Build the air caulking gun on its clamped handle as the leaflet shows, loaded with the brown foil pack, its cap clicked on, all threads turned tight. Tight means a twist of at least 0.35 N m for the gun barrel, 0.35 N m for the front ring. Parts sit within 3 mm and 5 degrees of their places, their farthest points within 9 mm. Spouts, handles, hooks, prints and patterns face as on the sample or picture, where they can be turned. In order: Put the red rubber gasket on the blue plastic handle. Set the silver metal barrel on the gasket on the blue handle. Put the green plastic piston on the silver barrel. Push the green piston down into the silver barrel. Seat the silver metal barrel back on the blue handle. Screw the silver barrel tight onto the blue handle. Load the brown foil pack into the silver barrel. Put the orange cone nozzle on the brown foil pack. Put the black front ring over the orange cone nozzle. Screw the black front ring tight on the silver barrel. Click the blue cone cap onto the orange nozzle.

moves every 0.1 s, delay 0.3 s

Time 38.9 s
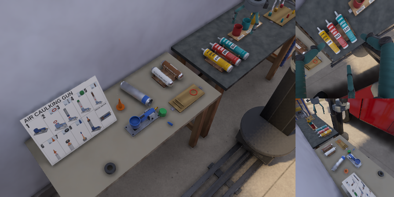C554 R647756573500599511567492574128e674668514

hold
B502500499
B505500496
B511500491
B517500487
B523500483
B528501478
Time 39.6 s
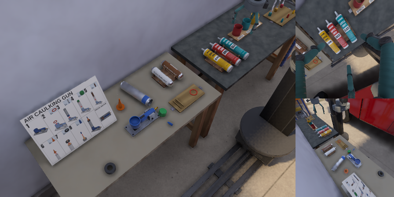C554 R647756573500599510568492573128e674668514

B534501474
B539502471
B544504468
B548504464
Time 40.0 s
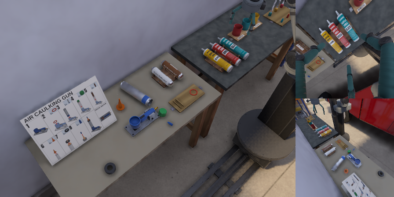C554 R642756571500599510572493569128e667668511

B553506460
B557509458
B560511456
B563514454
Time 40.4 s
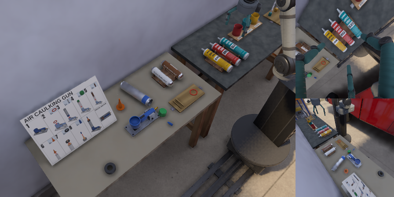C554 R635755567501599510579493561128e654668505

B566517452
B567519451
B567522450
B568526449
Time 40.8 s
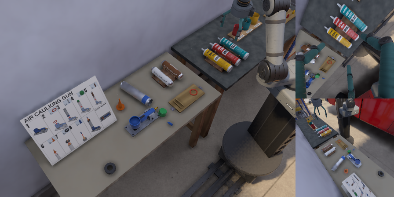C554 R626756559503599510586493550128e637668496

B568528449
B566531449
B564533449
B562534450
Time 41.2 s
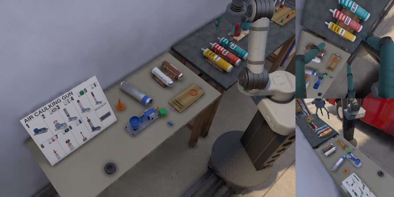C554 R617756548504599509593493536128e617668485

B558536452
B555537453
B551537455
B547537457
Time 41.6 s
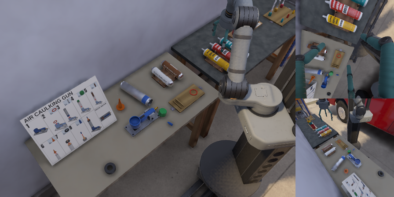C554 R608756534506599509597492521128e599668472

B542535460
B538534463
B533532466
B529529469
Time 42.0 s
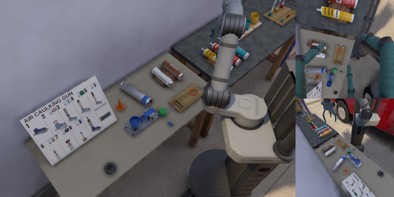C554 R602756521507599508599492508128e584668461

B524526473
B520523477
B517518481
B513514485
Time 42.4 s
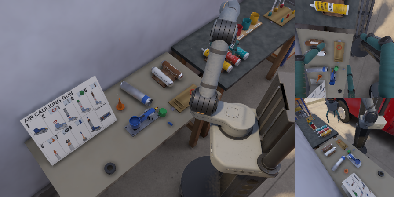C554 R599756509508599507600492497128e572668450

B508511489
B504506494
hold
hold
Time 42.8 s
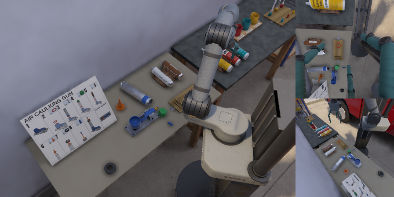C554 R597756504508599507599492493128e569668446

hold
hold
R493513500504494500460
R486529501507489501460
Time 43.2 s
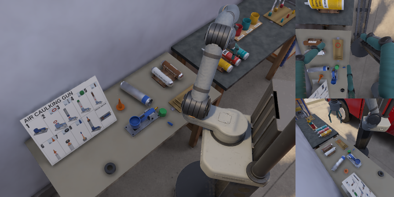C554 R598756503508599507599492492128e568668445

R481542501509486501460
R479549501509486502460
R479553501506488502460
R479554501503489501460
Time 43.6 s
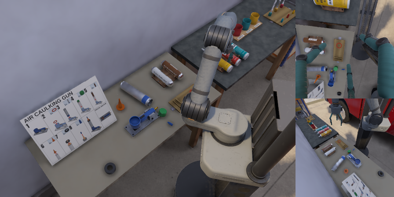C554 R594764504506599514600493502118e567669443

R479555500499490500468
R479554498494491500500
R478554498490492499500
R479553498488493499500
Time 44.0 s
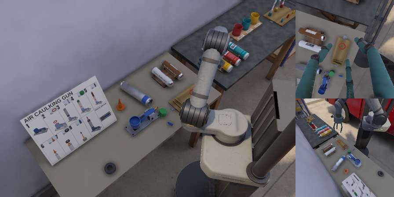C554 R584787504501598521598495520083e567675445

R482549498489494499500
R487540498492495500500
R492525499496497500500
R497511500
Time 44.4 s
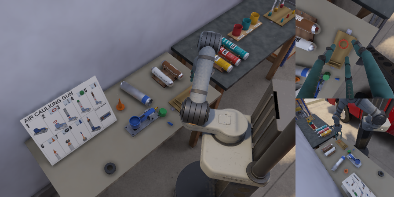C554 R575810503500600505595498532065e566690460

R500503500
hold
hold
R500500500
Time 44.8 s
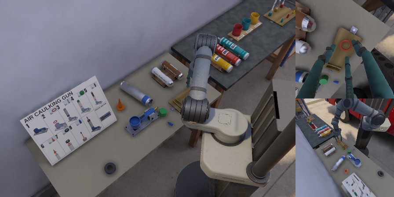C554 R572820503500600500593500536065e564699468

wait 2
R502506500
R504512501
R503513501
R501510501
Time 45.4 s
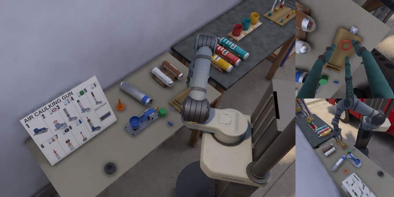C554 R573820503500600500594500535065e564699468

R500508500
R500507500
hold
hold
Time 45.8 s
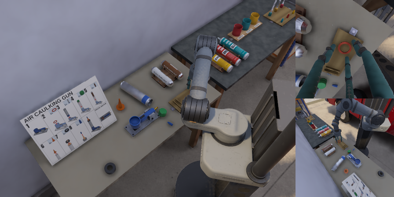C554 R574825503500600500594500535065e565703470

R500501500500500500490
R500500500500500500490
R500500500500500501490
R500500500500500501490
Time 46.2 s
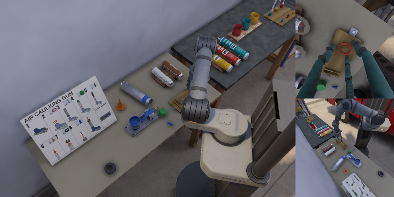C554 R574826503500600500594500535065e565704470

R499501499499500500492
hold
hold
hold
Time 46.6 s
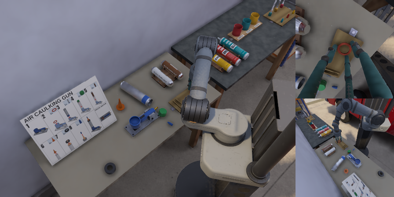C554 R574826504500600501594500535051e566704470

hold
hold
R497494498500499500500
R493487496500498501500
R478481489500495501500
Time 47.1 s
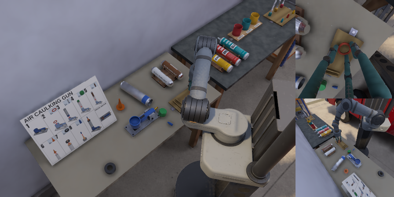C554 R574826504500600500594500535047e565704470

R463480481500492500500
R453480476501489500500e469479471
R452480474501489501500e470481470
R452481473500488501500
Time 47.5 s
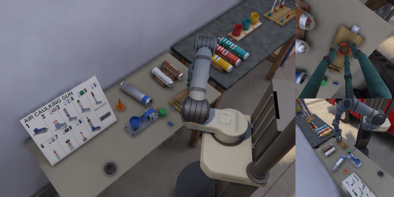C554 R567820500499600500592501540046e559697464

R453483474500486500500
R452486472500484501500
R452487469501482501500
R453488467501479501500
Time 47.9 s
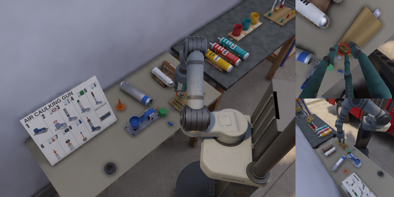C554 R549812491499600502585500553046e549690454

R454490466501477501500
R456493466500476501500
R456495464500475500500
R456497463500475500500
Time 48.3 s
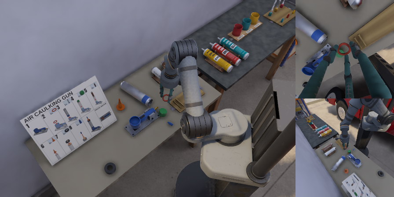C554 R527806478498600503567499575046e537684441

R456498463500476500500
R456500464499478499500
R456502464499481498500
R460504467498484498500
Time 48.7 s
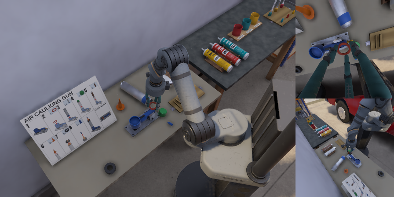C554 R508804462497600503535498594046e526682429

R467505472498487498500
R481505485499493499500
R494505495
R500503500
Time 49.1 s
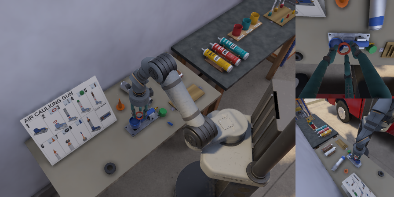C554 R489805447499600501506499600046e514684419

R501501501500500501500
hold
hold
R500505502
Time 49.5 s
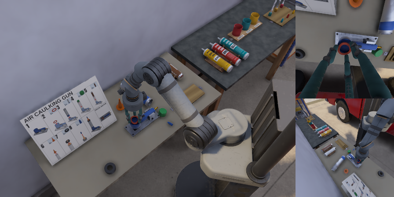C554 R484806443500600500499500600046e510686417

R500510503
R499510502
R499507501
hold
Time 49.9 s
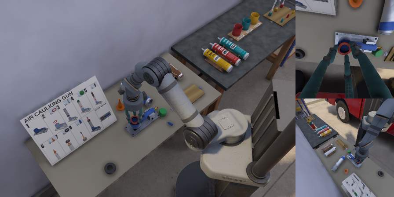C554 R484807443500600500499500600046e510686418

hold
hold
hold
R500501501500500500512
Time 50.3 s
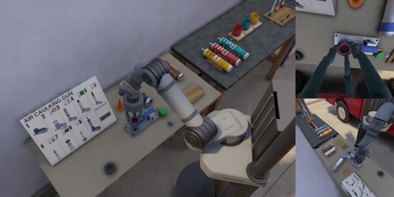C554 R484810444500600500499500600046e508688419

hold
hold
hold
R500500500
hold
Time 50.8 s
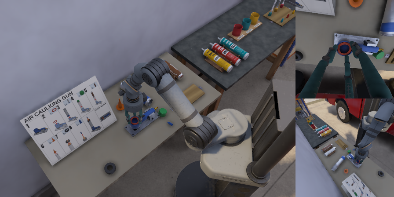C554 R484810444500600500499500600053e508688419

R500499500
R500496500
R500493500
R500493500
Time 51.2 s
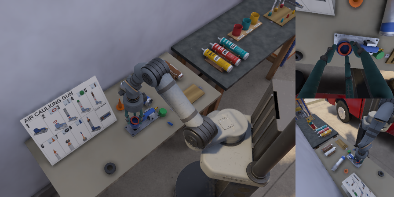C554 R484810444500600500499500600058e509688419

R500495500
hold
hold
R500500500
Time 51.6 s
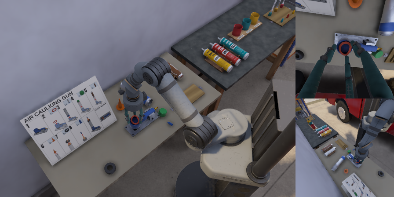C554 R484808444500600501499499600058e509687418

hold
hold
R500500500500500500490
R500500500500500500490
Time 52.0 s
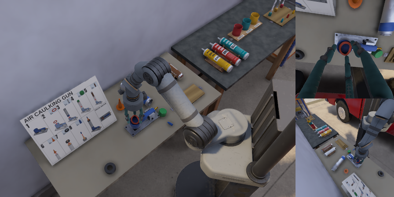C554 R484808444500600500499500600058e509686418

R500500500500500500490
R500500500500500500490
R500500500500500500490
R500500500500500500490
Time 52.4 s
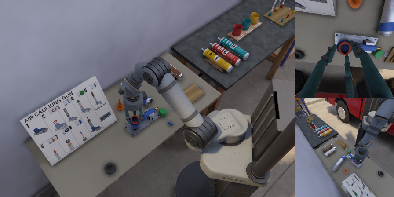C554 R484808444500600500499500600051e509686418

R500500500500500500490
R500500500500500500490
R500500500500500500490
R500500500500500500490
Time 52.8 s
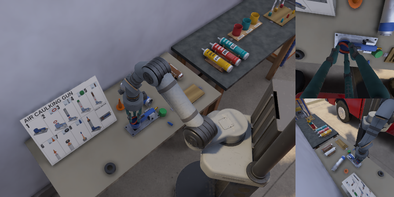C554 R484808444500600500499500600034e509686418

hold
hold
hold
hold
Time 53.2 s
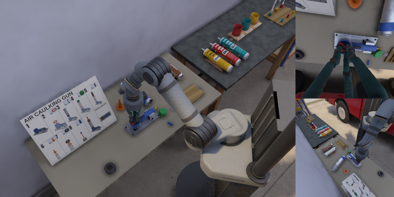C554 R484807444500600501499499600016e509686418

R500503500
R500507500
R499510500
R499511499
R500510499
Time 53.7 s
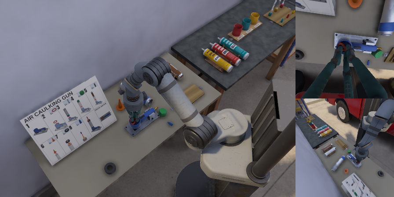C554 R484808444500600500499500600016e509687418

R500506500
R499503500
hold
R499498499
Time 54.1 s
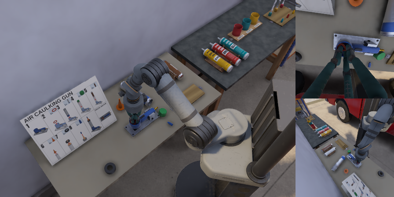C554 R484813444500600500499500600016e508690420

R500493499
R500491499
R499492500
R499495500
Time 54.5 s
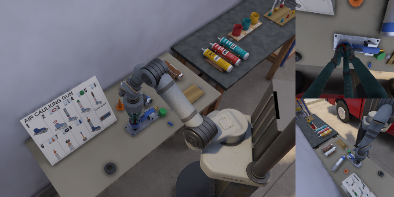C554 R484812444500600501499499600016e508690420

R500498500
R500499500
hold
hold
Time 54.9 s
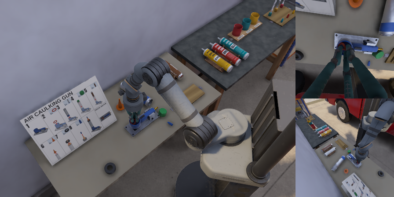C554 R484809444500600501499499600016e509688419

hold
R500500500499500500540
R500501499499500500540
R499501499500500500540
R499501499500500500538
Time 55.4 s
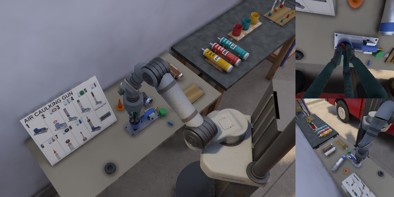C554 R484809444500600501499499600016e509687419

R499501499
hold
hold
hold
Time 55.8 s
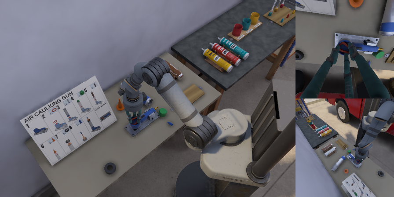C554 R483809443500600500499500600038e509688419

hold
hold
hold
hold
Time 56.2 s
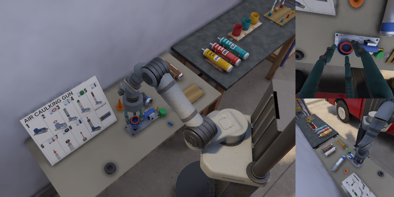C554 R483809443500600500499500600060e508688419

hold
hold
R501501500500515500500
R501501501500531500500
R501501501500538500500
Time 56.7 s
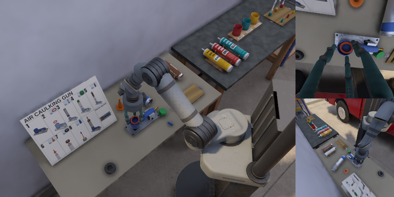C554 R483809443500600500499500600060e509688419

R501501501500537500500
R501501501501531499500
R501501501501523499500e502505495
R499500499500512500500
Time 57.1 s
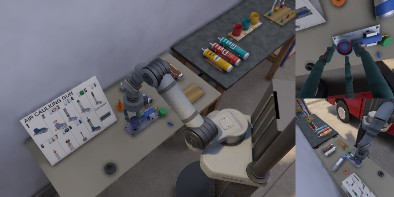C554 R484810444500600500542501591060e509688419

R498500496500504500500
R497500496
R497500497
R499500499
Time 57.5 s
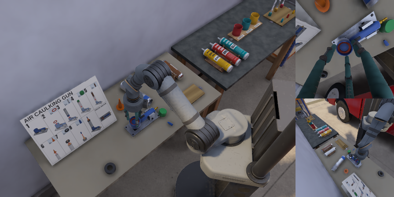C554 R484810444500600500566500575060e510690417

R501500501
R502497502
R501494502
R501495501
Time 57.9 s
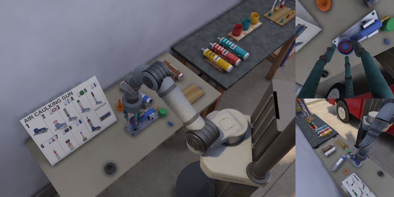C554 R483810443500600500566500575060e509690416

hold
R500499500
hold
hold
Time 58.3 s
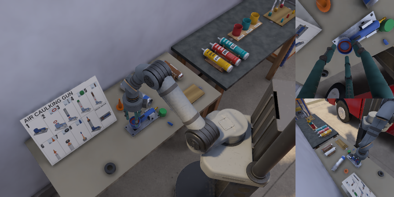C554 R483808443500600500566500575060e510689416

hold
R498496515501499502535
R497492532502499504500
R498495547503499504500
R499500555503499504500
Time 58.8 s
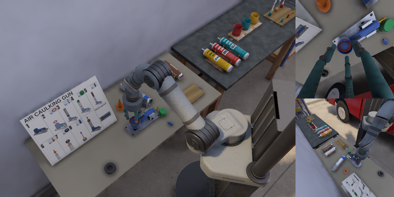C554 R483808443500600500566500575060e510689416

R500503557503500503500
R501505558503500502500
R501506558502500500500
R498507556500500498500
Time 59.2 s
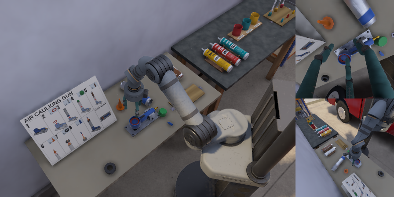C554 R483806462495600504565500576081e512690426

R494510547497499496500
R492513536496499494500
R495511520498499496500
R498507506
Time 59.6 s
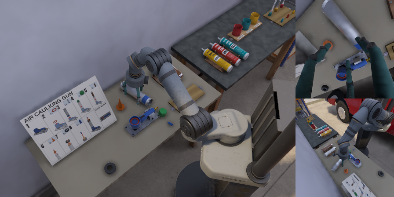C554 R483809486496600506565498576095e512698444

hold
R500500499
hold
hold
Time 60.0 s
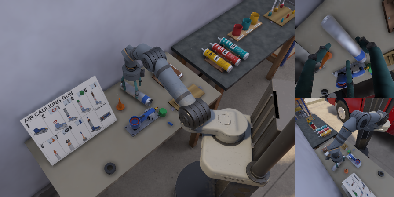C554 R481813497502600501564498577095e509708454

hold
R499509502
R499519505
R500527505500499499500
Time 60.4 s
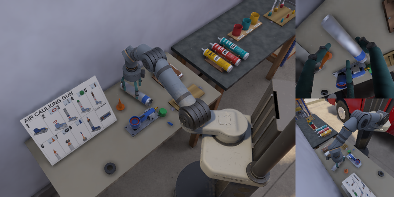C554 R481813496501600502564498577095e509707454

R501528503
R500521501
R500511501501500501500
hold
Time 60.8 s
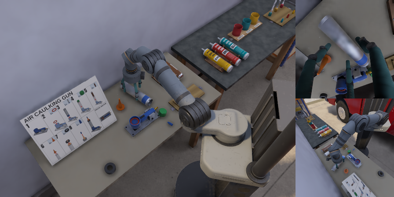C554 R481821498502600502563497577095e508713456

hold
hold
hold
R500500499500500500470
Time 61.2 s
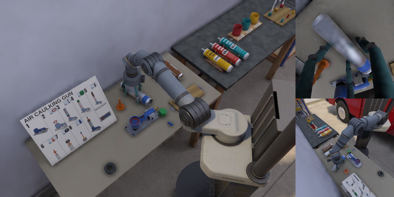C554 R481827498502600502563497578095e507718457

hold
R500500500
hold
hold
hold
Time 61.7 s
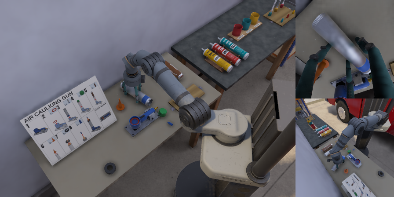C554 R481826498502600502563497578088e507717457

hold
hold
R500500500500500500490
hold
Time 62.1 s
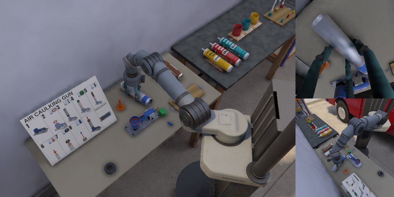C554 R481826498502600502563497578073e507717457

R500493499
R499479498500499502500
R498468492499494508500
R499465482499488517500
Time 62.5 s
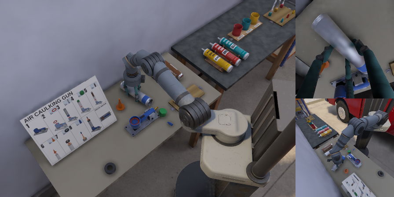C554 R482826498502600502563497578072e508717457

R498466475500485524500
R498468474501484526500
R498470474502484526500
R498471475503484526500
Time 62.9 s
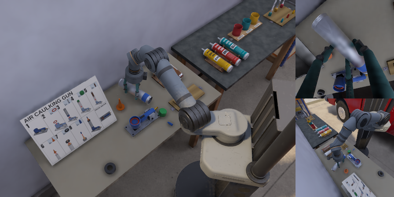C554 R481815494488599501555505583072e513705453

R499471474504485527500
R499472474504486527500e535506487
R500474474504487527500e533513491
R500477473504488527500e529516498
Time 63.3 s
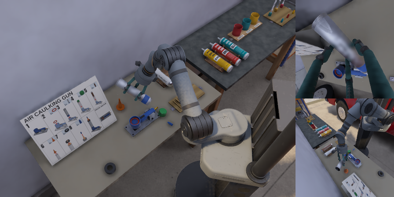C554 R480801481448585497525518595072e533695443

R501478473504490528500
R502481473503491528500
R503482472503492528500
R504484471504493528500e516532515
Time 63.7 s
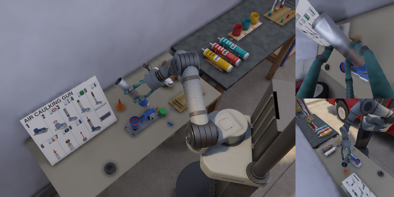C554 R480791470423563491503517599072e543699440

R503487472503495527500e511534518
R502491474502496525500
R502495479501498519500e504534510
R502498488500500510500e501517509
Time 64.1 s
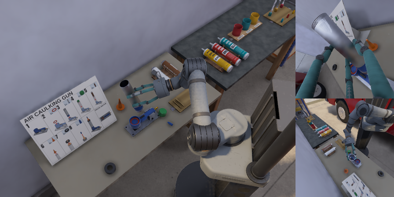C554 R481784458405528484486507599072e552711443

R500499496500500503500e500507505
R500500499500499501500e499501503
R500499499e499500503
Re500501500
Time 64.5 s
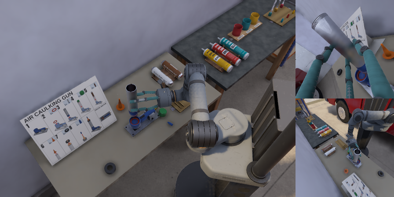C554 R482781449402501482482500598072e554723448

hold
hold
hold
hold
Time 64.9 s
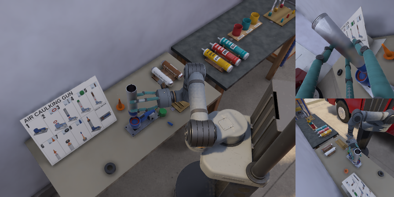C554 R481781449402500482482500598072e554723448

R503503488505500501500
R507506477509500502500e505503501
R508507474509500503500e506505506
R506507479508499502500e505506505
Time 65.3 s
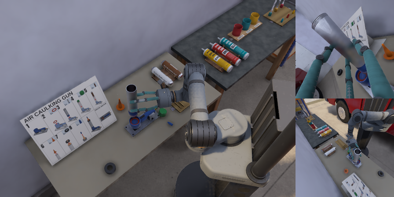C554 R482781449402500481481499598072e554723448

R504508485505499501500e504507503
R503508491
R502505493
R502502494e502501503
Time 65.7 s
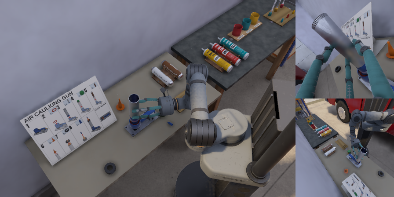C554 R484784439402499482482486597072e557725449

R501501498496500498500
R499501505492500497500
R498502506492499497500
R498502504494500497500
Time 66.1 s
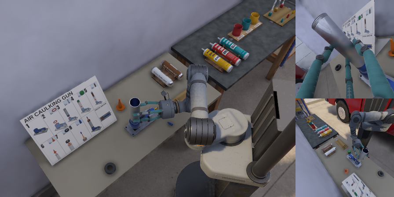C554 R485786436402499482482485597072e558728450

R498503504495500497500
R498503504496501497500
R499503500500504498500
R499503500500509498500
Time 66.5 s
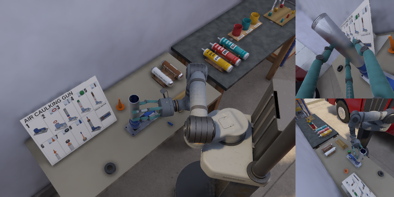C554 R484786439402500482482496598073e557727452

R499503500500508498500
R499503500500505499500
hold
hold
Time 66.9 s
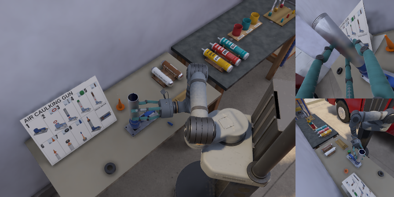C554 R484786440400500491491499600072e557727451

R500500500
R500497500
hold
R501497500500500500500
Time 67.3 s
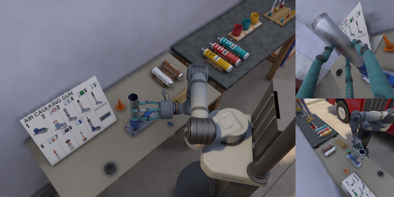C554 R483786440400500493493499600072e558727450

hold
hold
R501497500500500500511
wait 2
R500501500
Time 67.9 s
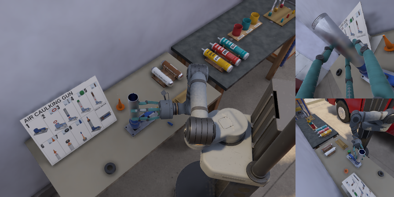C554 R483786440400501493493499600072e558727450

R501500501500500499500
R509494501501500497500
R518490502503500494500
R522495504507499486500
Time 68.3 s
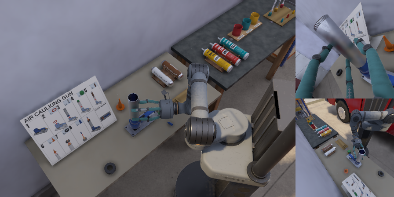C554 R484785440400500493493499600083e558726450

R521504506511498479500
R519510507512497476500
R518512508512496475500
R517512510512494474500e485451494
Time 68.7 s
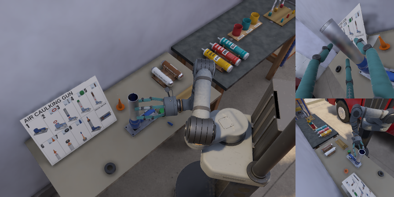C554 R490783441401512494493495600083e564715449

R515512513512493474500
R514514519510494474500
R514516519508494475500
R517520520505496474500
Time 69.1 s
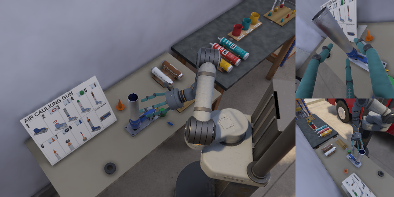C554 R498787444413549494483481597083e562693443

R521523521504498474500
R524525520503499474500
R526525517502499474500
R526525517502500473500
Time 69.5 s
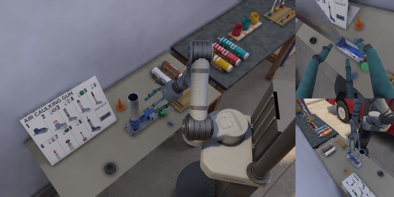C554 R505794452438578495467480592083e551680438

R525525517502500474500
R520520514502500481500
R514515509502500487500
R511513505501500490500
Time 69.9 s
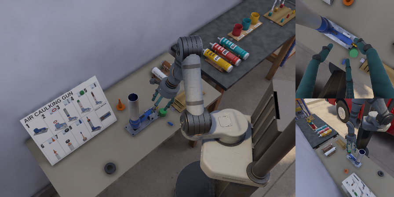C554 R516805461473596497460491591083e540679443

R509512505501500491500
R505510504500500494500
R502507501500500498500
hold
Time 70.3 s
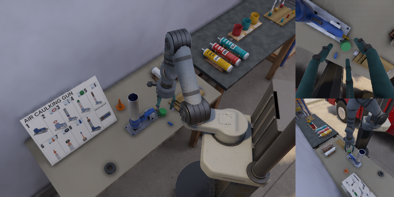C554 R523812466495600500459498591083e531681454

R499501498
hold
hold
hold
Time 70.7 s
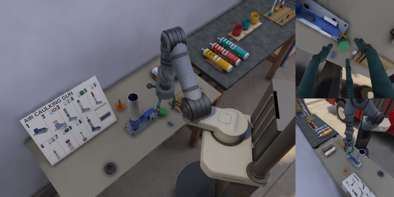C554 R525816467500600500459500591083e528683458

hold
R500505501493500505478
R499511501487500508500
R500515501489500507500
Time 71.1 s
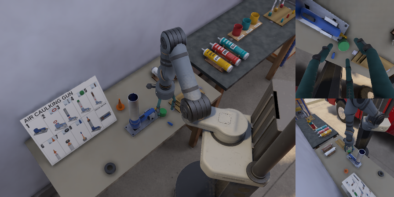C554 R525816467500600500459500591083e528683458

R499515500495500504500
R498511497
R499507498
hold
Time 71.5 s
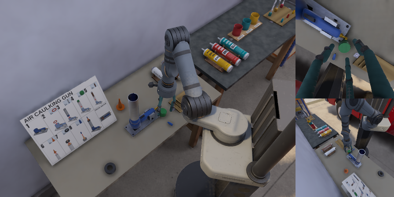C554 R525820467492599487459509591069e533689466

hold
R500500500
hold
R500500500500500500474
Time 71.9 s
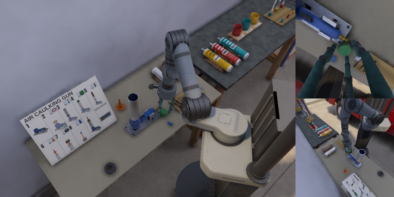C554 R524824466491599486459509591061e533692467

hold
hold
hold
hold
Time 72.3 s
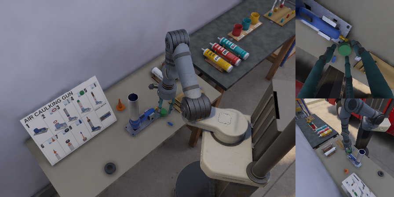C554 R524824466491599486459509591060e533692467

hold
hold
hold
R500498500
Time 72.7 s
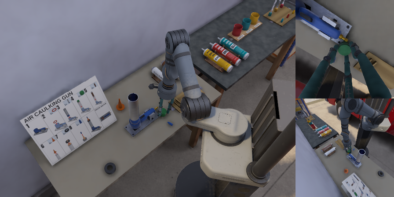C554 R524824466491599486459509591045e533692467

R501488501
R502475502
R503461501
R503451497e512458480
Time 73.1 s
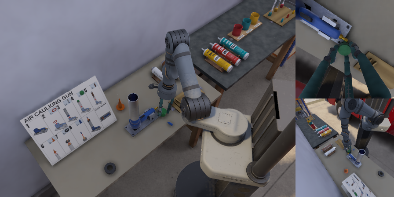C554 R524823466491599486459509591044e533692467

R502447494
R500446491
R495447490
R489448488
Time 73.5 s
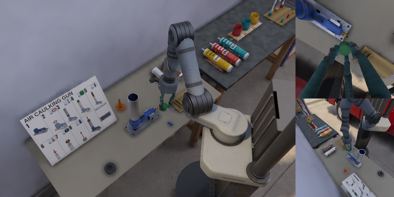C554 R525807467490599487459508591044e537677461

R482450485499500499500
R477453483500500499500
R473456483501500499500
R469457482501499499500
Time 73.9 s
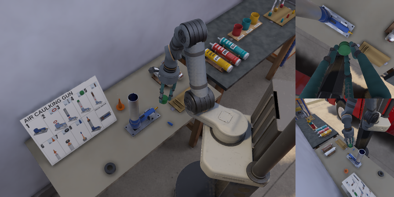C554 R523784463490599487459508591044e543662442

R467458481501499499500
R465460480501500498500
R463465479503501497500
R460469478505500497500
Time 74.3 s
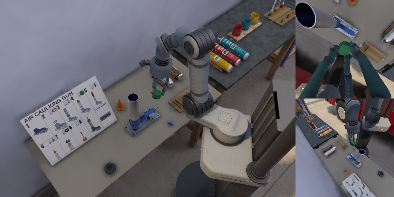C554 R512764455492599489459506591044e546657423

R462478479506500496500
R466486482505501496500
R478495490503501498500
R491501496501500500500
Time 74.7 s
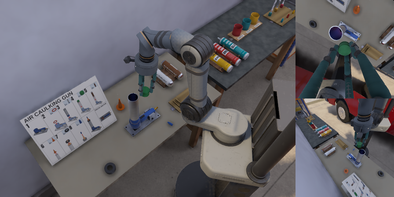C554 R496748447496600495460503591044e542657414

hold
R500501500
hold
hold
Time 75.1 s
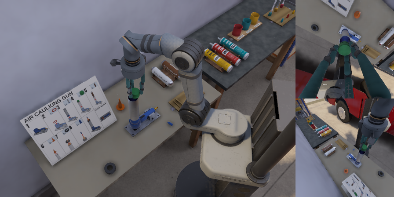C554 R487745442501600500460500592044e535658411

hold
hold
R498504501499500495500
R496508502497500491500
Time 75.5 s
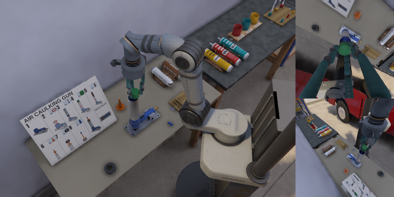C554 R487746442500600500460500592044e535658411

R494510503496500490500
R495509503496500492500
R497508502497500495500
R497508502
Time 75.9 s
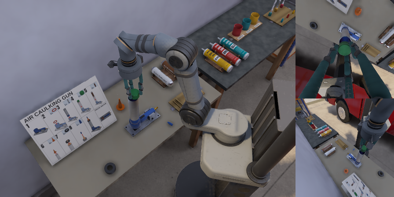C554 R485748443509600497461506592044e530660414

R495506503
R494503504501500501500
R496501502502500503500
R499502500504499506500
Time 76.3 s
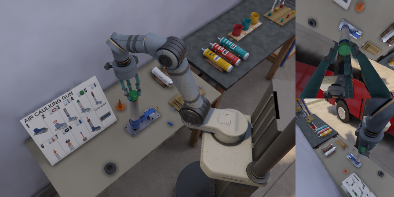C554 R484752444515599493461512591044e522664419

R500503500505499508500
R501504500504500507500
R500506500502500504500
R500507500
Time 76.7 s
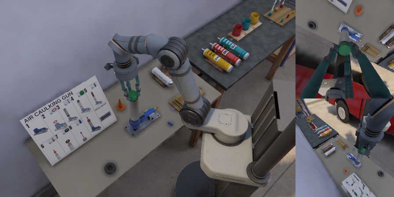C554 R483752444510599497460507592044e523663418

hold
hold
hold
R500501500500500500510
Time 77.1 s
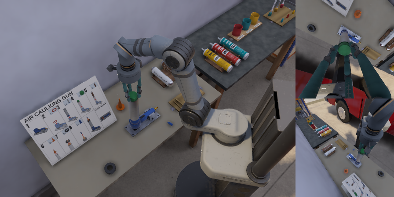C554 R484755444505600500460502592044e527661415

hold
hold
hold
R500498500500500501500
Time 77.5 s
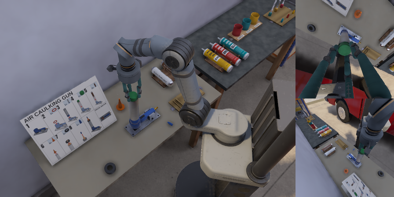C554 R484755444505600500460502592048e527661415

R499490500500500503500
R496483500500500504500
R482487502500500503500
R469497503
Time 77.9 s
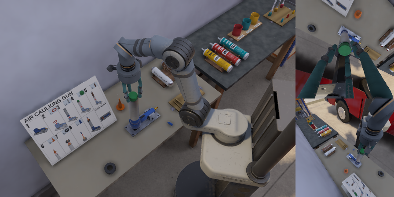C554 R483754444504600500460502592054e528661415

R475511503500500500500
R489520501
R500521500
R501523500
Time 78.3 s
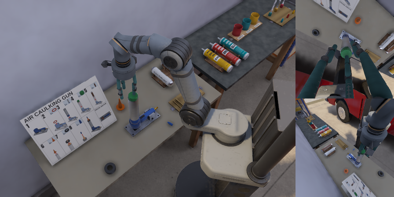C554 R475750445501600500460500592054e525662416

R499525500
R499524500
R500517500
R500509501
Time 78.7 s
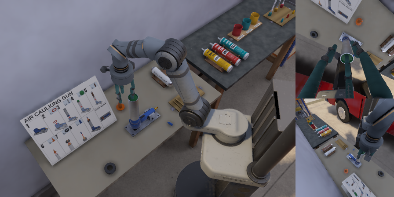C554 R474760445501600500460500592054e521664417

R500504501
hold
hold
R500487500500500501509
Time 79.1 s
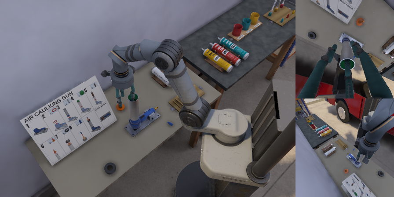C554 R474766445501600500460500592054e519665418

R500474500
R501467502501498501500
R502469506502493502500
R506484519505477505500
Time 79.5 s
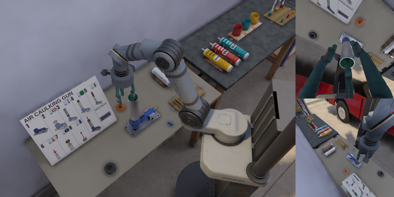C554 R474761445500600500460500592061e521664417

R512500532509462508500
R516510541512455509500
R517514544514454508500
R519518546514457504500
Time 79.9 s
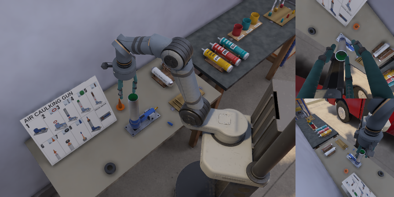C554 R476753451494600505439492579063e527661416

R522525550514462501500
R523526551511468498500
R525526549509473496500
R526528547507478494500
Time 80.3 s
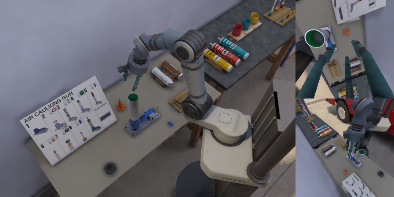C554 R484760470478596515406475523063e538659423

R526529546505482493500
R525530544503484492500
R526531544502484492500
R527533542500485493500
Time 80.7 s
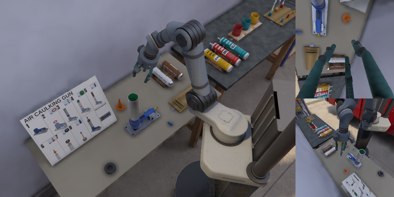C554 R495772491479596518403482483063e540662440

R527534541498486493500
R527536540497486493500
R528537538496487493500
R528537537496487494500
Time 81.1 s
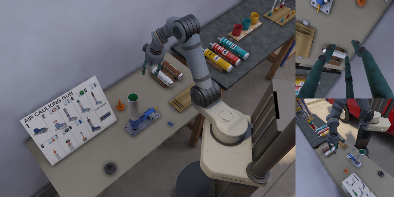C554 R507786509487598514408493460063e539670460

R527536535495488494500
R524535531495490495500
R519531524497492496500
R510521514499495498500
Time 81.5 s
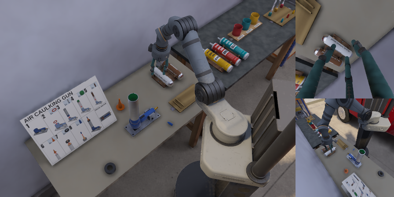C554 R520802526495600505418499443063e542686480

R502509504
R499503501
hold
hold
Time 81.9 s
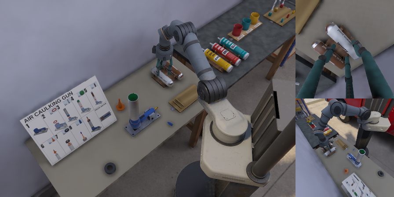C554 R527814534500600499424499435063e544703491

hold
hold
R502507498
R504515497500499500500
R503522498
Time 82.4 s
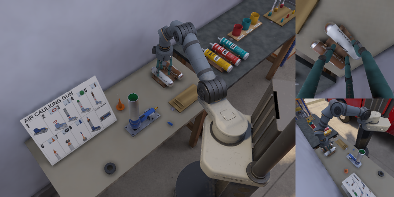C554 R527814534500600500424500435063e544703491

R502523499
R500518499
R500512500
hold
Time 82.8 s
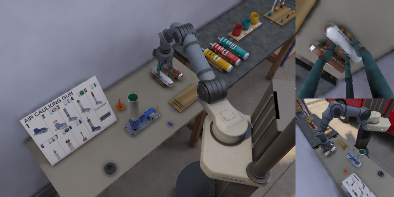C554 R528820533500600500425500434064e544706493

hold
hold
hold
R500500500500500500491
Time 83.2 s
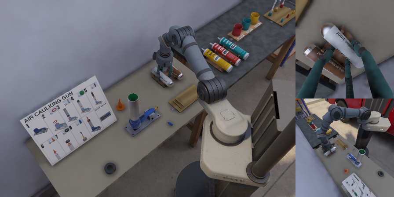C554 R528825533500600500425500434063e544710494

hold
hold
hold
hold
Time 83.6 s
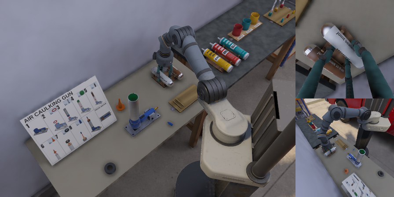C554 R528825533500600500425500434063e544710493

hold
R500497500500501500490
R499481499499503501500
R497464496498508502500
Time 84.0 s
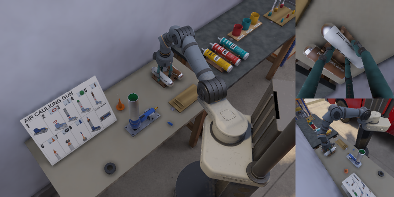C554 R528825533500600500425500434062e544710493

R494458488493522506500
R490463480487536509500
R487468478483543509500
R486470477480545508500
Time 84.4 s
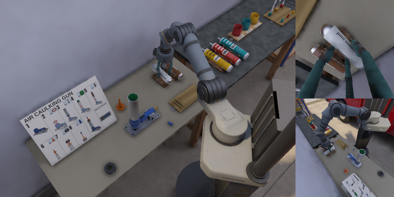C554 R527815532497600498418497442062e545704492

R485470475478545506500
R484468473476544504500
R483467470474543501500
R483466469472541499500
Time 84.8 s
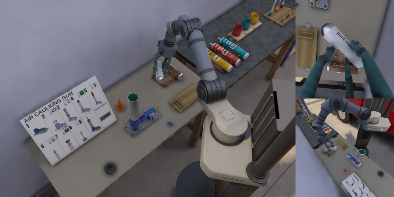C554 R521802522477596481403478506062e551696491

R483466467470539497500
R483465465468538495500
R482464464466536493500
R481463463465534492500e504486492
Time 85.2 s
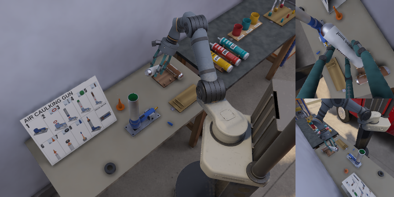C554 R513786507457583464434498575062e555689487

R481463462464532490500
R482462462462530489500
R481462461460528488500
R481462460459525486500
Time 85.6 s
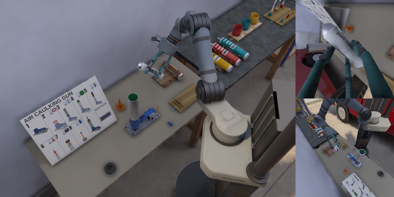C554 R506772494445569454476540588062e556684484

R482463461459522485500
R482463462458521484500
R482465463457518483500
R483467463456516482500
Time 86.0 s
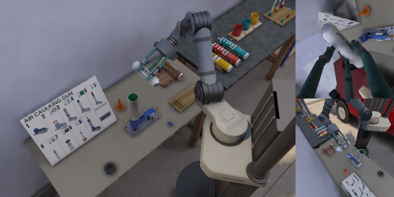C554 R498756477434550444520584550062e556678478

R483469465456513482500
R484472467456511481500
R485477471456508480500
R487482474456506479500
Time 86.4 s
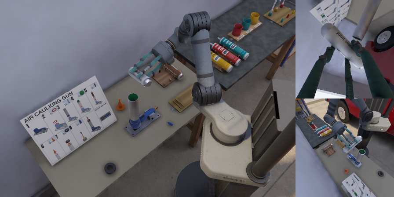C554 R489741461427529438549585482062e553674472

R489489479457504478500
R492496485461503479500
R495499491474501486500
R498500496488500494500
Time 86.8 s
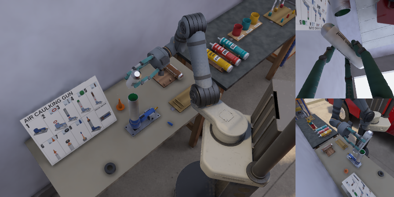C554 R483732448425509435563537432062e548674469

R500499498496500498500
R500499499498500499500
hold
hold
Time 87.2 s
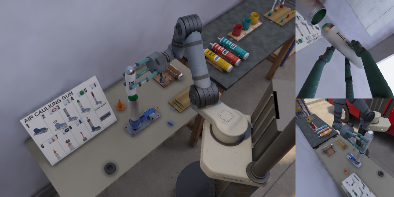C554 R481732445424500435565501424062e544677471

hold
R503508498500500499500
R505515497
R504516498
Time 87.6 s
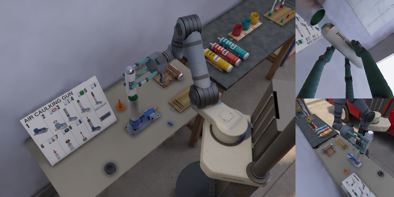C554 R481732445424500435565500424062e544677471

R502513500
R501511500
R500511499
R500511499
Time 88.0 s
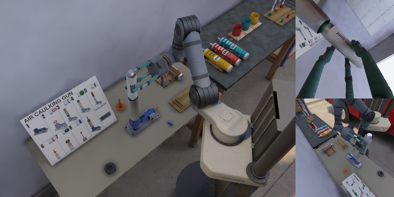C554 R482738444424500435565500424062e544681474

R500510500
R500510500500500499500
R501510500
R500508500
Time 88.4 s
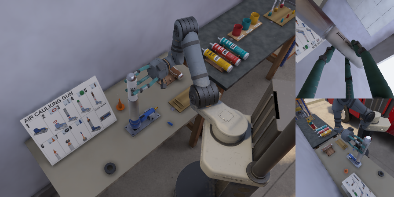C554 R482743444424500435565500424062e543685477

R500506500
hold
hold
hold
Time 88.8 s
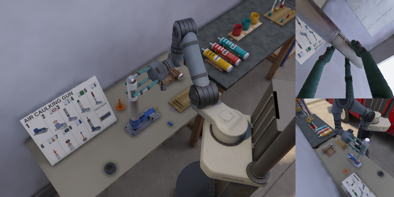C554 R482747444424501435565499424062e542688480

R500500500500500500523
hold
hold
hold
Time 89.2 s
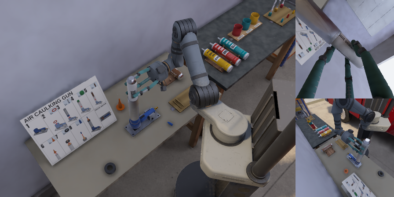C554 R482747444424501435565499424062e542689480

hold
hold
R504496504501500500500
R511489511503500500500
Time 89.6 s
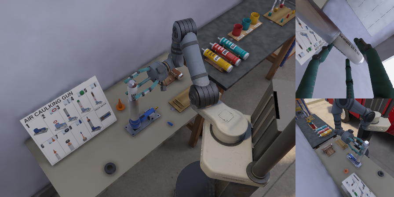C554 R482747444424501435565499424085e542689480

R516480520512499501500
R516471528525497502500
R513468528536494504500
R510470522543491506500
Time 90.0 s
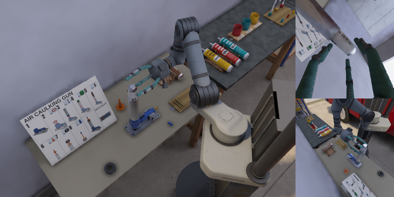C554 R485744447424504435565502424085e544686479

R507473513545487508500
R505477504545482509500
R503482496543478509500
R501486490541475508500
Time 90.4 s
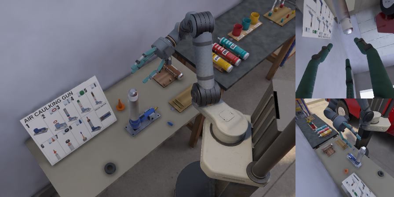C554 R491731458430536439571545446085e553668463

R500488487540472506500e505490462
R498489486538469504500
R497491486536466502500
R494494486534464499500
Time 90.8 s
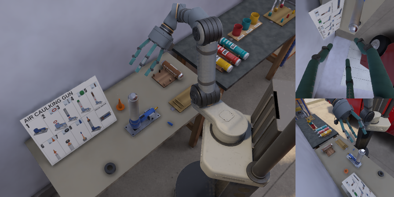C554 R492723456444566451572569511085e555659442

R491495486531464495500
R490497486528464491500
R489499487525463489500
R488502487523463486500
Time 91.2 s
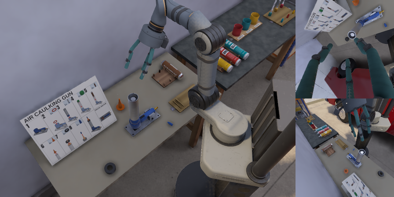C554 R490720451465589470547544576085e555657429

R489511490518470487500
R493524493510481491500
R498527498504491496500
R501517501501497499500
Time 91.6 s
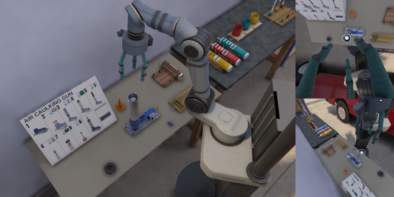C554 R485719445494600494501506600085e543658424

R501507501
hold
hold
hold
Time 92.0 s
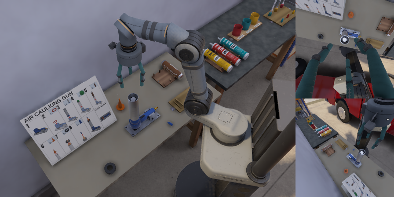C554 R484728444500600500488500599085e538658422

hold
hold
hold
hold
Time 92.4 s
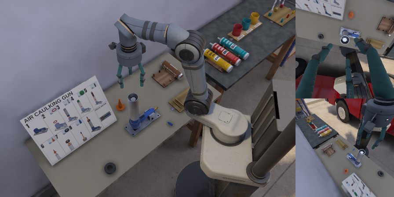C554 R484728444500600500489500599085e538658422

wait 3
R501508509498500506523
R503518519495500512500
R506526528493500518500
R506531534491500522500
R505533535491501523500
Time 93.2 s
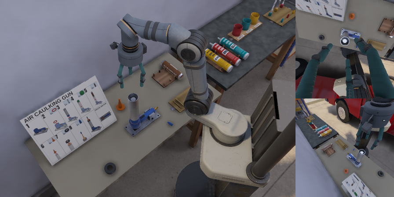C554 R484731446495600498488501599087e540658422

R505533536491501524500
R505533535491501524500
R507533533492501524500
R508532528492502523500
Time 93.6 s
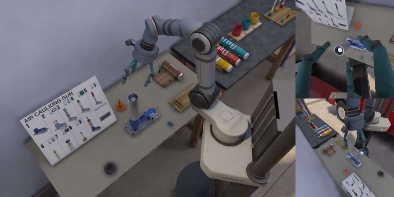C554 R486745459465592485486511598108e552657431

R508531523492502523500
R509530515492501524500
R510529508493501524500
R510528498493501524500
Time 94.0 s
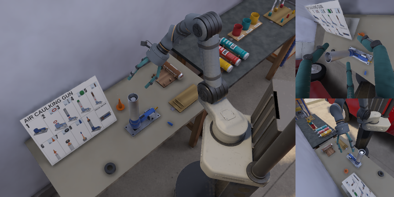C554 R489759471436573474481518596108e557661452

R510529486494500524500
R508532475496500524500
R505534467499499523500
R502534459503499520500
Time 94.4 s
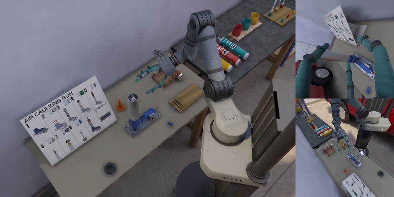C554 R494773470414538466472521594108e559687488

R500532456505499517500e484585508
R497528458506499514500e480571496
R495523464505499511500e478557488
R489514475503499507500e477536486
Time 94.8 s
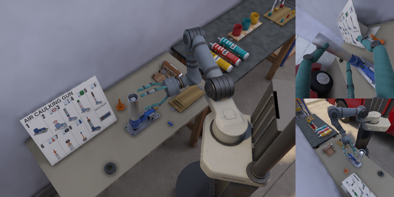C554 R495786456407512465467511594108e558717500

R484507484502499503500
R480502489
R480501491
R485500494
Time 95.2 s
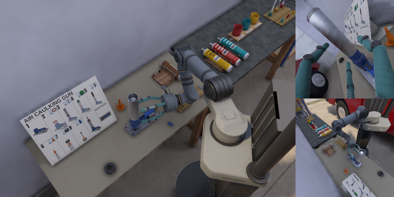C554 R491794443406500465465501594108e548742496

R492500498
R497500500
hold
hold
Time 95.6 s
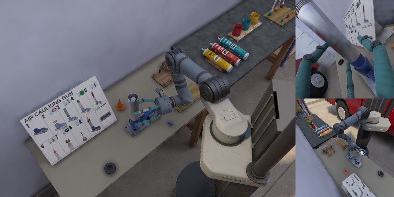C554 R483794440407500464464500593108e538743491

R499500501500500500460
R499500502500500500460
R500500501500500500460
R500500501500500500462
R500500501
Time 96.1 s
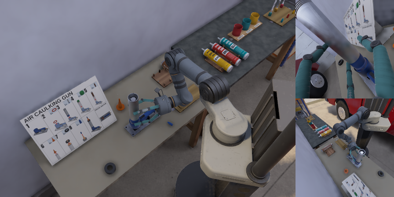C554 R483794440407500464464500593107e537743491

hold
hold
hold
R498500504500497499500
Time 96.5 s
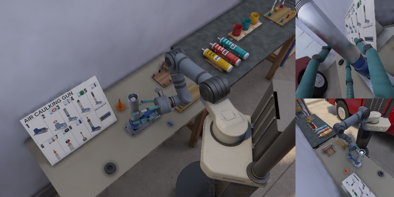C554 R483794439407500463463499593080e537742491

R499499503500492499500
R500498501500490499490
R500497500500490500500
R500496500500490500500
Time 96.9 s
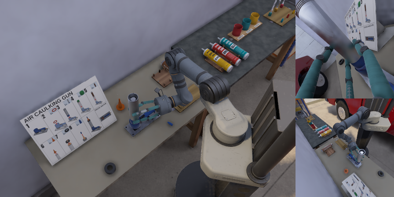C554 R483794439408500461461499592071e537742491

R500494500500490500500
R500494500500493500500
R499493500499496500500
R499493500499498500500
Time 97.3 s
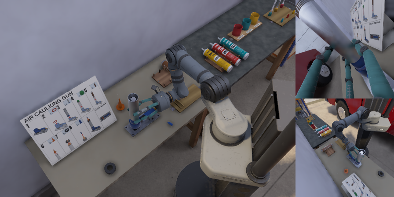C554 R484794439415500447447500585071e538737492

hold
hold
R499494500500496499500
R500494500500492499500
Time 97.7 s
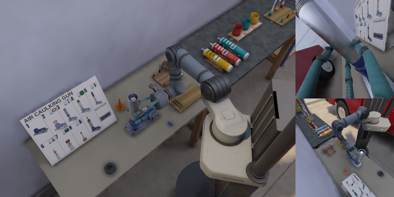C554 R484794439420500440440499580071e538736492

R500495500500490499500
R500495500500490499500
R500496500499490500500
R500496500499491500500
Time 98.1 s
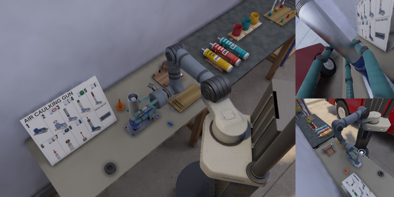C554 R485794439424501435435499576071e537735492

R501496500500491500500
R501497500500491500500
R501498500500492500500
R501497500500493501500
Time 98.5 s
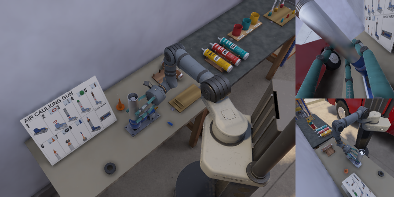C554 R485793439435500424424500565071e536734491

R501497500499494501500
R500498500499496500500
R500499500500498500500
hold
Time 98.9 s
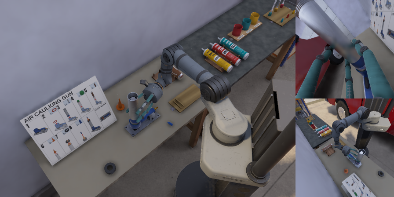C554 R486793439445501417417500555071e534735490

hold
R500494500
R500489500
R500486500
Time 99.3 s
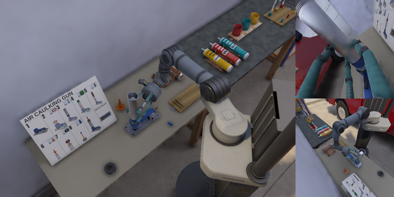C554 R486792439448500414414500552071e533735489

R501484500
R501478500
R500472500
R500468500
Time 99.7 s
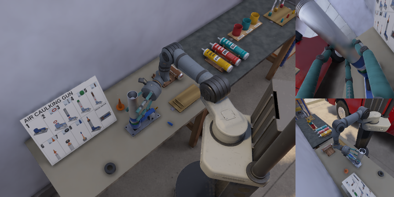C554 R486789439448501414414500552071e533732489

R500466500
R500464500
R500464499
R500464499
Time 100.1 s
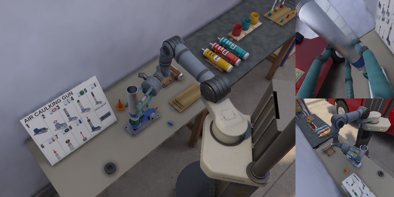C554 R486778439448501415415500552071e533720489

R500464500
R500465500
R501467500
R500471500
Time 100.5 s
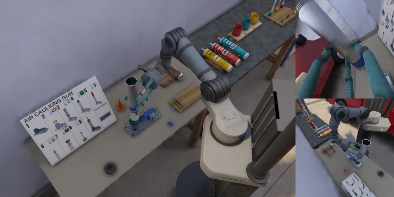C554 R486762439448501415415500552071e535706486

R500474500
R500476500
R500477500
R500484500
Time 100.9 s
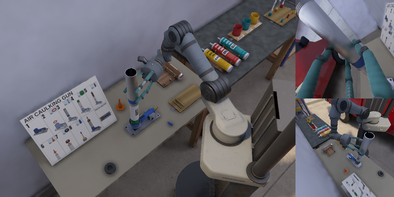C554 R486748439448501415415500552071e538694482

R500491500
R500496500
R500498500
hold
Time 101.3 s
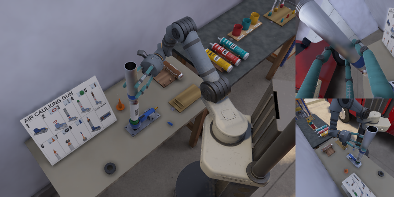C554 R486739439448501414414500552071e541687479

hold
hold
hold
hold
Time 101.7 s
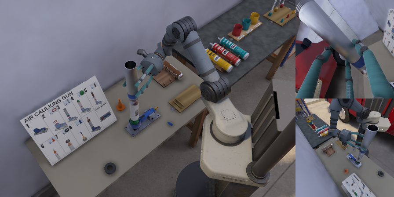C554 R486738439448500414414500552071e541686478

hold
hold
hold
hold
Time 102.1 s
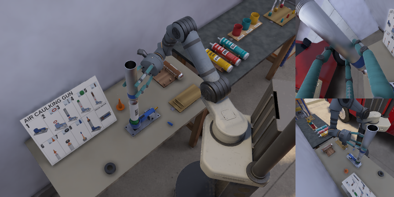C554 R486738439448500414414500552071e541686478

hold
hold
hold
hold
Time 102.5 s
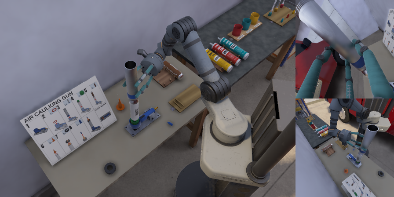C554 R486738439448500414414500552071e541686478

hold
hold
hold
hold
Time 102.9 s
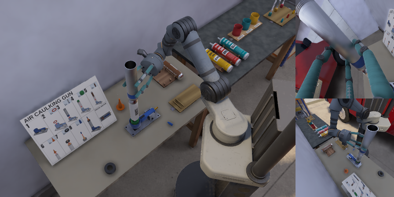C554 R486738439448500414414500552071e541686478

hold
hold
hold
hold
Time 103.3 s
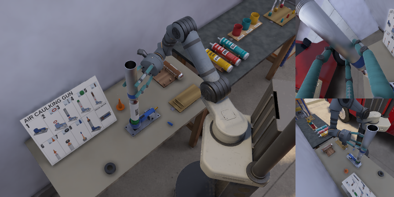C554 R486738439448500414414500552071e541686478

R503498483499500499500
R506498465498500497500
R507507453497500495500
R508520452497500495500
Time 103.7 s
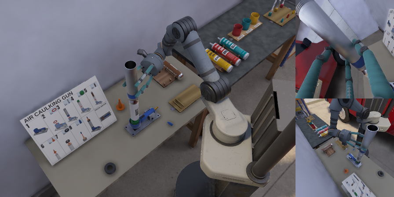C554 R486738439448500414414500552071e541686478

R507534458498501494500
R506545465498502494500
R504551471499503495500e471546507
R501554476501505496500e473553504
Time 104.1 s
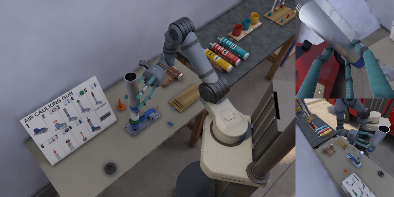C554 R488741421447500415415507553071e536684474

R497555482503508498500e475556500
R493556485504510500500
R489557489506513502500
R486556493506515504500
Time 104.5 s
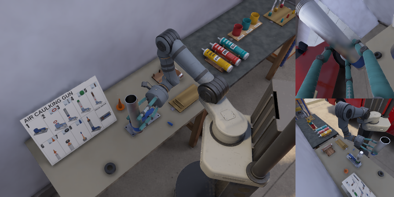C554 R489763408442500418419514557071e523705477

R485555495506516505500
R486551496505515505500
R492541498503510503500
R497531499502504501500
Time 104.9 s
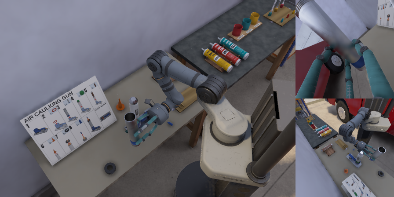C554 R485787403428502431431508572071e514735473

R500522501
R500516500501500500500
R500512500
R500509500
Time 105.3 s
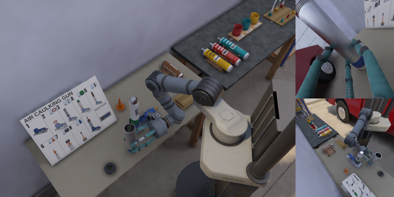C554 R481806402418500443443501582071e513758465

R500505500
hold
hold
R500504500500500499523
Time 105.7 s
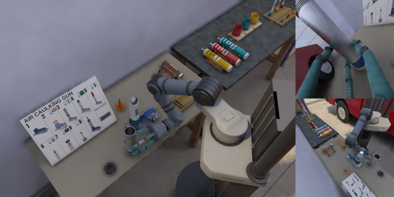C554 R481811402418500442442499582071e514762464

hold
hold
hold
hold
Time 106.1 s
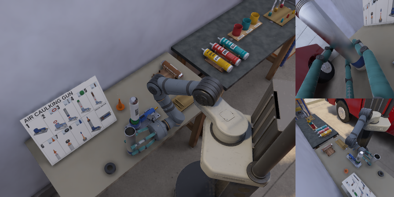C554 R481811402418500442442500582072e514762463

hold
R505498504
R514496509
R521493514
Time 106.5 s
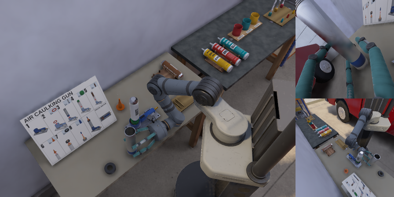C554 R481812402418501442442500582094e514763463

R524492516
R527489522501498500500
R533484530503495501500
R534479539503493501500
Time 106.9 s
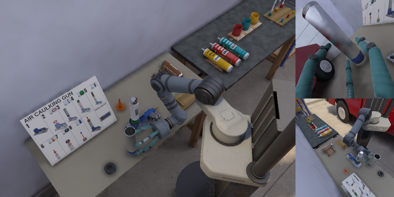C554 R487810406418501443443500582094e524761473

R530477544502491500500
R520476548500490498500
R510475551497489496500
R498475551496486496500
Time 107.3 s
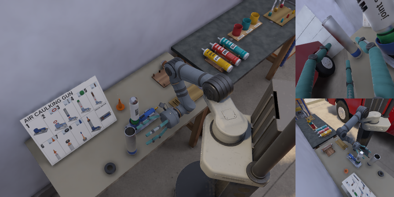C554 R500804418421502438438497579094e540752488

R485476548497483499500
R475479540498483502500
R470483530498485504500
R476488517498490504500
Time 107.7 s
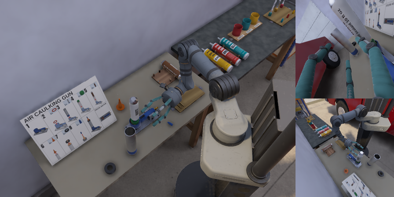C554 R505794439433504426426502567094e552732497

R486494504499496502500
R494497498
hold
R499500499
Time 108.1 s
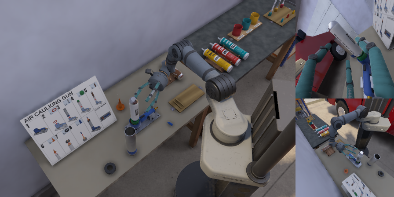C554 R495787453451501413413501549094e544733494

hold
R500500499
hold
hold
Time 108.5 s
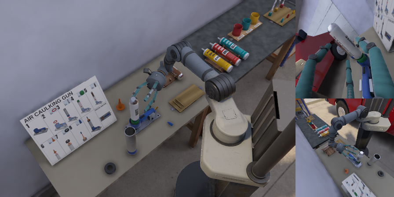C554 R494786453451500413413500549094e543733494

hold
R495501494500493500500
R490501487500488500500
R488501482500489500500
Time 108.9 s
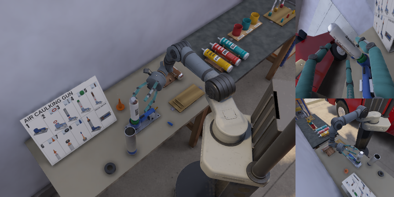C554 R494786452451500413413500549094e543733494

R492500480500494500500
R495499480500496500500
R495500481500497500500
R495501486
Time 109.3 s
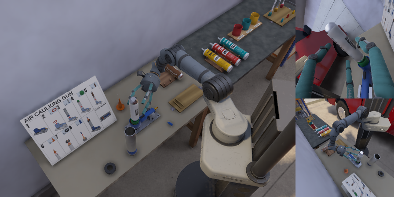C554 R490786447464501407407500536094e536736490

R497500492500499500500
R499499497
hold
hold
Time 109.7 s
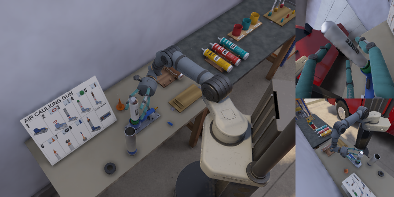C554 R488786440467501406406500533094e531735487

R499500501500500500461
R498500501
R498500501
R498500501
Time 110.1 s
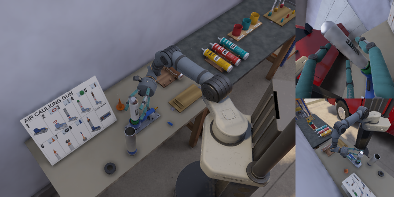C554 R488786439467500405405500533094e530735486

hold
hold
hold
R501492502501500498500
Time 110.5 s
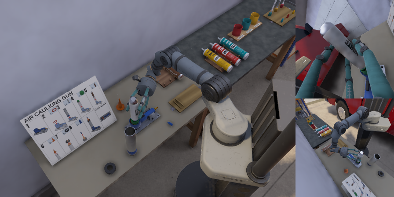C554 R487786440467500405405500533067e530735486

R502486505502500493500
R504491515507502482490
R508502525512504471500e515458505
R510510531514508466500
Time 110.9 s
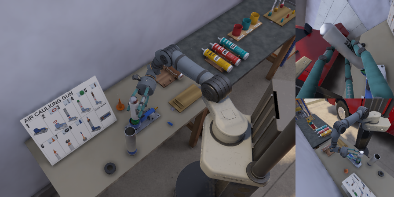C554 R487784440467502406406502533062e530733486

R511513533514511465500
R512515536514514465500
R514516541514516465500
R518518546513520466500
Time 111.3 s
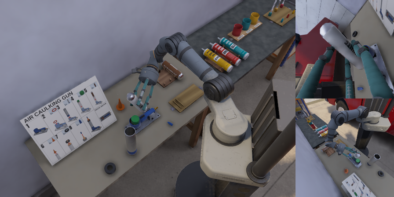C554 R491786451467533412417535544062e535716488

R521520550513524467500
R522520552513526469500
R523520554513527472500
R523520554514528475500
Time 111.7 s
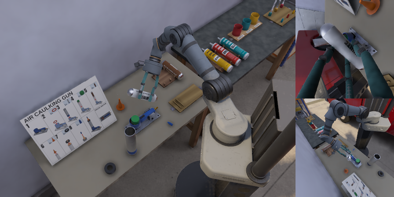C554 R498794470471566430459557571062e540703488

R524520555514529477500
R524518554515529479500
R524516555516529481500
R524513556517528483500
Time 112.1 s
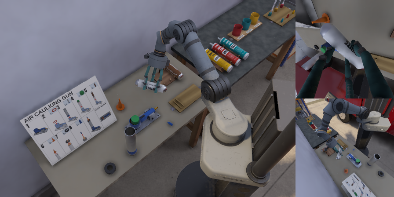C554 R508803494478587456515547587061e544698488

R523511555517526485500
R520511546515521488500
R515511534512514491500
R508509518508507495500
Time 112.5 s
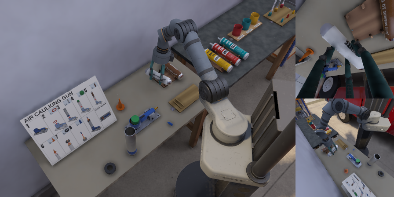C554 R519809518491598485561518577061e544697489

R502506505503502498500
R501504499
hold
hold
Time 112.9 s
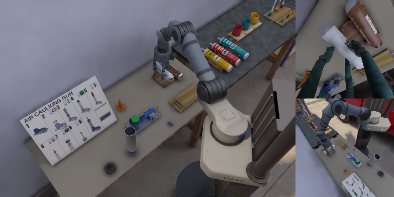C554 R524814530499600500575500566061e543700489

hold
R500507500
R499516500
R499519501
R499515501
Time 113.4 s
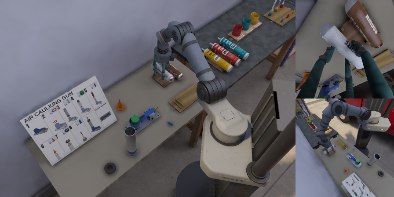C554 R524815530500600500575500566061e542702490

R500510500
R500506500
R500504500
R500504499
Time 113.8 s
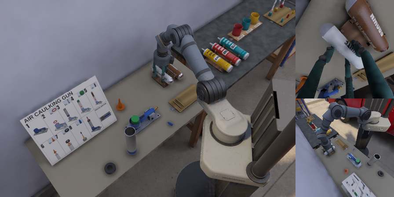C554 R524822530500600500575500566061e541707491

R500503500
R500500500
hold
hold
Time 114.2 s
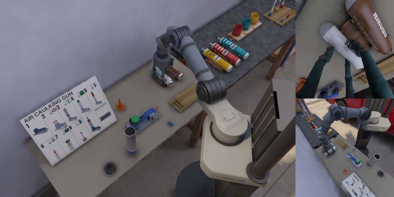C554 R524825530500600500575500566061e541709492

R500500500500500500510
R500500500500500500506
hold
hold
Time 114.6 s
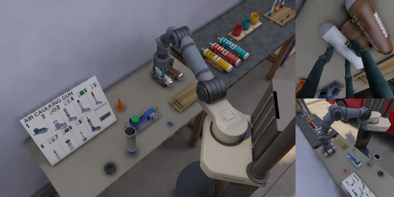C554 R524825530500600500575500566061e541709492

R500499500
R500490500e504492499
R500482499e504487498
R501484499e503488497
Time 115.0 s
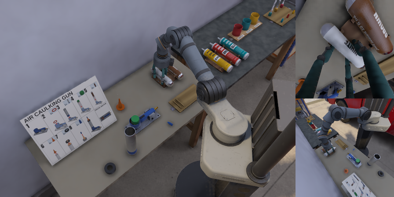C554 R524825530500600500575500566068e541709492

R500491500e503493498
R500497500
hold
hold
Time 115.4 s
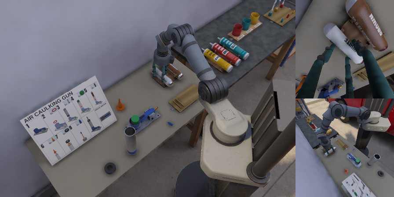C554 R524819530500600500575500566068e542705491

R500500500
R500499500500500500537
R500495498
R499489494499498503500
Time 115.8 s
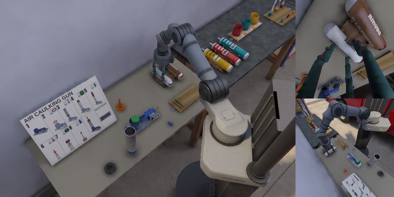C554 R524819530500600500575500566068e542704491

R497481480495494510500
R497475465491490517500
R497472455490487523500
R495471450490486525500
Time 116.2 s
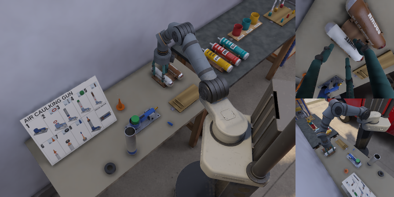C554 R523815528496600499573504568083e545699490

R493473446490487526500
R490477442490488525500
R488482440490489524500
R486486439490491522500
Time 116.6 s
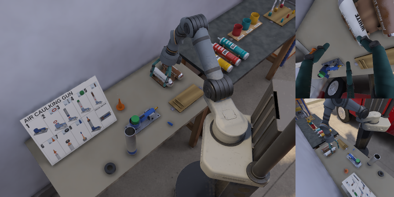C554 R522805511471594485557530577105e556689488

R485490439491492521500
R485493439492492521500
R485497439494491522500
R484500439497489523500
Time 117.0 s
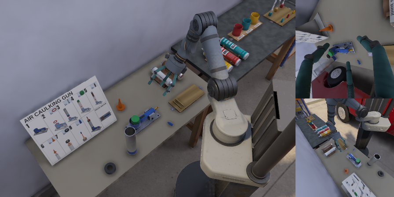C554 R517797485445577467529555578105e564686488

R483503440501488525500e480549515
R483506440505489528500e475561510
R484510441509489531500
R483513442513490533500
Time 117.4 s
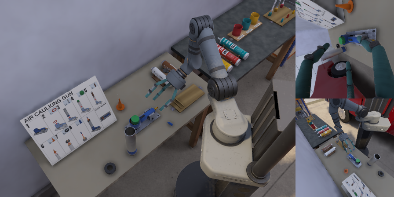C554 R510796458430553453499565576105e561697494

R481515442516491534500
R482516443517493534500
R485514450515496531500
R487511460511498524500
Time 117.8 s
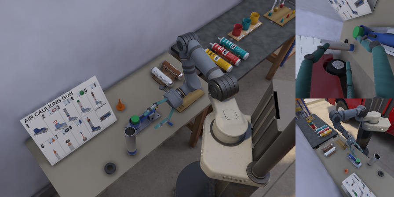C554 R502799433421526445460545580105e548726496

R491506476507500513500
R495502489
R499500497500500501500
R499500499
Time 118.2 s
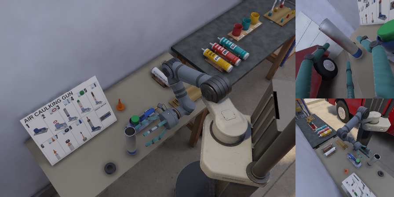C554 R495805412418502442443504582105e532756482

hold
hold
hold
hold
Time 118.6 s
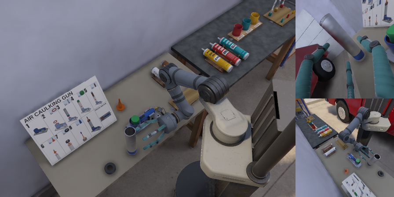C554 R493805410418500443443500582105e530759479

R495500495
R488500489
R484501487
R484501487
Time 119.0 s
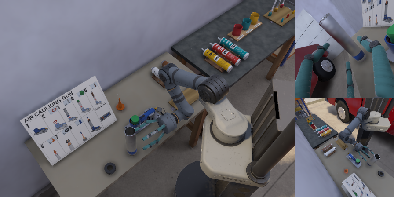C554 R493805409418500443443500582105e529759479

R484500488
R484500489
R488500492
R493500495
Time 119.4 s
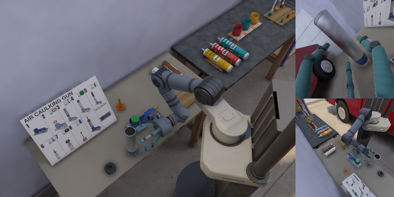C554 R486805404418500442442500582105e520759472

hold
hold
hold
R499500500500500500460
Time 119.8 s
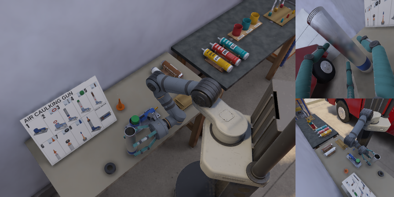C554 R481805401418500443443500582105e513759466

R499500501
R499500502
R499500502
hold
hold
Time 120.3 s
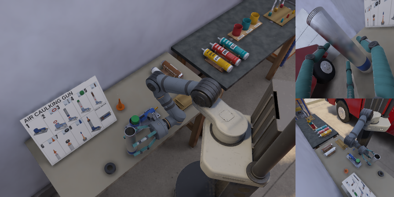C554 R481805401418500443443500582099e513759466

R500500500
hold
R500498500
R500488502
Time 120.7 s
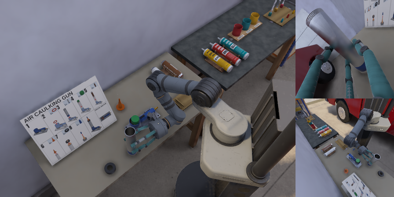C554 R481805402418500443443500582072e513758466

R499475505499501499490
R496464519496503497500
R493458534493505496500
R493459546494507497500
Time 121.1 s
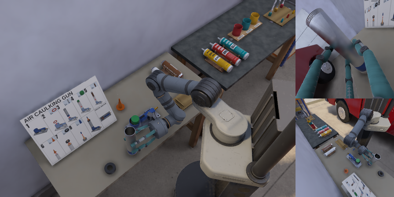C554 R481803402418500443443500582071e513757467

R496463551498508499500
R499469555503510503500
R503477558507511505500
R506487553506512505500e534486521
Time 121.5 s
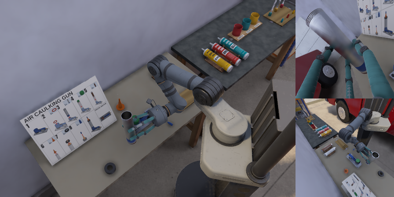C554 R479787415414503449449509586071e516738478

R508496545502513504500
R505501526500509502500
R502503510500504500500
hold
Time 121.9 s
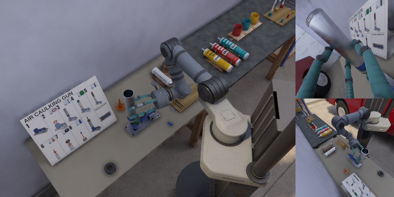C554 R480777439407502463463501593071e532724489

R500501500
R500501500
hold
hold
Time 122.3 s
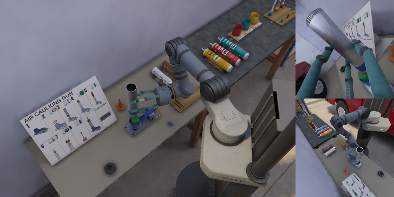C554 R481778446404501471471500596071e536726492

hold
R506502495498500503500
R512505491497500506500
R513506492497500506500
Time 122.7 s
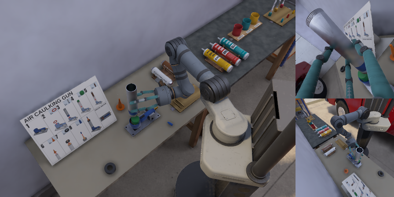C554 R481778446404501471471500596071e536726492

R510506493497500504500
R506507495498500502500
R502507496
R498504497
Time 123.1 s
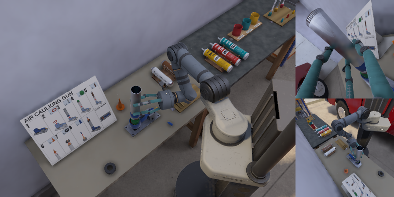C554 R486780443405492471471502596071e539736493

R496502497
R494502497502500497500
R494502496504500495500
R496502497503500496500
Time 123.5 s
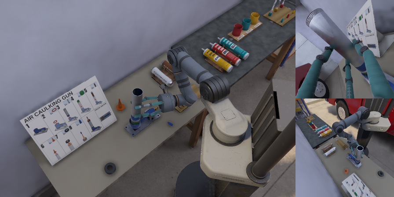C554 R486782441405491471471503596071e540741493

R498502498502500497500
R498503498
R498503498501500498500
R499502499501500498500
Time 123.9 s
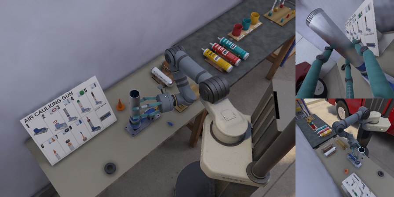C554 R484783440404497471471500596071e536738491

hold
hold
hold
R500505500
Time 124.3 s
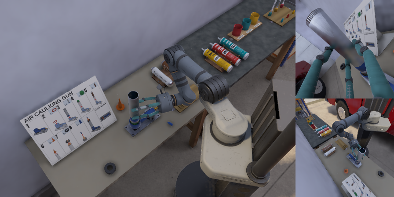C554 R483784439404500471471499596071e535737491

R500509500
R500510500
R499508500500500498500
R499507500
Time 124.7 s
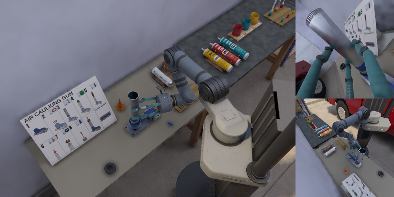C554 R483785439404500471471499596071e535738491

R500507500
R499507501499503498500
R498507502498507497500
R498507502498510497500
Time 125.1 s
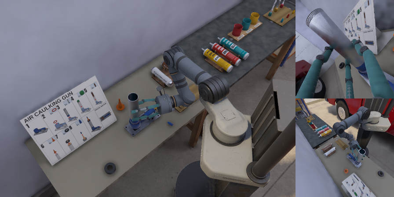C554 R483787439404500470470498595071e535740490

R498507503498510497500
R499507503497508497500
R499507503497506497500
hold
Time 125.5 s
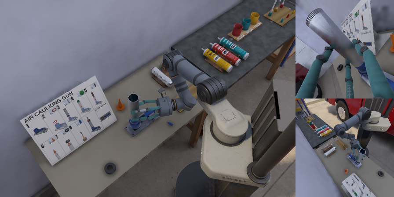C554 R483787439402499480480497598071e534744489

hold
R500501501e497498499
R501498501500500499500e498498499
R501497501
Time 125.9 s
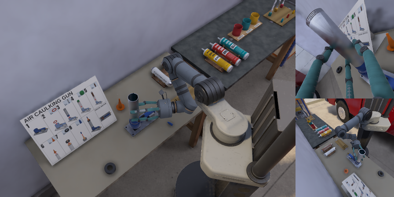C554 R483788439401500486486499599071e534749488

hold
hold
R501497501500500499511
hold
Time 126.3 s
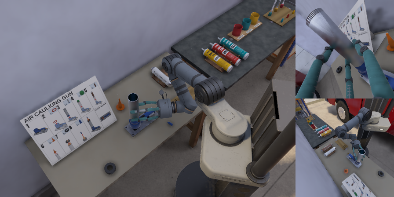C554 R483788439401500486486499599071e533749488

R500500500
hold
R504497501
R513490504
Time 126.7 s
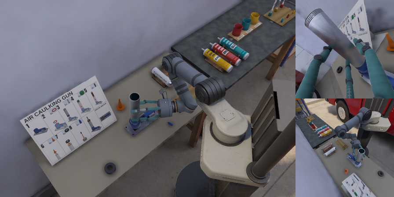C554 R483787440401501486486500599082e533748488

R525492513501500500500
R534502525502500501500
R530499535513500503500
R514482538531499505500
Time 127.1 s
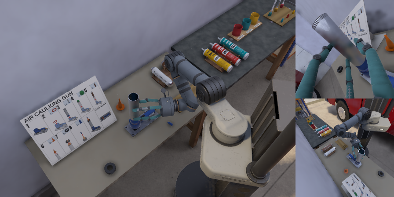C554 R487785441401501486486499599082e537747490

R497467536544499506500
R488460532548500506500
R484456530548500507500
R482455528547500508500
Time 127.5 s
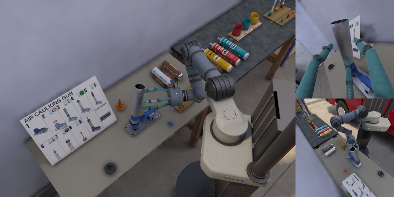C554 R496780455401500486486468594082e556737500

R482456525547500508500
R482460521548499506500
R484464517548499504500
R486470512547498502500
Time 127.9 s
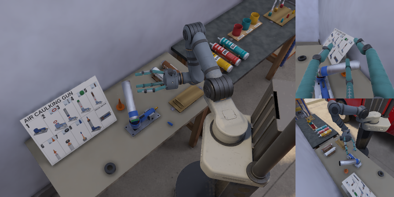C554 R489762468401502486491413548082e556707497

R488476508548496500500
R490481504547495498500
R492485501546493496500
R493489497546491494500
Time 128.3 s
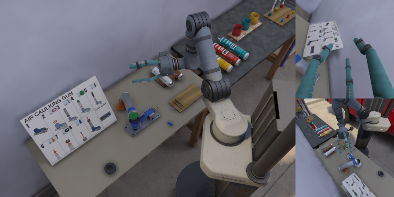C554 R483747475402509485494403477082e556684484

R495493494546489492500e509472456
R496496491545486491500
R499498489543483490500
R499502487542481489500
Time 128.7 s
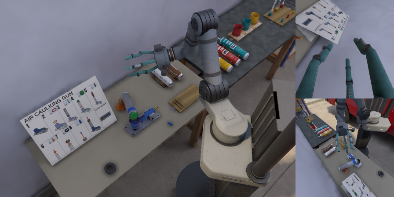C554 R479741475405527486496443418082e558668467

R499506485541478487500
R501507483539476486500
R503508482536474485500
R504510481534471484500
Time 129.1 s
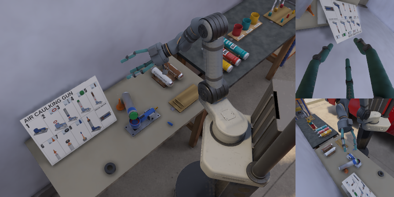C554 R479741470415551487517504402082e561659448

R503511481532468484500
R503512480529466483500
R504512480526464483500
R505511480524462482500
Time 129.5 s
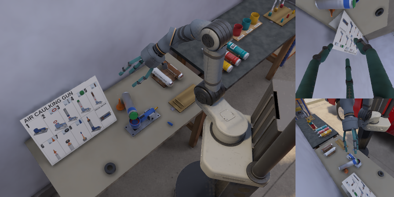C554 R480745462435575490559543432082e562657434

R506511480521461481500
R506511480517460481500
R506512481514458480500
R506514481511457480500
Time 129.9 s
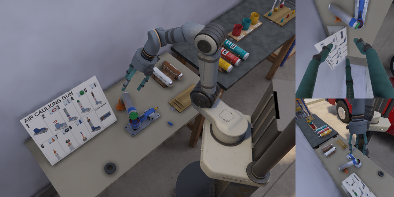C554 R481749454461592494592538493082e556657429

R505518484507465483500
R503523490503478489500
R502522495501489494500
R502514499
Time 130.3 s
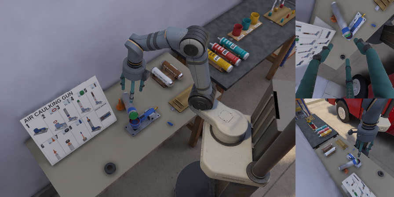C554 R483754445492600499583507555082e542659428

R501506500
hold
hold
hold
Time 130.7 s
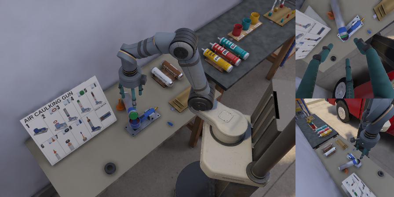C554 R483762443501600500574499567082e533661428

R498507502493516499513
R497513505486532497500
R496516509484541494500
R495517510485544491500
R496518510489547489500
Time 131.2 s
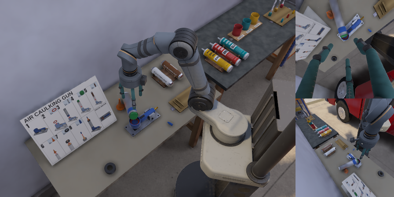C554 R483763443501600496580502560082e532662429

R497519511492547486500
R497519513495546484500
R497519515497546483500
R497519515499546483500
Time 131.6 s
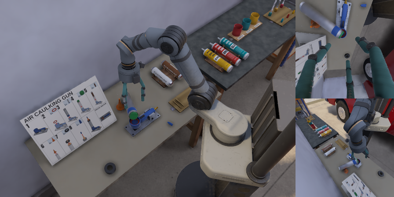C554 R482771448503596474600496497095e523670442

R498518516500546482500
R498518517501546481500
R498518517502545481500
R497519517502545482500
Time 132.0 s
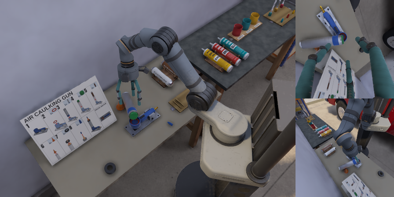C554 R480779454505593465571472435095e517678450

R497519517503546482500
R498518517503546481500
R498518517504546481500
R497519518504546481500
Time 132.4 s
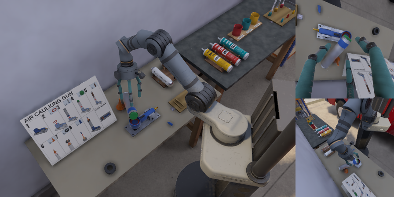C554 R480787461506592462503462408095e513687457

R497519517504546481500
R498520516503543482500
R498520512503538485500
R499515507502523491500
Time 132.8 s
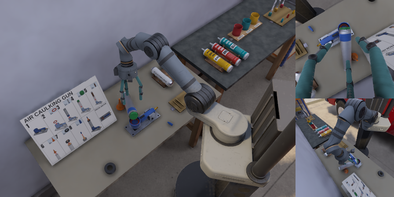C554 R479796469506592462434475429095e510696462

R500508501
R500503499
R500501499
R500500500501500500500
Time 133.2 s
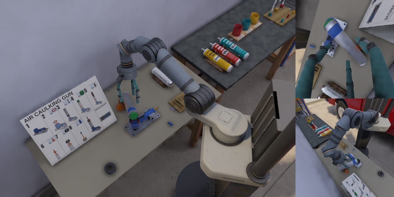C554 R478804474506592461404495474095e508705466

hold
hold
hold
R502509497
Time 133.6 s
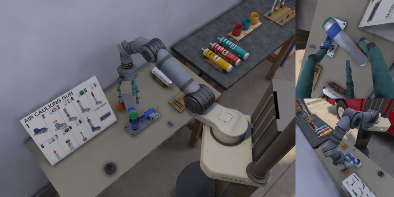C554 R478804474506592462404495474095e508705465

R504518493
R504524490501501500500
R503526490
R502519492
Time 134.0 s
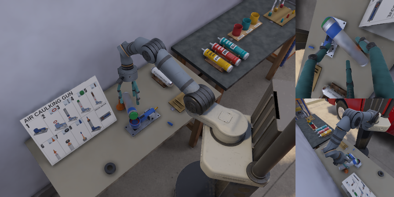C554 R479807473506592462404496474095e508705465

R501510496
hold
R500501500
hold
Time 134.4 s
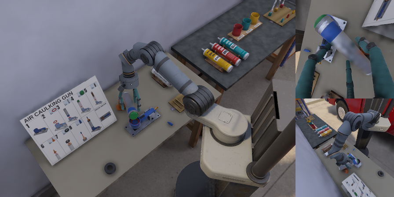C554 R480816469506593463403496475095e506708464

hold
R499500500500500500469
hold
R499500500
R499500500
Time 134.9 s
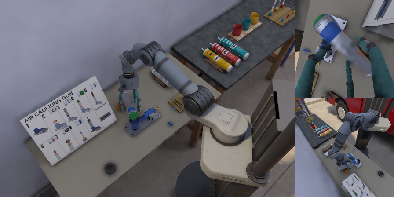C554 R480817469505593463403496475095e506709464

hold
hold
hold
R500492500501500500500
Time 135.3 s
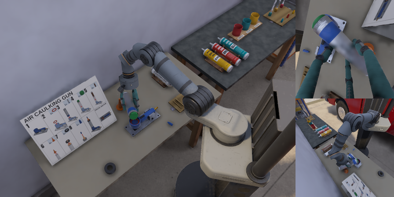C554 R479817469506593463403496475072e506709464

R500484500504500499490
R501479501511500496500
R503478501519501493500
R503478502524501492500
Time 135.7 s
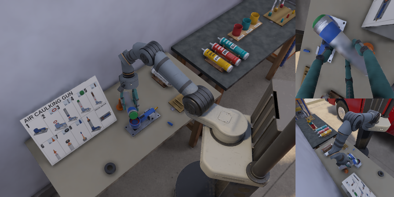C554 R479815469505593464403496475071e506708464

R503479502526501492500
R503479501526502492500
R503479499526502493500
R502479497526502494500
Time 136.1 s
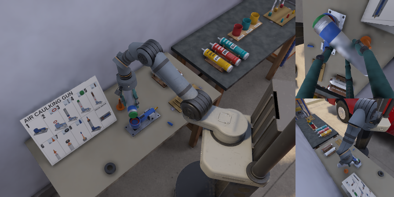C554 R480806470514599492403512478071e504694450

R502479495527502495500
R502479493528501496500
R502480491528501497500
R501481489528501498500
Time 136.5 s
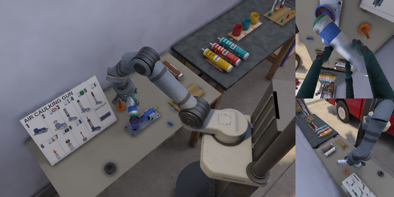C554 R481797469523593529404527489071e500685430

R501483487528501499500
R502485485528501501500
R502486483528500502500
R502488481528499504500
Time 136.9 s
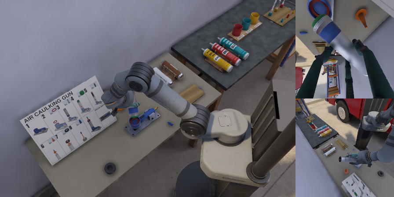C554 R482789465527573562405532503071e494685410

R503491479528498506500
R505495478528497507500
R506498478527496508500
R507501479525495509500
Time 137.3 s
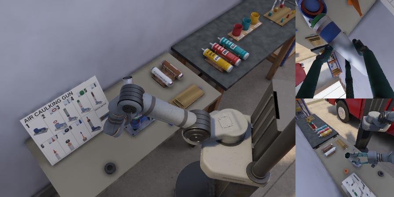C554 R483784457524543587404523515071e487694392

R507502481522495508500
R505502487514496505500
R503501494505498502500
R502500499501500501500
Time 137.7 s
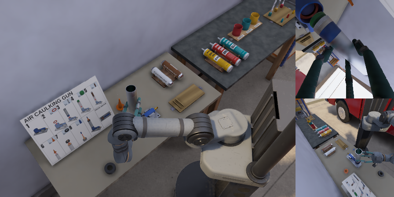C554 R485784448515509599401505514071e480715376

hold
hold
hold
hold
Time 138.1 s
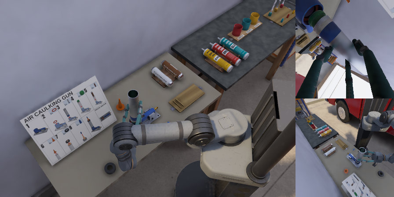C554 R487784445512500599401500512071e479725371

hold
hold
hold
hold
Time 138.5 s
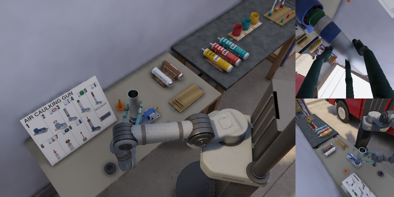C554 R487784445512500599401500512071e479725371

hold
hold
hold
hold
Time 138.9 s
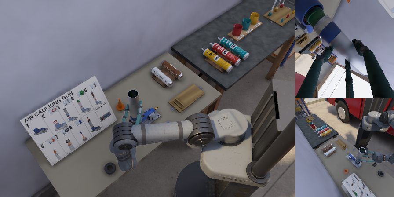C554 R487784445512500599401500512071e479725371

hold
hold
hold
hold
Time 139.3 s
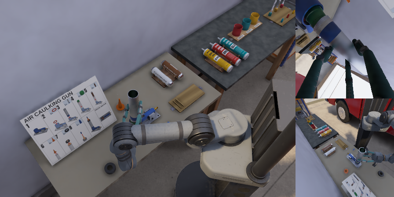C554 R487784445512500599401500512071e479725371

hold
hold
R500502500
R500505499
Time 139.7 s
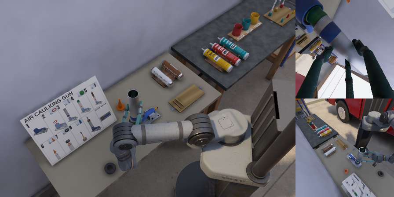C554 R487784445512500599401500512071e479725371

R500507499
R499509499500500499500
R499511500
R499509500
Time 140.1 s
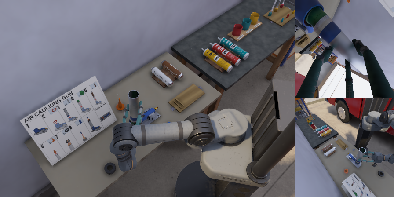C554 R487785445512500599401499512071e479726371

hold
R501501500
hold
hold
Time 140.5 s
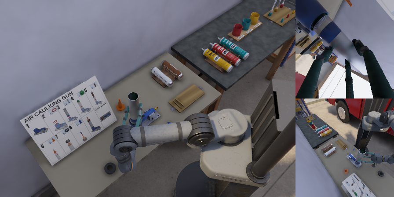C554 R486788445513499599401500513071e479729371

R500500499
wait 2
R500503500
R500505500499500500500
R500506500
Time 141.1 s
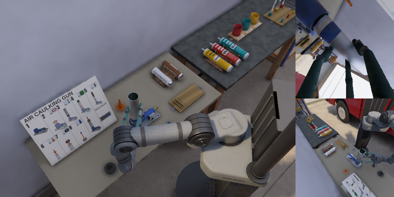C554 R487788445512499599401500512071e479730371

R500506500499501500500
R500506500498505499500
R500506499497510499500
R500506499497513499500
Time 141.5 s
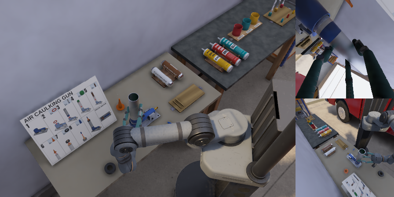C554 R487789445513499599401499513071e479731371

R500506499498514500500
R501506499497514500500
R501507499496513500500
R500507499497512500500
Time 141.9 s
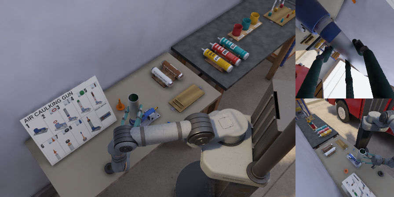C554 R487789444525499597403499525071e479733373

R500507498498511500500
R500507498498509500500
R500507499498506500500
hold
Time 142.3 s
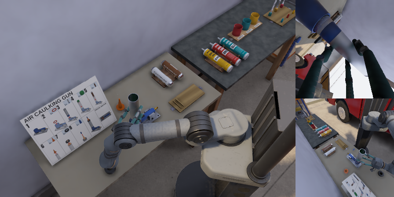C554 R487789444544499590410499544071e478736378

hold
hold
hold
hold
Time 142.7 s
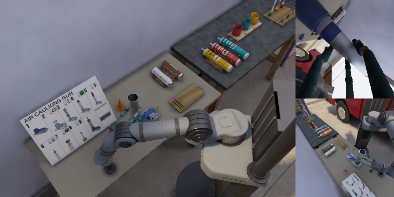C554 R487789443551499586414500551071e478739381

R500505499
R500502499
R500500499499501500500
R500498499
R500497499
R500498499
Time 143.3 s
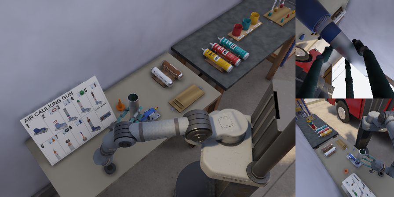C554 R487789443551500586414500551071e478738381

hold
hold
R500500501500495501500
R500499502500489501500
R500499501500487500500
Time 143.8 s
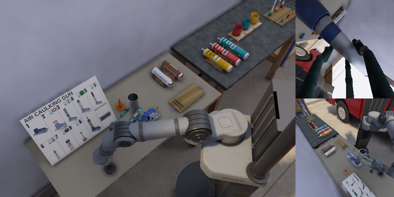C554 R487789443551500586414500551071e478737380

R500500501500487500500
R500500502500488500500
R500499502500488500500
R500499501500488500500
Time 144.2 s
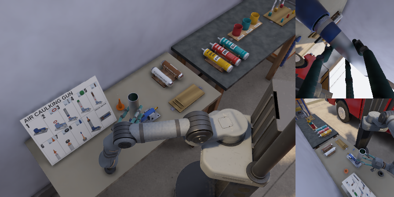C554 R487789444540500592408500540071e478733377

R500500501500488500500
R500500501501492500500
R500499500501496500500
hold
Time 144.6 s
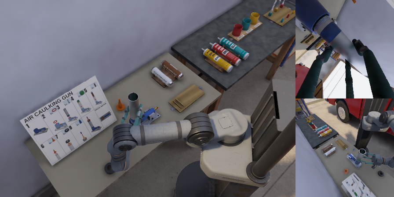C554 R487789444521501598402500521071e479730372

R500499500500499500500
R500500500
hold
hold
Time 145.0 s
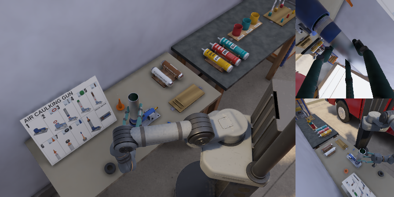C554 R487789444513500599401500513071e479730371

hold
R499499498502500498500
R497499496504500497500
R497500495504500498500
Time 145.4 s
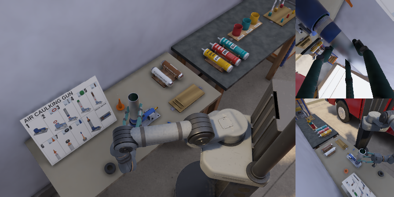C554 R487789444512500599401500512071e479730371

R498502496
R500503500498500501500
R502504503494500503500
R502504504494500503500
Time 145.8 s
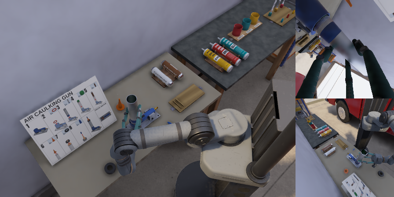C554 R485789443512495599401503512071e480733369

R501503503496500501500
hold
R500502500499500500500
hold
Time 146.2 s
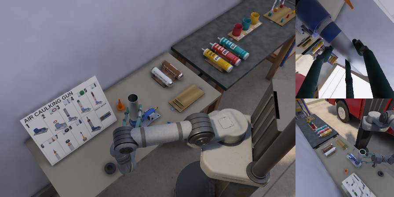C554 R486790444512502599401500512071e479730370

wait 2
R501502500498506500500
R501502499498513500500
R501502499498516501500
R501502499498515501500
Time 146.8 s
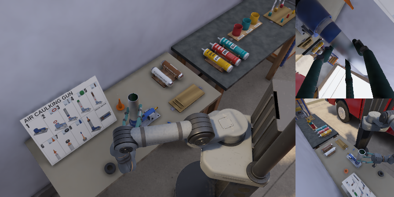C554 R486790444512502599401500512071e479730370

R501502498498515501500
R501502498498515501500
R501502498499511501500
R501503499499506501500
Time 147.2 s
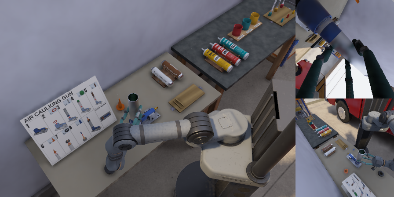C554 R486790444533502594406500533071e479732375

hold
hold
R501500499
R501498499
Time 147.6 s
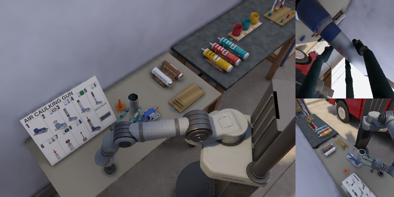C554 R486790443548502588412500548071e478736379

R501497499
hold
R501496499500500500500
hold
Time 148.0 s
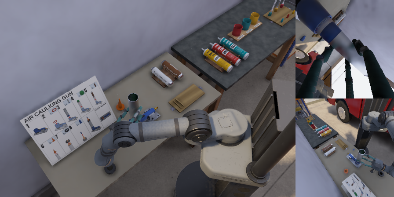C554 R486790443548502588412500548071e478736379

hold
R501497499500501500525
R501498499
R501499499
R499502499
R495500494
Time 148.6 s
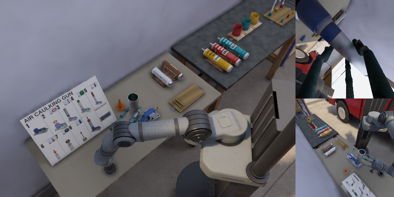C554 R487790443549502587413500549073e478736380

R491495487
R487489478497499496500
R484485474494499490500
R485481478487499476500
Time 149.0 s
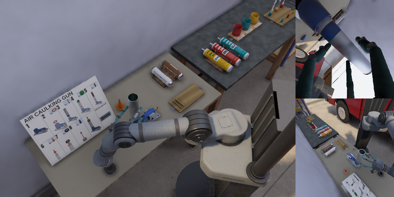C554 R485789441549502587413500549096e478736379

R489479485480499463500
R493479491475498457500
R495480494472497457500
R497481498470495459500
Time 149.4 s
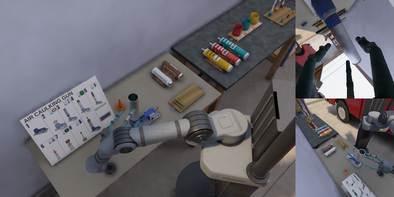C554 R479782431548503588416530545096e479734372

R499481502468494461500
R500482505467491462500
R501483507466489464500
R501484508465486466500
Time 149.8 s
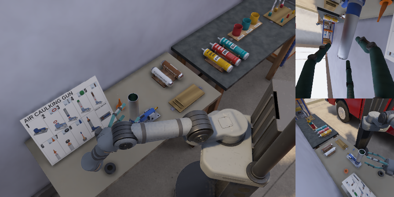C554 R477773429546512588452587514096e479722370

R502484509465483468500
R503484509466479470500
R503485509466477471500
R502487509466474472500e534457519
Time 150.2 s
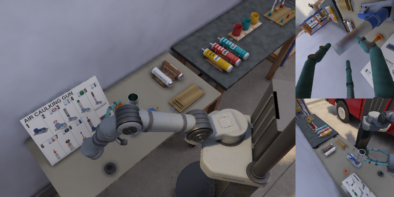C554 R477766432541534585506592460096e484700374

R502489509467472474500
R503489507468469477500
R503491508468467480500
R504493509468464483500
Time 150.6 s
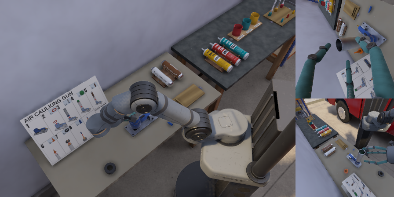C554 R478760437531560574559549435096e497678382

R504494508468463485500
R504495506470462489500
R503497505471462493500
R504499505471461496500
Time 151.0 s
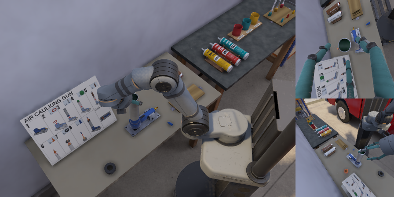C554 R480756440518584551594501465096e515665394

R504501506472461500500
R503510505478468502500e513500539
R502519503485477503500e504503532
R502519501492487502500
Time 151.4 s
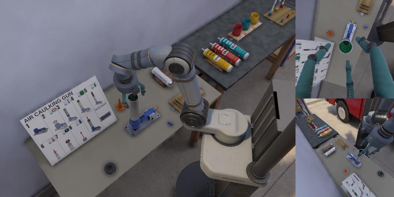C554 R482755442506598519596489526096e528660408

R501511499
R500504498499500500500
R501502499
hold
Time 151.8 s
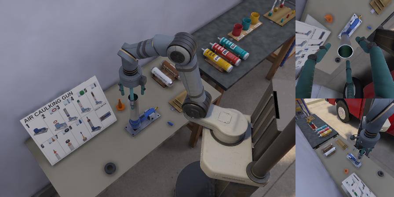C554 R483762444500600501584500554096e531660421

R500501501500500500500
R500500500
hold
hold
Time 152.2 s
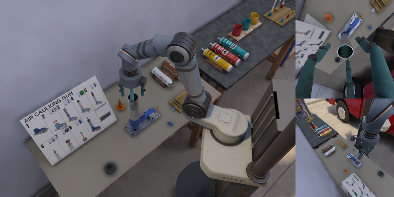C554 R483762444500600500584500554096e530660421

R500500500500500500460
R500500500500500500460
R500500500500500500460
R500500500500500500460
R500500500500500500460
hold
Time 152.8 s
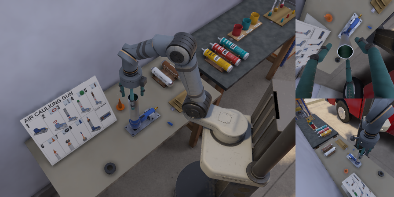C554 R483762444500600500584500554086e530660421

hold
hold
hold
hold
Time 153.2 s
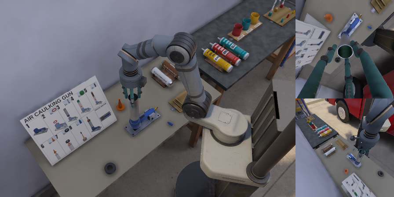C554 R483762444500600500584500554052e530660421

hold
R498500500500500500490
R498500500500501500500
R499500500500518500500
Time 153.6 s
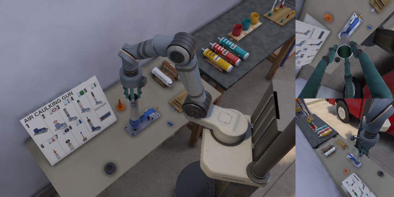C554 R484762443500600500584500554050e531660421

R499501500500539500500
R499501500500550500500
R500501500500553500500
R500501500500553499500
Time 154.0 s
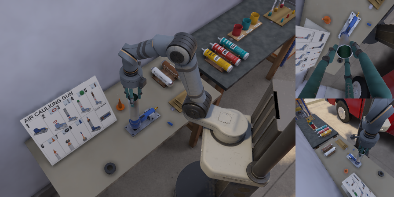C554 R484762443500600500596500528050e530660420

R500501500500553499500
R500500500500553499500
R500500500500553499500
R500500500500553499500
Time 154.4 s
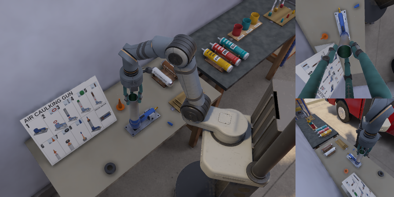C554 R484762444500600500592500460050e530660419

R500500500500553499500
R500500500500554499500
R500500500499554499500
R500500500499553499500
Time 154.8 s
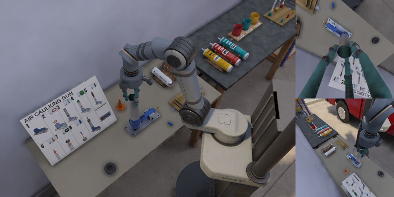C554 R484762444499600500535501406050e529661416

R500500500499553499500
R500500500499553499500
R500500499499553499500
R500500499499553499500
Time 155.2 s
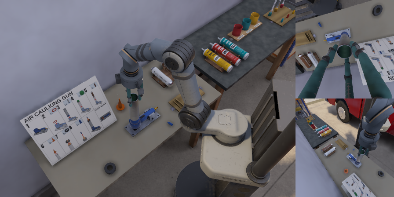C554 R484762444499600501457500410050e527661413

R500500499499553499500
R500500499499553499500
R500500499499553499500
R500500499499553500500
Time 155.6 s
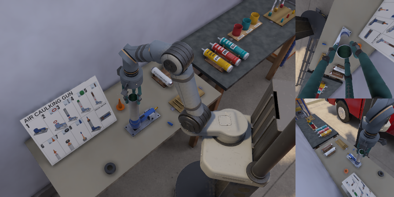C554 R484762444500600501403500477050e526662411

R500500499499553500500
R500500499499553500500
R500500499499553500500
R500500500499553500500
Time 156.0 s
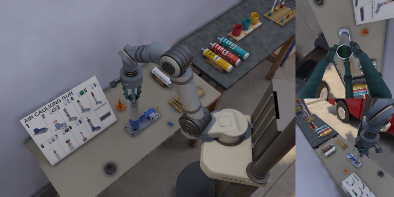C554 R484763444500600501411500545050e525663409

R500500500499554500500
R500500500499553500500
R500500500499553500500
R500500500499553500500
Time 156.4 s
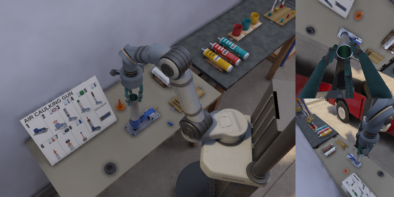C554 R484763444500600501470499595050e525664408

R500500500499551500500
R500500500499535500500
R500500500499515500500
hold
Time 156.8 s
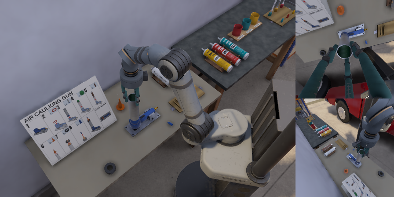C554 R484763444500600501547499588050e524665407

hold
R500500500499498500510
R500500500499493500506
R500500500499475500500
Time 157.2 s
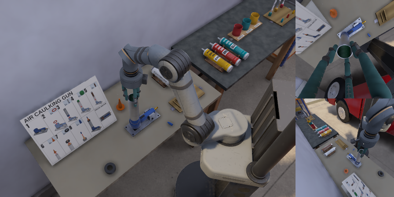C554 R484763444500600501566499575050e524665406

R500500500500457500500
R500500500500449501500
R500500500499448501500
R500500500500448500500
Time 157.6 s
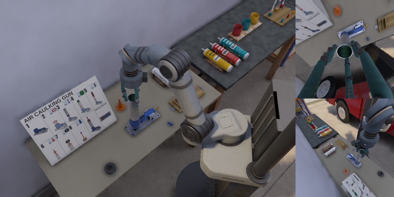C554 R484763444500600500544500590056e524665407

R500500500500448500500
R500500500500448500500
R500500500500448501500
R500500500499448501500
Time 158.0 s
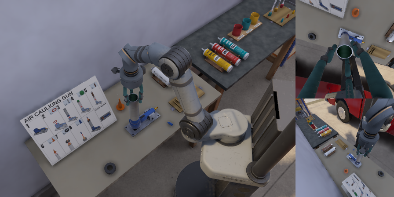C554 R484763444500600500468500595056e524664408

R500500500499448500500e500500502
R500500500500448500500
R500500500500448500500
R500500500500448500500
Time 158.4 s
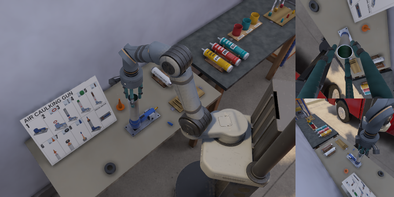C554 R484763444500600500410500544056e525663410

R500500501500448501500
R500500500499448501500
R500500500499448500500
R500500500500448500500
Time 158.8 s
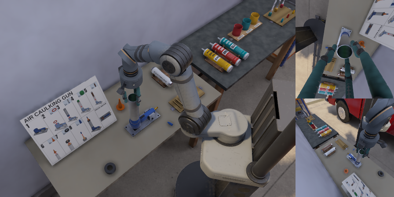C554 R484763444500600501405500467056e525662411

R501500500500448500500
R500500500500448500500
R500500500499448500500
R500500500499448500500
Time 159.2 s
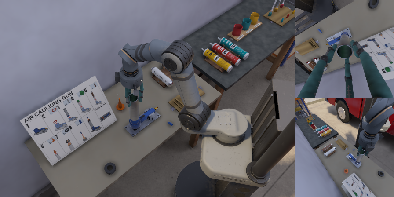C554 R484763443500600500456500410056e527662413

R500500500500448501500
R500500500500448501500
R500500500499448500500
R500500501499448500500
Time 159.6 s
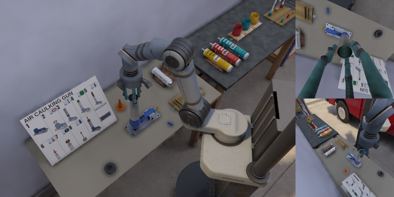C554 R484763444500600500542500409056e528661416

R500500501500448500500
R500500499500448500500
R500500499500448500500
R500500500499448501500e502499504
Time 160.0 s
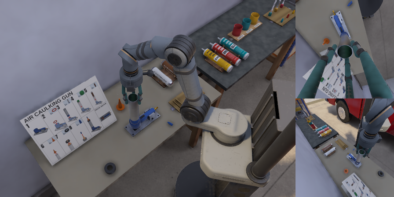C554 R484763444500600500590500456056e529661418

R500500501499451501500
R500500500500470500500
R500500500500490500500
hold
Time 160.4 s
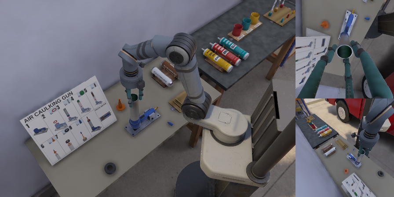C554 R484763444500600500595500533056e530660420

R500500500500500500500
R500500500500500500486
R500500500500502500500
R500500500500508500500
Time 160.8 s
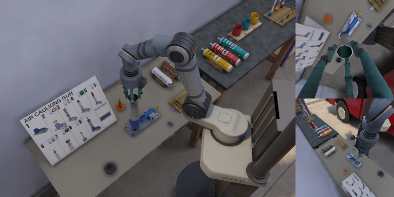C554 R484763444500600500587500549056e530660421

R500500500500525500500
R500500500500542500500
R500500500500551499500
R500500500500553499500
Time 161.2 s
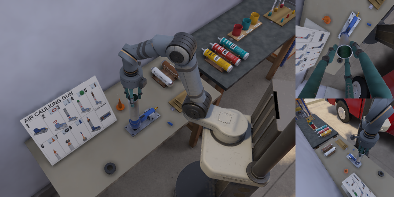C554 R484763444500600500591500540051e530660421

R500500500500552499500
R500500500500552499500
R500500500500553499500
R500500500500553499500
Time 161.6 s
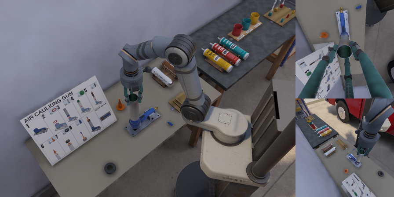C554 R484763444500600500594500467050e530660419

R500500500500553499500
R500500500500552499500
R500500500500552499500
R501500500500553499500
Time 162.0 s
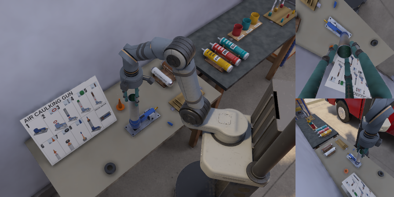C554 R484763444499600500543500410050e528660416

R501500500500553499500
R501500500499552499500
R501500500499552499500
R500500500499553499500
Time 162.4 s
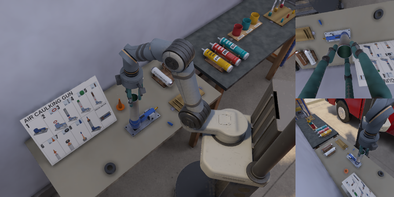C554 R484763444499600501466500406050e527661414

R500500500499553499500
R500500500499552499500
R501500500499552499500
R500500500499552499500
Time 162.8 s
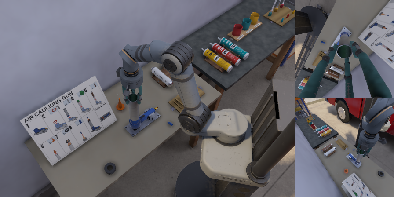C554 R484763444499600501409500458050e526662411

R500500500499553500500
R500500499499553500500
R500500499499552500500
R500500499499552500500
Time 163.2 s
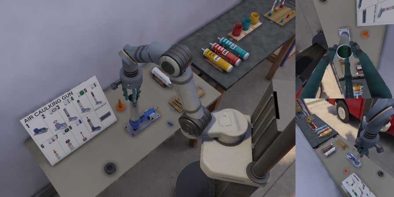C554 R484763444500600501406500535050e525663410

R500500500499553500500
R500500500500552500500
R500500500500552500500
R500500500500553500500
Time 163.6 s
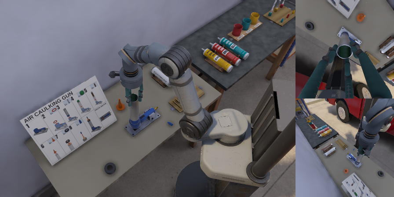C554 R484763444500600500459500591050e524664408

R500500500500553500500
R500500500500549500500
R500500500500530500500
R500500500500511500500
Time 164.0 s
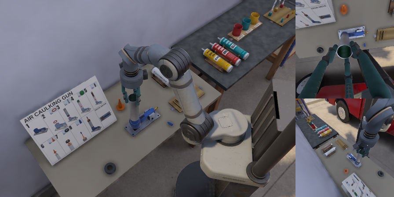C554 R484763444500600500536500593050e524665407

hold
hold
R500500500500498500510
R500500500500493500506
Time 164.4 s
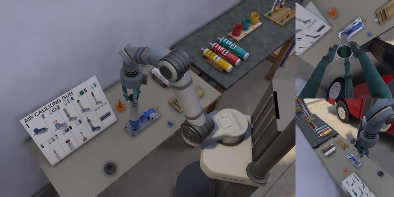C554 R484763444500600500567500574050e524665407

R500500500500475500500
R500500500500457500500
R500500500500449500500
R500500500500448500500
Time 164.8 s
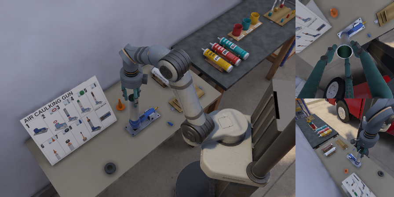C554 R484763444500600500561500580056e524665407

R500500500500448500500
R500500500499447500500
R500500500499447501500
R500500500500448501500e501499500
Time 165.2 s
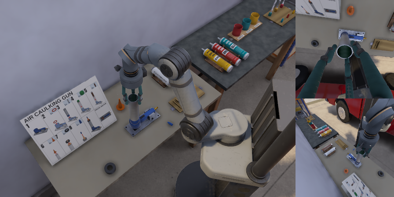C554 R484763444500600501489499599056e524664408

R501500500500448501500
R500500500500448500500
R500500501500448500500
R500500501500448500500
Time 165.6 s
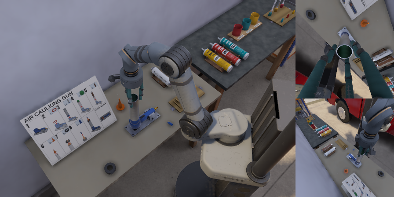C554 R484763444500600500422500562056e525663409

R500500499499448500500
R500500499499448500500
R500500500500448501500
R500500501500448501500
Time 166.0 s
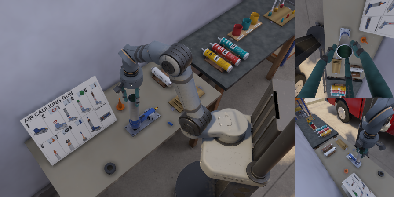C554 R484763444500600501401500488056e525662410

R500500500500447500500
R500500500499448500500
R500500500499448500500
R501500500500448500500
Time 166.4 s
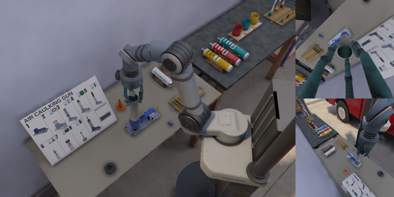C554 R484763444500600501439500421056e526662412

R500500500500448500500
R500500500499448500500
R500500501499448500500
R500500501500448501500
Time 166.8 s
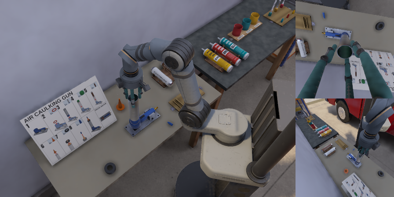C554 R484763443500600501522500403056e527661415

R500500500500447501500
R500500499499448500500
R500500500499448500500
R500500501500448500500
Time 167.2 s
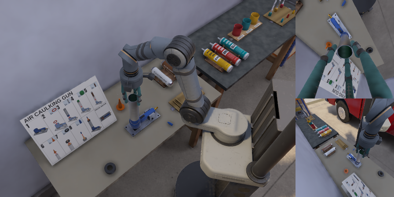C554 R484763444500600501580500439056e528660417

R500500500500448501500
R500500500500451501500e502500503
R500500500500470500500
hold
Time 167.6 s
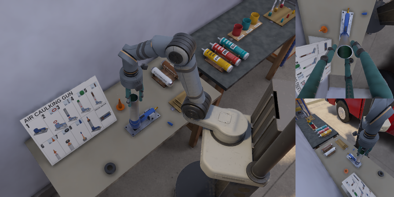C554 R484763444500600500599500514056e530660420

R500500500500499500500
hold
hold
R500500500500502500486
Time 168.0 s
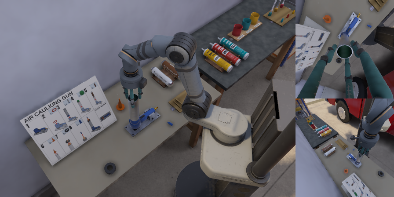C554 R484763443500600501587500548056e530660421

R500500499500507500500
R500500499500525500500
R500500500500543500500
R500500500500551500500
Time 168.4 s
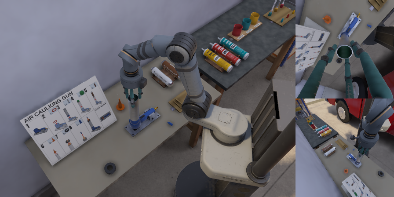C554 R484763444500600500589500546052e530660421

R500500500500552499500
R500500500500553499500
R500500500500553500500
R500500500500552500500
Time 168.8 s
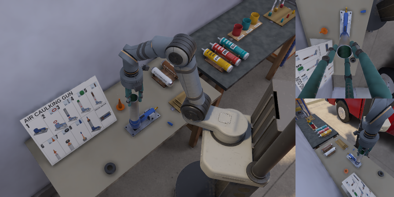C554 R484763444500600501599500486050e530660419

R500500500500552500500
R500500500500552499500
R500500500500552499500
R500500500500552500500
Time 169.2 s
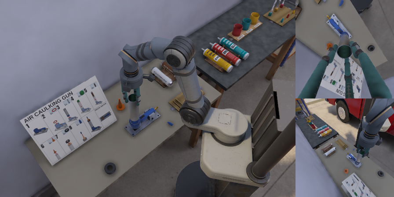C554 R484763444500600501560501420050e528660417

R500500500500552500500
R500500500500552499500
R500500500500553499500
R500500500500553500500
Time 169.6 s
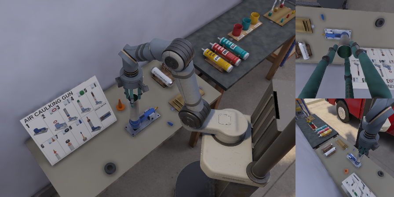C554 R484763444500600500476500403050e527661414

R500500500500553500490
R500500500499552500500
R500500500499552500500
R500500500499552499500
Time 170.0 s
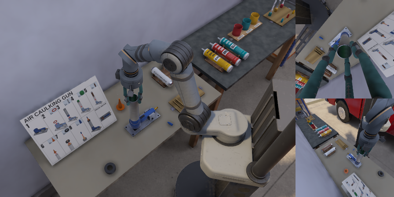C554 R484763444500600501414500450050e526662412

R500500500499553499500
R500500500500552500500
R500500500500552500500
R500500500500552500500
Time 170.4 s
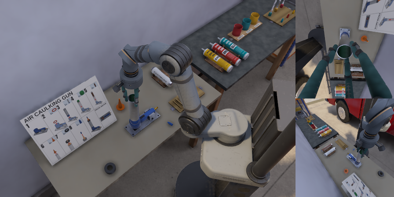C554 R484763444500600500401500516050e525662410

R500500500500553500500
R500500500500553499500
R500500500500552499500
R501500500500552499500
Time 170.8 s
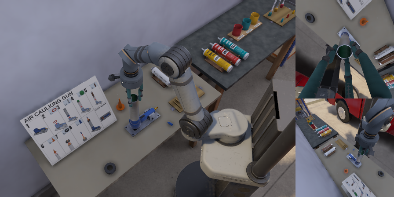C554 R484763444500600500441500581050e525663409

R501500500500552499500
R500500500499552499500
R500500500499549499500
R500500500499531499500
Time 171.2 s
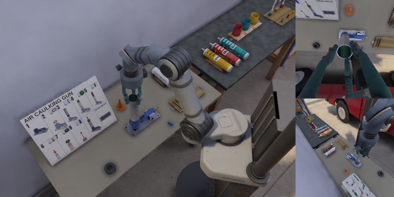C554 R484763444500600501516500599050e524664407

R500500500499511499500
hold
hold
hold
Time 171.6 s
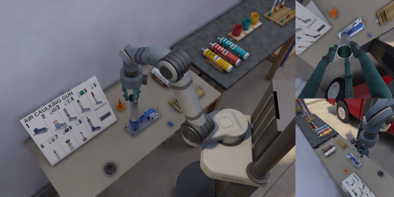C554 R484764444499600501567500574050e524665407

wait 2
R500500500499498499510
R500500500499493499506
R500500500499475499500
R500500500500457500500
R501500500500448501500
R501500499500446500500
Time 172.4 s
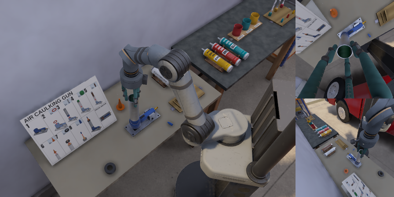C554 R484763444500600500560500580056e524665407

R500500500500447500500
R499500500500447500500e500500501
R500500500499447500500
R500500500499446500500
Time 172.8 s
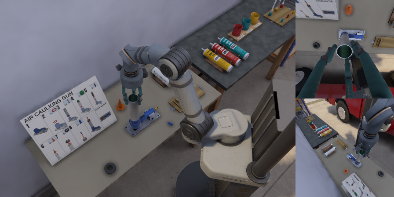C554 R484763444500600500496500600056e524664408

R500500500500446501500
R500500500500446501500
R500499500500447500500
R500500500499447500500
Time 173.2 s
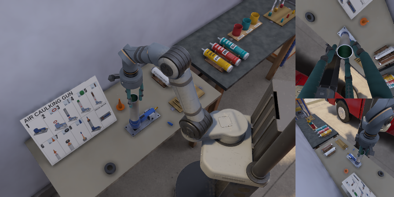C554 R484763444501600500426500567056e524664409

R500500500499446500500
R501500501500446501500
R500500500500447501500
R500500500499447500500
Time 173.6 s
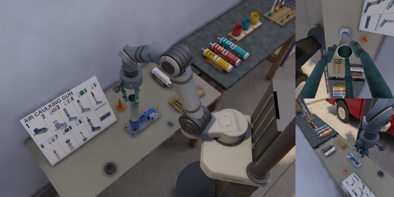C554 R484763443500600500400500492056e525663411

R500500500499447500500
R500500500500446500500
R500500500500446500500
R500500500500447500500
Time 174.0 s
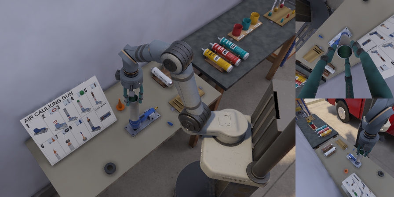C554 R484763444500600500437500423056e526662413

R500500501499447501500
R500500500499447501500
R500500500500447500500e501499503
R500500500500446500500
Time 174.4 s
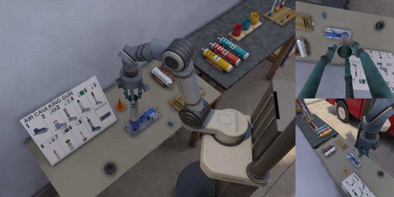C554 R484763444500600501513501401056e527661415

R500500499500446500500
R500500500500447500500
R500500501499447500500
R500500500499450500500
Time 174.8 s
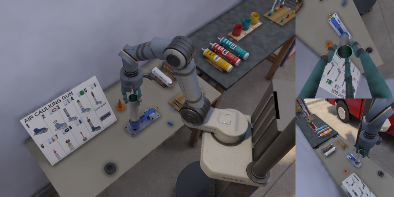C554 R484763444500600500581500441056e528661417

R500500500500469501500
R500500500500490501500
R500500500500499500500
hold
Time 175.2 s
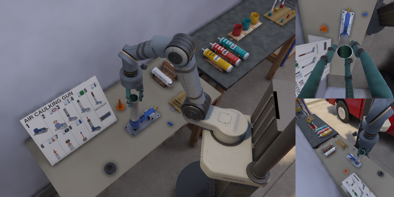C554 R484763444500600500599500515056e529661420

R500500500500501500487
R500500500500502500500
R500500500500507500500
R500500500500525500500
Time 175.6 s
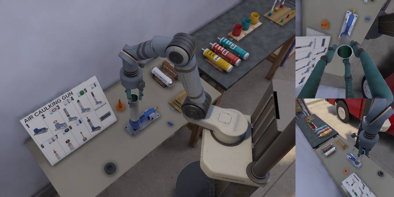C554 R484763444500600500597500524056e530660421

R500500500500544500500
R500500500500552499500
R500500500500554499500
R500500500500554500490
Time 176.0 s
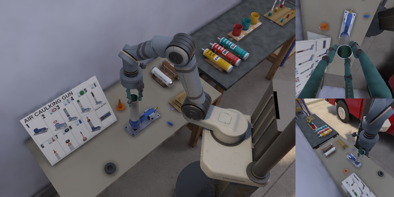C554 R484763444500600500600500507050e530660420

R500500500500554500500
R500500500500553499500
R500500500500554499500
R500500500500554499500
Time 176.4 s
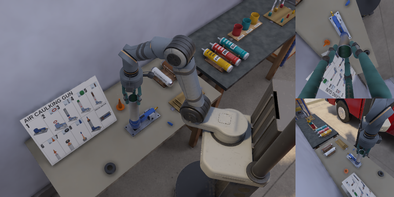C554 R484763444500600500575500434050e529661418

R500500500500554499500e495503491
R500500500500554499500
R500500500500555499500
R500500500500554499500
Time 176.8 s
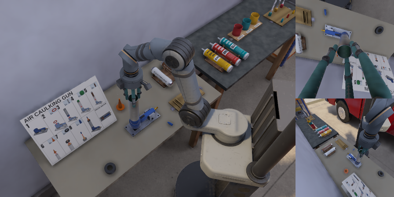C554 R484763444500600500504500400050e527661415

R500500500500554499500
R500500500500555499500
R500500499499559499490
R501500500500559500500
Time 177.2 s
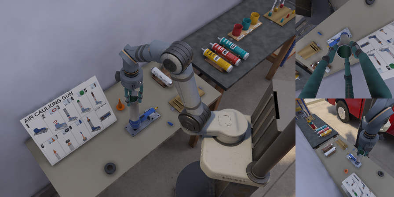C554 R484764444499600500431500427050e526662412

R498500502500560500500
R500501500499559499491
R500501500500558500500
R500500500500557500500
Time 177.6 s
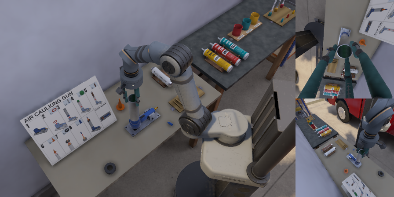C554 R484764444500600501400500496051e525663410

R500500500500557499500
R500501500500557499500
R500501500500556499500
R500500500501556499500
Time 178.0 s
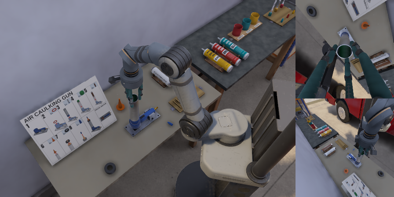C554 R484764444499600500429500571051e524664409

R500500500500556500500
R500500500500557500500
R500500500500552499500
R500500499500534499500
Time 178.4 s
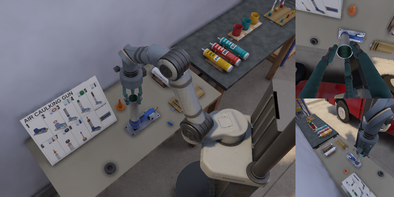C554 R484764444500600500503500600051e524665408

R500500500500514500500
R500500500
hold
R500500500500501500510
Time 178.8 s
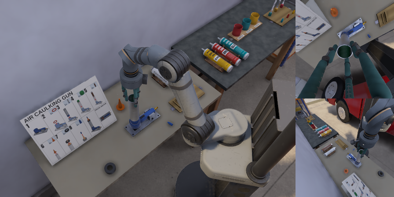C554 R484764444500600500565500576051e524666406

R500500500500499500506
R500500500500495500500
R500500500500481500500
R500500500500467500500
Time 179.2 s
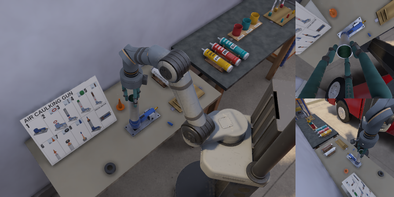C554 R484764444500600500567500575052e524666406

R500500501500461500500
R500500500500462500500
R500500500500476500500
hold
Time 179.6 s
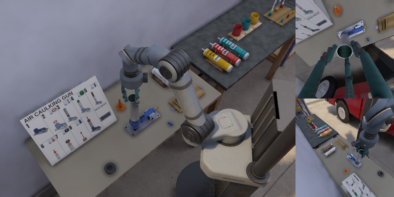C554 R484764444500600500544500590056e524666407

hold
hold
R500500500500502500482
R500500500500507500500
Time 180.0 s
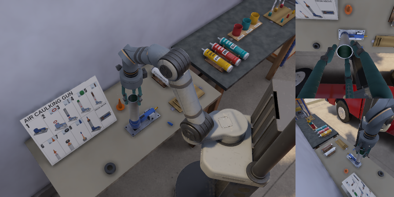C554 R484764444500600500508500600056e524665407

R500500500500521500500
R501501500500536500500
R501501500500543500500
R500501500500542500500
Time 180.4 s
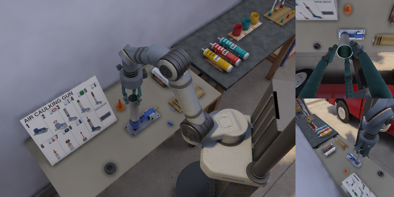C554 R484764444500600500513500599051e524665407

R501500500500527500500
hold
R500500500500503499500
hold
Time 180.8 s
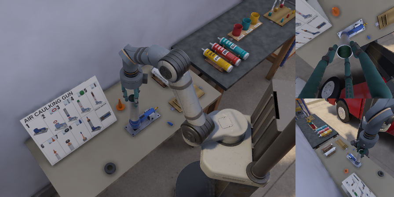C554 R484764444500600500564500577051e524666407

hold
R500500500500502499510
R500500500500502499509
hold
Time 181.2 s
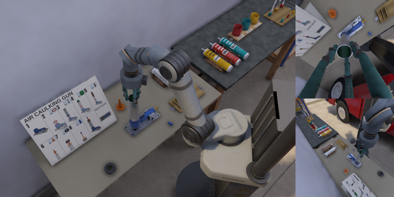C554 R484764444500600500570500572050e524666406

R500500500500500500500
R500497500
R502483501501500501500
R504470505502500504500
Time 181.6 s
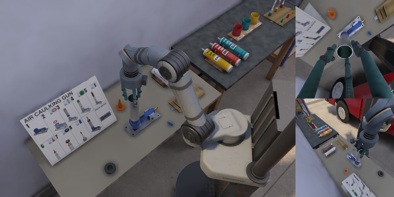C554 R484764444500600500571500571059e524666407

R513474516507500511500
R522487529511500517500
R528497536514501520500
R531502541514501520500
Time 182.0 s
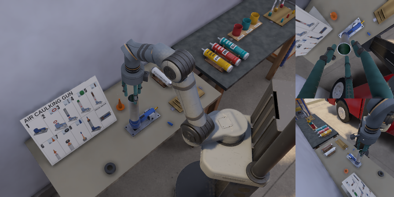C554 R485755445495600503571501571059e527664404

R534508545513502516500
R536512549512504511500
R537515549510504508500
R537517548508504506500e512514531
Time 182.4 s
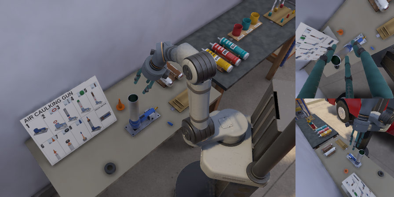C554 R498755461467592522570508571059e543658397

R536520547507505505500e515519533
R535521544507505505500e517521535
R534524544507506505500
R534528544507507507500
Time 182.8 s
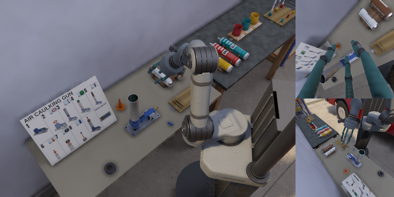C554 R515762482459584536573507568059e548661408

R534531539507507509500e527534537
R534534535507508511500e529535542
R534538533507509513500e534540549
R533541529507509515500e541547552
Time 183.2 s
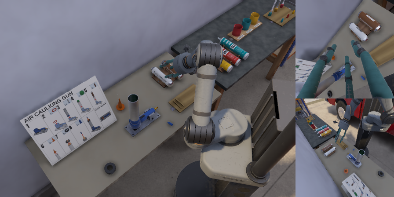C554 R530773500455576547579509561059e557672424

R532543525507508518500e548558548
R531545521506508520500e551566541
R530546519505508520500e550574533
R528546519505507520500
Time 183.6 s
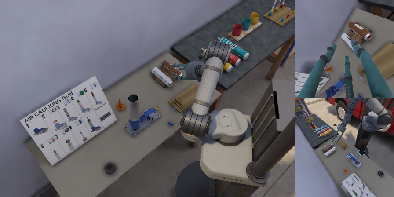C554 R546791512448561559583520552059e572688444

R522542517504505518500
R515535514503503514500
R505521510501502508500
R498509505
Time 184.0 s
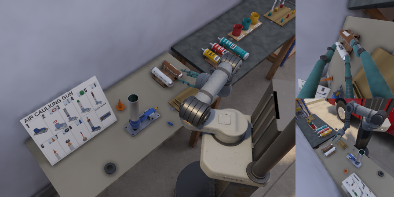C554 R560811520440540569579540546059e593720458

hold
R498501501
hold
hold
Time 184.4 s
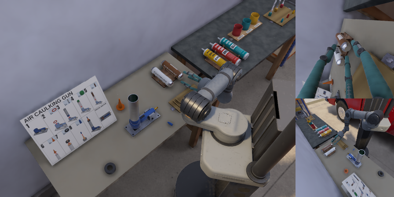C554 R562819524438533571576547545059e599737461

hold
R493505503
R488509508
R488509510
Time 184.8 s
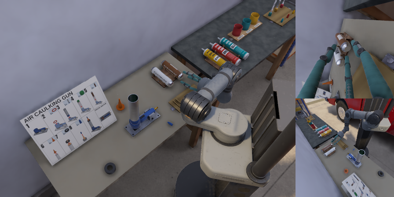C554 R562819524438533571576547545059e598737461

R491506510
R491505509
R491504509
R493503507
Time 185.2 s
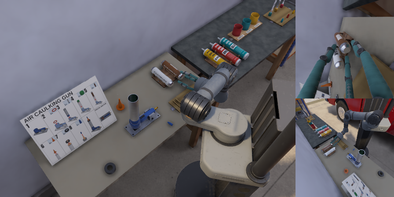C554 R558822528438533571576547545059e595740463

R497502505
R498501502
R499501501
hold
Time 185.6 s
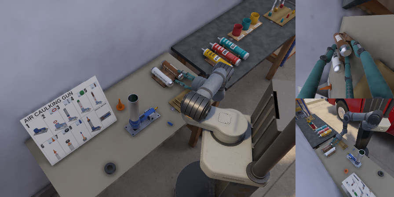C554 R554824531438533571576547545059e591742466

hold
hold
R500500500500500500486
R500500500
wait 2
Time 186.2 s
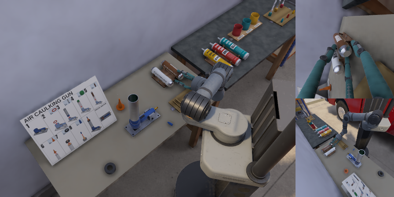C554 R554824532438533571576547545059e591743466

hold
hold
R499495501
R496485504
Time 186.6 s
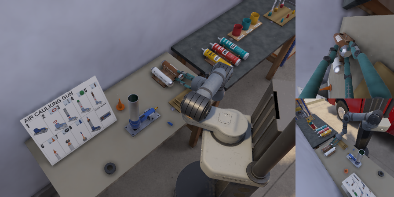C554 R554824532438532571576547545045e591743466

R493476507499500499500
R492473509496500497500
R490473511492499493500
R487474513486499488500
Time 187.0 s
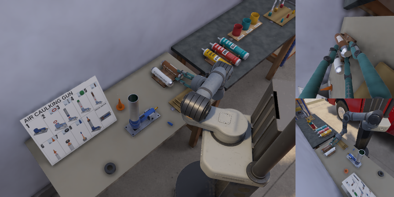C554 R553821532438533571576547545045e590740466

R484474515482499485500
R482475516481500483500
R485479516484500485500
R489485514488500489500
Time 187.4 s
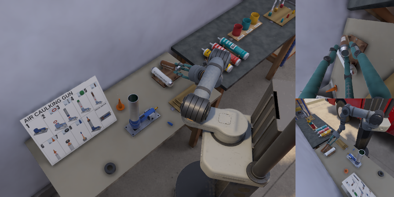C554 R549809537442548566581544539045e582719469

R492490511491500492500
R491491510492500493500
R490492510492500493500
R490493510492500493500
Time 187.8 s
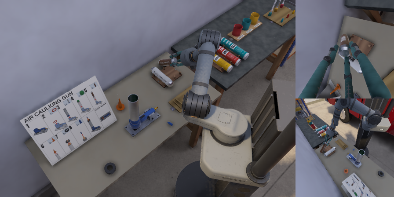C554 R543800544456575550590533529045e566695475

R491495509493500494500
R493496507495500496500
R494496505496500497500
R494496504496500497500
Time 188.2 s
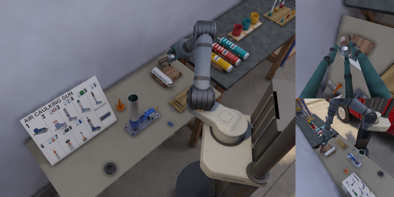C554 R539797548464584541593527526045e563689480

R494497505496500497500
R494498506496500497500
R494498505496500497500
R494498505496500497500
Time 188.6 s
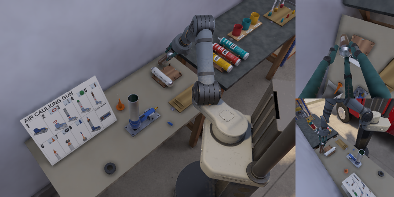C554 R537795551470589535594523524045e561686484

R494497507496500497500
R492497509494500495500
R491498510493500493500
R490501511493500493500
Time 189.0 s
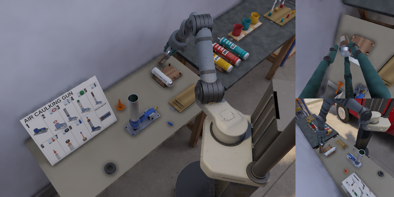C554 R535794553474592529595520523045e560688487

R493503509495501495500
R497505505
R499504502
hold
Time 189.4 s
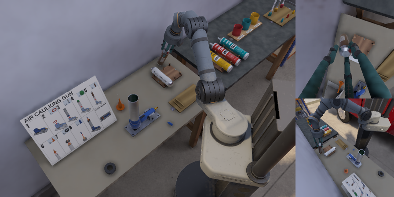C554 R531793557482596520597513521045e555695491

hold
hold
R500500501
R500500501500500500493
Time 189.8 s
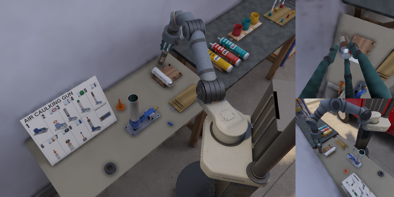C554 R530795558484597518597512520045e554699492

hold
hold
hold
R499498499500497499500
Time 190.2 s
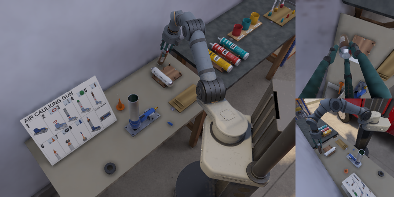C554 R530795559484597518597512520045e554699492

R498487492501486497500
R496474484501474494500
R495464476502462491500
R494459471502454489500
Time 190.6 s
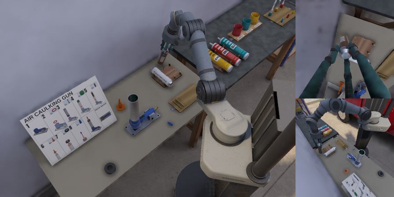C554 R530794558485597518597511522040e554699492

R494459469501451490500
R494461469499450491500
R493462468499450491500
R491463466499449492500
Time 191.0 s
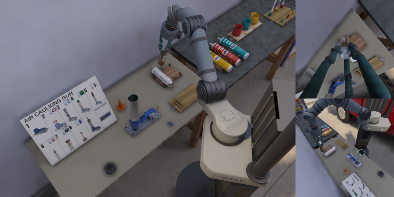C554 R528781549489598513573499568039e552688486

R489464463498449494500
R488465462498449495500
R487467461498449496500
R485468458498449497500e501484477
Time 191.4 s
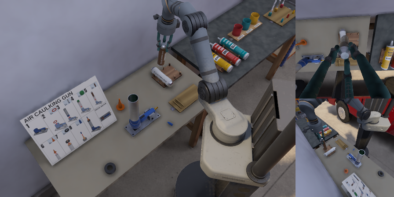C554 R525765536495600507507494600039e551679477

R483469456498449498500
R484470455498449499500
R482471454499449499500
R480472453499449499500
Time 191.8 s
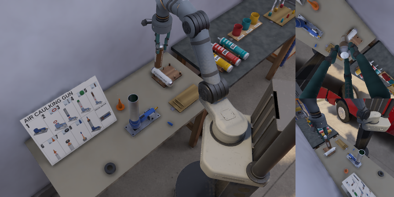C554 R517749517499600502428498570039e550669464

R479473452499449499500
R479474452499449500500
R480476453499450500500
R481476454499449500500
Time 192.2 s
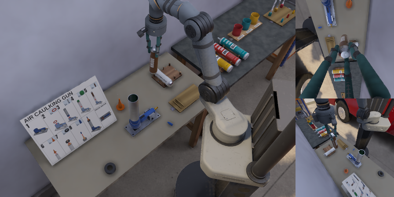C554 R510738500500600501401500510039e550664455

R480477456499449500500
R481479459499450500500
R482482461499450500500
R483483463499449500500
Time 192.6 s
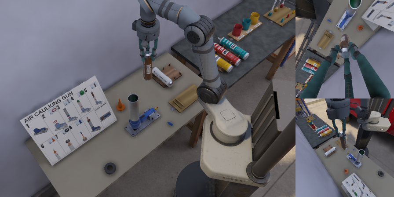C554 R501728480500600501421500438039e549661445

R484485465500449500500
R485487468500449500500
R486490473499450500500
R487493477499450500500
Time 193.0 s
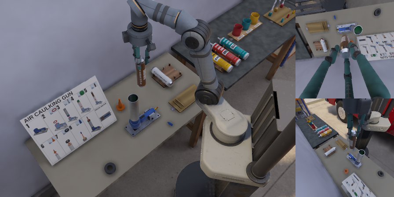C554 R493720463500600500486500401039e545661438

R489495480500449500500
R490496480500449500500
R490498481499450500500
R490499483499454500500
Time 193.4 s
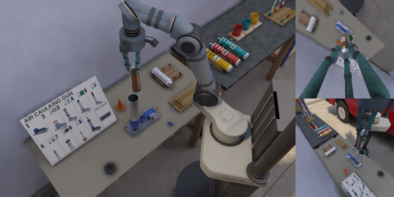C554 R486715450500600500558500419039e539661433

R494501490500471500500
R498503496500489501500
hold
R501501501
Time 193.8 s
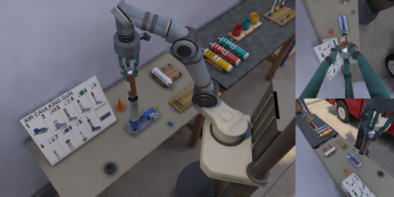C554 R482715442500600500598500479039e535662430

R500500500
hold
hold
hold
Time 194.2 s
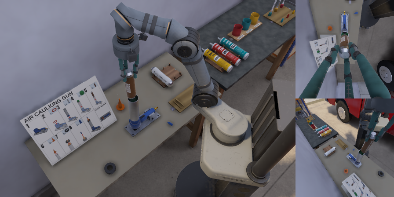C554 R481716441500600500599500489039e535662430

hold
hold
hold
hold
hold
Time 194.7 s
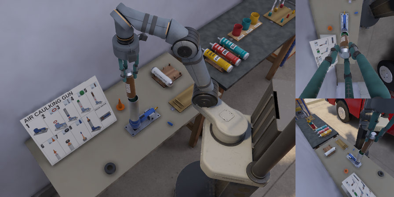C554 R481716441500600500599500489039e536662430

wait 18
R506506505499500501500e511500508
R510512509498500503500e521499512
R509512508497500503500e518498508
R505509503e510498504
R500509499
R499510499
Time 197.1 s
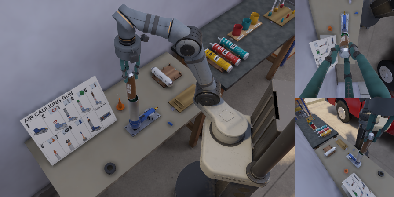C554 R483719443498600499599502489039e540662432

R501508501
R501505501
R500502500
R500500499
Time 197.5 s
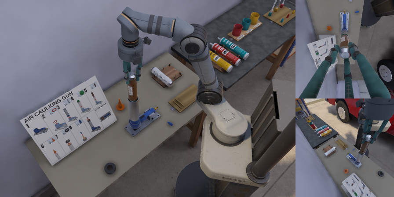C554 R484724444497600497599503489039e543661434

hold
hold
hold
hold
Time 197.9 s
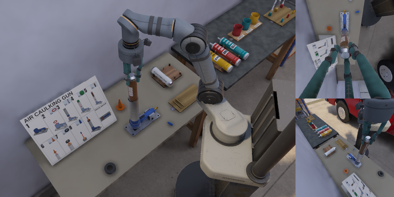C554 R484725444497600497599503489039e543661434

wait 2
R501506500
R501513499
R501512500
R500507500
R500504500501500499500
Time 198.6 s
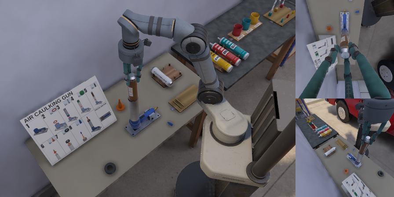C554 R484726444497600497599503489039e543661434

hold
R500501500500500500500
R500500500
hold
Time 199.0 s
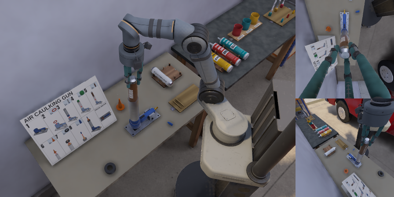C554 R484730444497600498599503489039e544661434

hold
hold
hold
R500503500
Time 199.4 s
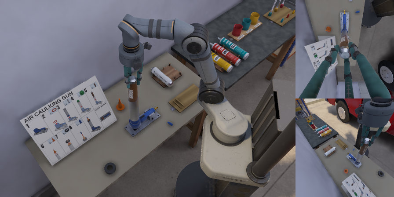C554 R484730444497600498599503489039e544661434

R500506500
R500508500
R500507500
R500504500500500499500
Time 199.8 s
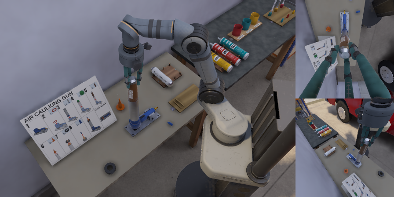C554 R484731444497600498599503489039e544661434

R500502500
hold
hold
hold
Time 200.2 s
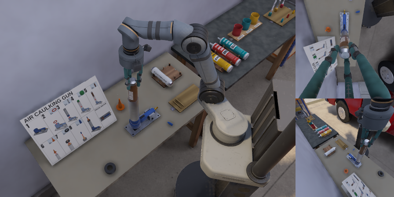C554 R484733444498600498599502489039e543662434

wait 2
R500504500501504500500
R500508500501508500500
R500508500500509500500
R500507501500507499500
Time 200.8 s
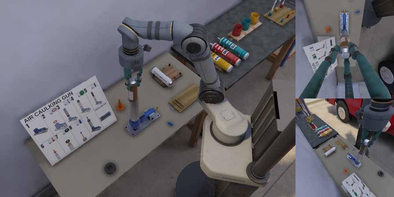C554 R484733444498600498599502488039e543662434

hold
R500503500500501500500
hold
hold
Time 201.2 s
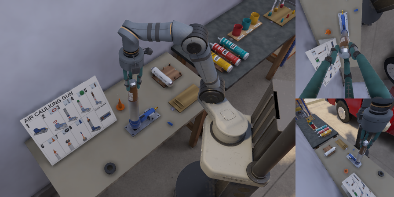C554 R484736444498600499597502477039e544662434

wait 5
R500504500500499499500
R500507500
R499508500500498500500
R500507500500498500500
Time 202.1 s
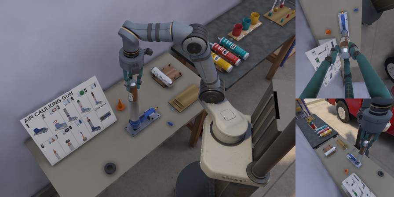C554 R484736444497600499597502477039e544662434

R500505501
hold
hold
R500502500
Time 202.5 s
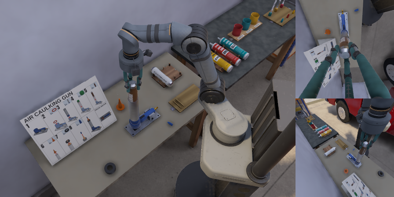C554 R484738444498600499598502479039e543662434

hold
hold
hold
hold
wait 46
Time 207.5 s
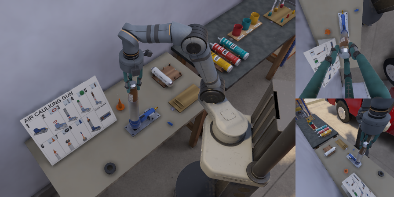C554 R484739444498600499598502479039e543662434

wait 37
R500503500
R500506500500502499500
R500508500501505499500
R500510501501505499500
R500509501500504499500
R500506501500503500500
hold
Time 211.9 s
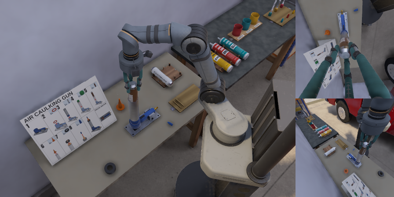C554 R484740444498600499597501476039e543662434

R500503500
hold
hold
hold
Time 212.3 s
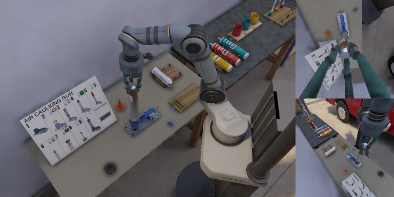C554 R484741444498600499596502471039e543662434

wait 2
R500505500500507499500
R500508500500514499500
R499509500500511499500
R500509500
R500508501
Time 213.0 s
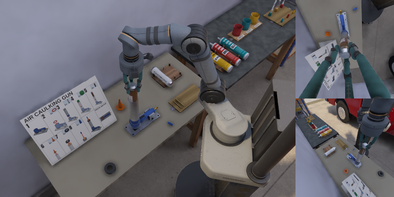C554 R484742444498600499595502468039e543662434

hold
hold
hold
hold
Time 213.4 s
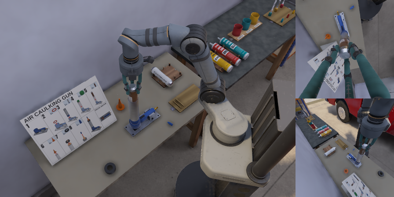C554 R484744444499600499591501459039e542662434

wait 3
R500499500500502500500
R500494500500504500500
R499489500500504500500
R499485500
R500485500
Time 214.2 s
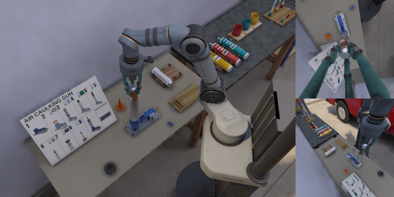C554 R484744444498600499591501458039e543662434

R501489500
R500492500
R500494500500500501500
hold
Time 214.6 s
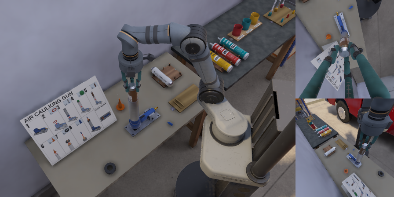C554 R484739444499600499589501454039e543662434

hold
R500503500
R500507500500500499500
R501510500
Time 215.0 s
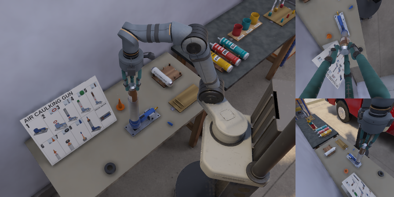C554 R484737444498600499589502455039e544661434

R500513500
R500513500
R500511500500500499500
R500508500
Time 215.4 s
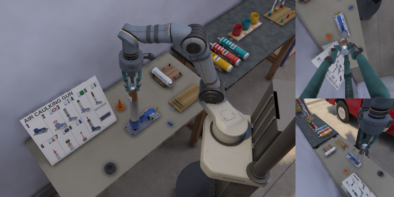C554 R484739444498600499589501455039e543662434

hold
hold
hold
hold
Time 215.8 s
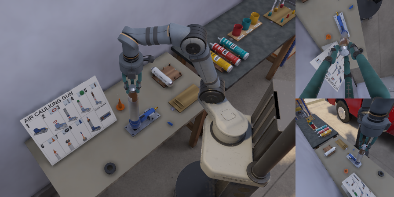C554 R484742444498600499589501455039e542662434

hold
hold
R500509500500500499509
R500515500
R500514501
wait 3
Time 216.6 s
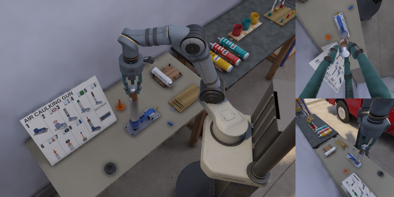C554 R484745444499600499589501455046e542662434

hold
hold
R500500500500500500489
hold
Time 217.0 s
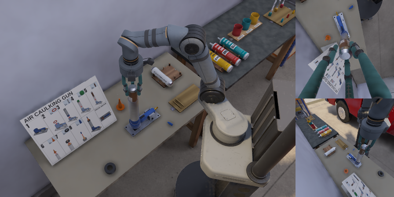C554 R484746444499600499589500455048e542663434

hold
hold
R500499500500501500500
R500497500500503500500
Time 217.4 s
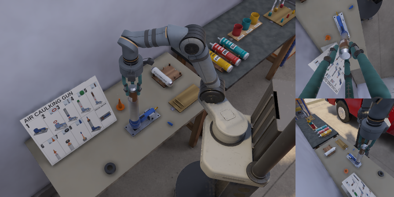C554 R484746444499600499589500455041e542663434

R500495500500505501500
R499493500500506501500
R500491500
R500487500500502500500
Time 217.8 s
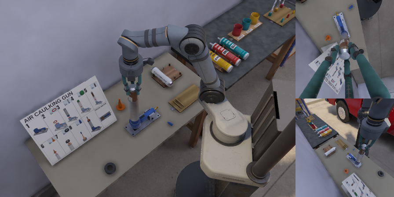C554 R484746444499600499588500453039e542662434

R500485500
R501484499500500501500
R501485499
R500488499
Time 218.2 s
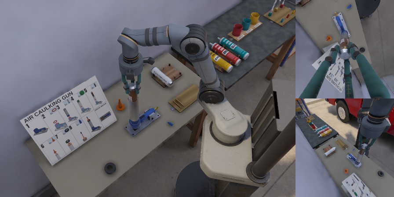C554 R484743444498600500585501448039e543662434

R500493499
R500496500
R501497500
hold
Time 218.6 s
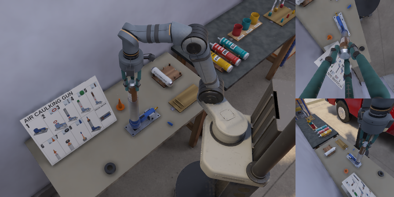C554 R484738444497600500585502448039e543661433

hold
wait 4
R501503499500503500500
R501507499500506500500
R501508500500505499500
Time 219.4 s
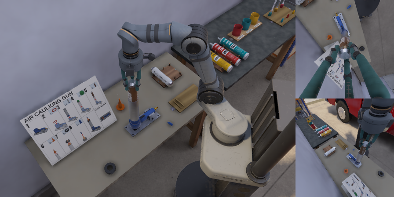C554 R484737444498600500585502448039e543661433

R500508500
R500507500
hold
hold
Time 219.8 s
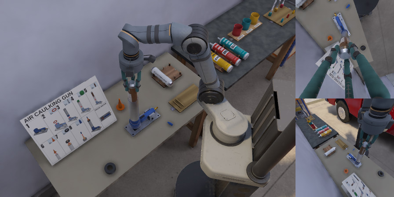C554 R484739444497600500582502443039e543661433

R500497500500504500500
R500491500500506500500
R500490500500504500500
R500491500
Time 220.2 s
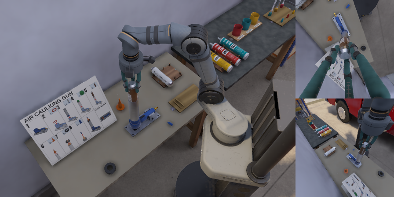C554 R484740444498600500582502443039e543661433

hold
hold
hold
hold
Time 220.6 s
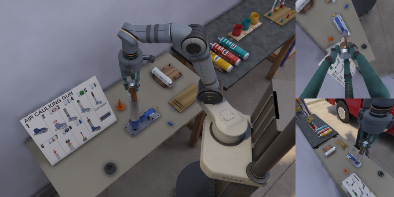C554 R484737444498600500579502438038e543661433

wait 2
R501504500500504500500
R501509500500507500500
R501510499
R500509500e499504504
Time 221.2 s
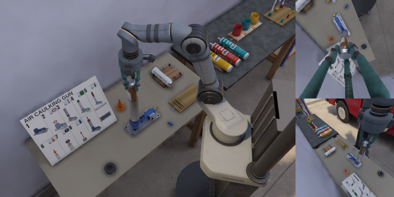C554 R484737444498600500579502438038e543661433

R500505500
hold
hold
hold
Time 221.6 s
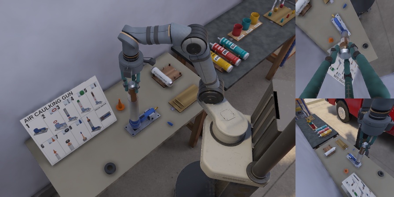C554 R484740444498600500575502434039e543662433

hold
hold
R500495500500504500500
R500489500500507500500
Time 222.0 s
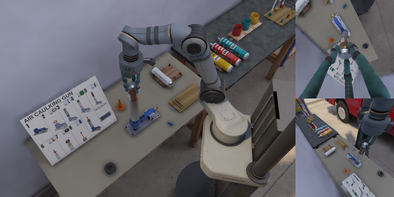C554 R484740444498600500575502434039e543662434

R500489500
R500490500
hold
R500496500
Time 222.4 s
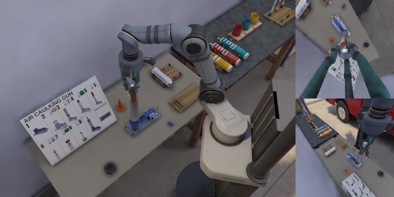C554 R484738444498600500571502429039e543662434

hold
hold
hold
hold
hold
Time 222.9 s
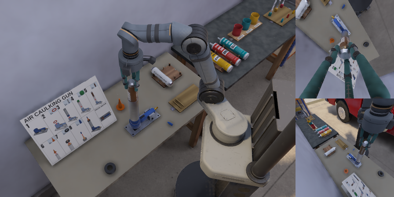C554 R484737444498600501571502429039e544662433

R501504499500504500500
R501510499500507500500
R501511500
R500508500499502499500
R500505500
R500503500500500500500
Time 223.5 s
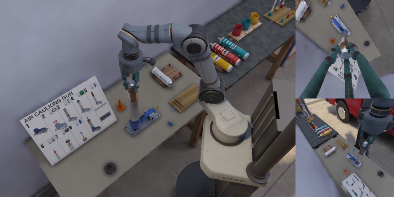C554 R484738444498600501567502426039e543662433

hold
hold
hold
R500504500500497499500
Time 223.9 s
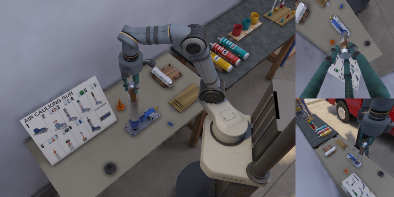C554 R484740444498600500566502424039e543662434

R500506500500494499500
R500508500500495500500
R500509500
R500508500
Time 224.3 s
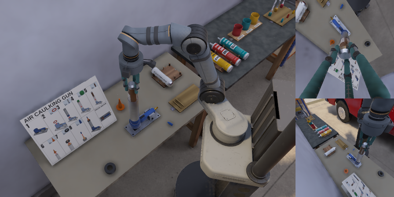C554 R484741444498600501567502426039e543662434

R500508500499500499500
hold
R500503500500500499500
R500502500
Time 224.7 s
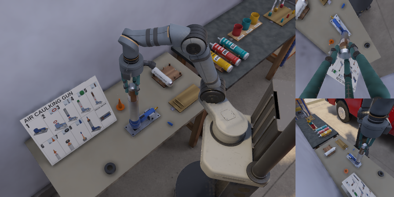C554 R484744444498600501570502429039e543662434

hold
hold
hold
R500505500
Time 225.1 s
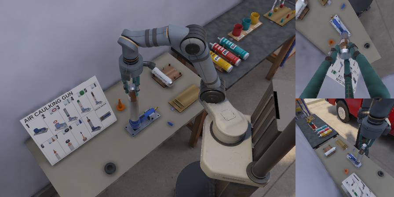C554 R484745444499600500570501429039e542662434

R500509500
R500513500
R500514500500500499500
R500514500
R500512500
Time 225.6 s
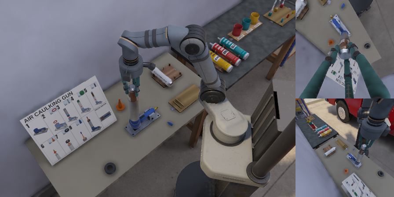C554 R484746444499600500570501429039e542663434

hold
hold
hold
R500506500500519498500
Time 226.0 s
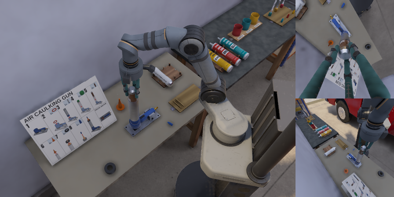C554 R484750444499600500570501429039e541663434

R500506500499538498500
R500506500500546499500
R500505500500548499500
R500505500500550499500
R499506500500550500500
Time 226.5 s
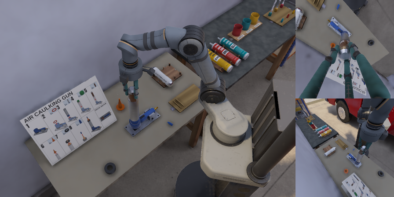C554 R484750444500600500549500413039e540663434

R499505500500550500500
R499504501500550500500e499502502
R499505501500550500500
R499504501501549500500
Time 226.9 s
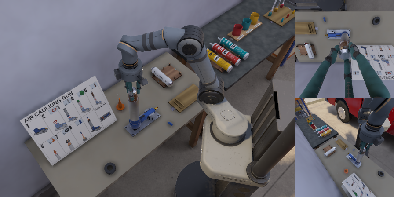C554 R484752444500600500480500402039e540663434

R499504500501549500500
R499504501501549500500
R499504502500549500500
R499503502500549500500
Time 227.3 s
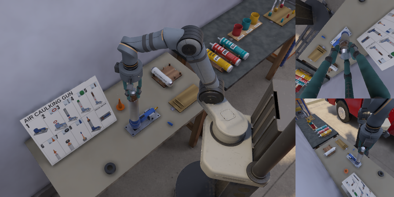C554 R484753444500600500419500441039e539663434

R499503502501549500500
R499503502501550500500
R500503503501550500500e500501502
R500503503501546500500
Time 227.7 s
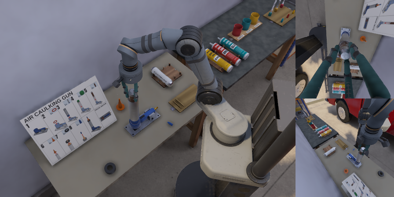C554 R484755443500600499400500509039e538663433

R500502503501532500500
R500502502501518500500
hold
hold
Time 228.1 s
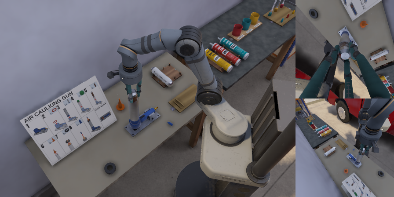C554 R484756444500600500431500572039e538663433

R500500502500501500500
hold
R500500503500500500514
hold
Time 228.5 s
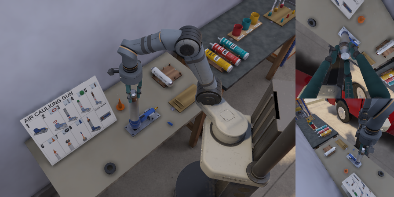C554 R484757443500600500443500582039e538663433

hold
R499500501
R500500500501497500500
R500499499500480500500
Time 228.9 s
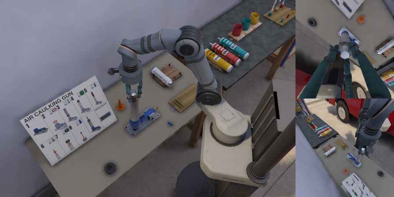C554 R484757444500600499443501582047e538663433

R500498499500462500500
R500498500500452500500
R500498500500448501500
R500497500499447501500
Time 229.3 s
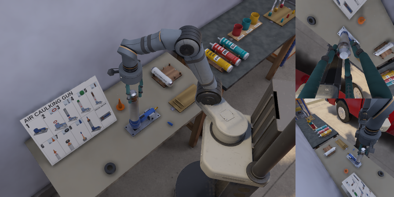C554 R484757444500600500433500574053e538663433

R501497500499447500500
R500498501500447500500
R500498500500448500500
R500497500500448500500
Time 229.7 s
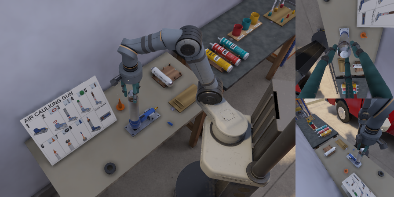C554 R484755444500600500400500508053e538663433

R500497500499448500500
R500498500499447500500
R500498500500447500500
R500498500500448501500
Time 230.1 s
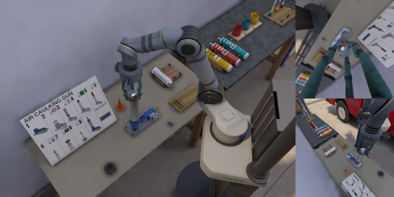C554 R484754444500600500424500435053e539663434

R500498500499448501500
R501498500499448500500
R500497500500448500500e501503503
R499497500500447500500
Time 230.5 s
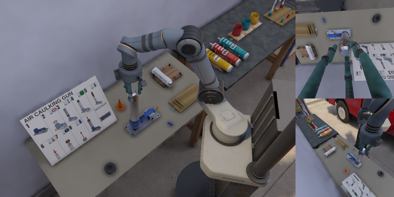C554 R484753444500600500493500400053e539663434

R501497501500447500500
R500498500500447500500
R500498500500448500500
R500498500499448500500
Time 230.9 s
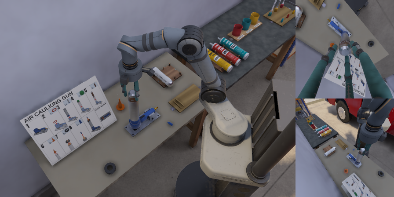C554 R484752444500600500566500425053e540664435

R500498500499448501500
R500498500500448501500
R500497500500452500500
R500498500500467500500
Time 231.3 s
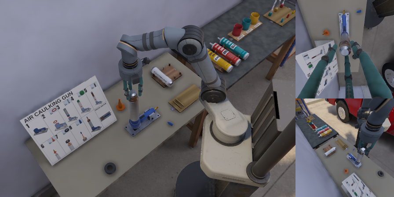C554 R484751444500600500600500495053e540664435

R500500500500483500500
R500500500500493500500
hold
R500500500
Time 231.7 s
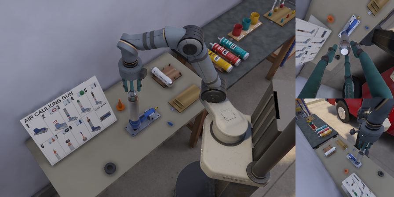C554 R484750444500600500582500557053e540664435

hold
R500500500500500500474
R500499500
hold
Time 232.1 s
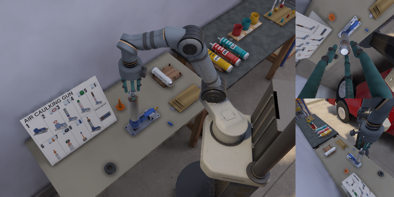C554 R484750444500600500578500562053e540664435

R500499500
R500499501
hold
hold
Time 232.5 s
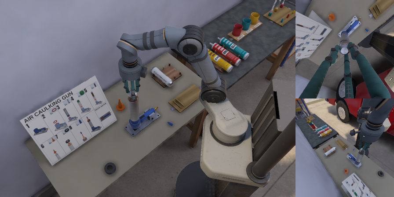C554 R484750444500600500578500562037e540664435

hold
R500499501500517500500
R500499501500534500496
R500500500501540500500
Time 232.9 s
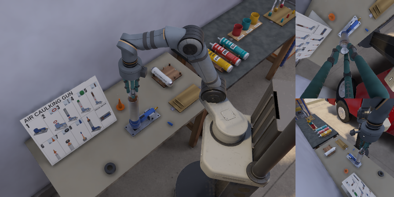C554 R484750444500600500578500562030e540664435

R501500500501542499500e500502500
R501501501500546499500
R500502501500550500500
R500503501500553500500
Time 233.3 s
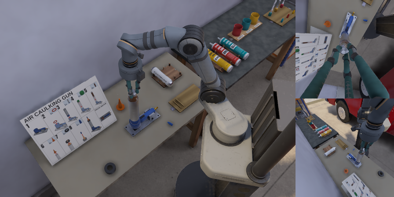C554 R484750444500600500598500520029e540663435

R500504500500553499500
R501504500500552499500
R500504501501552499500
R500503501501553500500
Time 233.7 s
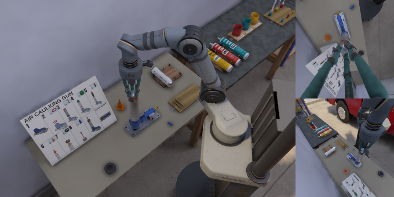C554 R484750444500600500586500449029e540664435

R500504501501553500500
R500503500500552500500e500501501
R500503500500549499500
R500502501500535500500
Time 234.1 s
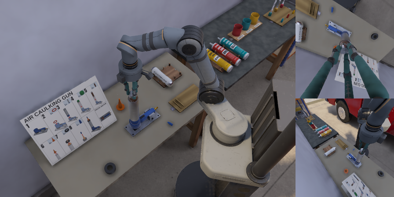C554 R484752444500600500525500403029e540663434

R500501500500519500500
R500500500501508500500
hold
hold
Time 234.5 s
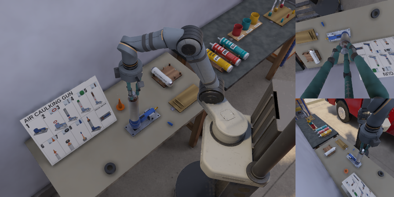C554 R484753444500600499467500406029e539664434

R500501501500519500500
R500502501500539500500
R500503501500548500500
R500503501501549500500
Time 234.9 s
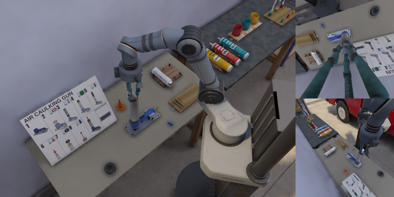C554 R484753444500600500461500408029e539663434

R500503501501550499500e500501500
R500503501501550499500
R500502501501550500500
R500503501501550500500
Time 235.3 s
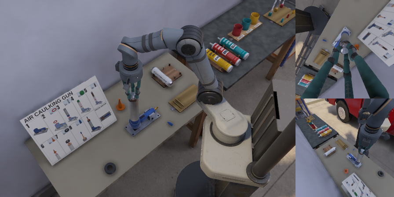C554 R484754444500600500411500455029e539663434

R500503501501550500500
R500502501501550499500
R500502501500550499500
R500503501500550500500
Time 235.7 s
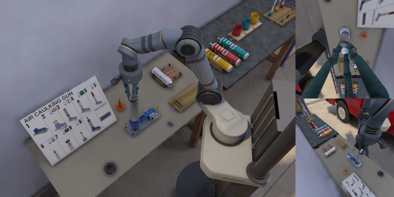C554 R484756444500600500404500526029e538663433

R500503501501549500500e501500501
R500502500501546499500
R500502501501533500500
R500501501501518500500
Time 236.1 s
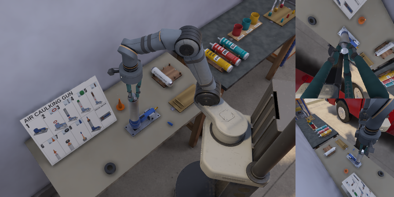C554 R484757444500600499446501584029e538662433

R500500501500508500500
hold
hold
hold
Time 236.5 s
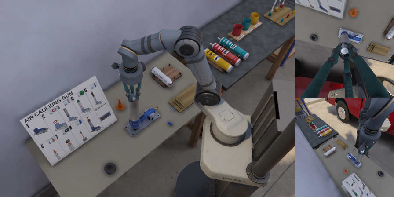C554 R484757444500600500484500599029e538662433

R500500501501500500517
hold
hold
hold
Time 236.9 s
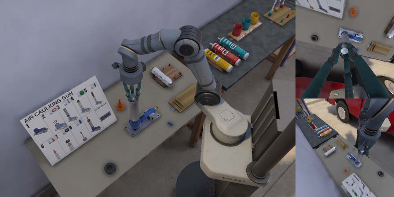C554 R484757444500600499485501599029e538663433

hold
R498499500
hold
R498498500500498501500
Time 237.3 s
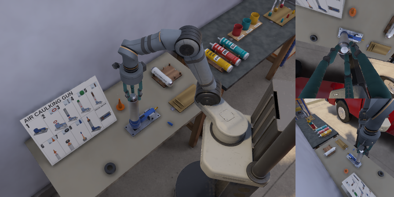C554 R484758444501600500485500599045e537663433

R498496500500492501500
R498497500500475501500
R500499499500458500500
R500500499500450500500
R500499499499448500500
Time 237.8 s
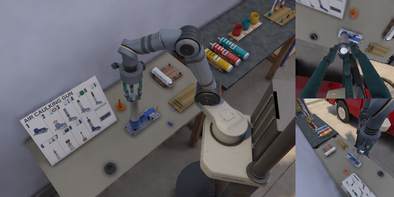C554 R484756444500600500475500597046e538662433

R500499500499447500500
R500499500499447501500
R500500500500447501500
R500500500500446500500
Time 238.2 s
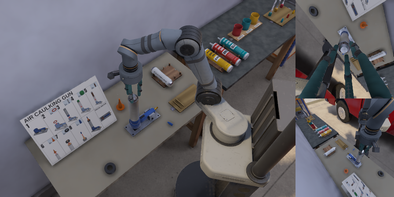C554 R484756444500600500416500554046e538663433

R500500500500446500500
R500499500499447500500
R500499500499447500500
R500500500500447501500
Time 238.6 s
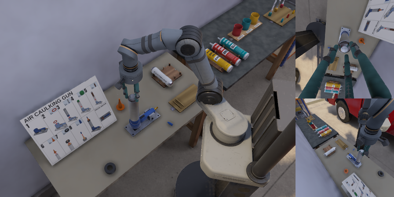C554 R484756444500600500403500477046e538663433

R500500500500446501500
R500499500500447500500
R500499500500447500500e501504503
R500500500499447500500
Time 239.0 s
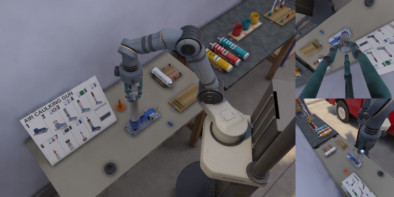C554 R484756444500600500449500414046e539663434

R501499500499447500500
R500499500500447500500
R499500499500447500500
R500500499500447500500
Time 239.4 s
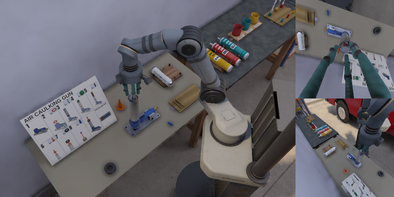C554 R484756444500600500526500404046e539664435

R500499500499447501500
R500499500499446501500
R500499500500446500500
R500500500500447500500
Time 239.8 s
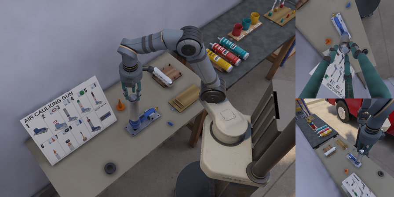C554 R484755444500600500588500452046e539664435

R500500500500448500500
R500500500500452500500
R500499500500467500500
R500500500500483500500
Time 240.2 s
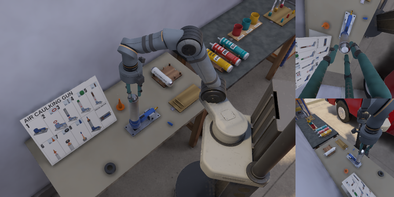C554 R484755444500600500596500529046e539665435

R500500500500493501500
hold
hold
hold
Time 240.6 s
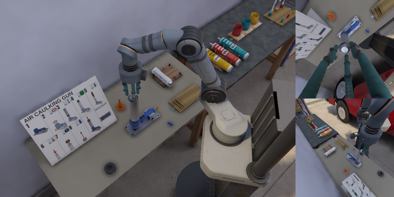C554 R484755444500600500575500566046e539665435

R500500500500500499464
R500500500
R499501499
hold
R500500500
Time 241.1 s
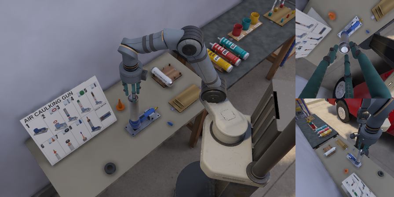C554 R484755444500600500574500567045e540665435

hold
hold
hold
hold
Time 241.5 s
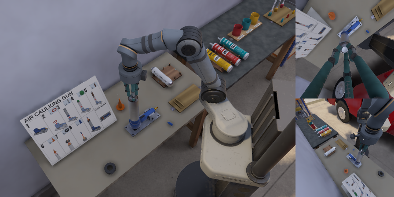C554 R484755444500600500574499567025e539665435

hold
hold
R500501500
hold
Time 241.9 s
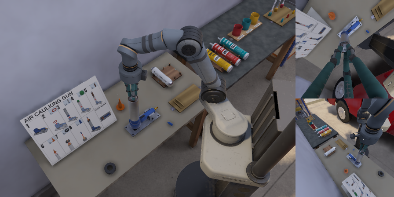C554 R484755444500600500574500567018e539665435

R500502499
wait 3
R500501500500514500500
R500501500500529500500
R500502500500535500500
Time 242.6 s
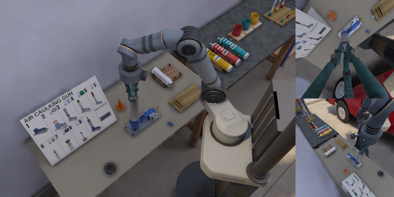C554 R484755443500600500574500567018e539665435

R500502500500537500500e500502502
R500502500500544499500
R500503500500552499500
R500504500500556500500
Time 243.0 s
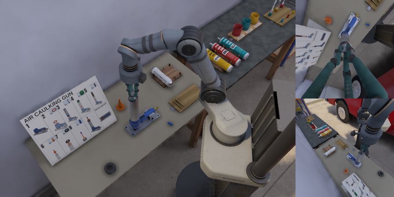C554 R484755443500600500592500539017e539664435

R500505500500557500500
R500505500500556499500
R500505500500553499500
R500504500500538500500
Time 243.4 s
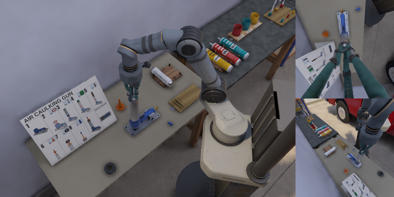C554 R484756443500600500595500468017e539664435

R500502501500520500500
R500501501500508500500
hold
hold
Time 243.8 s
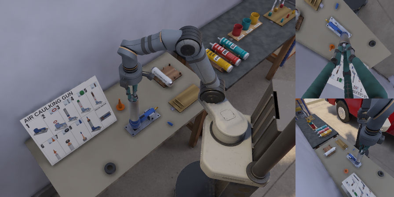C554 R484757443500600500552500414017e539664434

hold
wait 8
R500501500500501500523
hold
R500500500
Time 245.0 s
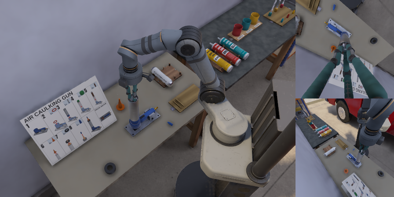C554 R484757443500600500546500411017e538664434

hold
hold
R500500500
hold
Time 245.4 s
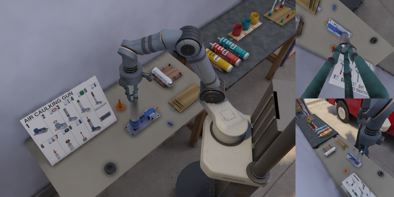C554 R484757443500600500546499411032e538664434

hold
R500499500500493500500
R500499500500478500500
R500500500500464500500
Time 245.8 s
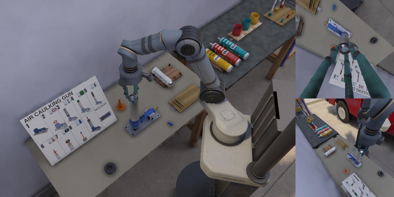C554 R484757443500600500545500411040e538664434

R500500500500455501500
R500499500500451501500e502503502
R500499500500450500500
R500500501500451500500
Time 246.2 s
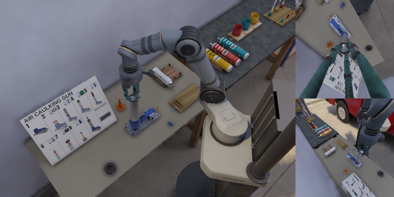C554 R484757443500600500576500435040e538664434

R499500500500451500500
R500500500500451500500
R500499500499451500500
R500499500499459500500
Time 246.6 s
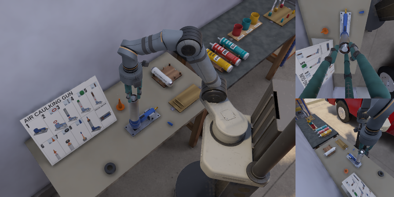C554 R484757444500600500600500504040e539665435

R500500500500474501500
R500501500500488501500
R501500500500495500500
hold
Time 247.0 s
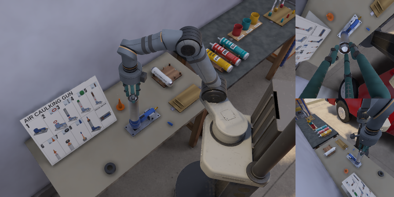C554 R484757443500600500576500566040e539665435

hold
R500500500500501500468
hold
R500500501500500500500
hold
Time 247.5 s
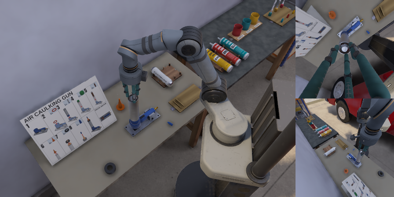C554 R484757443500600500572500569040e539665435

hold
R500501500
hold
hold
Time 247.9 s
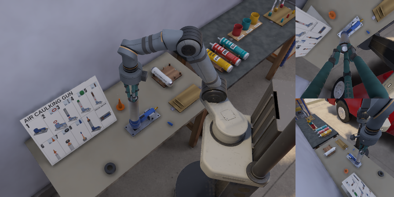C554 R484757444500600500573500569023e539665435

hold
hold
hold
R500502500500500500495
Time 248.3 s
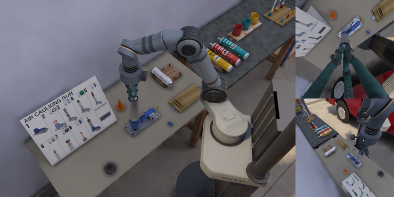C554 R484757444500600500573500569013e539665435

R500503500
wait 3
R500502500500522500500
R500502500500545500500
R500502500500554499500
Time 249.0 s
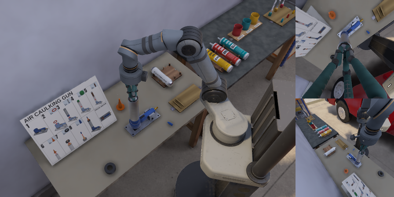C554 R484757443500600500573500569012e539665435

R499503500500556499500e499502501
R499503500501557499500
R500502500500554500500
R500502500500537500500
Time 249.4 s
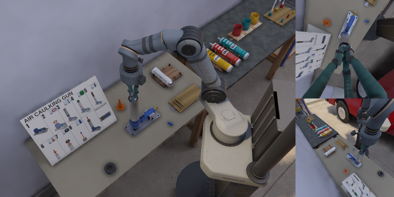C554 R484757443500600500599500513011e539665435

R500502500500519500500
R500502500500508500500
hold
R501502500
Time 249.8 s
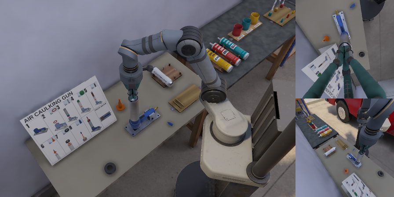C554 R484757443500600500589500454006e539665435

hold
R501502500500500499523
hold
R501501500
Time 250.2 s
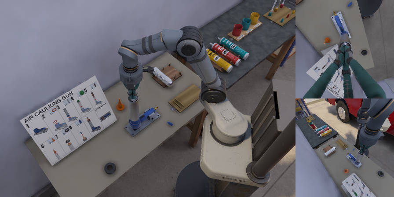C554 R484757444499600500585501448004e539665435

R501500500
R500500500500497500500
R500500499500484500500
R500501499500469500500
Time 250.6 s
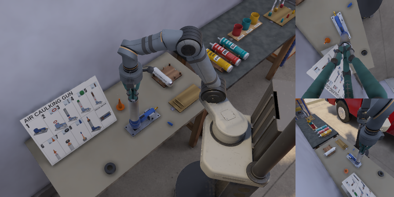C554 R484757444500600500585500448020e539665435

R500501500500456500500
R500501500499450500500
R500501501500454500500
R500502501500460500500
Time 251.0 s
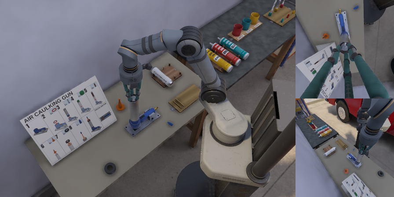C554 R484757443500600500597500478029e539665435

R500502501500462500500
R499502500500465501500
R499502500500475501500
R500502500500486500500
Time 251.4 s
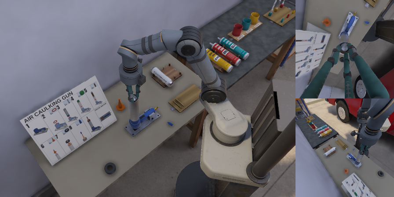C554 R484757443501600500591499542029e539665435

R500502500500494500500
R499501500500498500500
hold
hold
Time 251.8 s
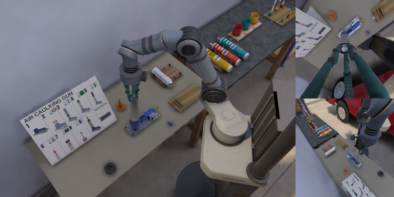C554 R484757444500600500572500569029e539665435

hold
hold
R500502500500500500481
hold
R500502500
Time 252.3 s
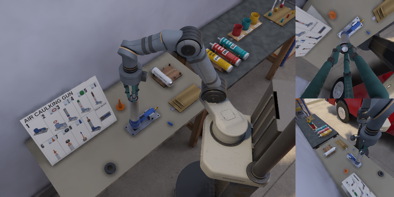C554 R484757444500600500572500570029e539665435

R500503500
hold
hold
hold
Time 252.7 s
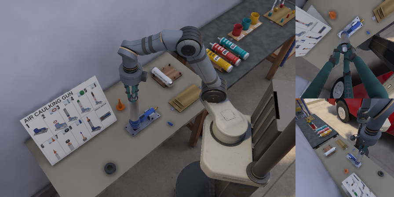C554 R484757443500600500572500570022e539665435

hold
R500503500500518499500
R500503500500538499493
R500504500500546500500e501502502
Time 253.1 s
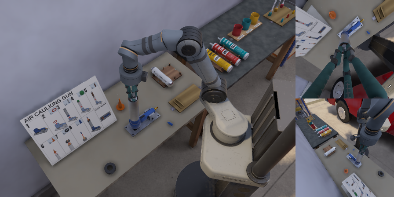C554 R484757444500600500572500570016e539665435

R500503500500547500504e501502502
R500503500500547500500
R499504500500546499500
R499505500500545499500
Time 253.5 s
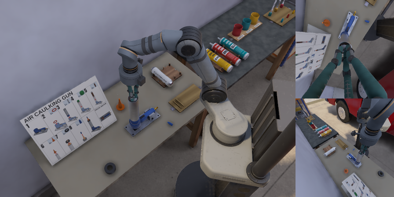C554 R484757443500600500597500524013e539665435

R500505501500545499500
R500504501500545500500
R499504499500541500510
R498504498500529500500
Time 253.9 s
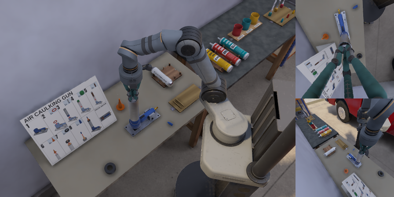C554 R484758444500600500591500459009e539665435

R498504498500517500497
R498504499500508500492
hold
hold
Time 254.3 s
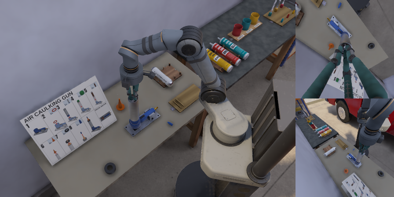C554 R484758444500600500558500419017e539664435

hold
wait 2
R498504499500520499500
R498505499500540499500e498503501
R498505499500549500500e499503502
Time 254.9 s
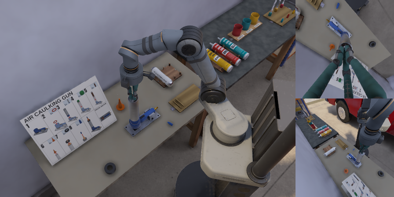C554 R484758444500600500557500418008e539664435

R498505500500550500500
R498506500500551500500
R498506500500551500500
R499506500500551499500
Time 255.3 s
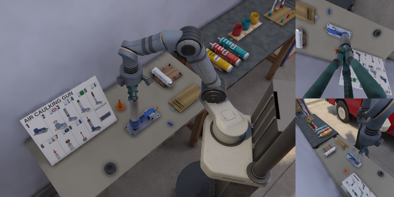C554 R484758443500600500514500401008e539665435

R499507501500552499500
R500507501500551499500
R500507500500548499500
R500507500500534499500
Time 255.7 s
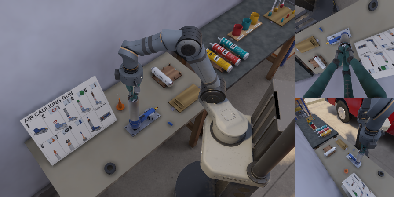C554 R484758443500600500443500418008e538664434

R500506500500519499500
R501506500500509499500
hold
hold
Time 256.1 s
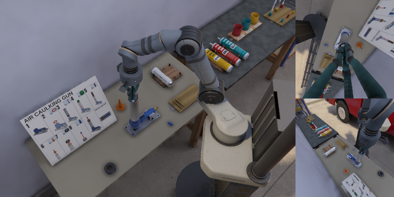C554 R484758444500600500405500467009e538664434

hold
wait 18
R500506499500523499500
R500507499500545499500e498502501
R500507499500554499500e498503501
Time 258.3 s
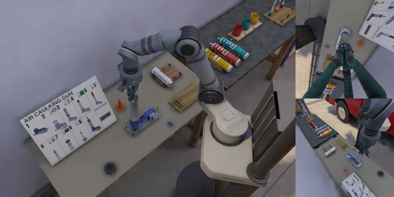C554 R484758444499600500404500474009e538664434

R501507500500556499500
R499507499500557499500
R498507500500557499500
R498507500500556499500
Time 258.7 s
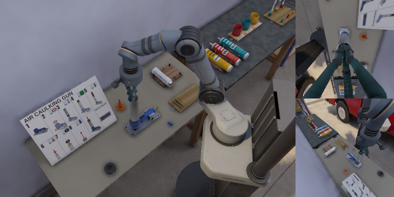C554 R484759444500600500403500524008e538664434

R498507501500556500500
R497508502501556500500
R497508502501552499500
R496508503500537499500
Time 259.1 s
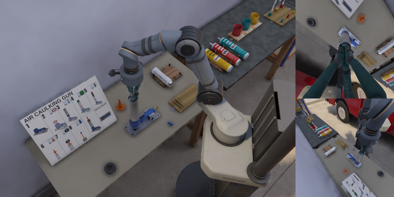C554 R485759443500600500461500592007e538663433

R496508503500520499500e497503504
Re498503504
R498507504500503500500
R497508504
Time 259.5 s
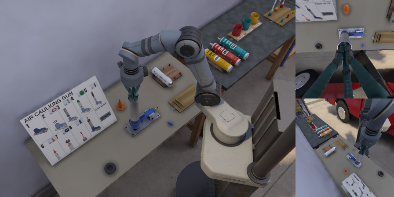C554 R485759443500600500520500598007e537662432

hold
hold
hold
hold
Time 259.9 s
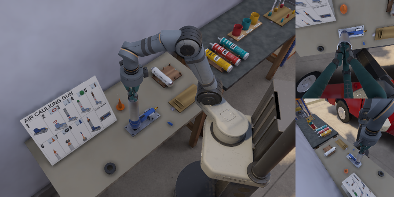C554 R485759442500600500526500596008e537663433

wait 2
R497503504
R497498504
R497495503
R497492500500498501500
R497493499500484501500
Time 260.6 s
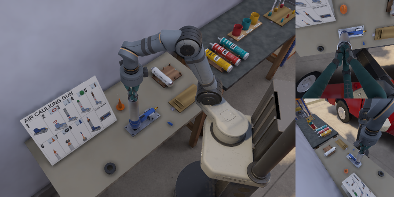C554 R485758443500600500527500596006e537663433

R499496500500468500506
R500499500500459500500
R500499500500456501500
R500498500500456501500
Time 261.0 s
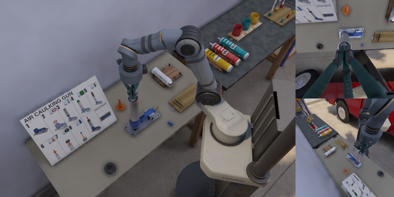C554 R484755443500600500510500599007e538662433

R500498500499458500497
R500499501499470500500
R500500501500484500500
R500500500500493500500
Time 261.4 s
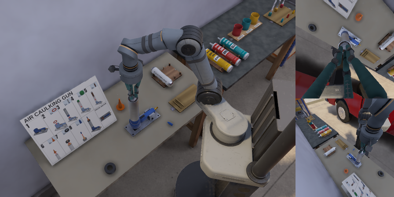C554 R484755443500600500448500585013e539662433

R500500499500498500500
hold
hold
hold
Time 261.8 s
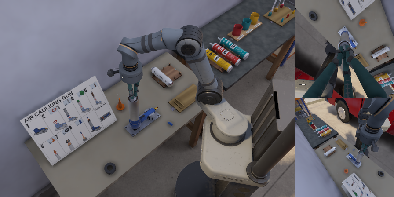C554 R484754443500600500430500571010e539663433

hold
R500500500500481500526
R500500500500461500500
R500500500500451501500
R500500500499449501500
R500500500499449500500
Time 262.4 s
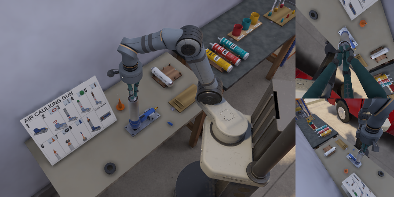C554 R484754443500600500423500563012e539663433

R500500500500449500500
R500500500500449500500
R500500500500448500500e501504503
R500500500499448500500
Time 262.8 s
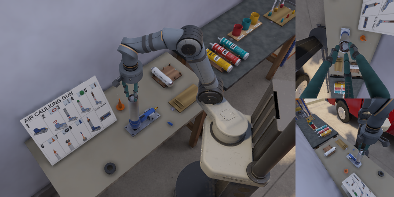C554 R484754443500600500401500484036e539663433

R500500500499448500500
R499500500499449501500
R499500500500449501500
R501500500500449500500
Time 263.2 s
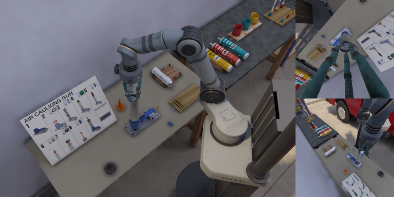C554 R484754443501600500441500419036e539664434

R501500500500449500500
R500500500499449500500
R500500500499448500500
R500500501500448500500
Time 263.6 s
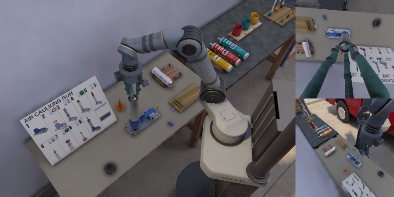C554 R484754443500600500505500400036e539664434

R500500500500449501500
R500500500500449501500
R500500500500448500500
R500500500500449500500
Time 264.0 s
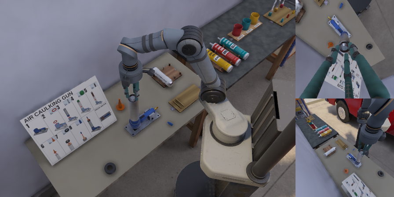C554 R484754444500600500573500432036e539664435

R499500500500449500500
R500500500500449500500
R500500500500453500500
R500500500500468500500
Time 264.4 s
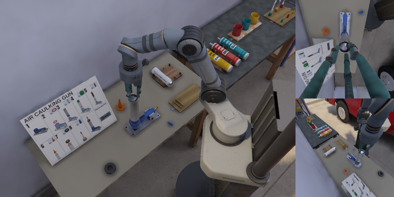C554 R484754443500600500600500502036e540664435

R500500500500485500500
R500500500500494500500
R500500500500497500500
hold
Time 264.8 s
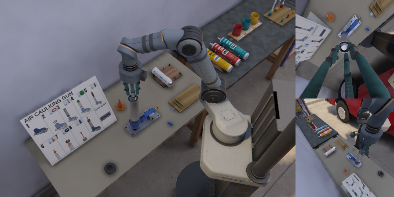C554 R484754444500600500578500562036e539664435

hold
hold
R500502500500522500488e501503502
R500504500500545500500
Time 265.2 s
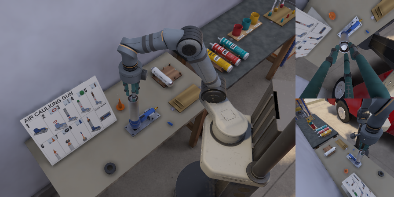C554 R484754444500600500574499567036e539664435

R500504500500554500500
R500504500500553500500
R499504499500546500500
R500503500500535500500
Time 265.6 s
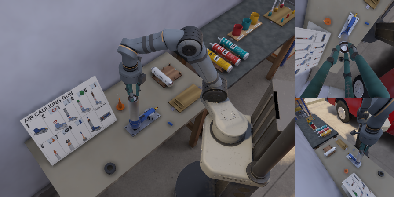C554 R484755444500600500595500531029e539665435

R501503501500520500500
R500503500
R500503500
hold
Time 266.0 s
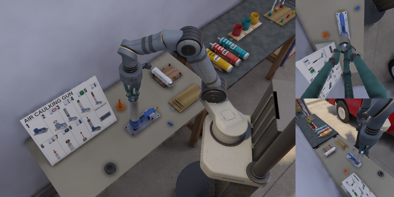C554 R484757443500600500595500470024e539665435

hold
R500502500
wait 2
R500502500500500499484
R500503500
hold
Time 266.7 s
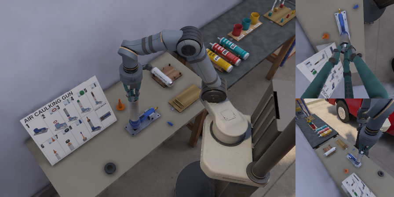C554 R484757443500600500595500468024e539665435

R501503500
hold
R500503501
hold
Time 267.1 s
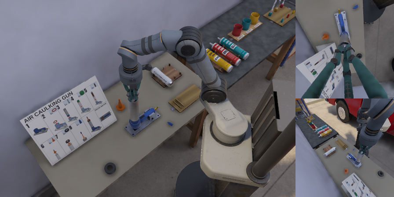C554 R484757443500600500595500468014e538665435

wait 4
R499501501
R499500500
hold
hold
hold
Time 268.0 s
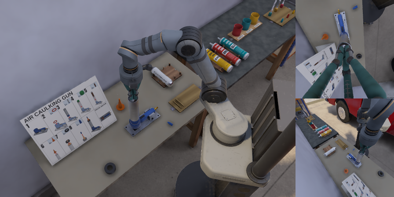C554 R484757443501600500595499468007e539665435

R499501501500515500500
R499501501500530500500
R499501501501537500500
R498501500501539500500
R498501500501540500500e501502501
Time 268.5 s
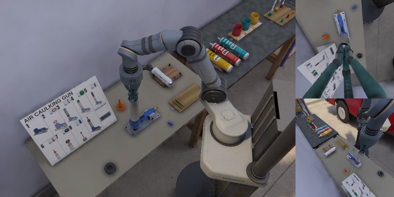C554 R484757443501600500591499459007e539665435

R498501501500540500500
R499501501500541500500
R498501501501542500500
R497502501501543500500
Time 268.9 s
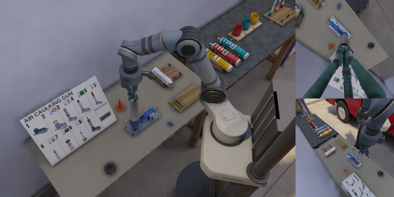C554 R484757443501600500555500416007e539665435

R498502501501544501500
R498501502501544501500
R498501502500540500500
R497502502500529500500
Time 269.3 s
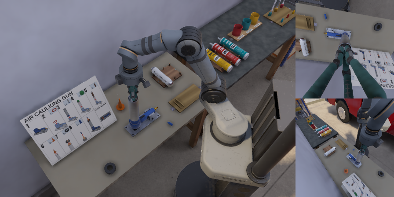C554 R484757443501600500495500400007e538665435

R496502502501516501500
R497502502501507501500
R497502502
hold
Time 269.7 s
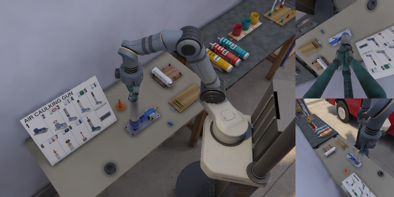C554 R485757443501600499442500418007e538664434

hold
R496499503501499501504
R496497503501497501500
R496498503500483501500
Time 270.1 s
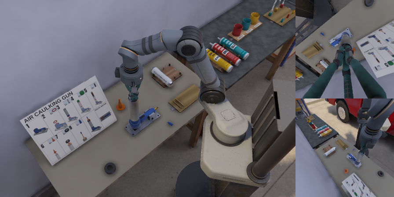C554 R485757443501600500437500422007e539664434

R499499500500468500500
R501499500500459500500
R500500500500455500500
R500500500500454500500
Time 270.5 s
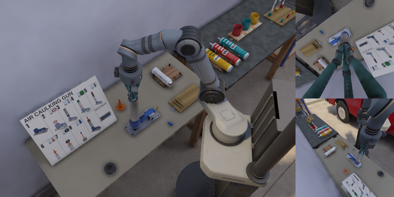C554 R483756444500600500446500416011e539664434

R500500500499454500500
R500500500499453500500
R500500500500453500500
R500500500500453501500e502503502
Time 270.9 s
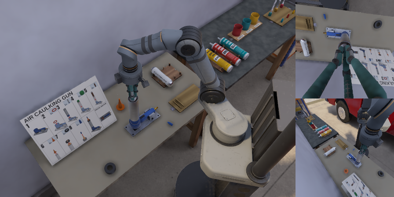C554 R483756444500600500508500400011e539664434

R500499500500454501500
R501499501500461500500
R500500500500470500500
R499503499500483500500
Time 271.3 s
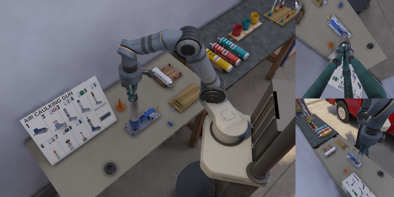C554 R483756443500600500571500430011e539665435

R500505500
R500505500
R500505500
hold
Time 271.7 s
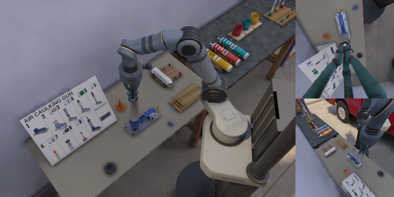C554 R483756443500600500595500468011e539665435

hold
hold
R500507501
R500510500
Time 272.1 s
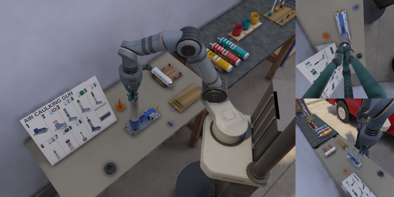C554 R484758443500600500595500468011e539665435

R500509500
hold
hold
R500511501
R500514501
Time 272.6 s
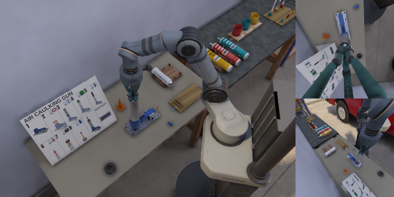C554 R484758443499600500595501468011e539666435

R500514500
hold
hold
hold
R500515501
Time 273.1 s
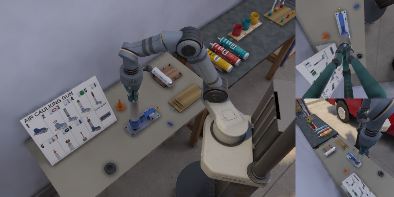C554 R484759443499600501595501468011e538666435

R500519501
hold
hold
hold
R500515501499520498500
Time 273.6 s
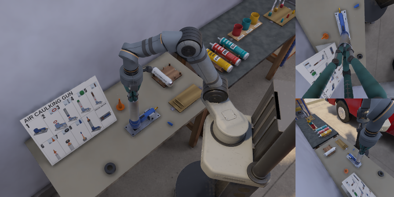C554 R484760443499600501595501468011e538666435

R500515501499541498500
R500514501500551498500
R499514501500553498500
R499514501500553498500e496505502
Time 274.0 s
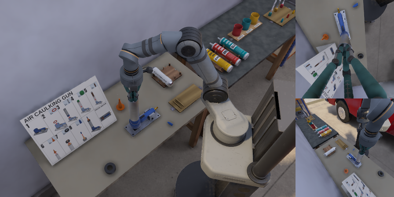C554 R484761443499600500591501457011e538666435

R500514501500550498500
R500514502500535499500
R500514501500520499500
hold
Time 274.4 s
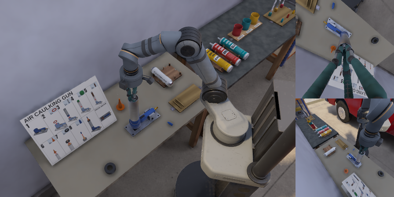C554 R484761443499600500528501404012e538666435

hold
hold
R499513501499523498500
R499513501499544498500
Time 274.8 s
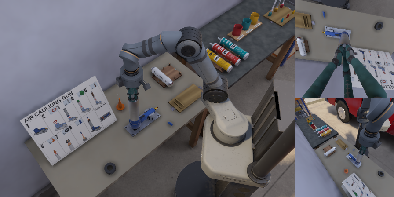C554 R484761443499600501504501400012e538666435

R499513501500552498500
R500513501500554498500
R500513501500554499500
R500512501500551499500
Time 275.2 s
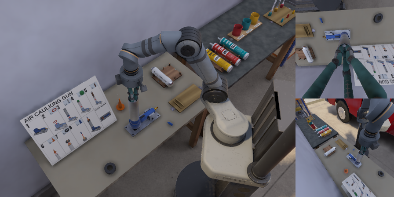C554 R484761443499600500475500403012e538666435

R500511502500537499500
R500511502500521498500
R500510501500510499500
hold
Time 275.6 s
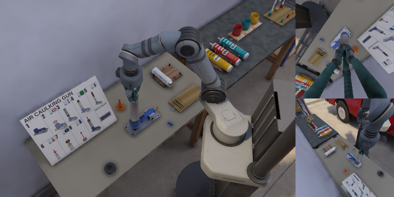C554 R484762443499600500412499452012e537665435

hold
R500508502
hold
hold
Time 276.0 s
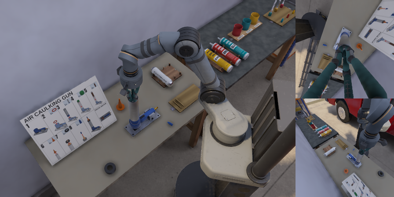C554 R484762443499600500408500462012e537665434

hold
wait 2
R500508502500518499500e499505503
R500508502500534499500
R501507502499541499500
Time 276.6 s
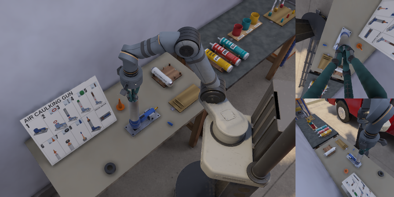C554 R483762443499600500408499462012e537665434

R501507502500543499500
R501507502500543499500
R501507501500540499497
R502507501500530499500
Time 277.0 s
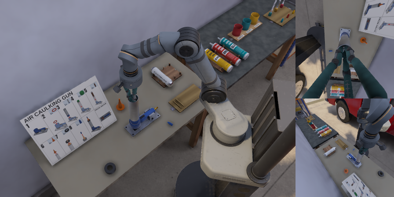C554 R483763443500600500400500506012e537666435

R503506501500519499505
hold
R503506500499505499500
hold
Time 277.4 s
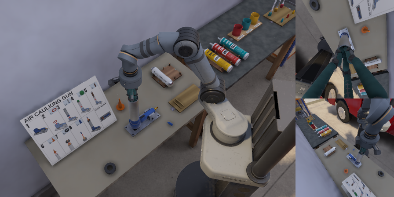C554 R483763443499600501413499550011e536666435

hold
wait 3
R503503501
R503499500
R502497500
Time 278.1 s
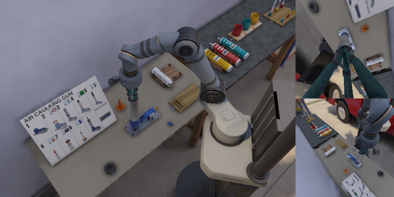C554 R483763443499600500415499553011e537665435

R502495500
hold
hold
hold
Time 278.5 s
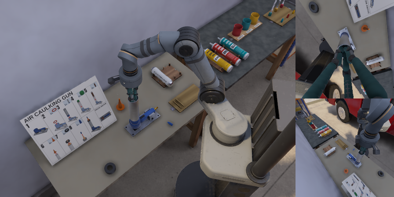C554 R483762444499600500416499554011e537665434

R503498499
hold
hold
R503494499
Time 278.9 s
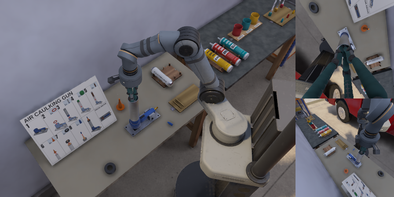C554 R483761444499600500416499554011e537665434

R503487499
R502482502500501500507
R501480502
R500486500
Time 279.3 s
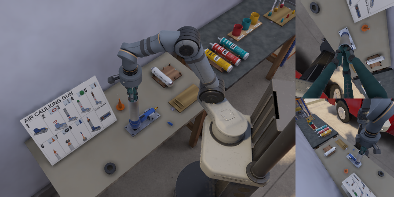C554 R483760443500600500416500555010e538665434

R499492499
R499496499
R500498500
hold
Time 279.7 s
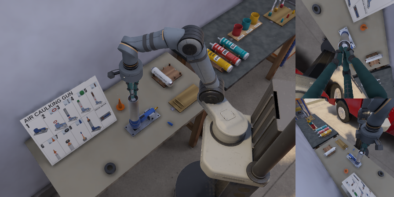C554 R484753444500600500417500555010e540663434

hold
hold
R491499507503499505533
R481499516506496511500
R473505524509493516500
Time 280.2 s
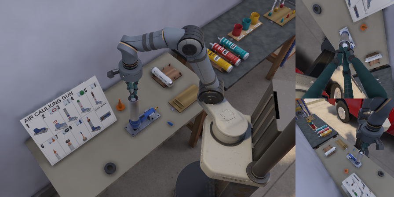C554 R484752443500600500416500555010e540663434

R469514529510492518500
R470526531509491515500
R474536531508491509500
R479543529506491504500e477521516
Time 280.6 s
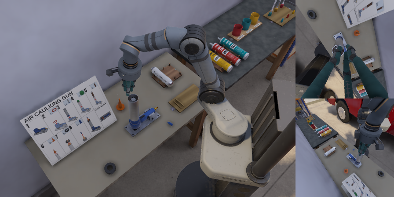C554 R475753451482598509414480548029e543663435

R483546526504491500500e473526518
R487548525502490495500
R489549524499489491500
R492551521496486486500
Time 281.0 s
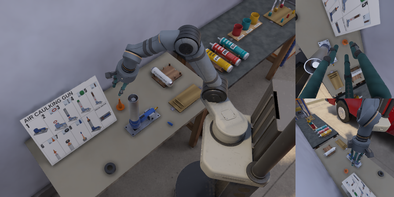C554 R465767462471594515412467535046e537668439

R496549518494485483500
R499543513493487484500
R500535508494491488500
R501522504497495494500
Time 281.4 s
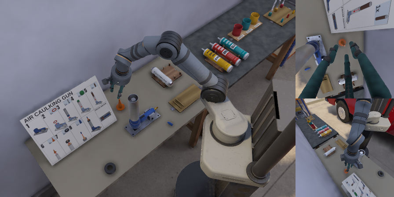C554 R461788473482598510404481520046e520683449

R500510502
hold
R500501500
hold
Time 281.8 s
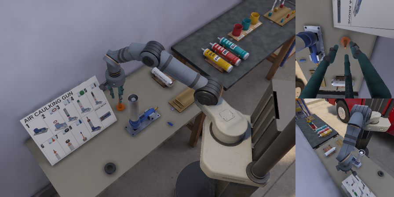C554 R461803477501600499400501506046e507701455

hold
hold
R500514501
R500529501
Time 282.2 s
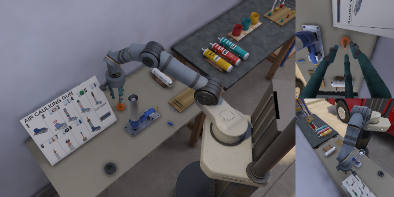C554 R461804477500600500400500506046e507701455

R500534501
R499531501
R500529500
R500526500
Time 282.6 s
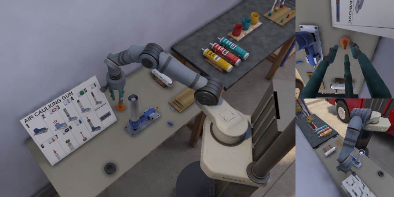C554 R461810477500600500400500506046e505705456

R500518501
R500510501
hold
hold
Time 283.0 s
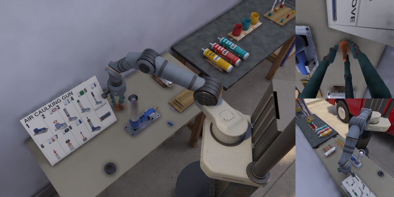C554 R461823477501600499400501506046e502714457

hold
R500500500500500500472
hold
hold
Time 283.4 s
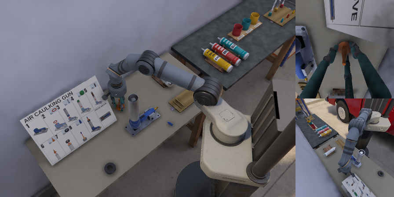C554 R461826477500600500400500506046e502715457

hold
hold
hold
hold
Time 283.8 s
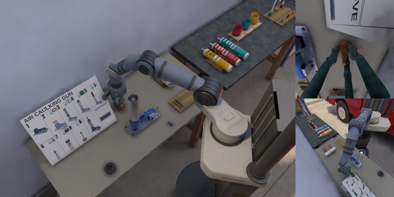C554 R461826477500600500400500506030e502715457

R500500500500500500495
R500493500
R500481499501500501500
R503467498502500503500e514471497
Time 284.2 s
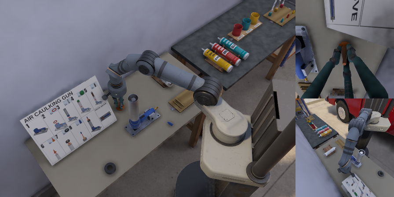C554 R461826477500600500400500506022e502715457

R509454495504500506500
R512445492505500508500
R513443491505500509500
R513443490505500509500
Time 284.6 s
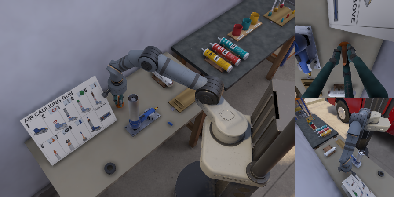C554 R461815477496600503400496506022e505708456

R514444489504500507500
R515443488503500505500
R516444486501500502500
R517446484499500499500
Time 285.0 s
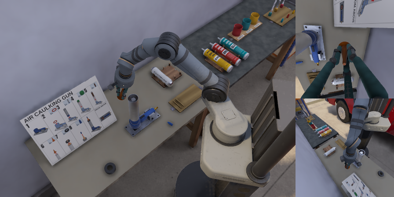C554 R467790473482598511402481505022e522684450

R519448481497500495500
R521450475495500491500
R522454468493500488500
R521465463493499487500
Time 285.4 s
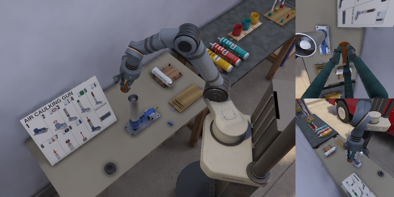C554 R474766466478597512403478505022e538668443

R517481460493499488500
R512494468495499490500
R505501483
R501503495
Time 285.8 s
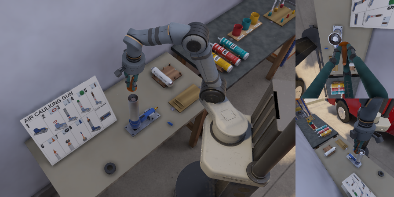C554 R484749452493600504400493505022e544662437

R500502499
R500501500499500500500
hold
hold
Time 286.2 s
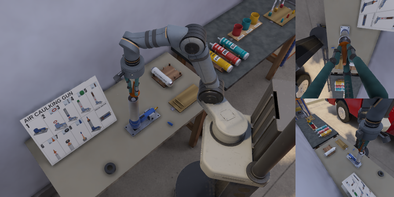C554 R486749446500600500400500505022e542662434

hold
R497507497504500496500
R495513495507500492500e477510493
R495514495506500494500
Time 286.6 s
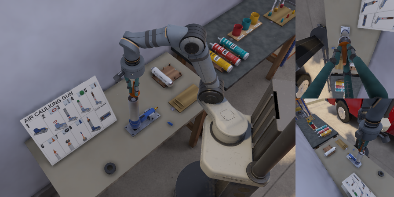C554 R486749446500600500400500505022e542662434

R496511496503500498500
R498505496
R497502495
R497501496497500502500
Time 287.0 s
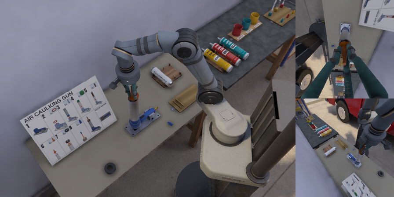C554 R484754444508599507400508505022e535665432

R498502499496500503500
R500503501495500504500
R501504501496500503500
R501503501497500502500
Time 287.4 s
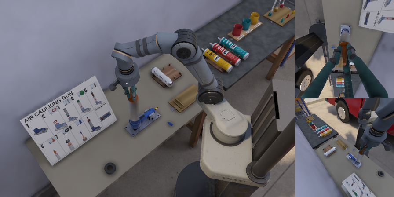C554 R483755443506600505400506505021e534665432

R501503501498500502500
hold
hold
hold
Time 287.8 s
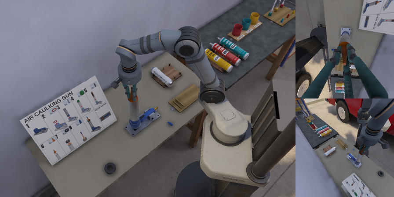C554 R483756443501600499400501505021e537665434

R500502501500500500540
R500502501500500500540
R500501500500500499540
R501500500499500499540
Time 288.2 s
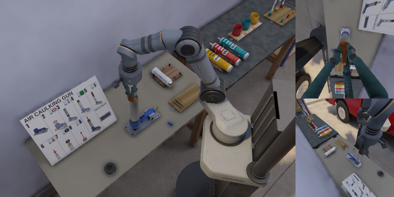C554 R484756443501600500400501505022e538664435

R500500500500500500536
hold
hold
hold
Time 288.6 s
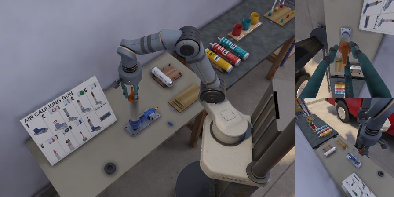C554 R484757443501600499400501505055e538665435

hold
hold
R500494500
R500483500
R500474500
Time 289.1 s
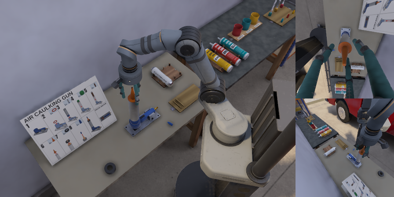C554 R484757443501600500400501505073e538665435

R500470499
R499469499500498500500
R498469498500495501500
R493479495502485505500
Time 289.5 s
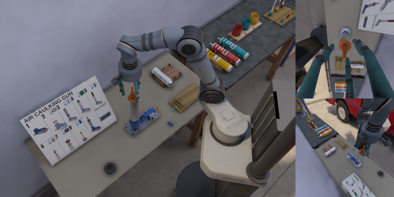C554 R484750443501600500400501505073e540663434

R485497489505470509500
R480511484508460511500
R479519481509456512500
R479525478510455510500
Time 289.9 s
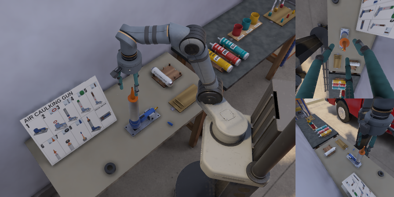C554 R482738442497600501400497494073e542661432

R480530476511455508500
R480535473511455506500
R481540470512455504500
R483543468512457502500
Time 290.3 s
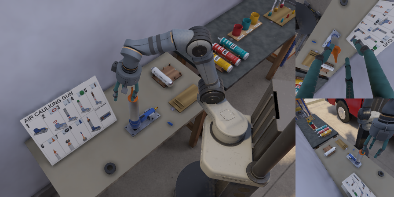C554 R473745434479598507425489435073e546660429

R485544467511458499500e471516485
R486545466511459497500e468522483
R487545466510460495500
R490545466509461493500
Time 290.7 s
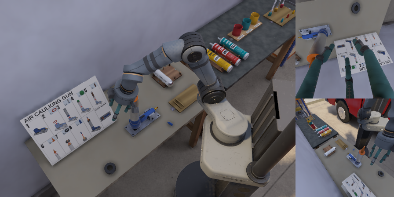C554 R465762422470595507482502402073e539663424

R490545465508463492500
R491545465506463491500
R493545465505463490500
R493544465503464489500
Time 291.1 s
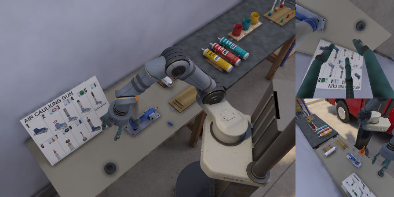C554 R459781407474596505542516411073e523673415

R493544464502464489500
R494541468501467491500
R496537475500473493500
R497527484499483495500
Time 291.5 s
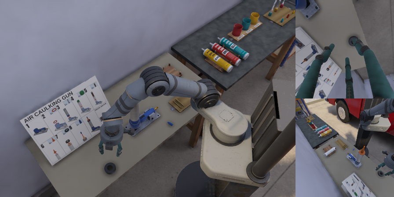C554 R456801392488599502584511448073e505687403

R499515493499492498500
R499505499
R500501501
hold
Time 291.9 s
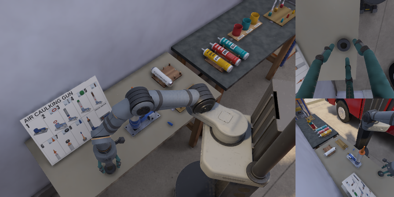C554 R453817381501600500599499485073e493702394

hold
hold
R499506502
R498513505
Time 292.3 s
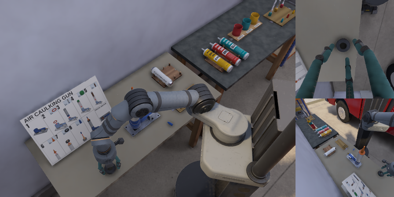C554 R453818380501600500599499487073e492703394

R498519505
R499520503
R500515501
R500508500
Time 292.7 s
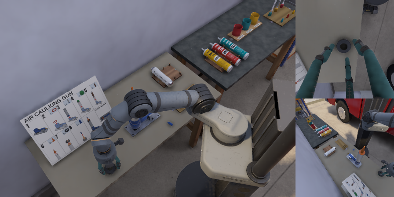C554 R453821381500600500599500487073e492705394

hold
hold
R500500500
hold
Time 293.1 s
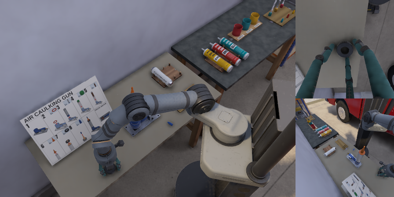C554 R453827382501600500599499487073e490710394

R500500500500500500480
hold
hold
hold
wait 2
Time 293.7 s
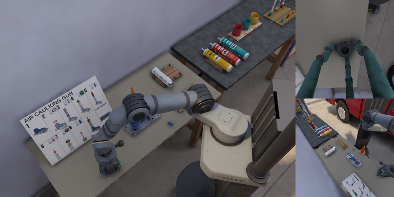C554 R453828382500600500599500487066e490710394

hold
R500500500500500500494
R500498500
R500488501500500501500
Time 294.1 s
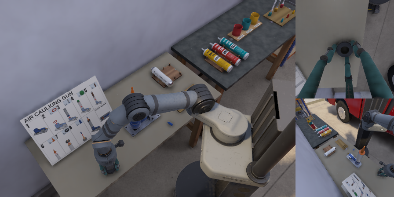C554 R453827382500600500599500487057e490710394

R501474502500499502500
R503460507501494505500
R504452512501490508500
R505447515502488511500
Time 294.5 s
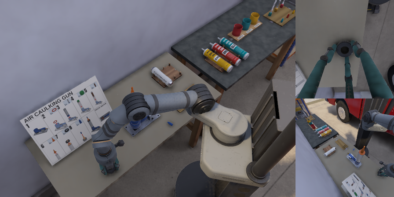C554 R452826382500600500599500487057e491708394

R505445517502487512500e540458520
R506445516503487511500
R506445517504487510500
R507446518504488509500
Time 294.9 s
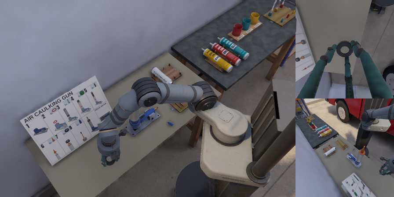C554 R454806387487599501599513500057e502690400

R508447520504490508500
R510448523504492506500
R513450525504493504500
R515453527504495502500
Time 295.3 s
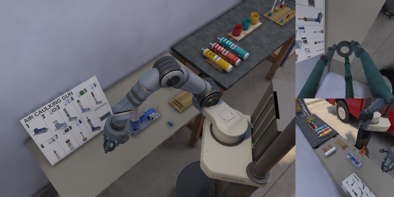C554 R457781394470595501594529519057e521673409

R517455530503498499500
R520457533502500496500
R522460535501501493500
R523463536501501491500
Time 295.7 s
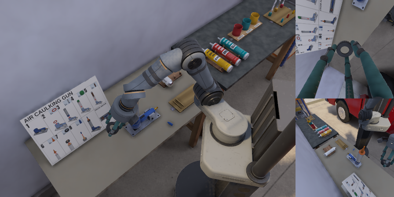C554 R463759404463593503588535531057e539662418

R523465538501500490500
R522470542501498487500
R520476544500494483500
R515487540498491482500
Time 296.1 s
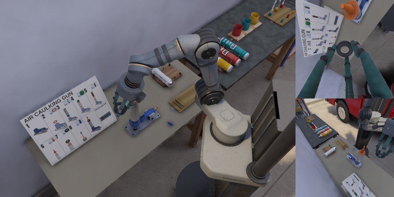C554 R473741420470595505591527532057e551658425

R509497532497490484500
R505503519498493490500
R501505507499497496500
R500503501
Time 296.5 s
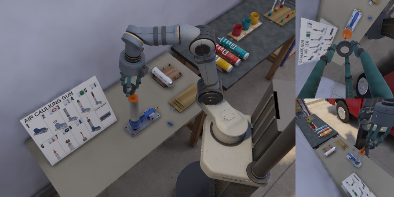C554 R482731438491600502592507539057e547659430

R500501500
hold
hold
R500510501500498500500
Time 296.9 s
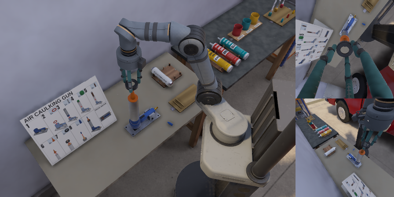C554 R483732443500600500589500545057e541662432

R501522502500496500500
R501534502500494500500
R500540502500493500500
R500539500500494500500
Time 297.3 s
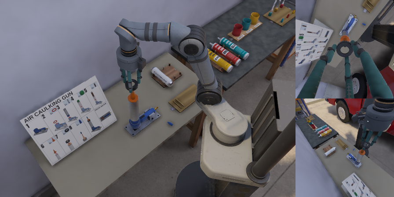C554 R483734443500600500589500546057e541662432

R500532500500496501500
R500520500500502501500
R501509500500508501500
R501505500500512500500
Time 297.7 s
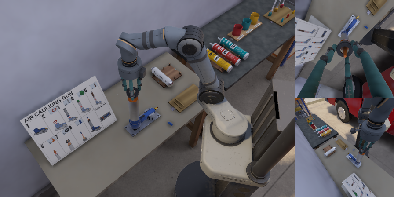C554 R484750444501600500584499554057e539663434

R500505500500512500500e499504503
R499506500500510500500
R499507501500508499500
R499507501501505499500
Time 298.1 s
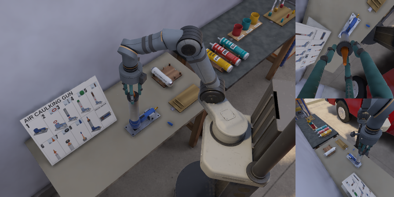C554 R484756443500600500589500546057e539664434

hold
hold
hold
R499503501500522499492
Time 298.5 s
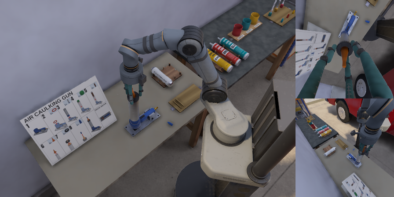C554 R484757443499600500594501535057e539665435

R499503501500544499500
R500500501500552497500
R500500501500553498500
R500500501500553499500
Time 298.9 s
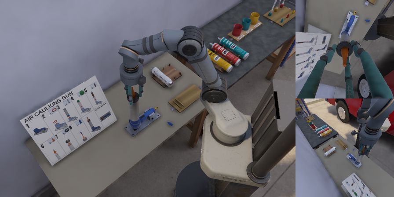C554 R484758443498600500597502523057e540665435

R500500501500553499500
R500500501500553499500
R500500501500553499500
R500500501500553499500
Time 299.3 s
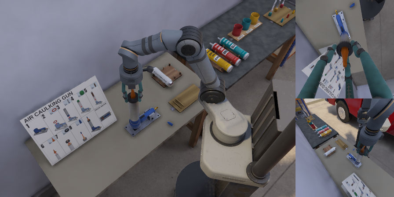C554 R484758443499600500585501447056e539664434

R500500501500552499500e499502502
R500500501500552499500
R500500501499553499500
R500500501499553499500
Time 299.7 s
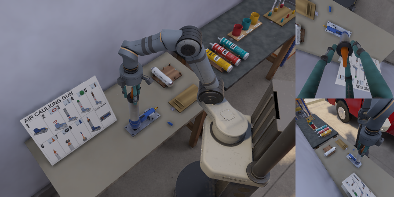C554 R484758443499600500521501402056e538663434

R500500501499553499500
R500500501499553499500
R500500501499552499500
R500500501499552499500
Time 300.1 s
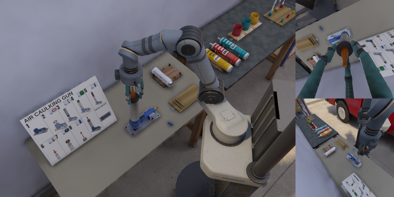C554 R484758443499600501446500416056e539663434

R500500501499553499500
R500499501499553499500
R500499501499553499500
R500499501499553499500e498501501
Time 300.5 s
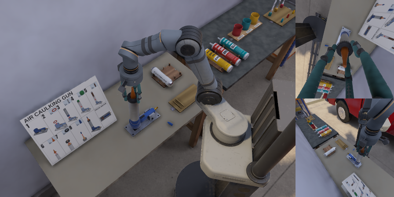C554 R484758443499600501401499489056e538662432

R500499501499553499500
R500499501499553499500
R500499501499553499500
R500499501499553500500
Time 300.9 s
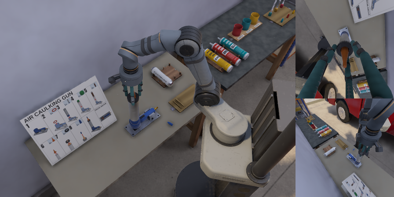C554 R484758443500600501417499556056e538662432

R500499501500550500500
R500499501499537500500
R500499501499523500500
R500499501500516500500e500501503
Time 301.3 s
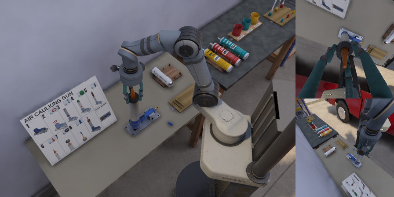C554 R484758443500600501482499598056e537662431

R500499501500515500500
R500499501499515500500
R500499501500515500500
R500499501500513500500e495497490
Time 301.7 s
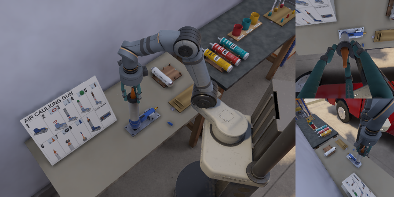C554 R484758443500600501524499597056e537661430

R500499501500508500500
hold
hold
hold
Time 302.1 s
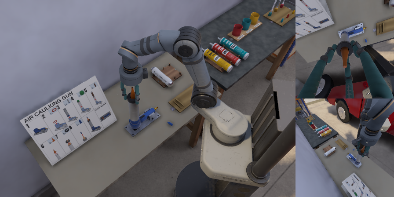C554 R484758443500600500545500589056e536661429

Re497499494
Re495498489
R500499500e495498488
Re495499489
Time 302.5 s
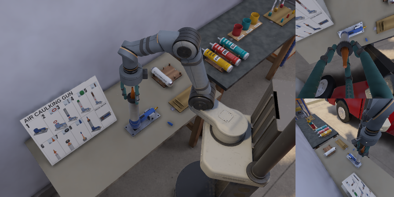C554 R484758443500600500547500588056e536660428

Re494500488
Re494500488
Re494500489
Re494500489
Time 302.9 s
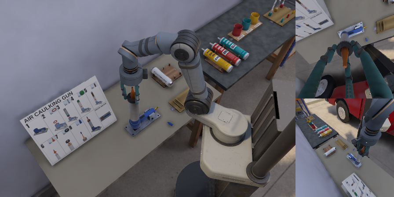C554 R484758443500600500547500588056e534660423

Re494501489
Re494501489
Re494502489
Re494502490
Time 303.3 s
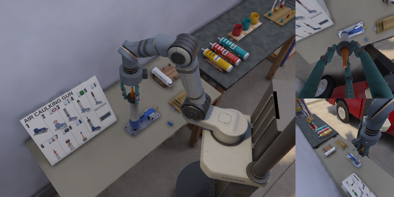C554 R484758444500600500547500588056e531660418

Re494502490
R500499500500499500510
R500499500500497500506
R500500500499487500500
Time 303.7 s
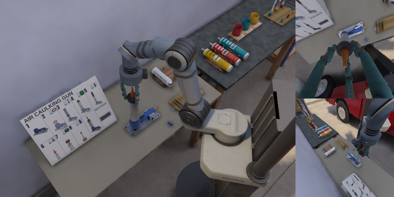C554 R484758444500600500547500588056e529660414

R500501500500467500500
R500500499500452500500
R500500499500446500500
R501500500499446500500
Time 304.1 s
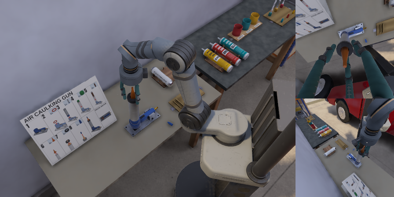C554 R484758444500600500539500592063e528660412

R501500501499446500500
R500500501500446501500
R500500500500446501500
R500500499499446501500
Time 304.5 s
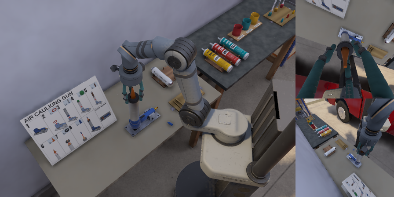C554 R484758443501600500464500593063e529660415

R500500500499446500500
R500500501500446500500
R500500500500445500500
R500500500499446501500
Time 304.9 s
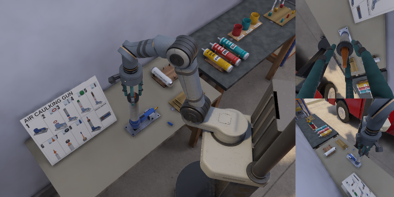C554 R484758443500600500407500538063e531660417

R500500500499446501500
R500500501499446500500
R500500500500446500500
R500500500500446500500
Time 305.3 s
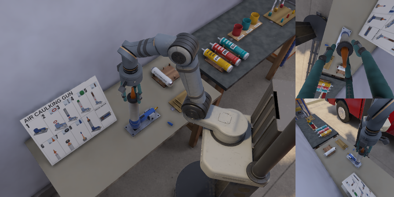C554 R484758443500600500409500458063e532659420

R500500500499446500500
R500500500499446500500
R500500500499446501500
R500500500500446501500
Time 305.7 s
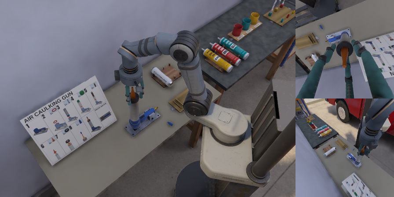C554 R484758444500600501469501405063e533660423

R500500500500446500500
R500500500500446500500
R500500500499446500500
R500500500499446500500
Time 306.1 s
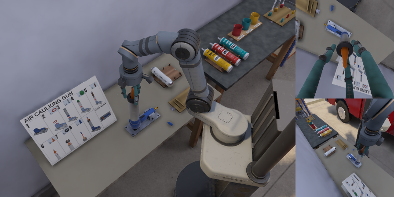C554 R484758444500600500548500412063e535660425

R500500500499446500500
R500500501500446501500
R500500501500446501500
R500500500500455500500
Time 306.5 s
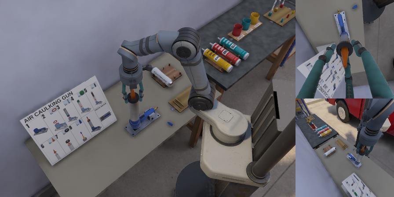C554 R484758443500600500597500475063e535660428

R499500500500474500500
R499500500500488500500
R500500500499493500500
R501500500500493500500
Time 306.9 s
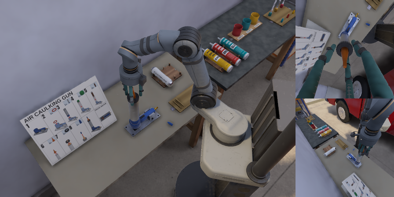C554 R484758444500600500587500549063e536661429

R501500500500493500500
R500500500500493500500
R500500500500494500500
R500500500500494500500
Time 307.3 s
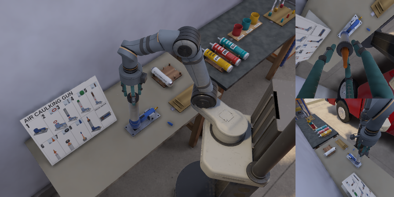C554 R484758444500600500578500563063e536661430

R500500500500493500500
R500500500500493500500
R500500500500493500500e502502504
R500500501500493500500e504504508
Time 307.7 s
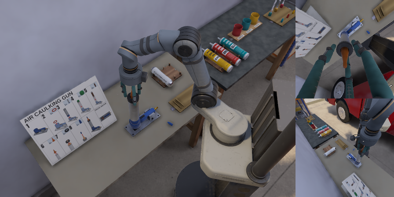C554 R484758444500600500572500570063e536661430

R499499503500493500500e505508512
R499500502500494501500e508514515
R501501498500495501500e509515511
R502501497500497501500
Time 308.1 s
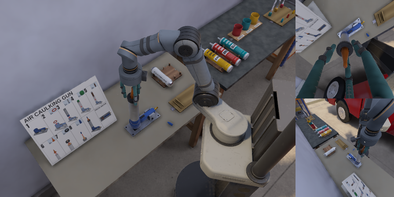C554 R484758444501600501564499577063e537662432

hold
hold
hold
hold
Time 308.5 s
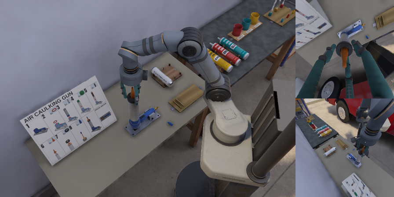C554 R484758443500600501558499582063e540667436

R500499501500501500488
R499499501499506499500
R499500501499525499500
R500500501500544500500e501503502
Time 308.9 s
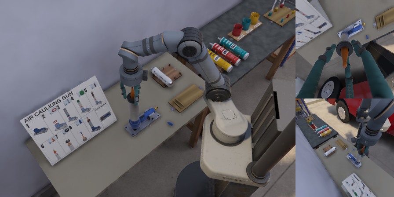C554 R484758443500600501558500582063e540667436

R500500501501553500500
R500500501500554500500
R500500501500554500492
R500500501501554499500
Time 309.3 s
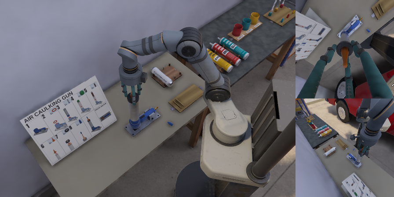C554 R484758443500600500583500556057e540667436

R500500501501554499500
R500500501501554499500
R500500501500554499500
R500500501500554499500e498504501
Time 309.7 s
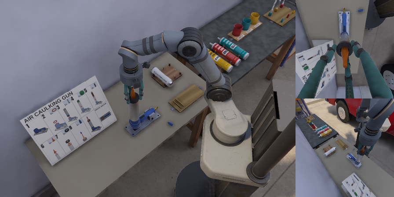C554 R484758443500600500598500478057e540667436

R500500501500555498500
R500500501500555498500
R500500501500554498500
R500500501500554498500
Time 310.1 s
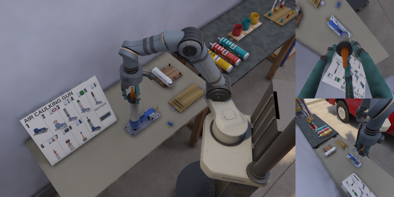C554 R484758443499600500551501414057e540667436

R500500501500554498500
R500500501500554498500
R500500501499554499500e498505503
R500500501499554499500
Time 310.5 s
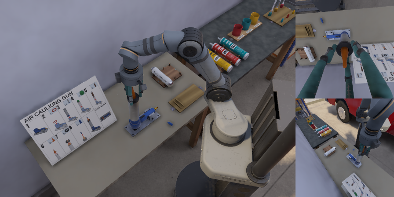C554 R484758443499600500472500404057e540667436

R500500501499554499500
R500500501499555499500
R500500501499555499500
R500500501499554499500
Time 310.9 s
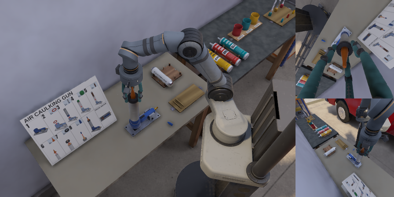C554 R484758443499600501411500454057e540668436

R500500501499554499500
R500500501499554499500
R500500501499554499500
R500500501499554499500e500503502
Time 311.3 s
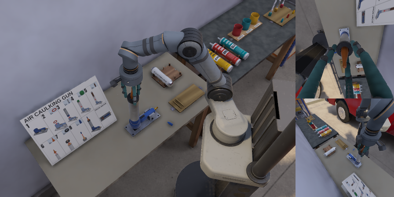C554 R484758443499600501406499534057e540668436

R500500501499554499500
R500500501499551499500
R500500501499535499500
R500500501499518499500
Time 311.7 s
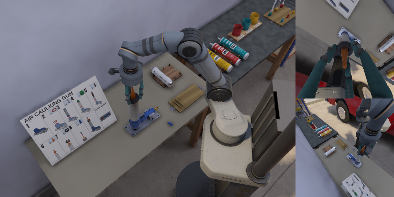C554 R484758443500600501460499592057e540668436

R500500501499509500500
R500500501499508500500
R500500501499508499500
R500500501499507499500
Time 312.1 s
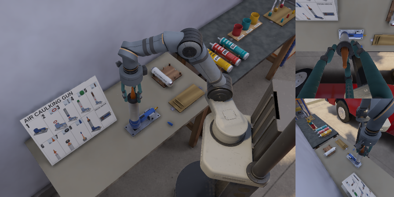C554 R484758443500600501513499599057e540668436

R500500501499507500500
R500500501499507500500
R500500501499507499500
R498499504500507499500e501514504
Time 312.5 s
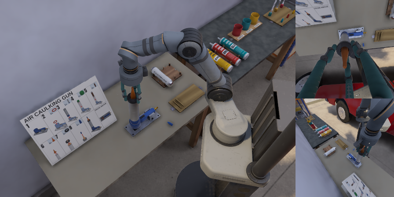C554 R484758443500600501526499597057e540668436

R498499504499508499500
R500499502499508500500
R500500501500507500500
R500500501499507500500e504539500
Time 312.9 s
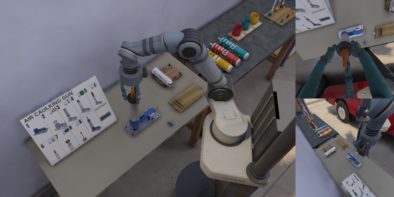C554 R484758443500600501535499594057e540670437

hold
hold
hold
hold
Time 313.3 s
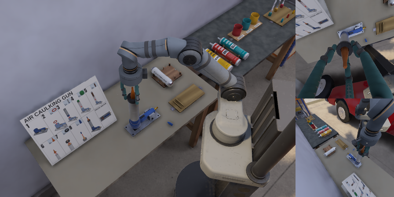C554 R484758443500600500546499589057e542682437

Re499508501
Re501515500
Re500516500
Re498514501
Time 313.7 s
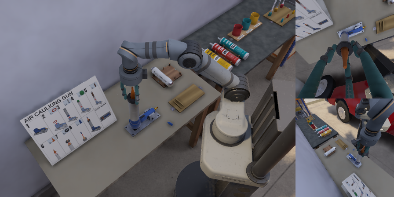C554 R484758443500600500547499588057e542683437

R499500501500499500510
R499500502500497500506
R500500501499484500500
R501500500499464501500
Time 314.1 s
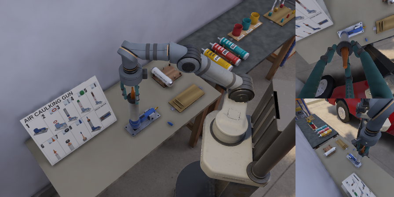C554 R484758443500600500547500588057e542689437

R500500500499451501500
R500500500500446500500
R500500500500446500500
R500500499500446501500
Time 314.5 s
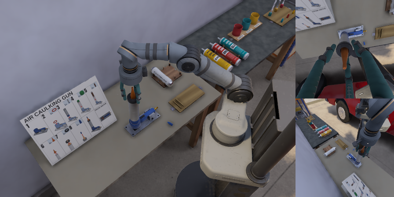C554 R484758444500600500522500598063e542688437

R500499499499446501500e502497500
R500499500500446500500
R500500501500446500500
R500501500500446500500
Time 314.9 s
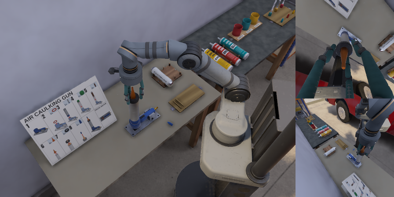C554 R484758444500600500444500583063e542684437

R500500500499446501500
R500500500499446501500
R500500500500446500500e498496500
R500500500500446500500
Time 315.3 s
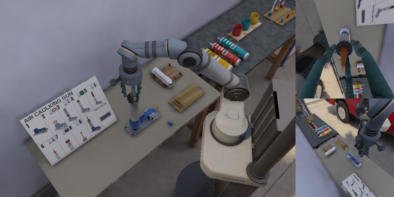C554 R484758444500600500401500516063e542682437

R500499500500446500500
R500499500500446500500
R500500500500446500500e500497499
R500501500499446500500
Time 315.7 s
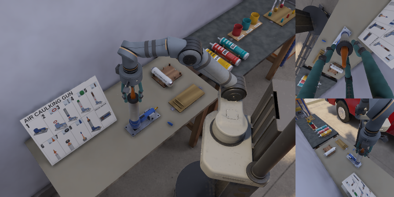C554 R484758444500600500421500439063e542679438

R500500500499446500500
R500500500500446500500
R500500500500446501500
R500500500500446500500e499500500
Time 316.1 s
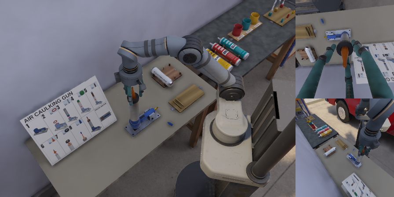C554 R484758444500600500490500400063e541677438

R500499500500446500500
R500500500499446500500
R500500500499446500500
R500500500500446500500
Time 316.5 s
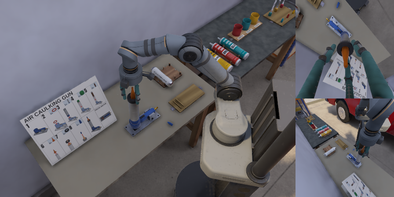C554 R484758444500600500566500425063e541675438

R500500500500446501500
R500500500500446501500e500501500
R501500500500455500500
R501500500500470500500
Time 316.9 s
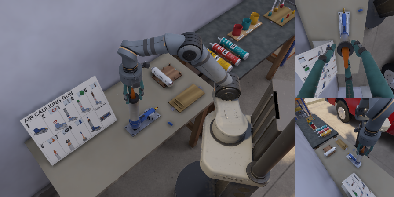C554 R484758444500600500600500496063e541674438

R499500500500481500500
R499500500500485500500
R500500500500485500500
R501500500500485500500
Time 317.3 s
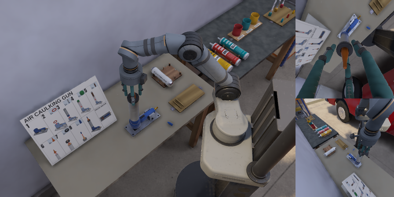C554 R484758444500600500582500558063e541673438

R500500500500486500500e497489498
R500501499501489501500e497481495
R500501498
hold
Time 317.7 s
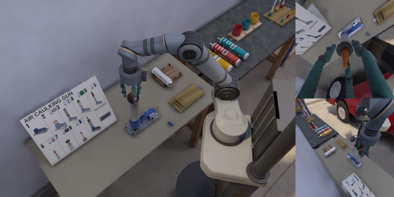C554 R484758444500600500566500575063e541673437

R501500500500500500500
hold
R499500500
R500499500500501499488
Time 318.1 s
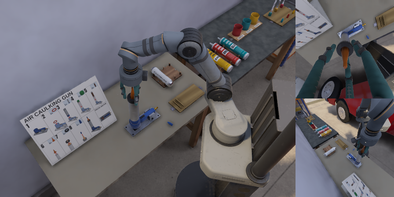C554 R484758443499600501558500581063e540668436

R500499501499502499500
R500500501499513500500
R499500502500533500500
R500500502501549500500
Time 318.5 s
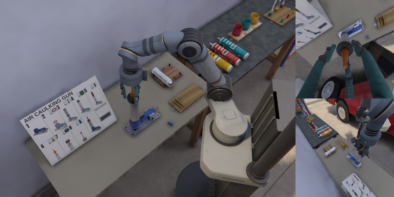C554 R484758443500600501558499581061e540668436

R500500502501554500500
R500500502500555499492
R500500502501554499500
R500500502501554499500
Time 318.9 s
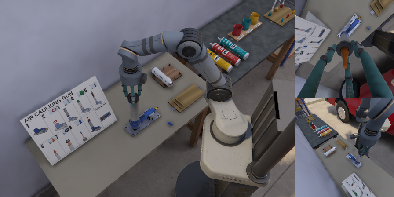C554 R484758443500600500587500549057e540668436

R500500502500554499500e500504502
R500500502500555499500
R500500502501555499500
R500500502500554499500
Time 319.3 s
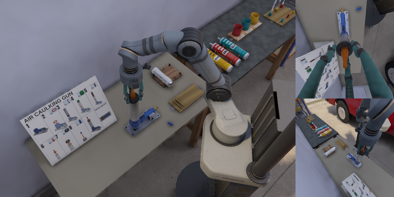C554 R484758443499600500595500470057e540667436

R500500502500555498500
R500500502500554498500
R500500502500555498500
R500500502500554498500e499505502
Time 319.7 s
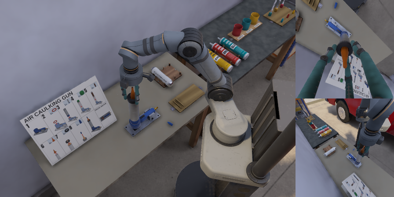C554 R484758443499600500543500410057e540668437

R500500502500555498500
R500500502500555499500
R500500502500555499500
R500500501500554498500
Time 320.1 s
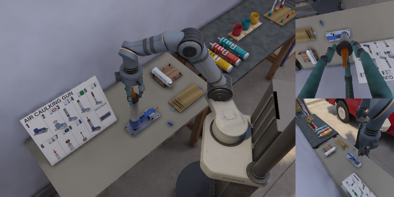C554 R484758443499600500464500407057e540669437

R500500501500554498500
R500500501500554499500
R500500502500555499500
R500500502499555499500
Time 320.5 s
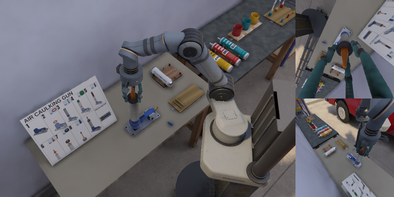C554 R484758443499600500407499463057e540669437

R500500502499554499500e499503502
R500500502499554499500
R499500502500555499500
R499500502500554499500
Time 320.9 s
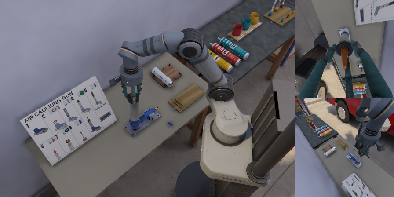C554 R484759443499600501409499542057e540668437

R499500502500554499500e499505502
R499500502500546499500
R499500502500528499500
R499500502500515499500
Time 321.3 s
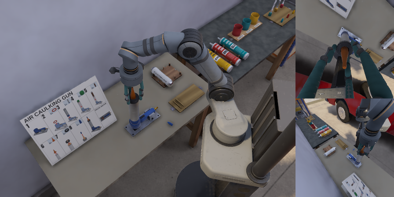C554 R484759443499600500469499595057e540669437

R499500502500510499500
R499500502500509499500
R499500502500509499500
R499500502500509499500
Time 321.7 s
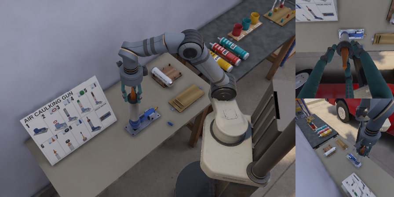C554 R484759443499600500516500599057e541670437

R499500502500509499500
R498499504500509499500e498512503
R498499504500509499500
R499499503500509500500
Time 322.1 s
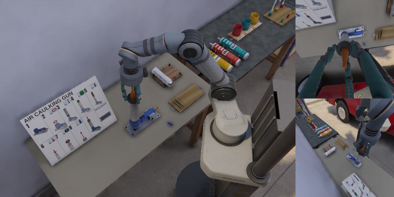C554 R484759443499600500529500596057e541670437

R499499503500509500500
R499499502500506500500e502532499
hold
hold
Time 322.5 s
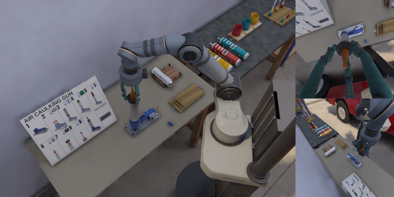C554 R484759443500600500542499591057e541676437

hold
R499499502499498500510
R499499502499493500506
R499500502500475500500
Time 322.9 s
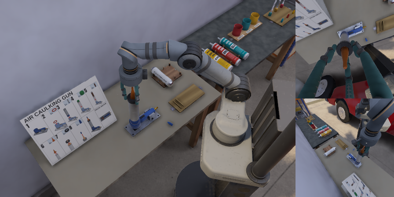C554 R484759443500600500547499588057e542684437

R500500500500456501500
R500500499500447501500
R500500499500446500500
R500500500500446500500e499496500
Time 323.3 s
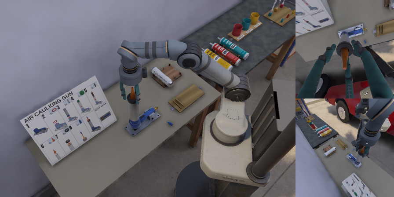C554 R484759444500600500532500595063e542684437

R500500500499446500500
R501500500499446500500
R500500500500446500500
R500500500500446501500
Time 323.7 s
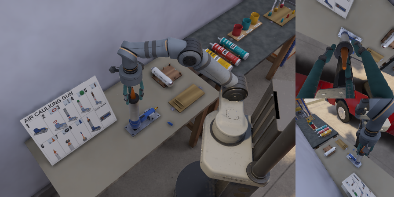C554 R483759444500600500454500589063e542681437

R500500500500446501500e500497500
R500499500500446500500
R500500500500446500500
R499500500499446500500
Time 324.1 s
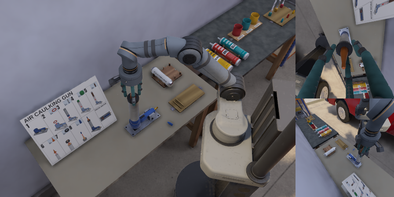C554 R484759444500600500404500527063e542678437

R500500500499446500500
R500500500500446500500e500499500
R500500500500446501500
R501500500499446500500
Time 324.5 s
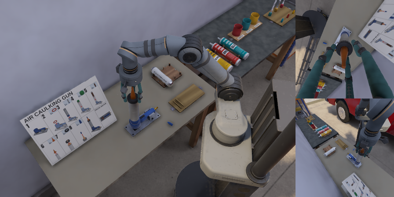C554 R484759444500600500415500448063e541676438

R500500500500446500500
R499500500500446500500
R500500500500446500500
R501500500500446500500e499501500
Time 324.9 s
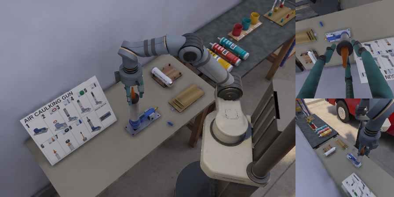C554 R484759443500600500479500402063e541675438

R500500500499446500500
R500500500499446500500
R500500500500446501500
R500500500500446501500
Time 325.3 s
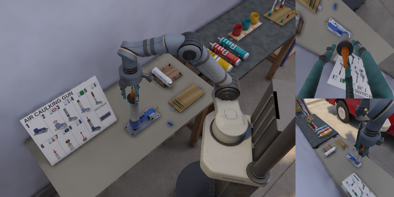C554 R484759443500600500557500418063e541674437

R500500500500446500500
R500500500500446500500e498502500
R499500500500449500500
R501500500500464500500
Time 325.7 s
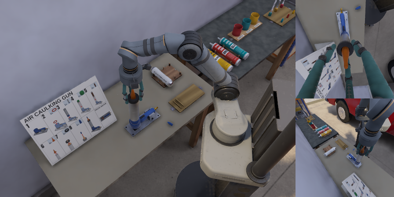C554 R484759444500600500599500485063e541672437

R501500500500480500500
R500500500500488500500
R499500500500489500500
R500500500500489500500
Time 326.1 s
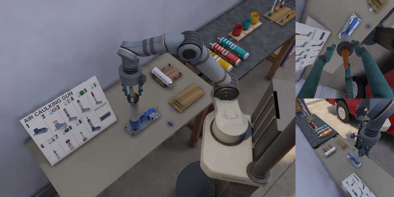C554 R484759444500600500585500553063e540672437

R500500500500489500500
R500500500500489500500
R500500500500489500500
R500500500500490500500e497485496
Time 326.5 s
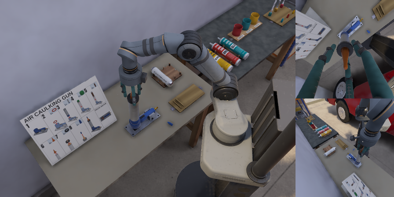C554 R484759444500600500574500568063e540672437

R501500498500492501500e496479493
R500501496500496500500
hold
hold
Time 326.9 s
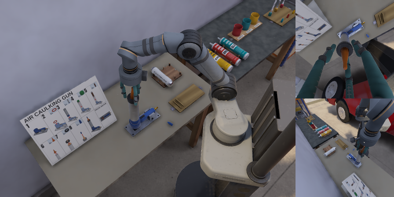C554 R484759444500600500562500579063e539669437

R500500501500500500500
R499500501500500500488
R499499501500502500500
R500499502500514500500
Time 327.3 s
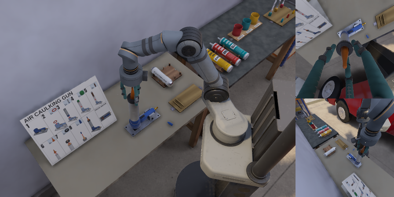C554 R484759443500600500559500581063e539666435

R500500501500534500500
R500500501500548500500
R500500501500553499500
R499500501500554499492
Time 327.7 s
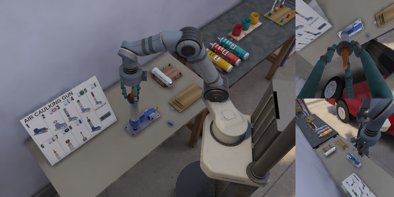C554 R484759443500600500565500576057e539666436

R499500501500554499500
R499500501500555499500
R499500501500554499500
R499500501500554498500
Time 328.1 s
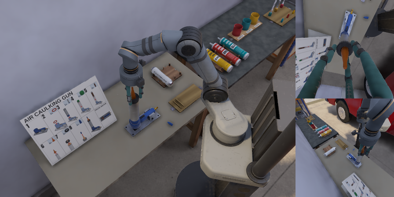C554 R484759443499600500600501499057e539665435

R499500501500554498500
R499500501500555499500e499502501
R499500501500554499500
R499500501500554499500
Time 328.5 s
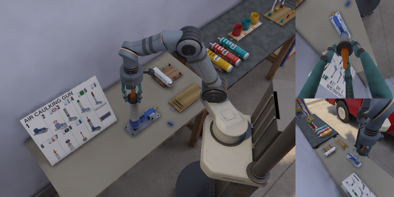C554 R484759443499600500568500426057e539665435

R499500501500554499500
R499500501500554498500
R499500501500554498500
R499500501500555499500
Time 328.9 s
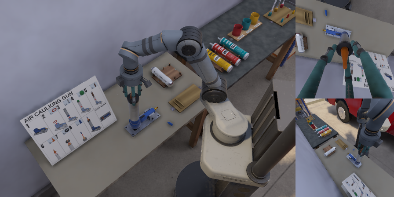C554 R484759443499600500503500400057e539665435

R499500501500554499500e499502501
R499500501500554499500
R499500501500555499500
R499500501500557499500
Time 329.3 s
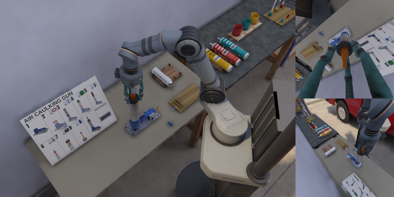C554 R484759443499600500429500430057e538664434

R499500501500560499500
R500500501500561500500
R500500501500561500500
R499500501500558499500
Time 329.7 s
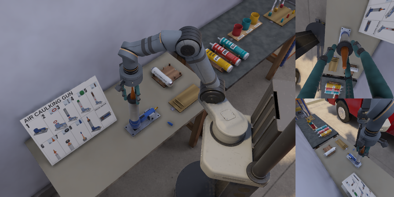C554 R484759443500600500400500498057e538665434

R500500501500560499500e499500501
R499500501500558500500
R500500501501558500500
R499500501501550500500
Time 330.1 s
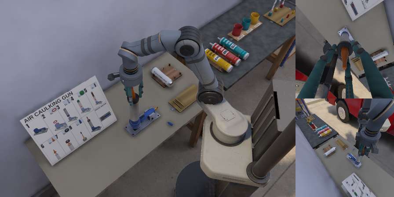C554 R484759443500600500432500573058e537664433

R500500501501533499500
R499500501500520500500
R499500501500516500500
R499500501500515500500
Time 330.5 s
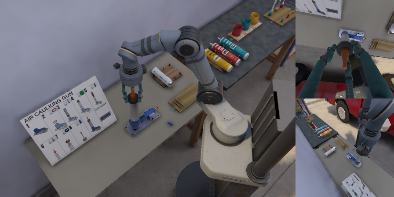C554 R484759443500600500502500600057e537663433

R500500501500515500500
R499500501500514500500
R499500502500514500500e497497495
R499500502500515500500e494493486
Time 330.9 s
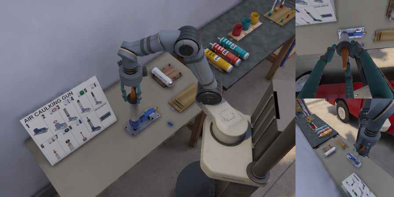C554 R484759443500600500523500597057e537663433

R499500501501515500500e492492479
R499500501502512500500
R499500501e497498491
hold
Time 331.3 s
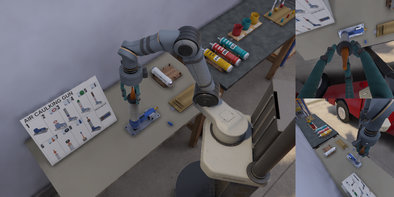C554 R484759443500600499539501592057e536662431

R499500501500503500500
hold
R499500501500503500511
hold
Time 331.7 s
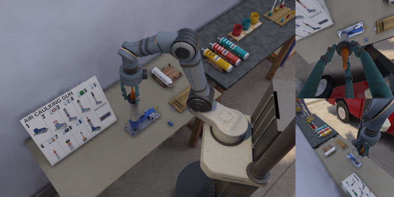C554 R484759443500600500546500589057e534660426

hold
hold
hold
R501492499
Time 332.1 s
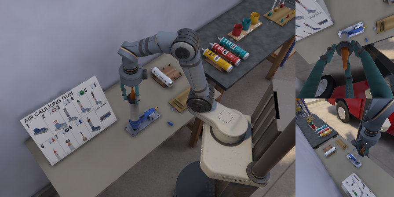C554 R484759444500600500547500588061e534660426

R500479499
R500469500
R500464500
R500464501500499500500
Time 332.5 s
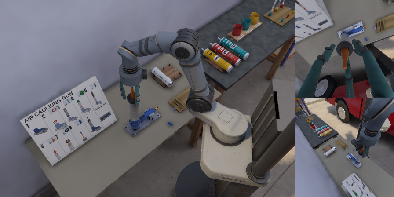C554 R484758444500600500548500587068e535660426

R500465502501499502500
R503480510505496508500
R507502521510493515500
R512521529514488518500
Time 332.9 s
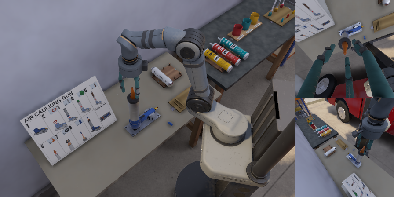C554 R484743444500600500548500587068e539659424

R515531533516482517500
R518538532516474510500
R521544530515466500500e513500521
R524547527513460491500
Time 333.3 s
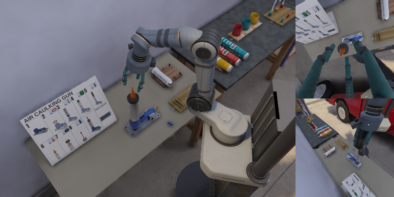C554 R486742452480597513539496592068e554656421

R526549524511456485500
R527550518508456483500
R529551511505459483500
R532550503502465485500
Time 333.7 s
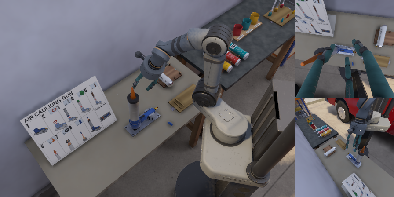C554 R495760464469593520492477597068e561656429

R533550494499472487500
R533547485497481490500e478521521
R532545477496490492500e484525514
R533542473496495494500
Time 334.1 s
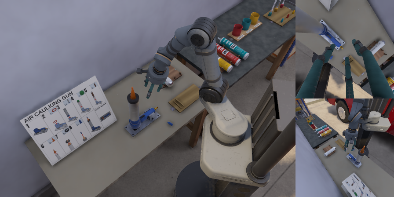C554 R508782469483598513433479571068e550662443

R532541470496499495500
R529539470496500496500
R525537473496500496500
R516527483
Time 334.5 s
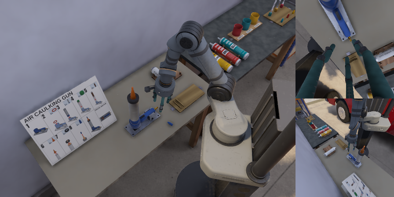C554 R522803461494600505418492557068e542672450

R506515493
R502506499499500500500
hold
R499501500
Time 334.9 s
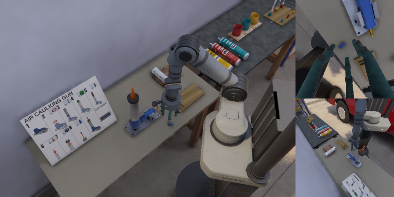C554 R532818450500600501418500557068e541686446

hold
hold
hold
R500500500500500500468
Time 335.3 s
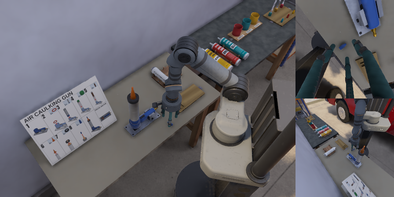C554 R532820449500600500418500557068e540687447

R499504500500501500500
R499508499500503500500
R499510499500503500500
R498509499500503500500
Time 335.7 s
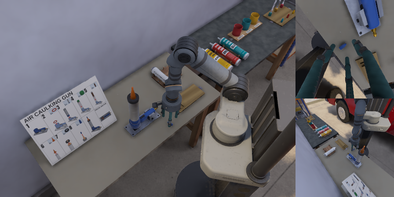C554 R532820449500600500418500557066e540687447

R499508500
R499508500
R500508500
R500508500
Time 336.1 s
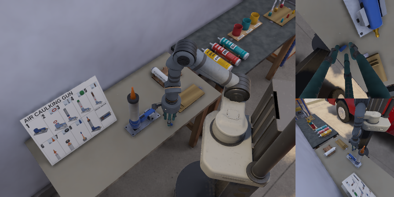C554 R532823449500600500421500561036e539691447

R500508500
R500506500
R500503500
hold
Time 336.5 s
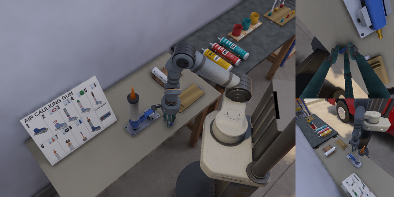C554 R532827449500600500421500561036e539694447

hold
R500501500500500500474
hold
hold
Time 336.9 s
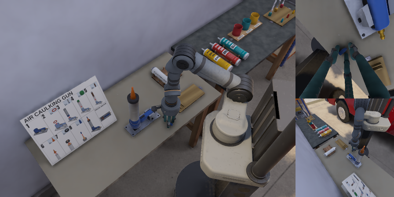C554 R532828449500600500421500561036e539696447

hold
hold
hold
hold
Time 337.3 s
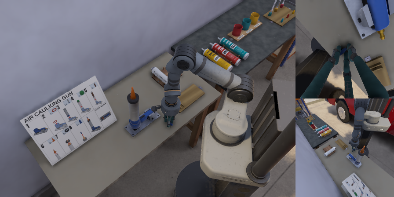C554 R532829449500600500421500561021e540696446

hold
R499492500500499500500
R498478499501497500500
R494467498503487499500e507470489
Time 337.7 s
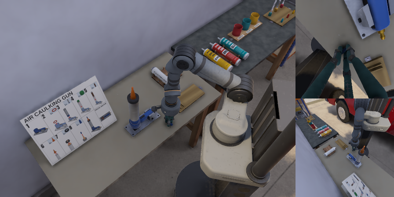C554 R532829449500600500421500561016e539696447

R488461497506471497500
R482460497509460495500
R479461496510455493500
R479461496510454491500
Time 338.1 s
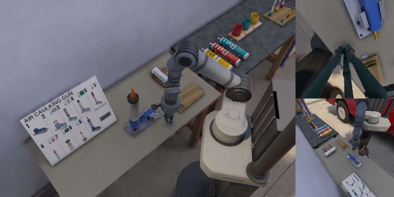C554 R530820449500600502416499554016e541688444

R480461497510454490500
R481462497510454488500
R483465497511455485500
R483467497512455482500
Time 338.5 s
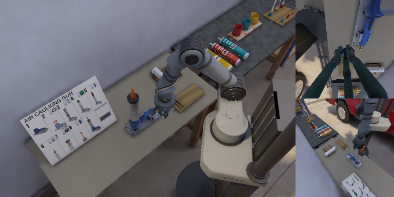C554 R522803447503599516400504493016e542675434

R484468497512457481500
R486470497512458479500
R488471497513459476500
R489473498513461474500
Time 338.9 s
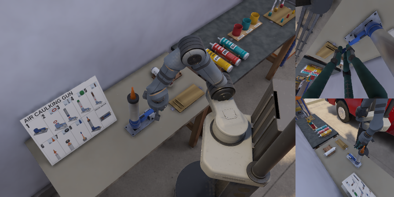C554 R514787446506594534429528435016e540667425

R489474498513463472500
R490474498513464469500
R491475497513466467500
R491476497512468465500
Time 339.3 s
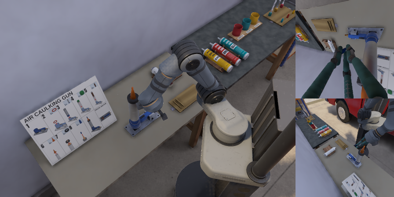C554 R509774445509583555491555417016e535665416

R491477498512470463500
R492477498513472461500
R492477497512475460500
R492477497511477459500
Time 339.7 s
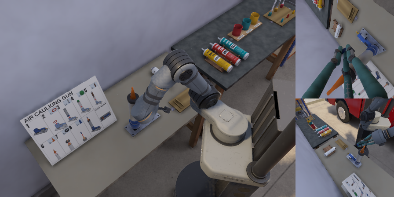C554 R505764444512567573557555440016e527666405

R491477498511479457500
R491477498511482455500
R491477496510485455500
R491477496509487454500
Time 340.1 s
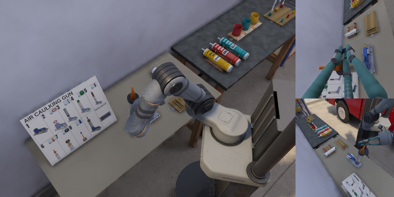C554 R502754443515546588596515476016e518670394

R490477497508489453500
R490477498507492452500
R489478498506494452500
R489479497505496453500
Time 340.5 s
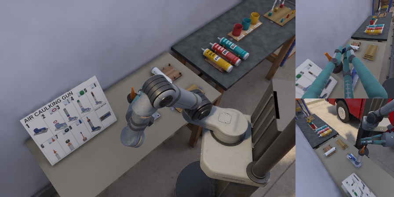C554 R497742442516521597583445498016e508675382

R489479497504498454500
R491484498503499463500
R495491499503500479500
R498497500502500491500
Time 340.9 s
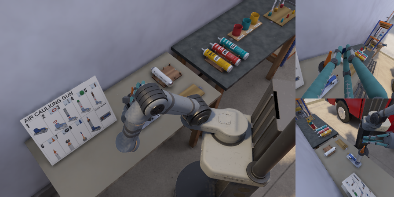C554 R493734441516504599536407498016e503677379

R499499500
R500499500500500499500
R500500500
hold
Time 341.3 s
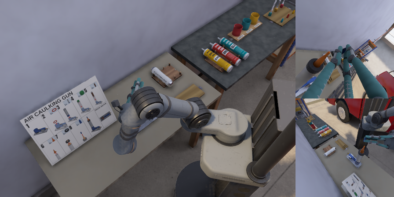C554 R491729441516495599500400495016e501679377

hold
hold
R493503501
R486505503
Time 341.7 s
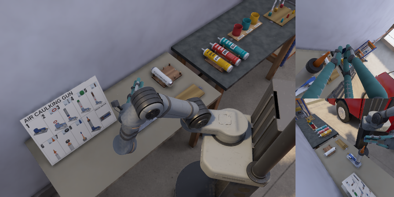C554 R491729441516495599500400495016e500679377

R483507503501500501500
R484507503
R490507502
R497507501
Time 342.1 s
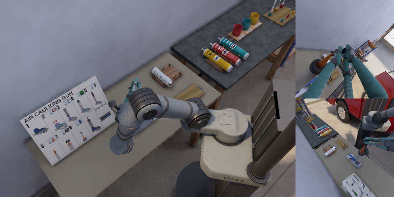C554 R487731441517495598500400495016e499681377

R500507500
R500507500
hold
R499506500
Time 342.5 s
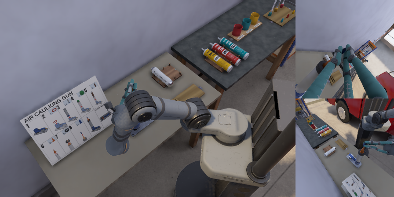C554 R484734442516494599500400494016e495685378

hold
hold
R499505500
R498504499
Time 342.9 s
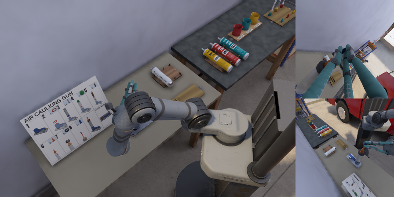C554 R484734442516493598501400492016e494686377

R497503499
R497502498
R498502498
R500502498
R502502499
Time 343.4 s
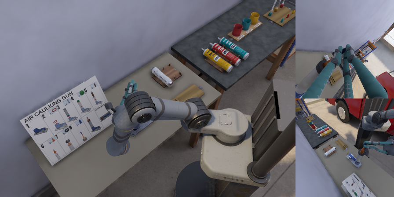C554 R484734442516493598501400493016e494686377

R502502500
R502502502
R501502503
R499502503
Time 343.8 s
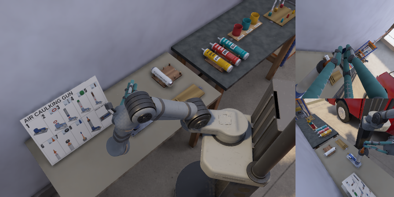C554 R484734442516494599501400493016e495685377

R497502503
R496502502
R496502500
R497502498
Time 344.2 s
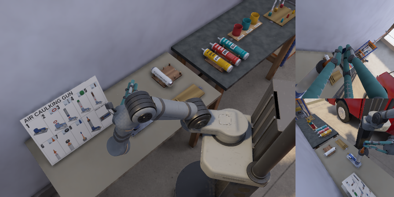C554 R484734442516494599501400494016e495685377

R498502497
R499502498
R500503499
R500503500
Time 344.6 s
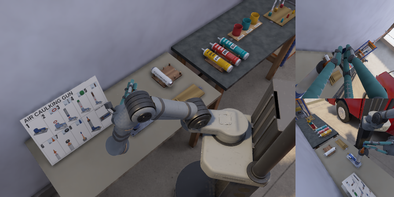C554 R483734442517494598500400494016e494685378

R500504500499500500500
hold
hold
hold
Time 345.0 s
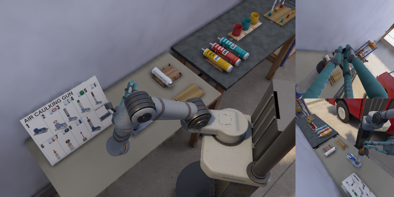C554 R483734442516493599501400493016e494685377

R499504499
R498503499
R497502498
R497502497
R499502497
R501502497
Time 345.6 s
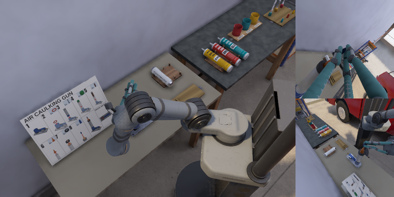C554 R483734442516493598501400493016e494685377

R503502499
R504501501
R504500504
R503500506
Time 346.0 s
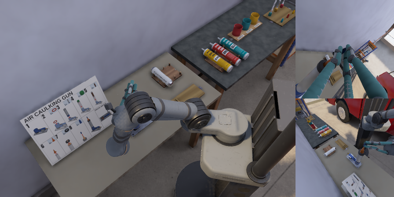C554 R483734441516494599501400494016e495685377

R501500507
R499500506
R497500504
R496500501
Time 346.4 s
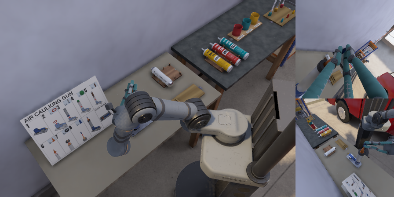C554 R483735442515495599501400494016e495685377

R497500498
R498500497
hold
R500501498
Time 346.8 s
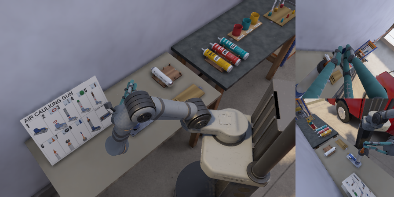C554 R483734442517494598500400494016e494685378

R500501499
R501501500
R500502500
R500502500
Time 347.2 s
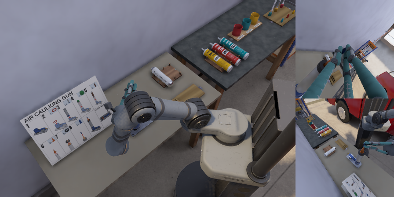C554 R483734442516494599501400494016e494685377

hold
hold
hold
R500504500e501504502
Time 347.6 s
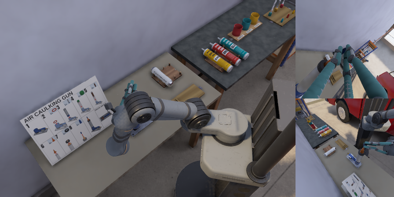C554 R483735442516494599501400494016e494686377

R500507501
R500508501
R500510501
R500513502
R500515502
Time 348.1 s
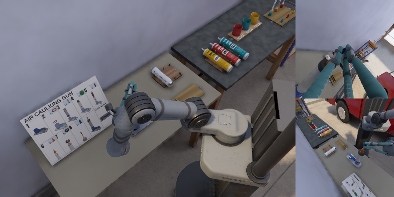C554 R483736442516493599501400493016e494687377

R499517502
R497502502500500500500
hold
hold
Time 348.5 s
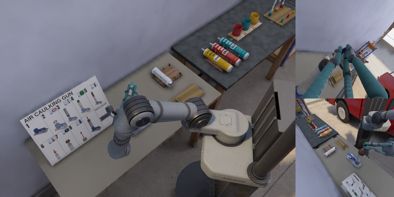C554 R483737441515489598502401489018e492690376

hold
hold
hold
R498502502
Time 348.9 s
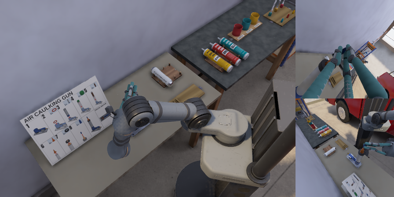C554 R483737441515489598502401489016e492690376

R498501502
R498500502
R499500501
R499499503498500500500
R499498505496500499500
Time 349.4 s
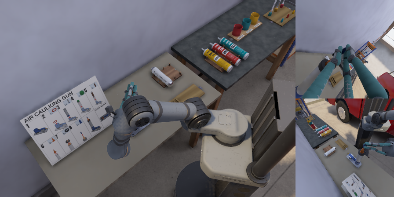C554 R483737441515490598502401489016e492690376

R500498506496500499500
R500498506498500500500
hold
hold
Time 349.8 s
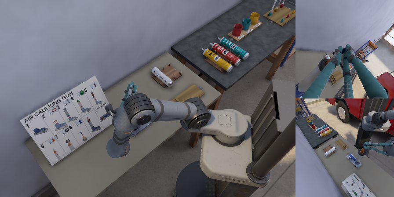C554 R483737441515494599501400494016e494688377

R500500505501500500540
R499501502501500500540
R498502494501500500540
R497501481501500500540
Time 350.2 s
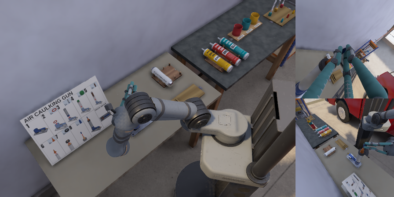C554 R483736441516496599501400495016e495686377

R496495470500500500540
R495488465500500500535
R495483464
R495481465
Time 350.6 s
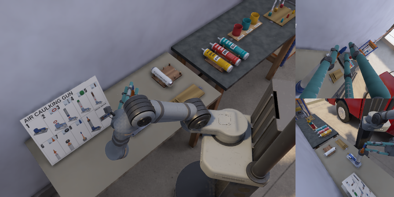C554 R482737437516495599501400494044e494688375

R496487476
R498494489
R499498498
hold
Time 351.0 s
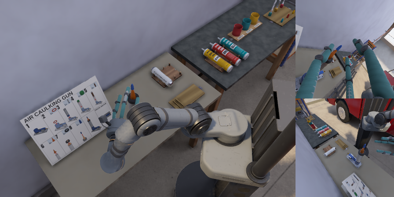C554 R480729422516495599501400495075e498685365

hold
hold
hold
hold
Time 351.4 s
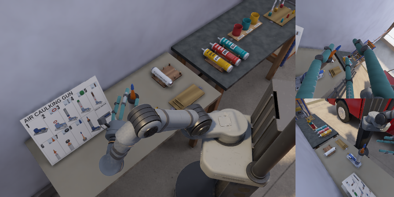C554 R480728420516495599501400495075e498685363

hold
hold
hold
hold
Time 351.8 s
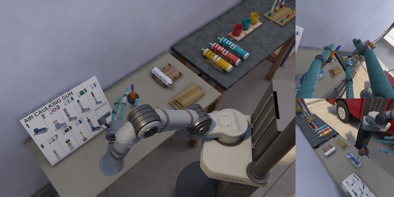C554 R479728420516495599501400494075e498685363

hold
hold
hold
hold
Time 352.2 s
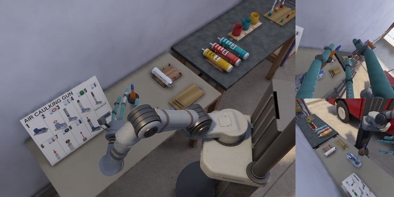C554 R479728420516495599501400494075e498685363

done
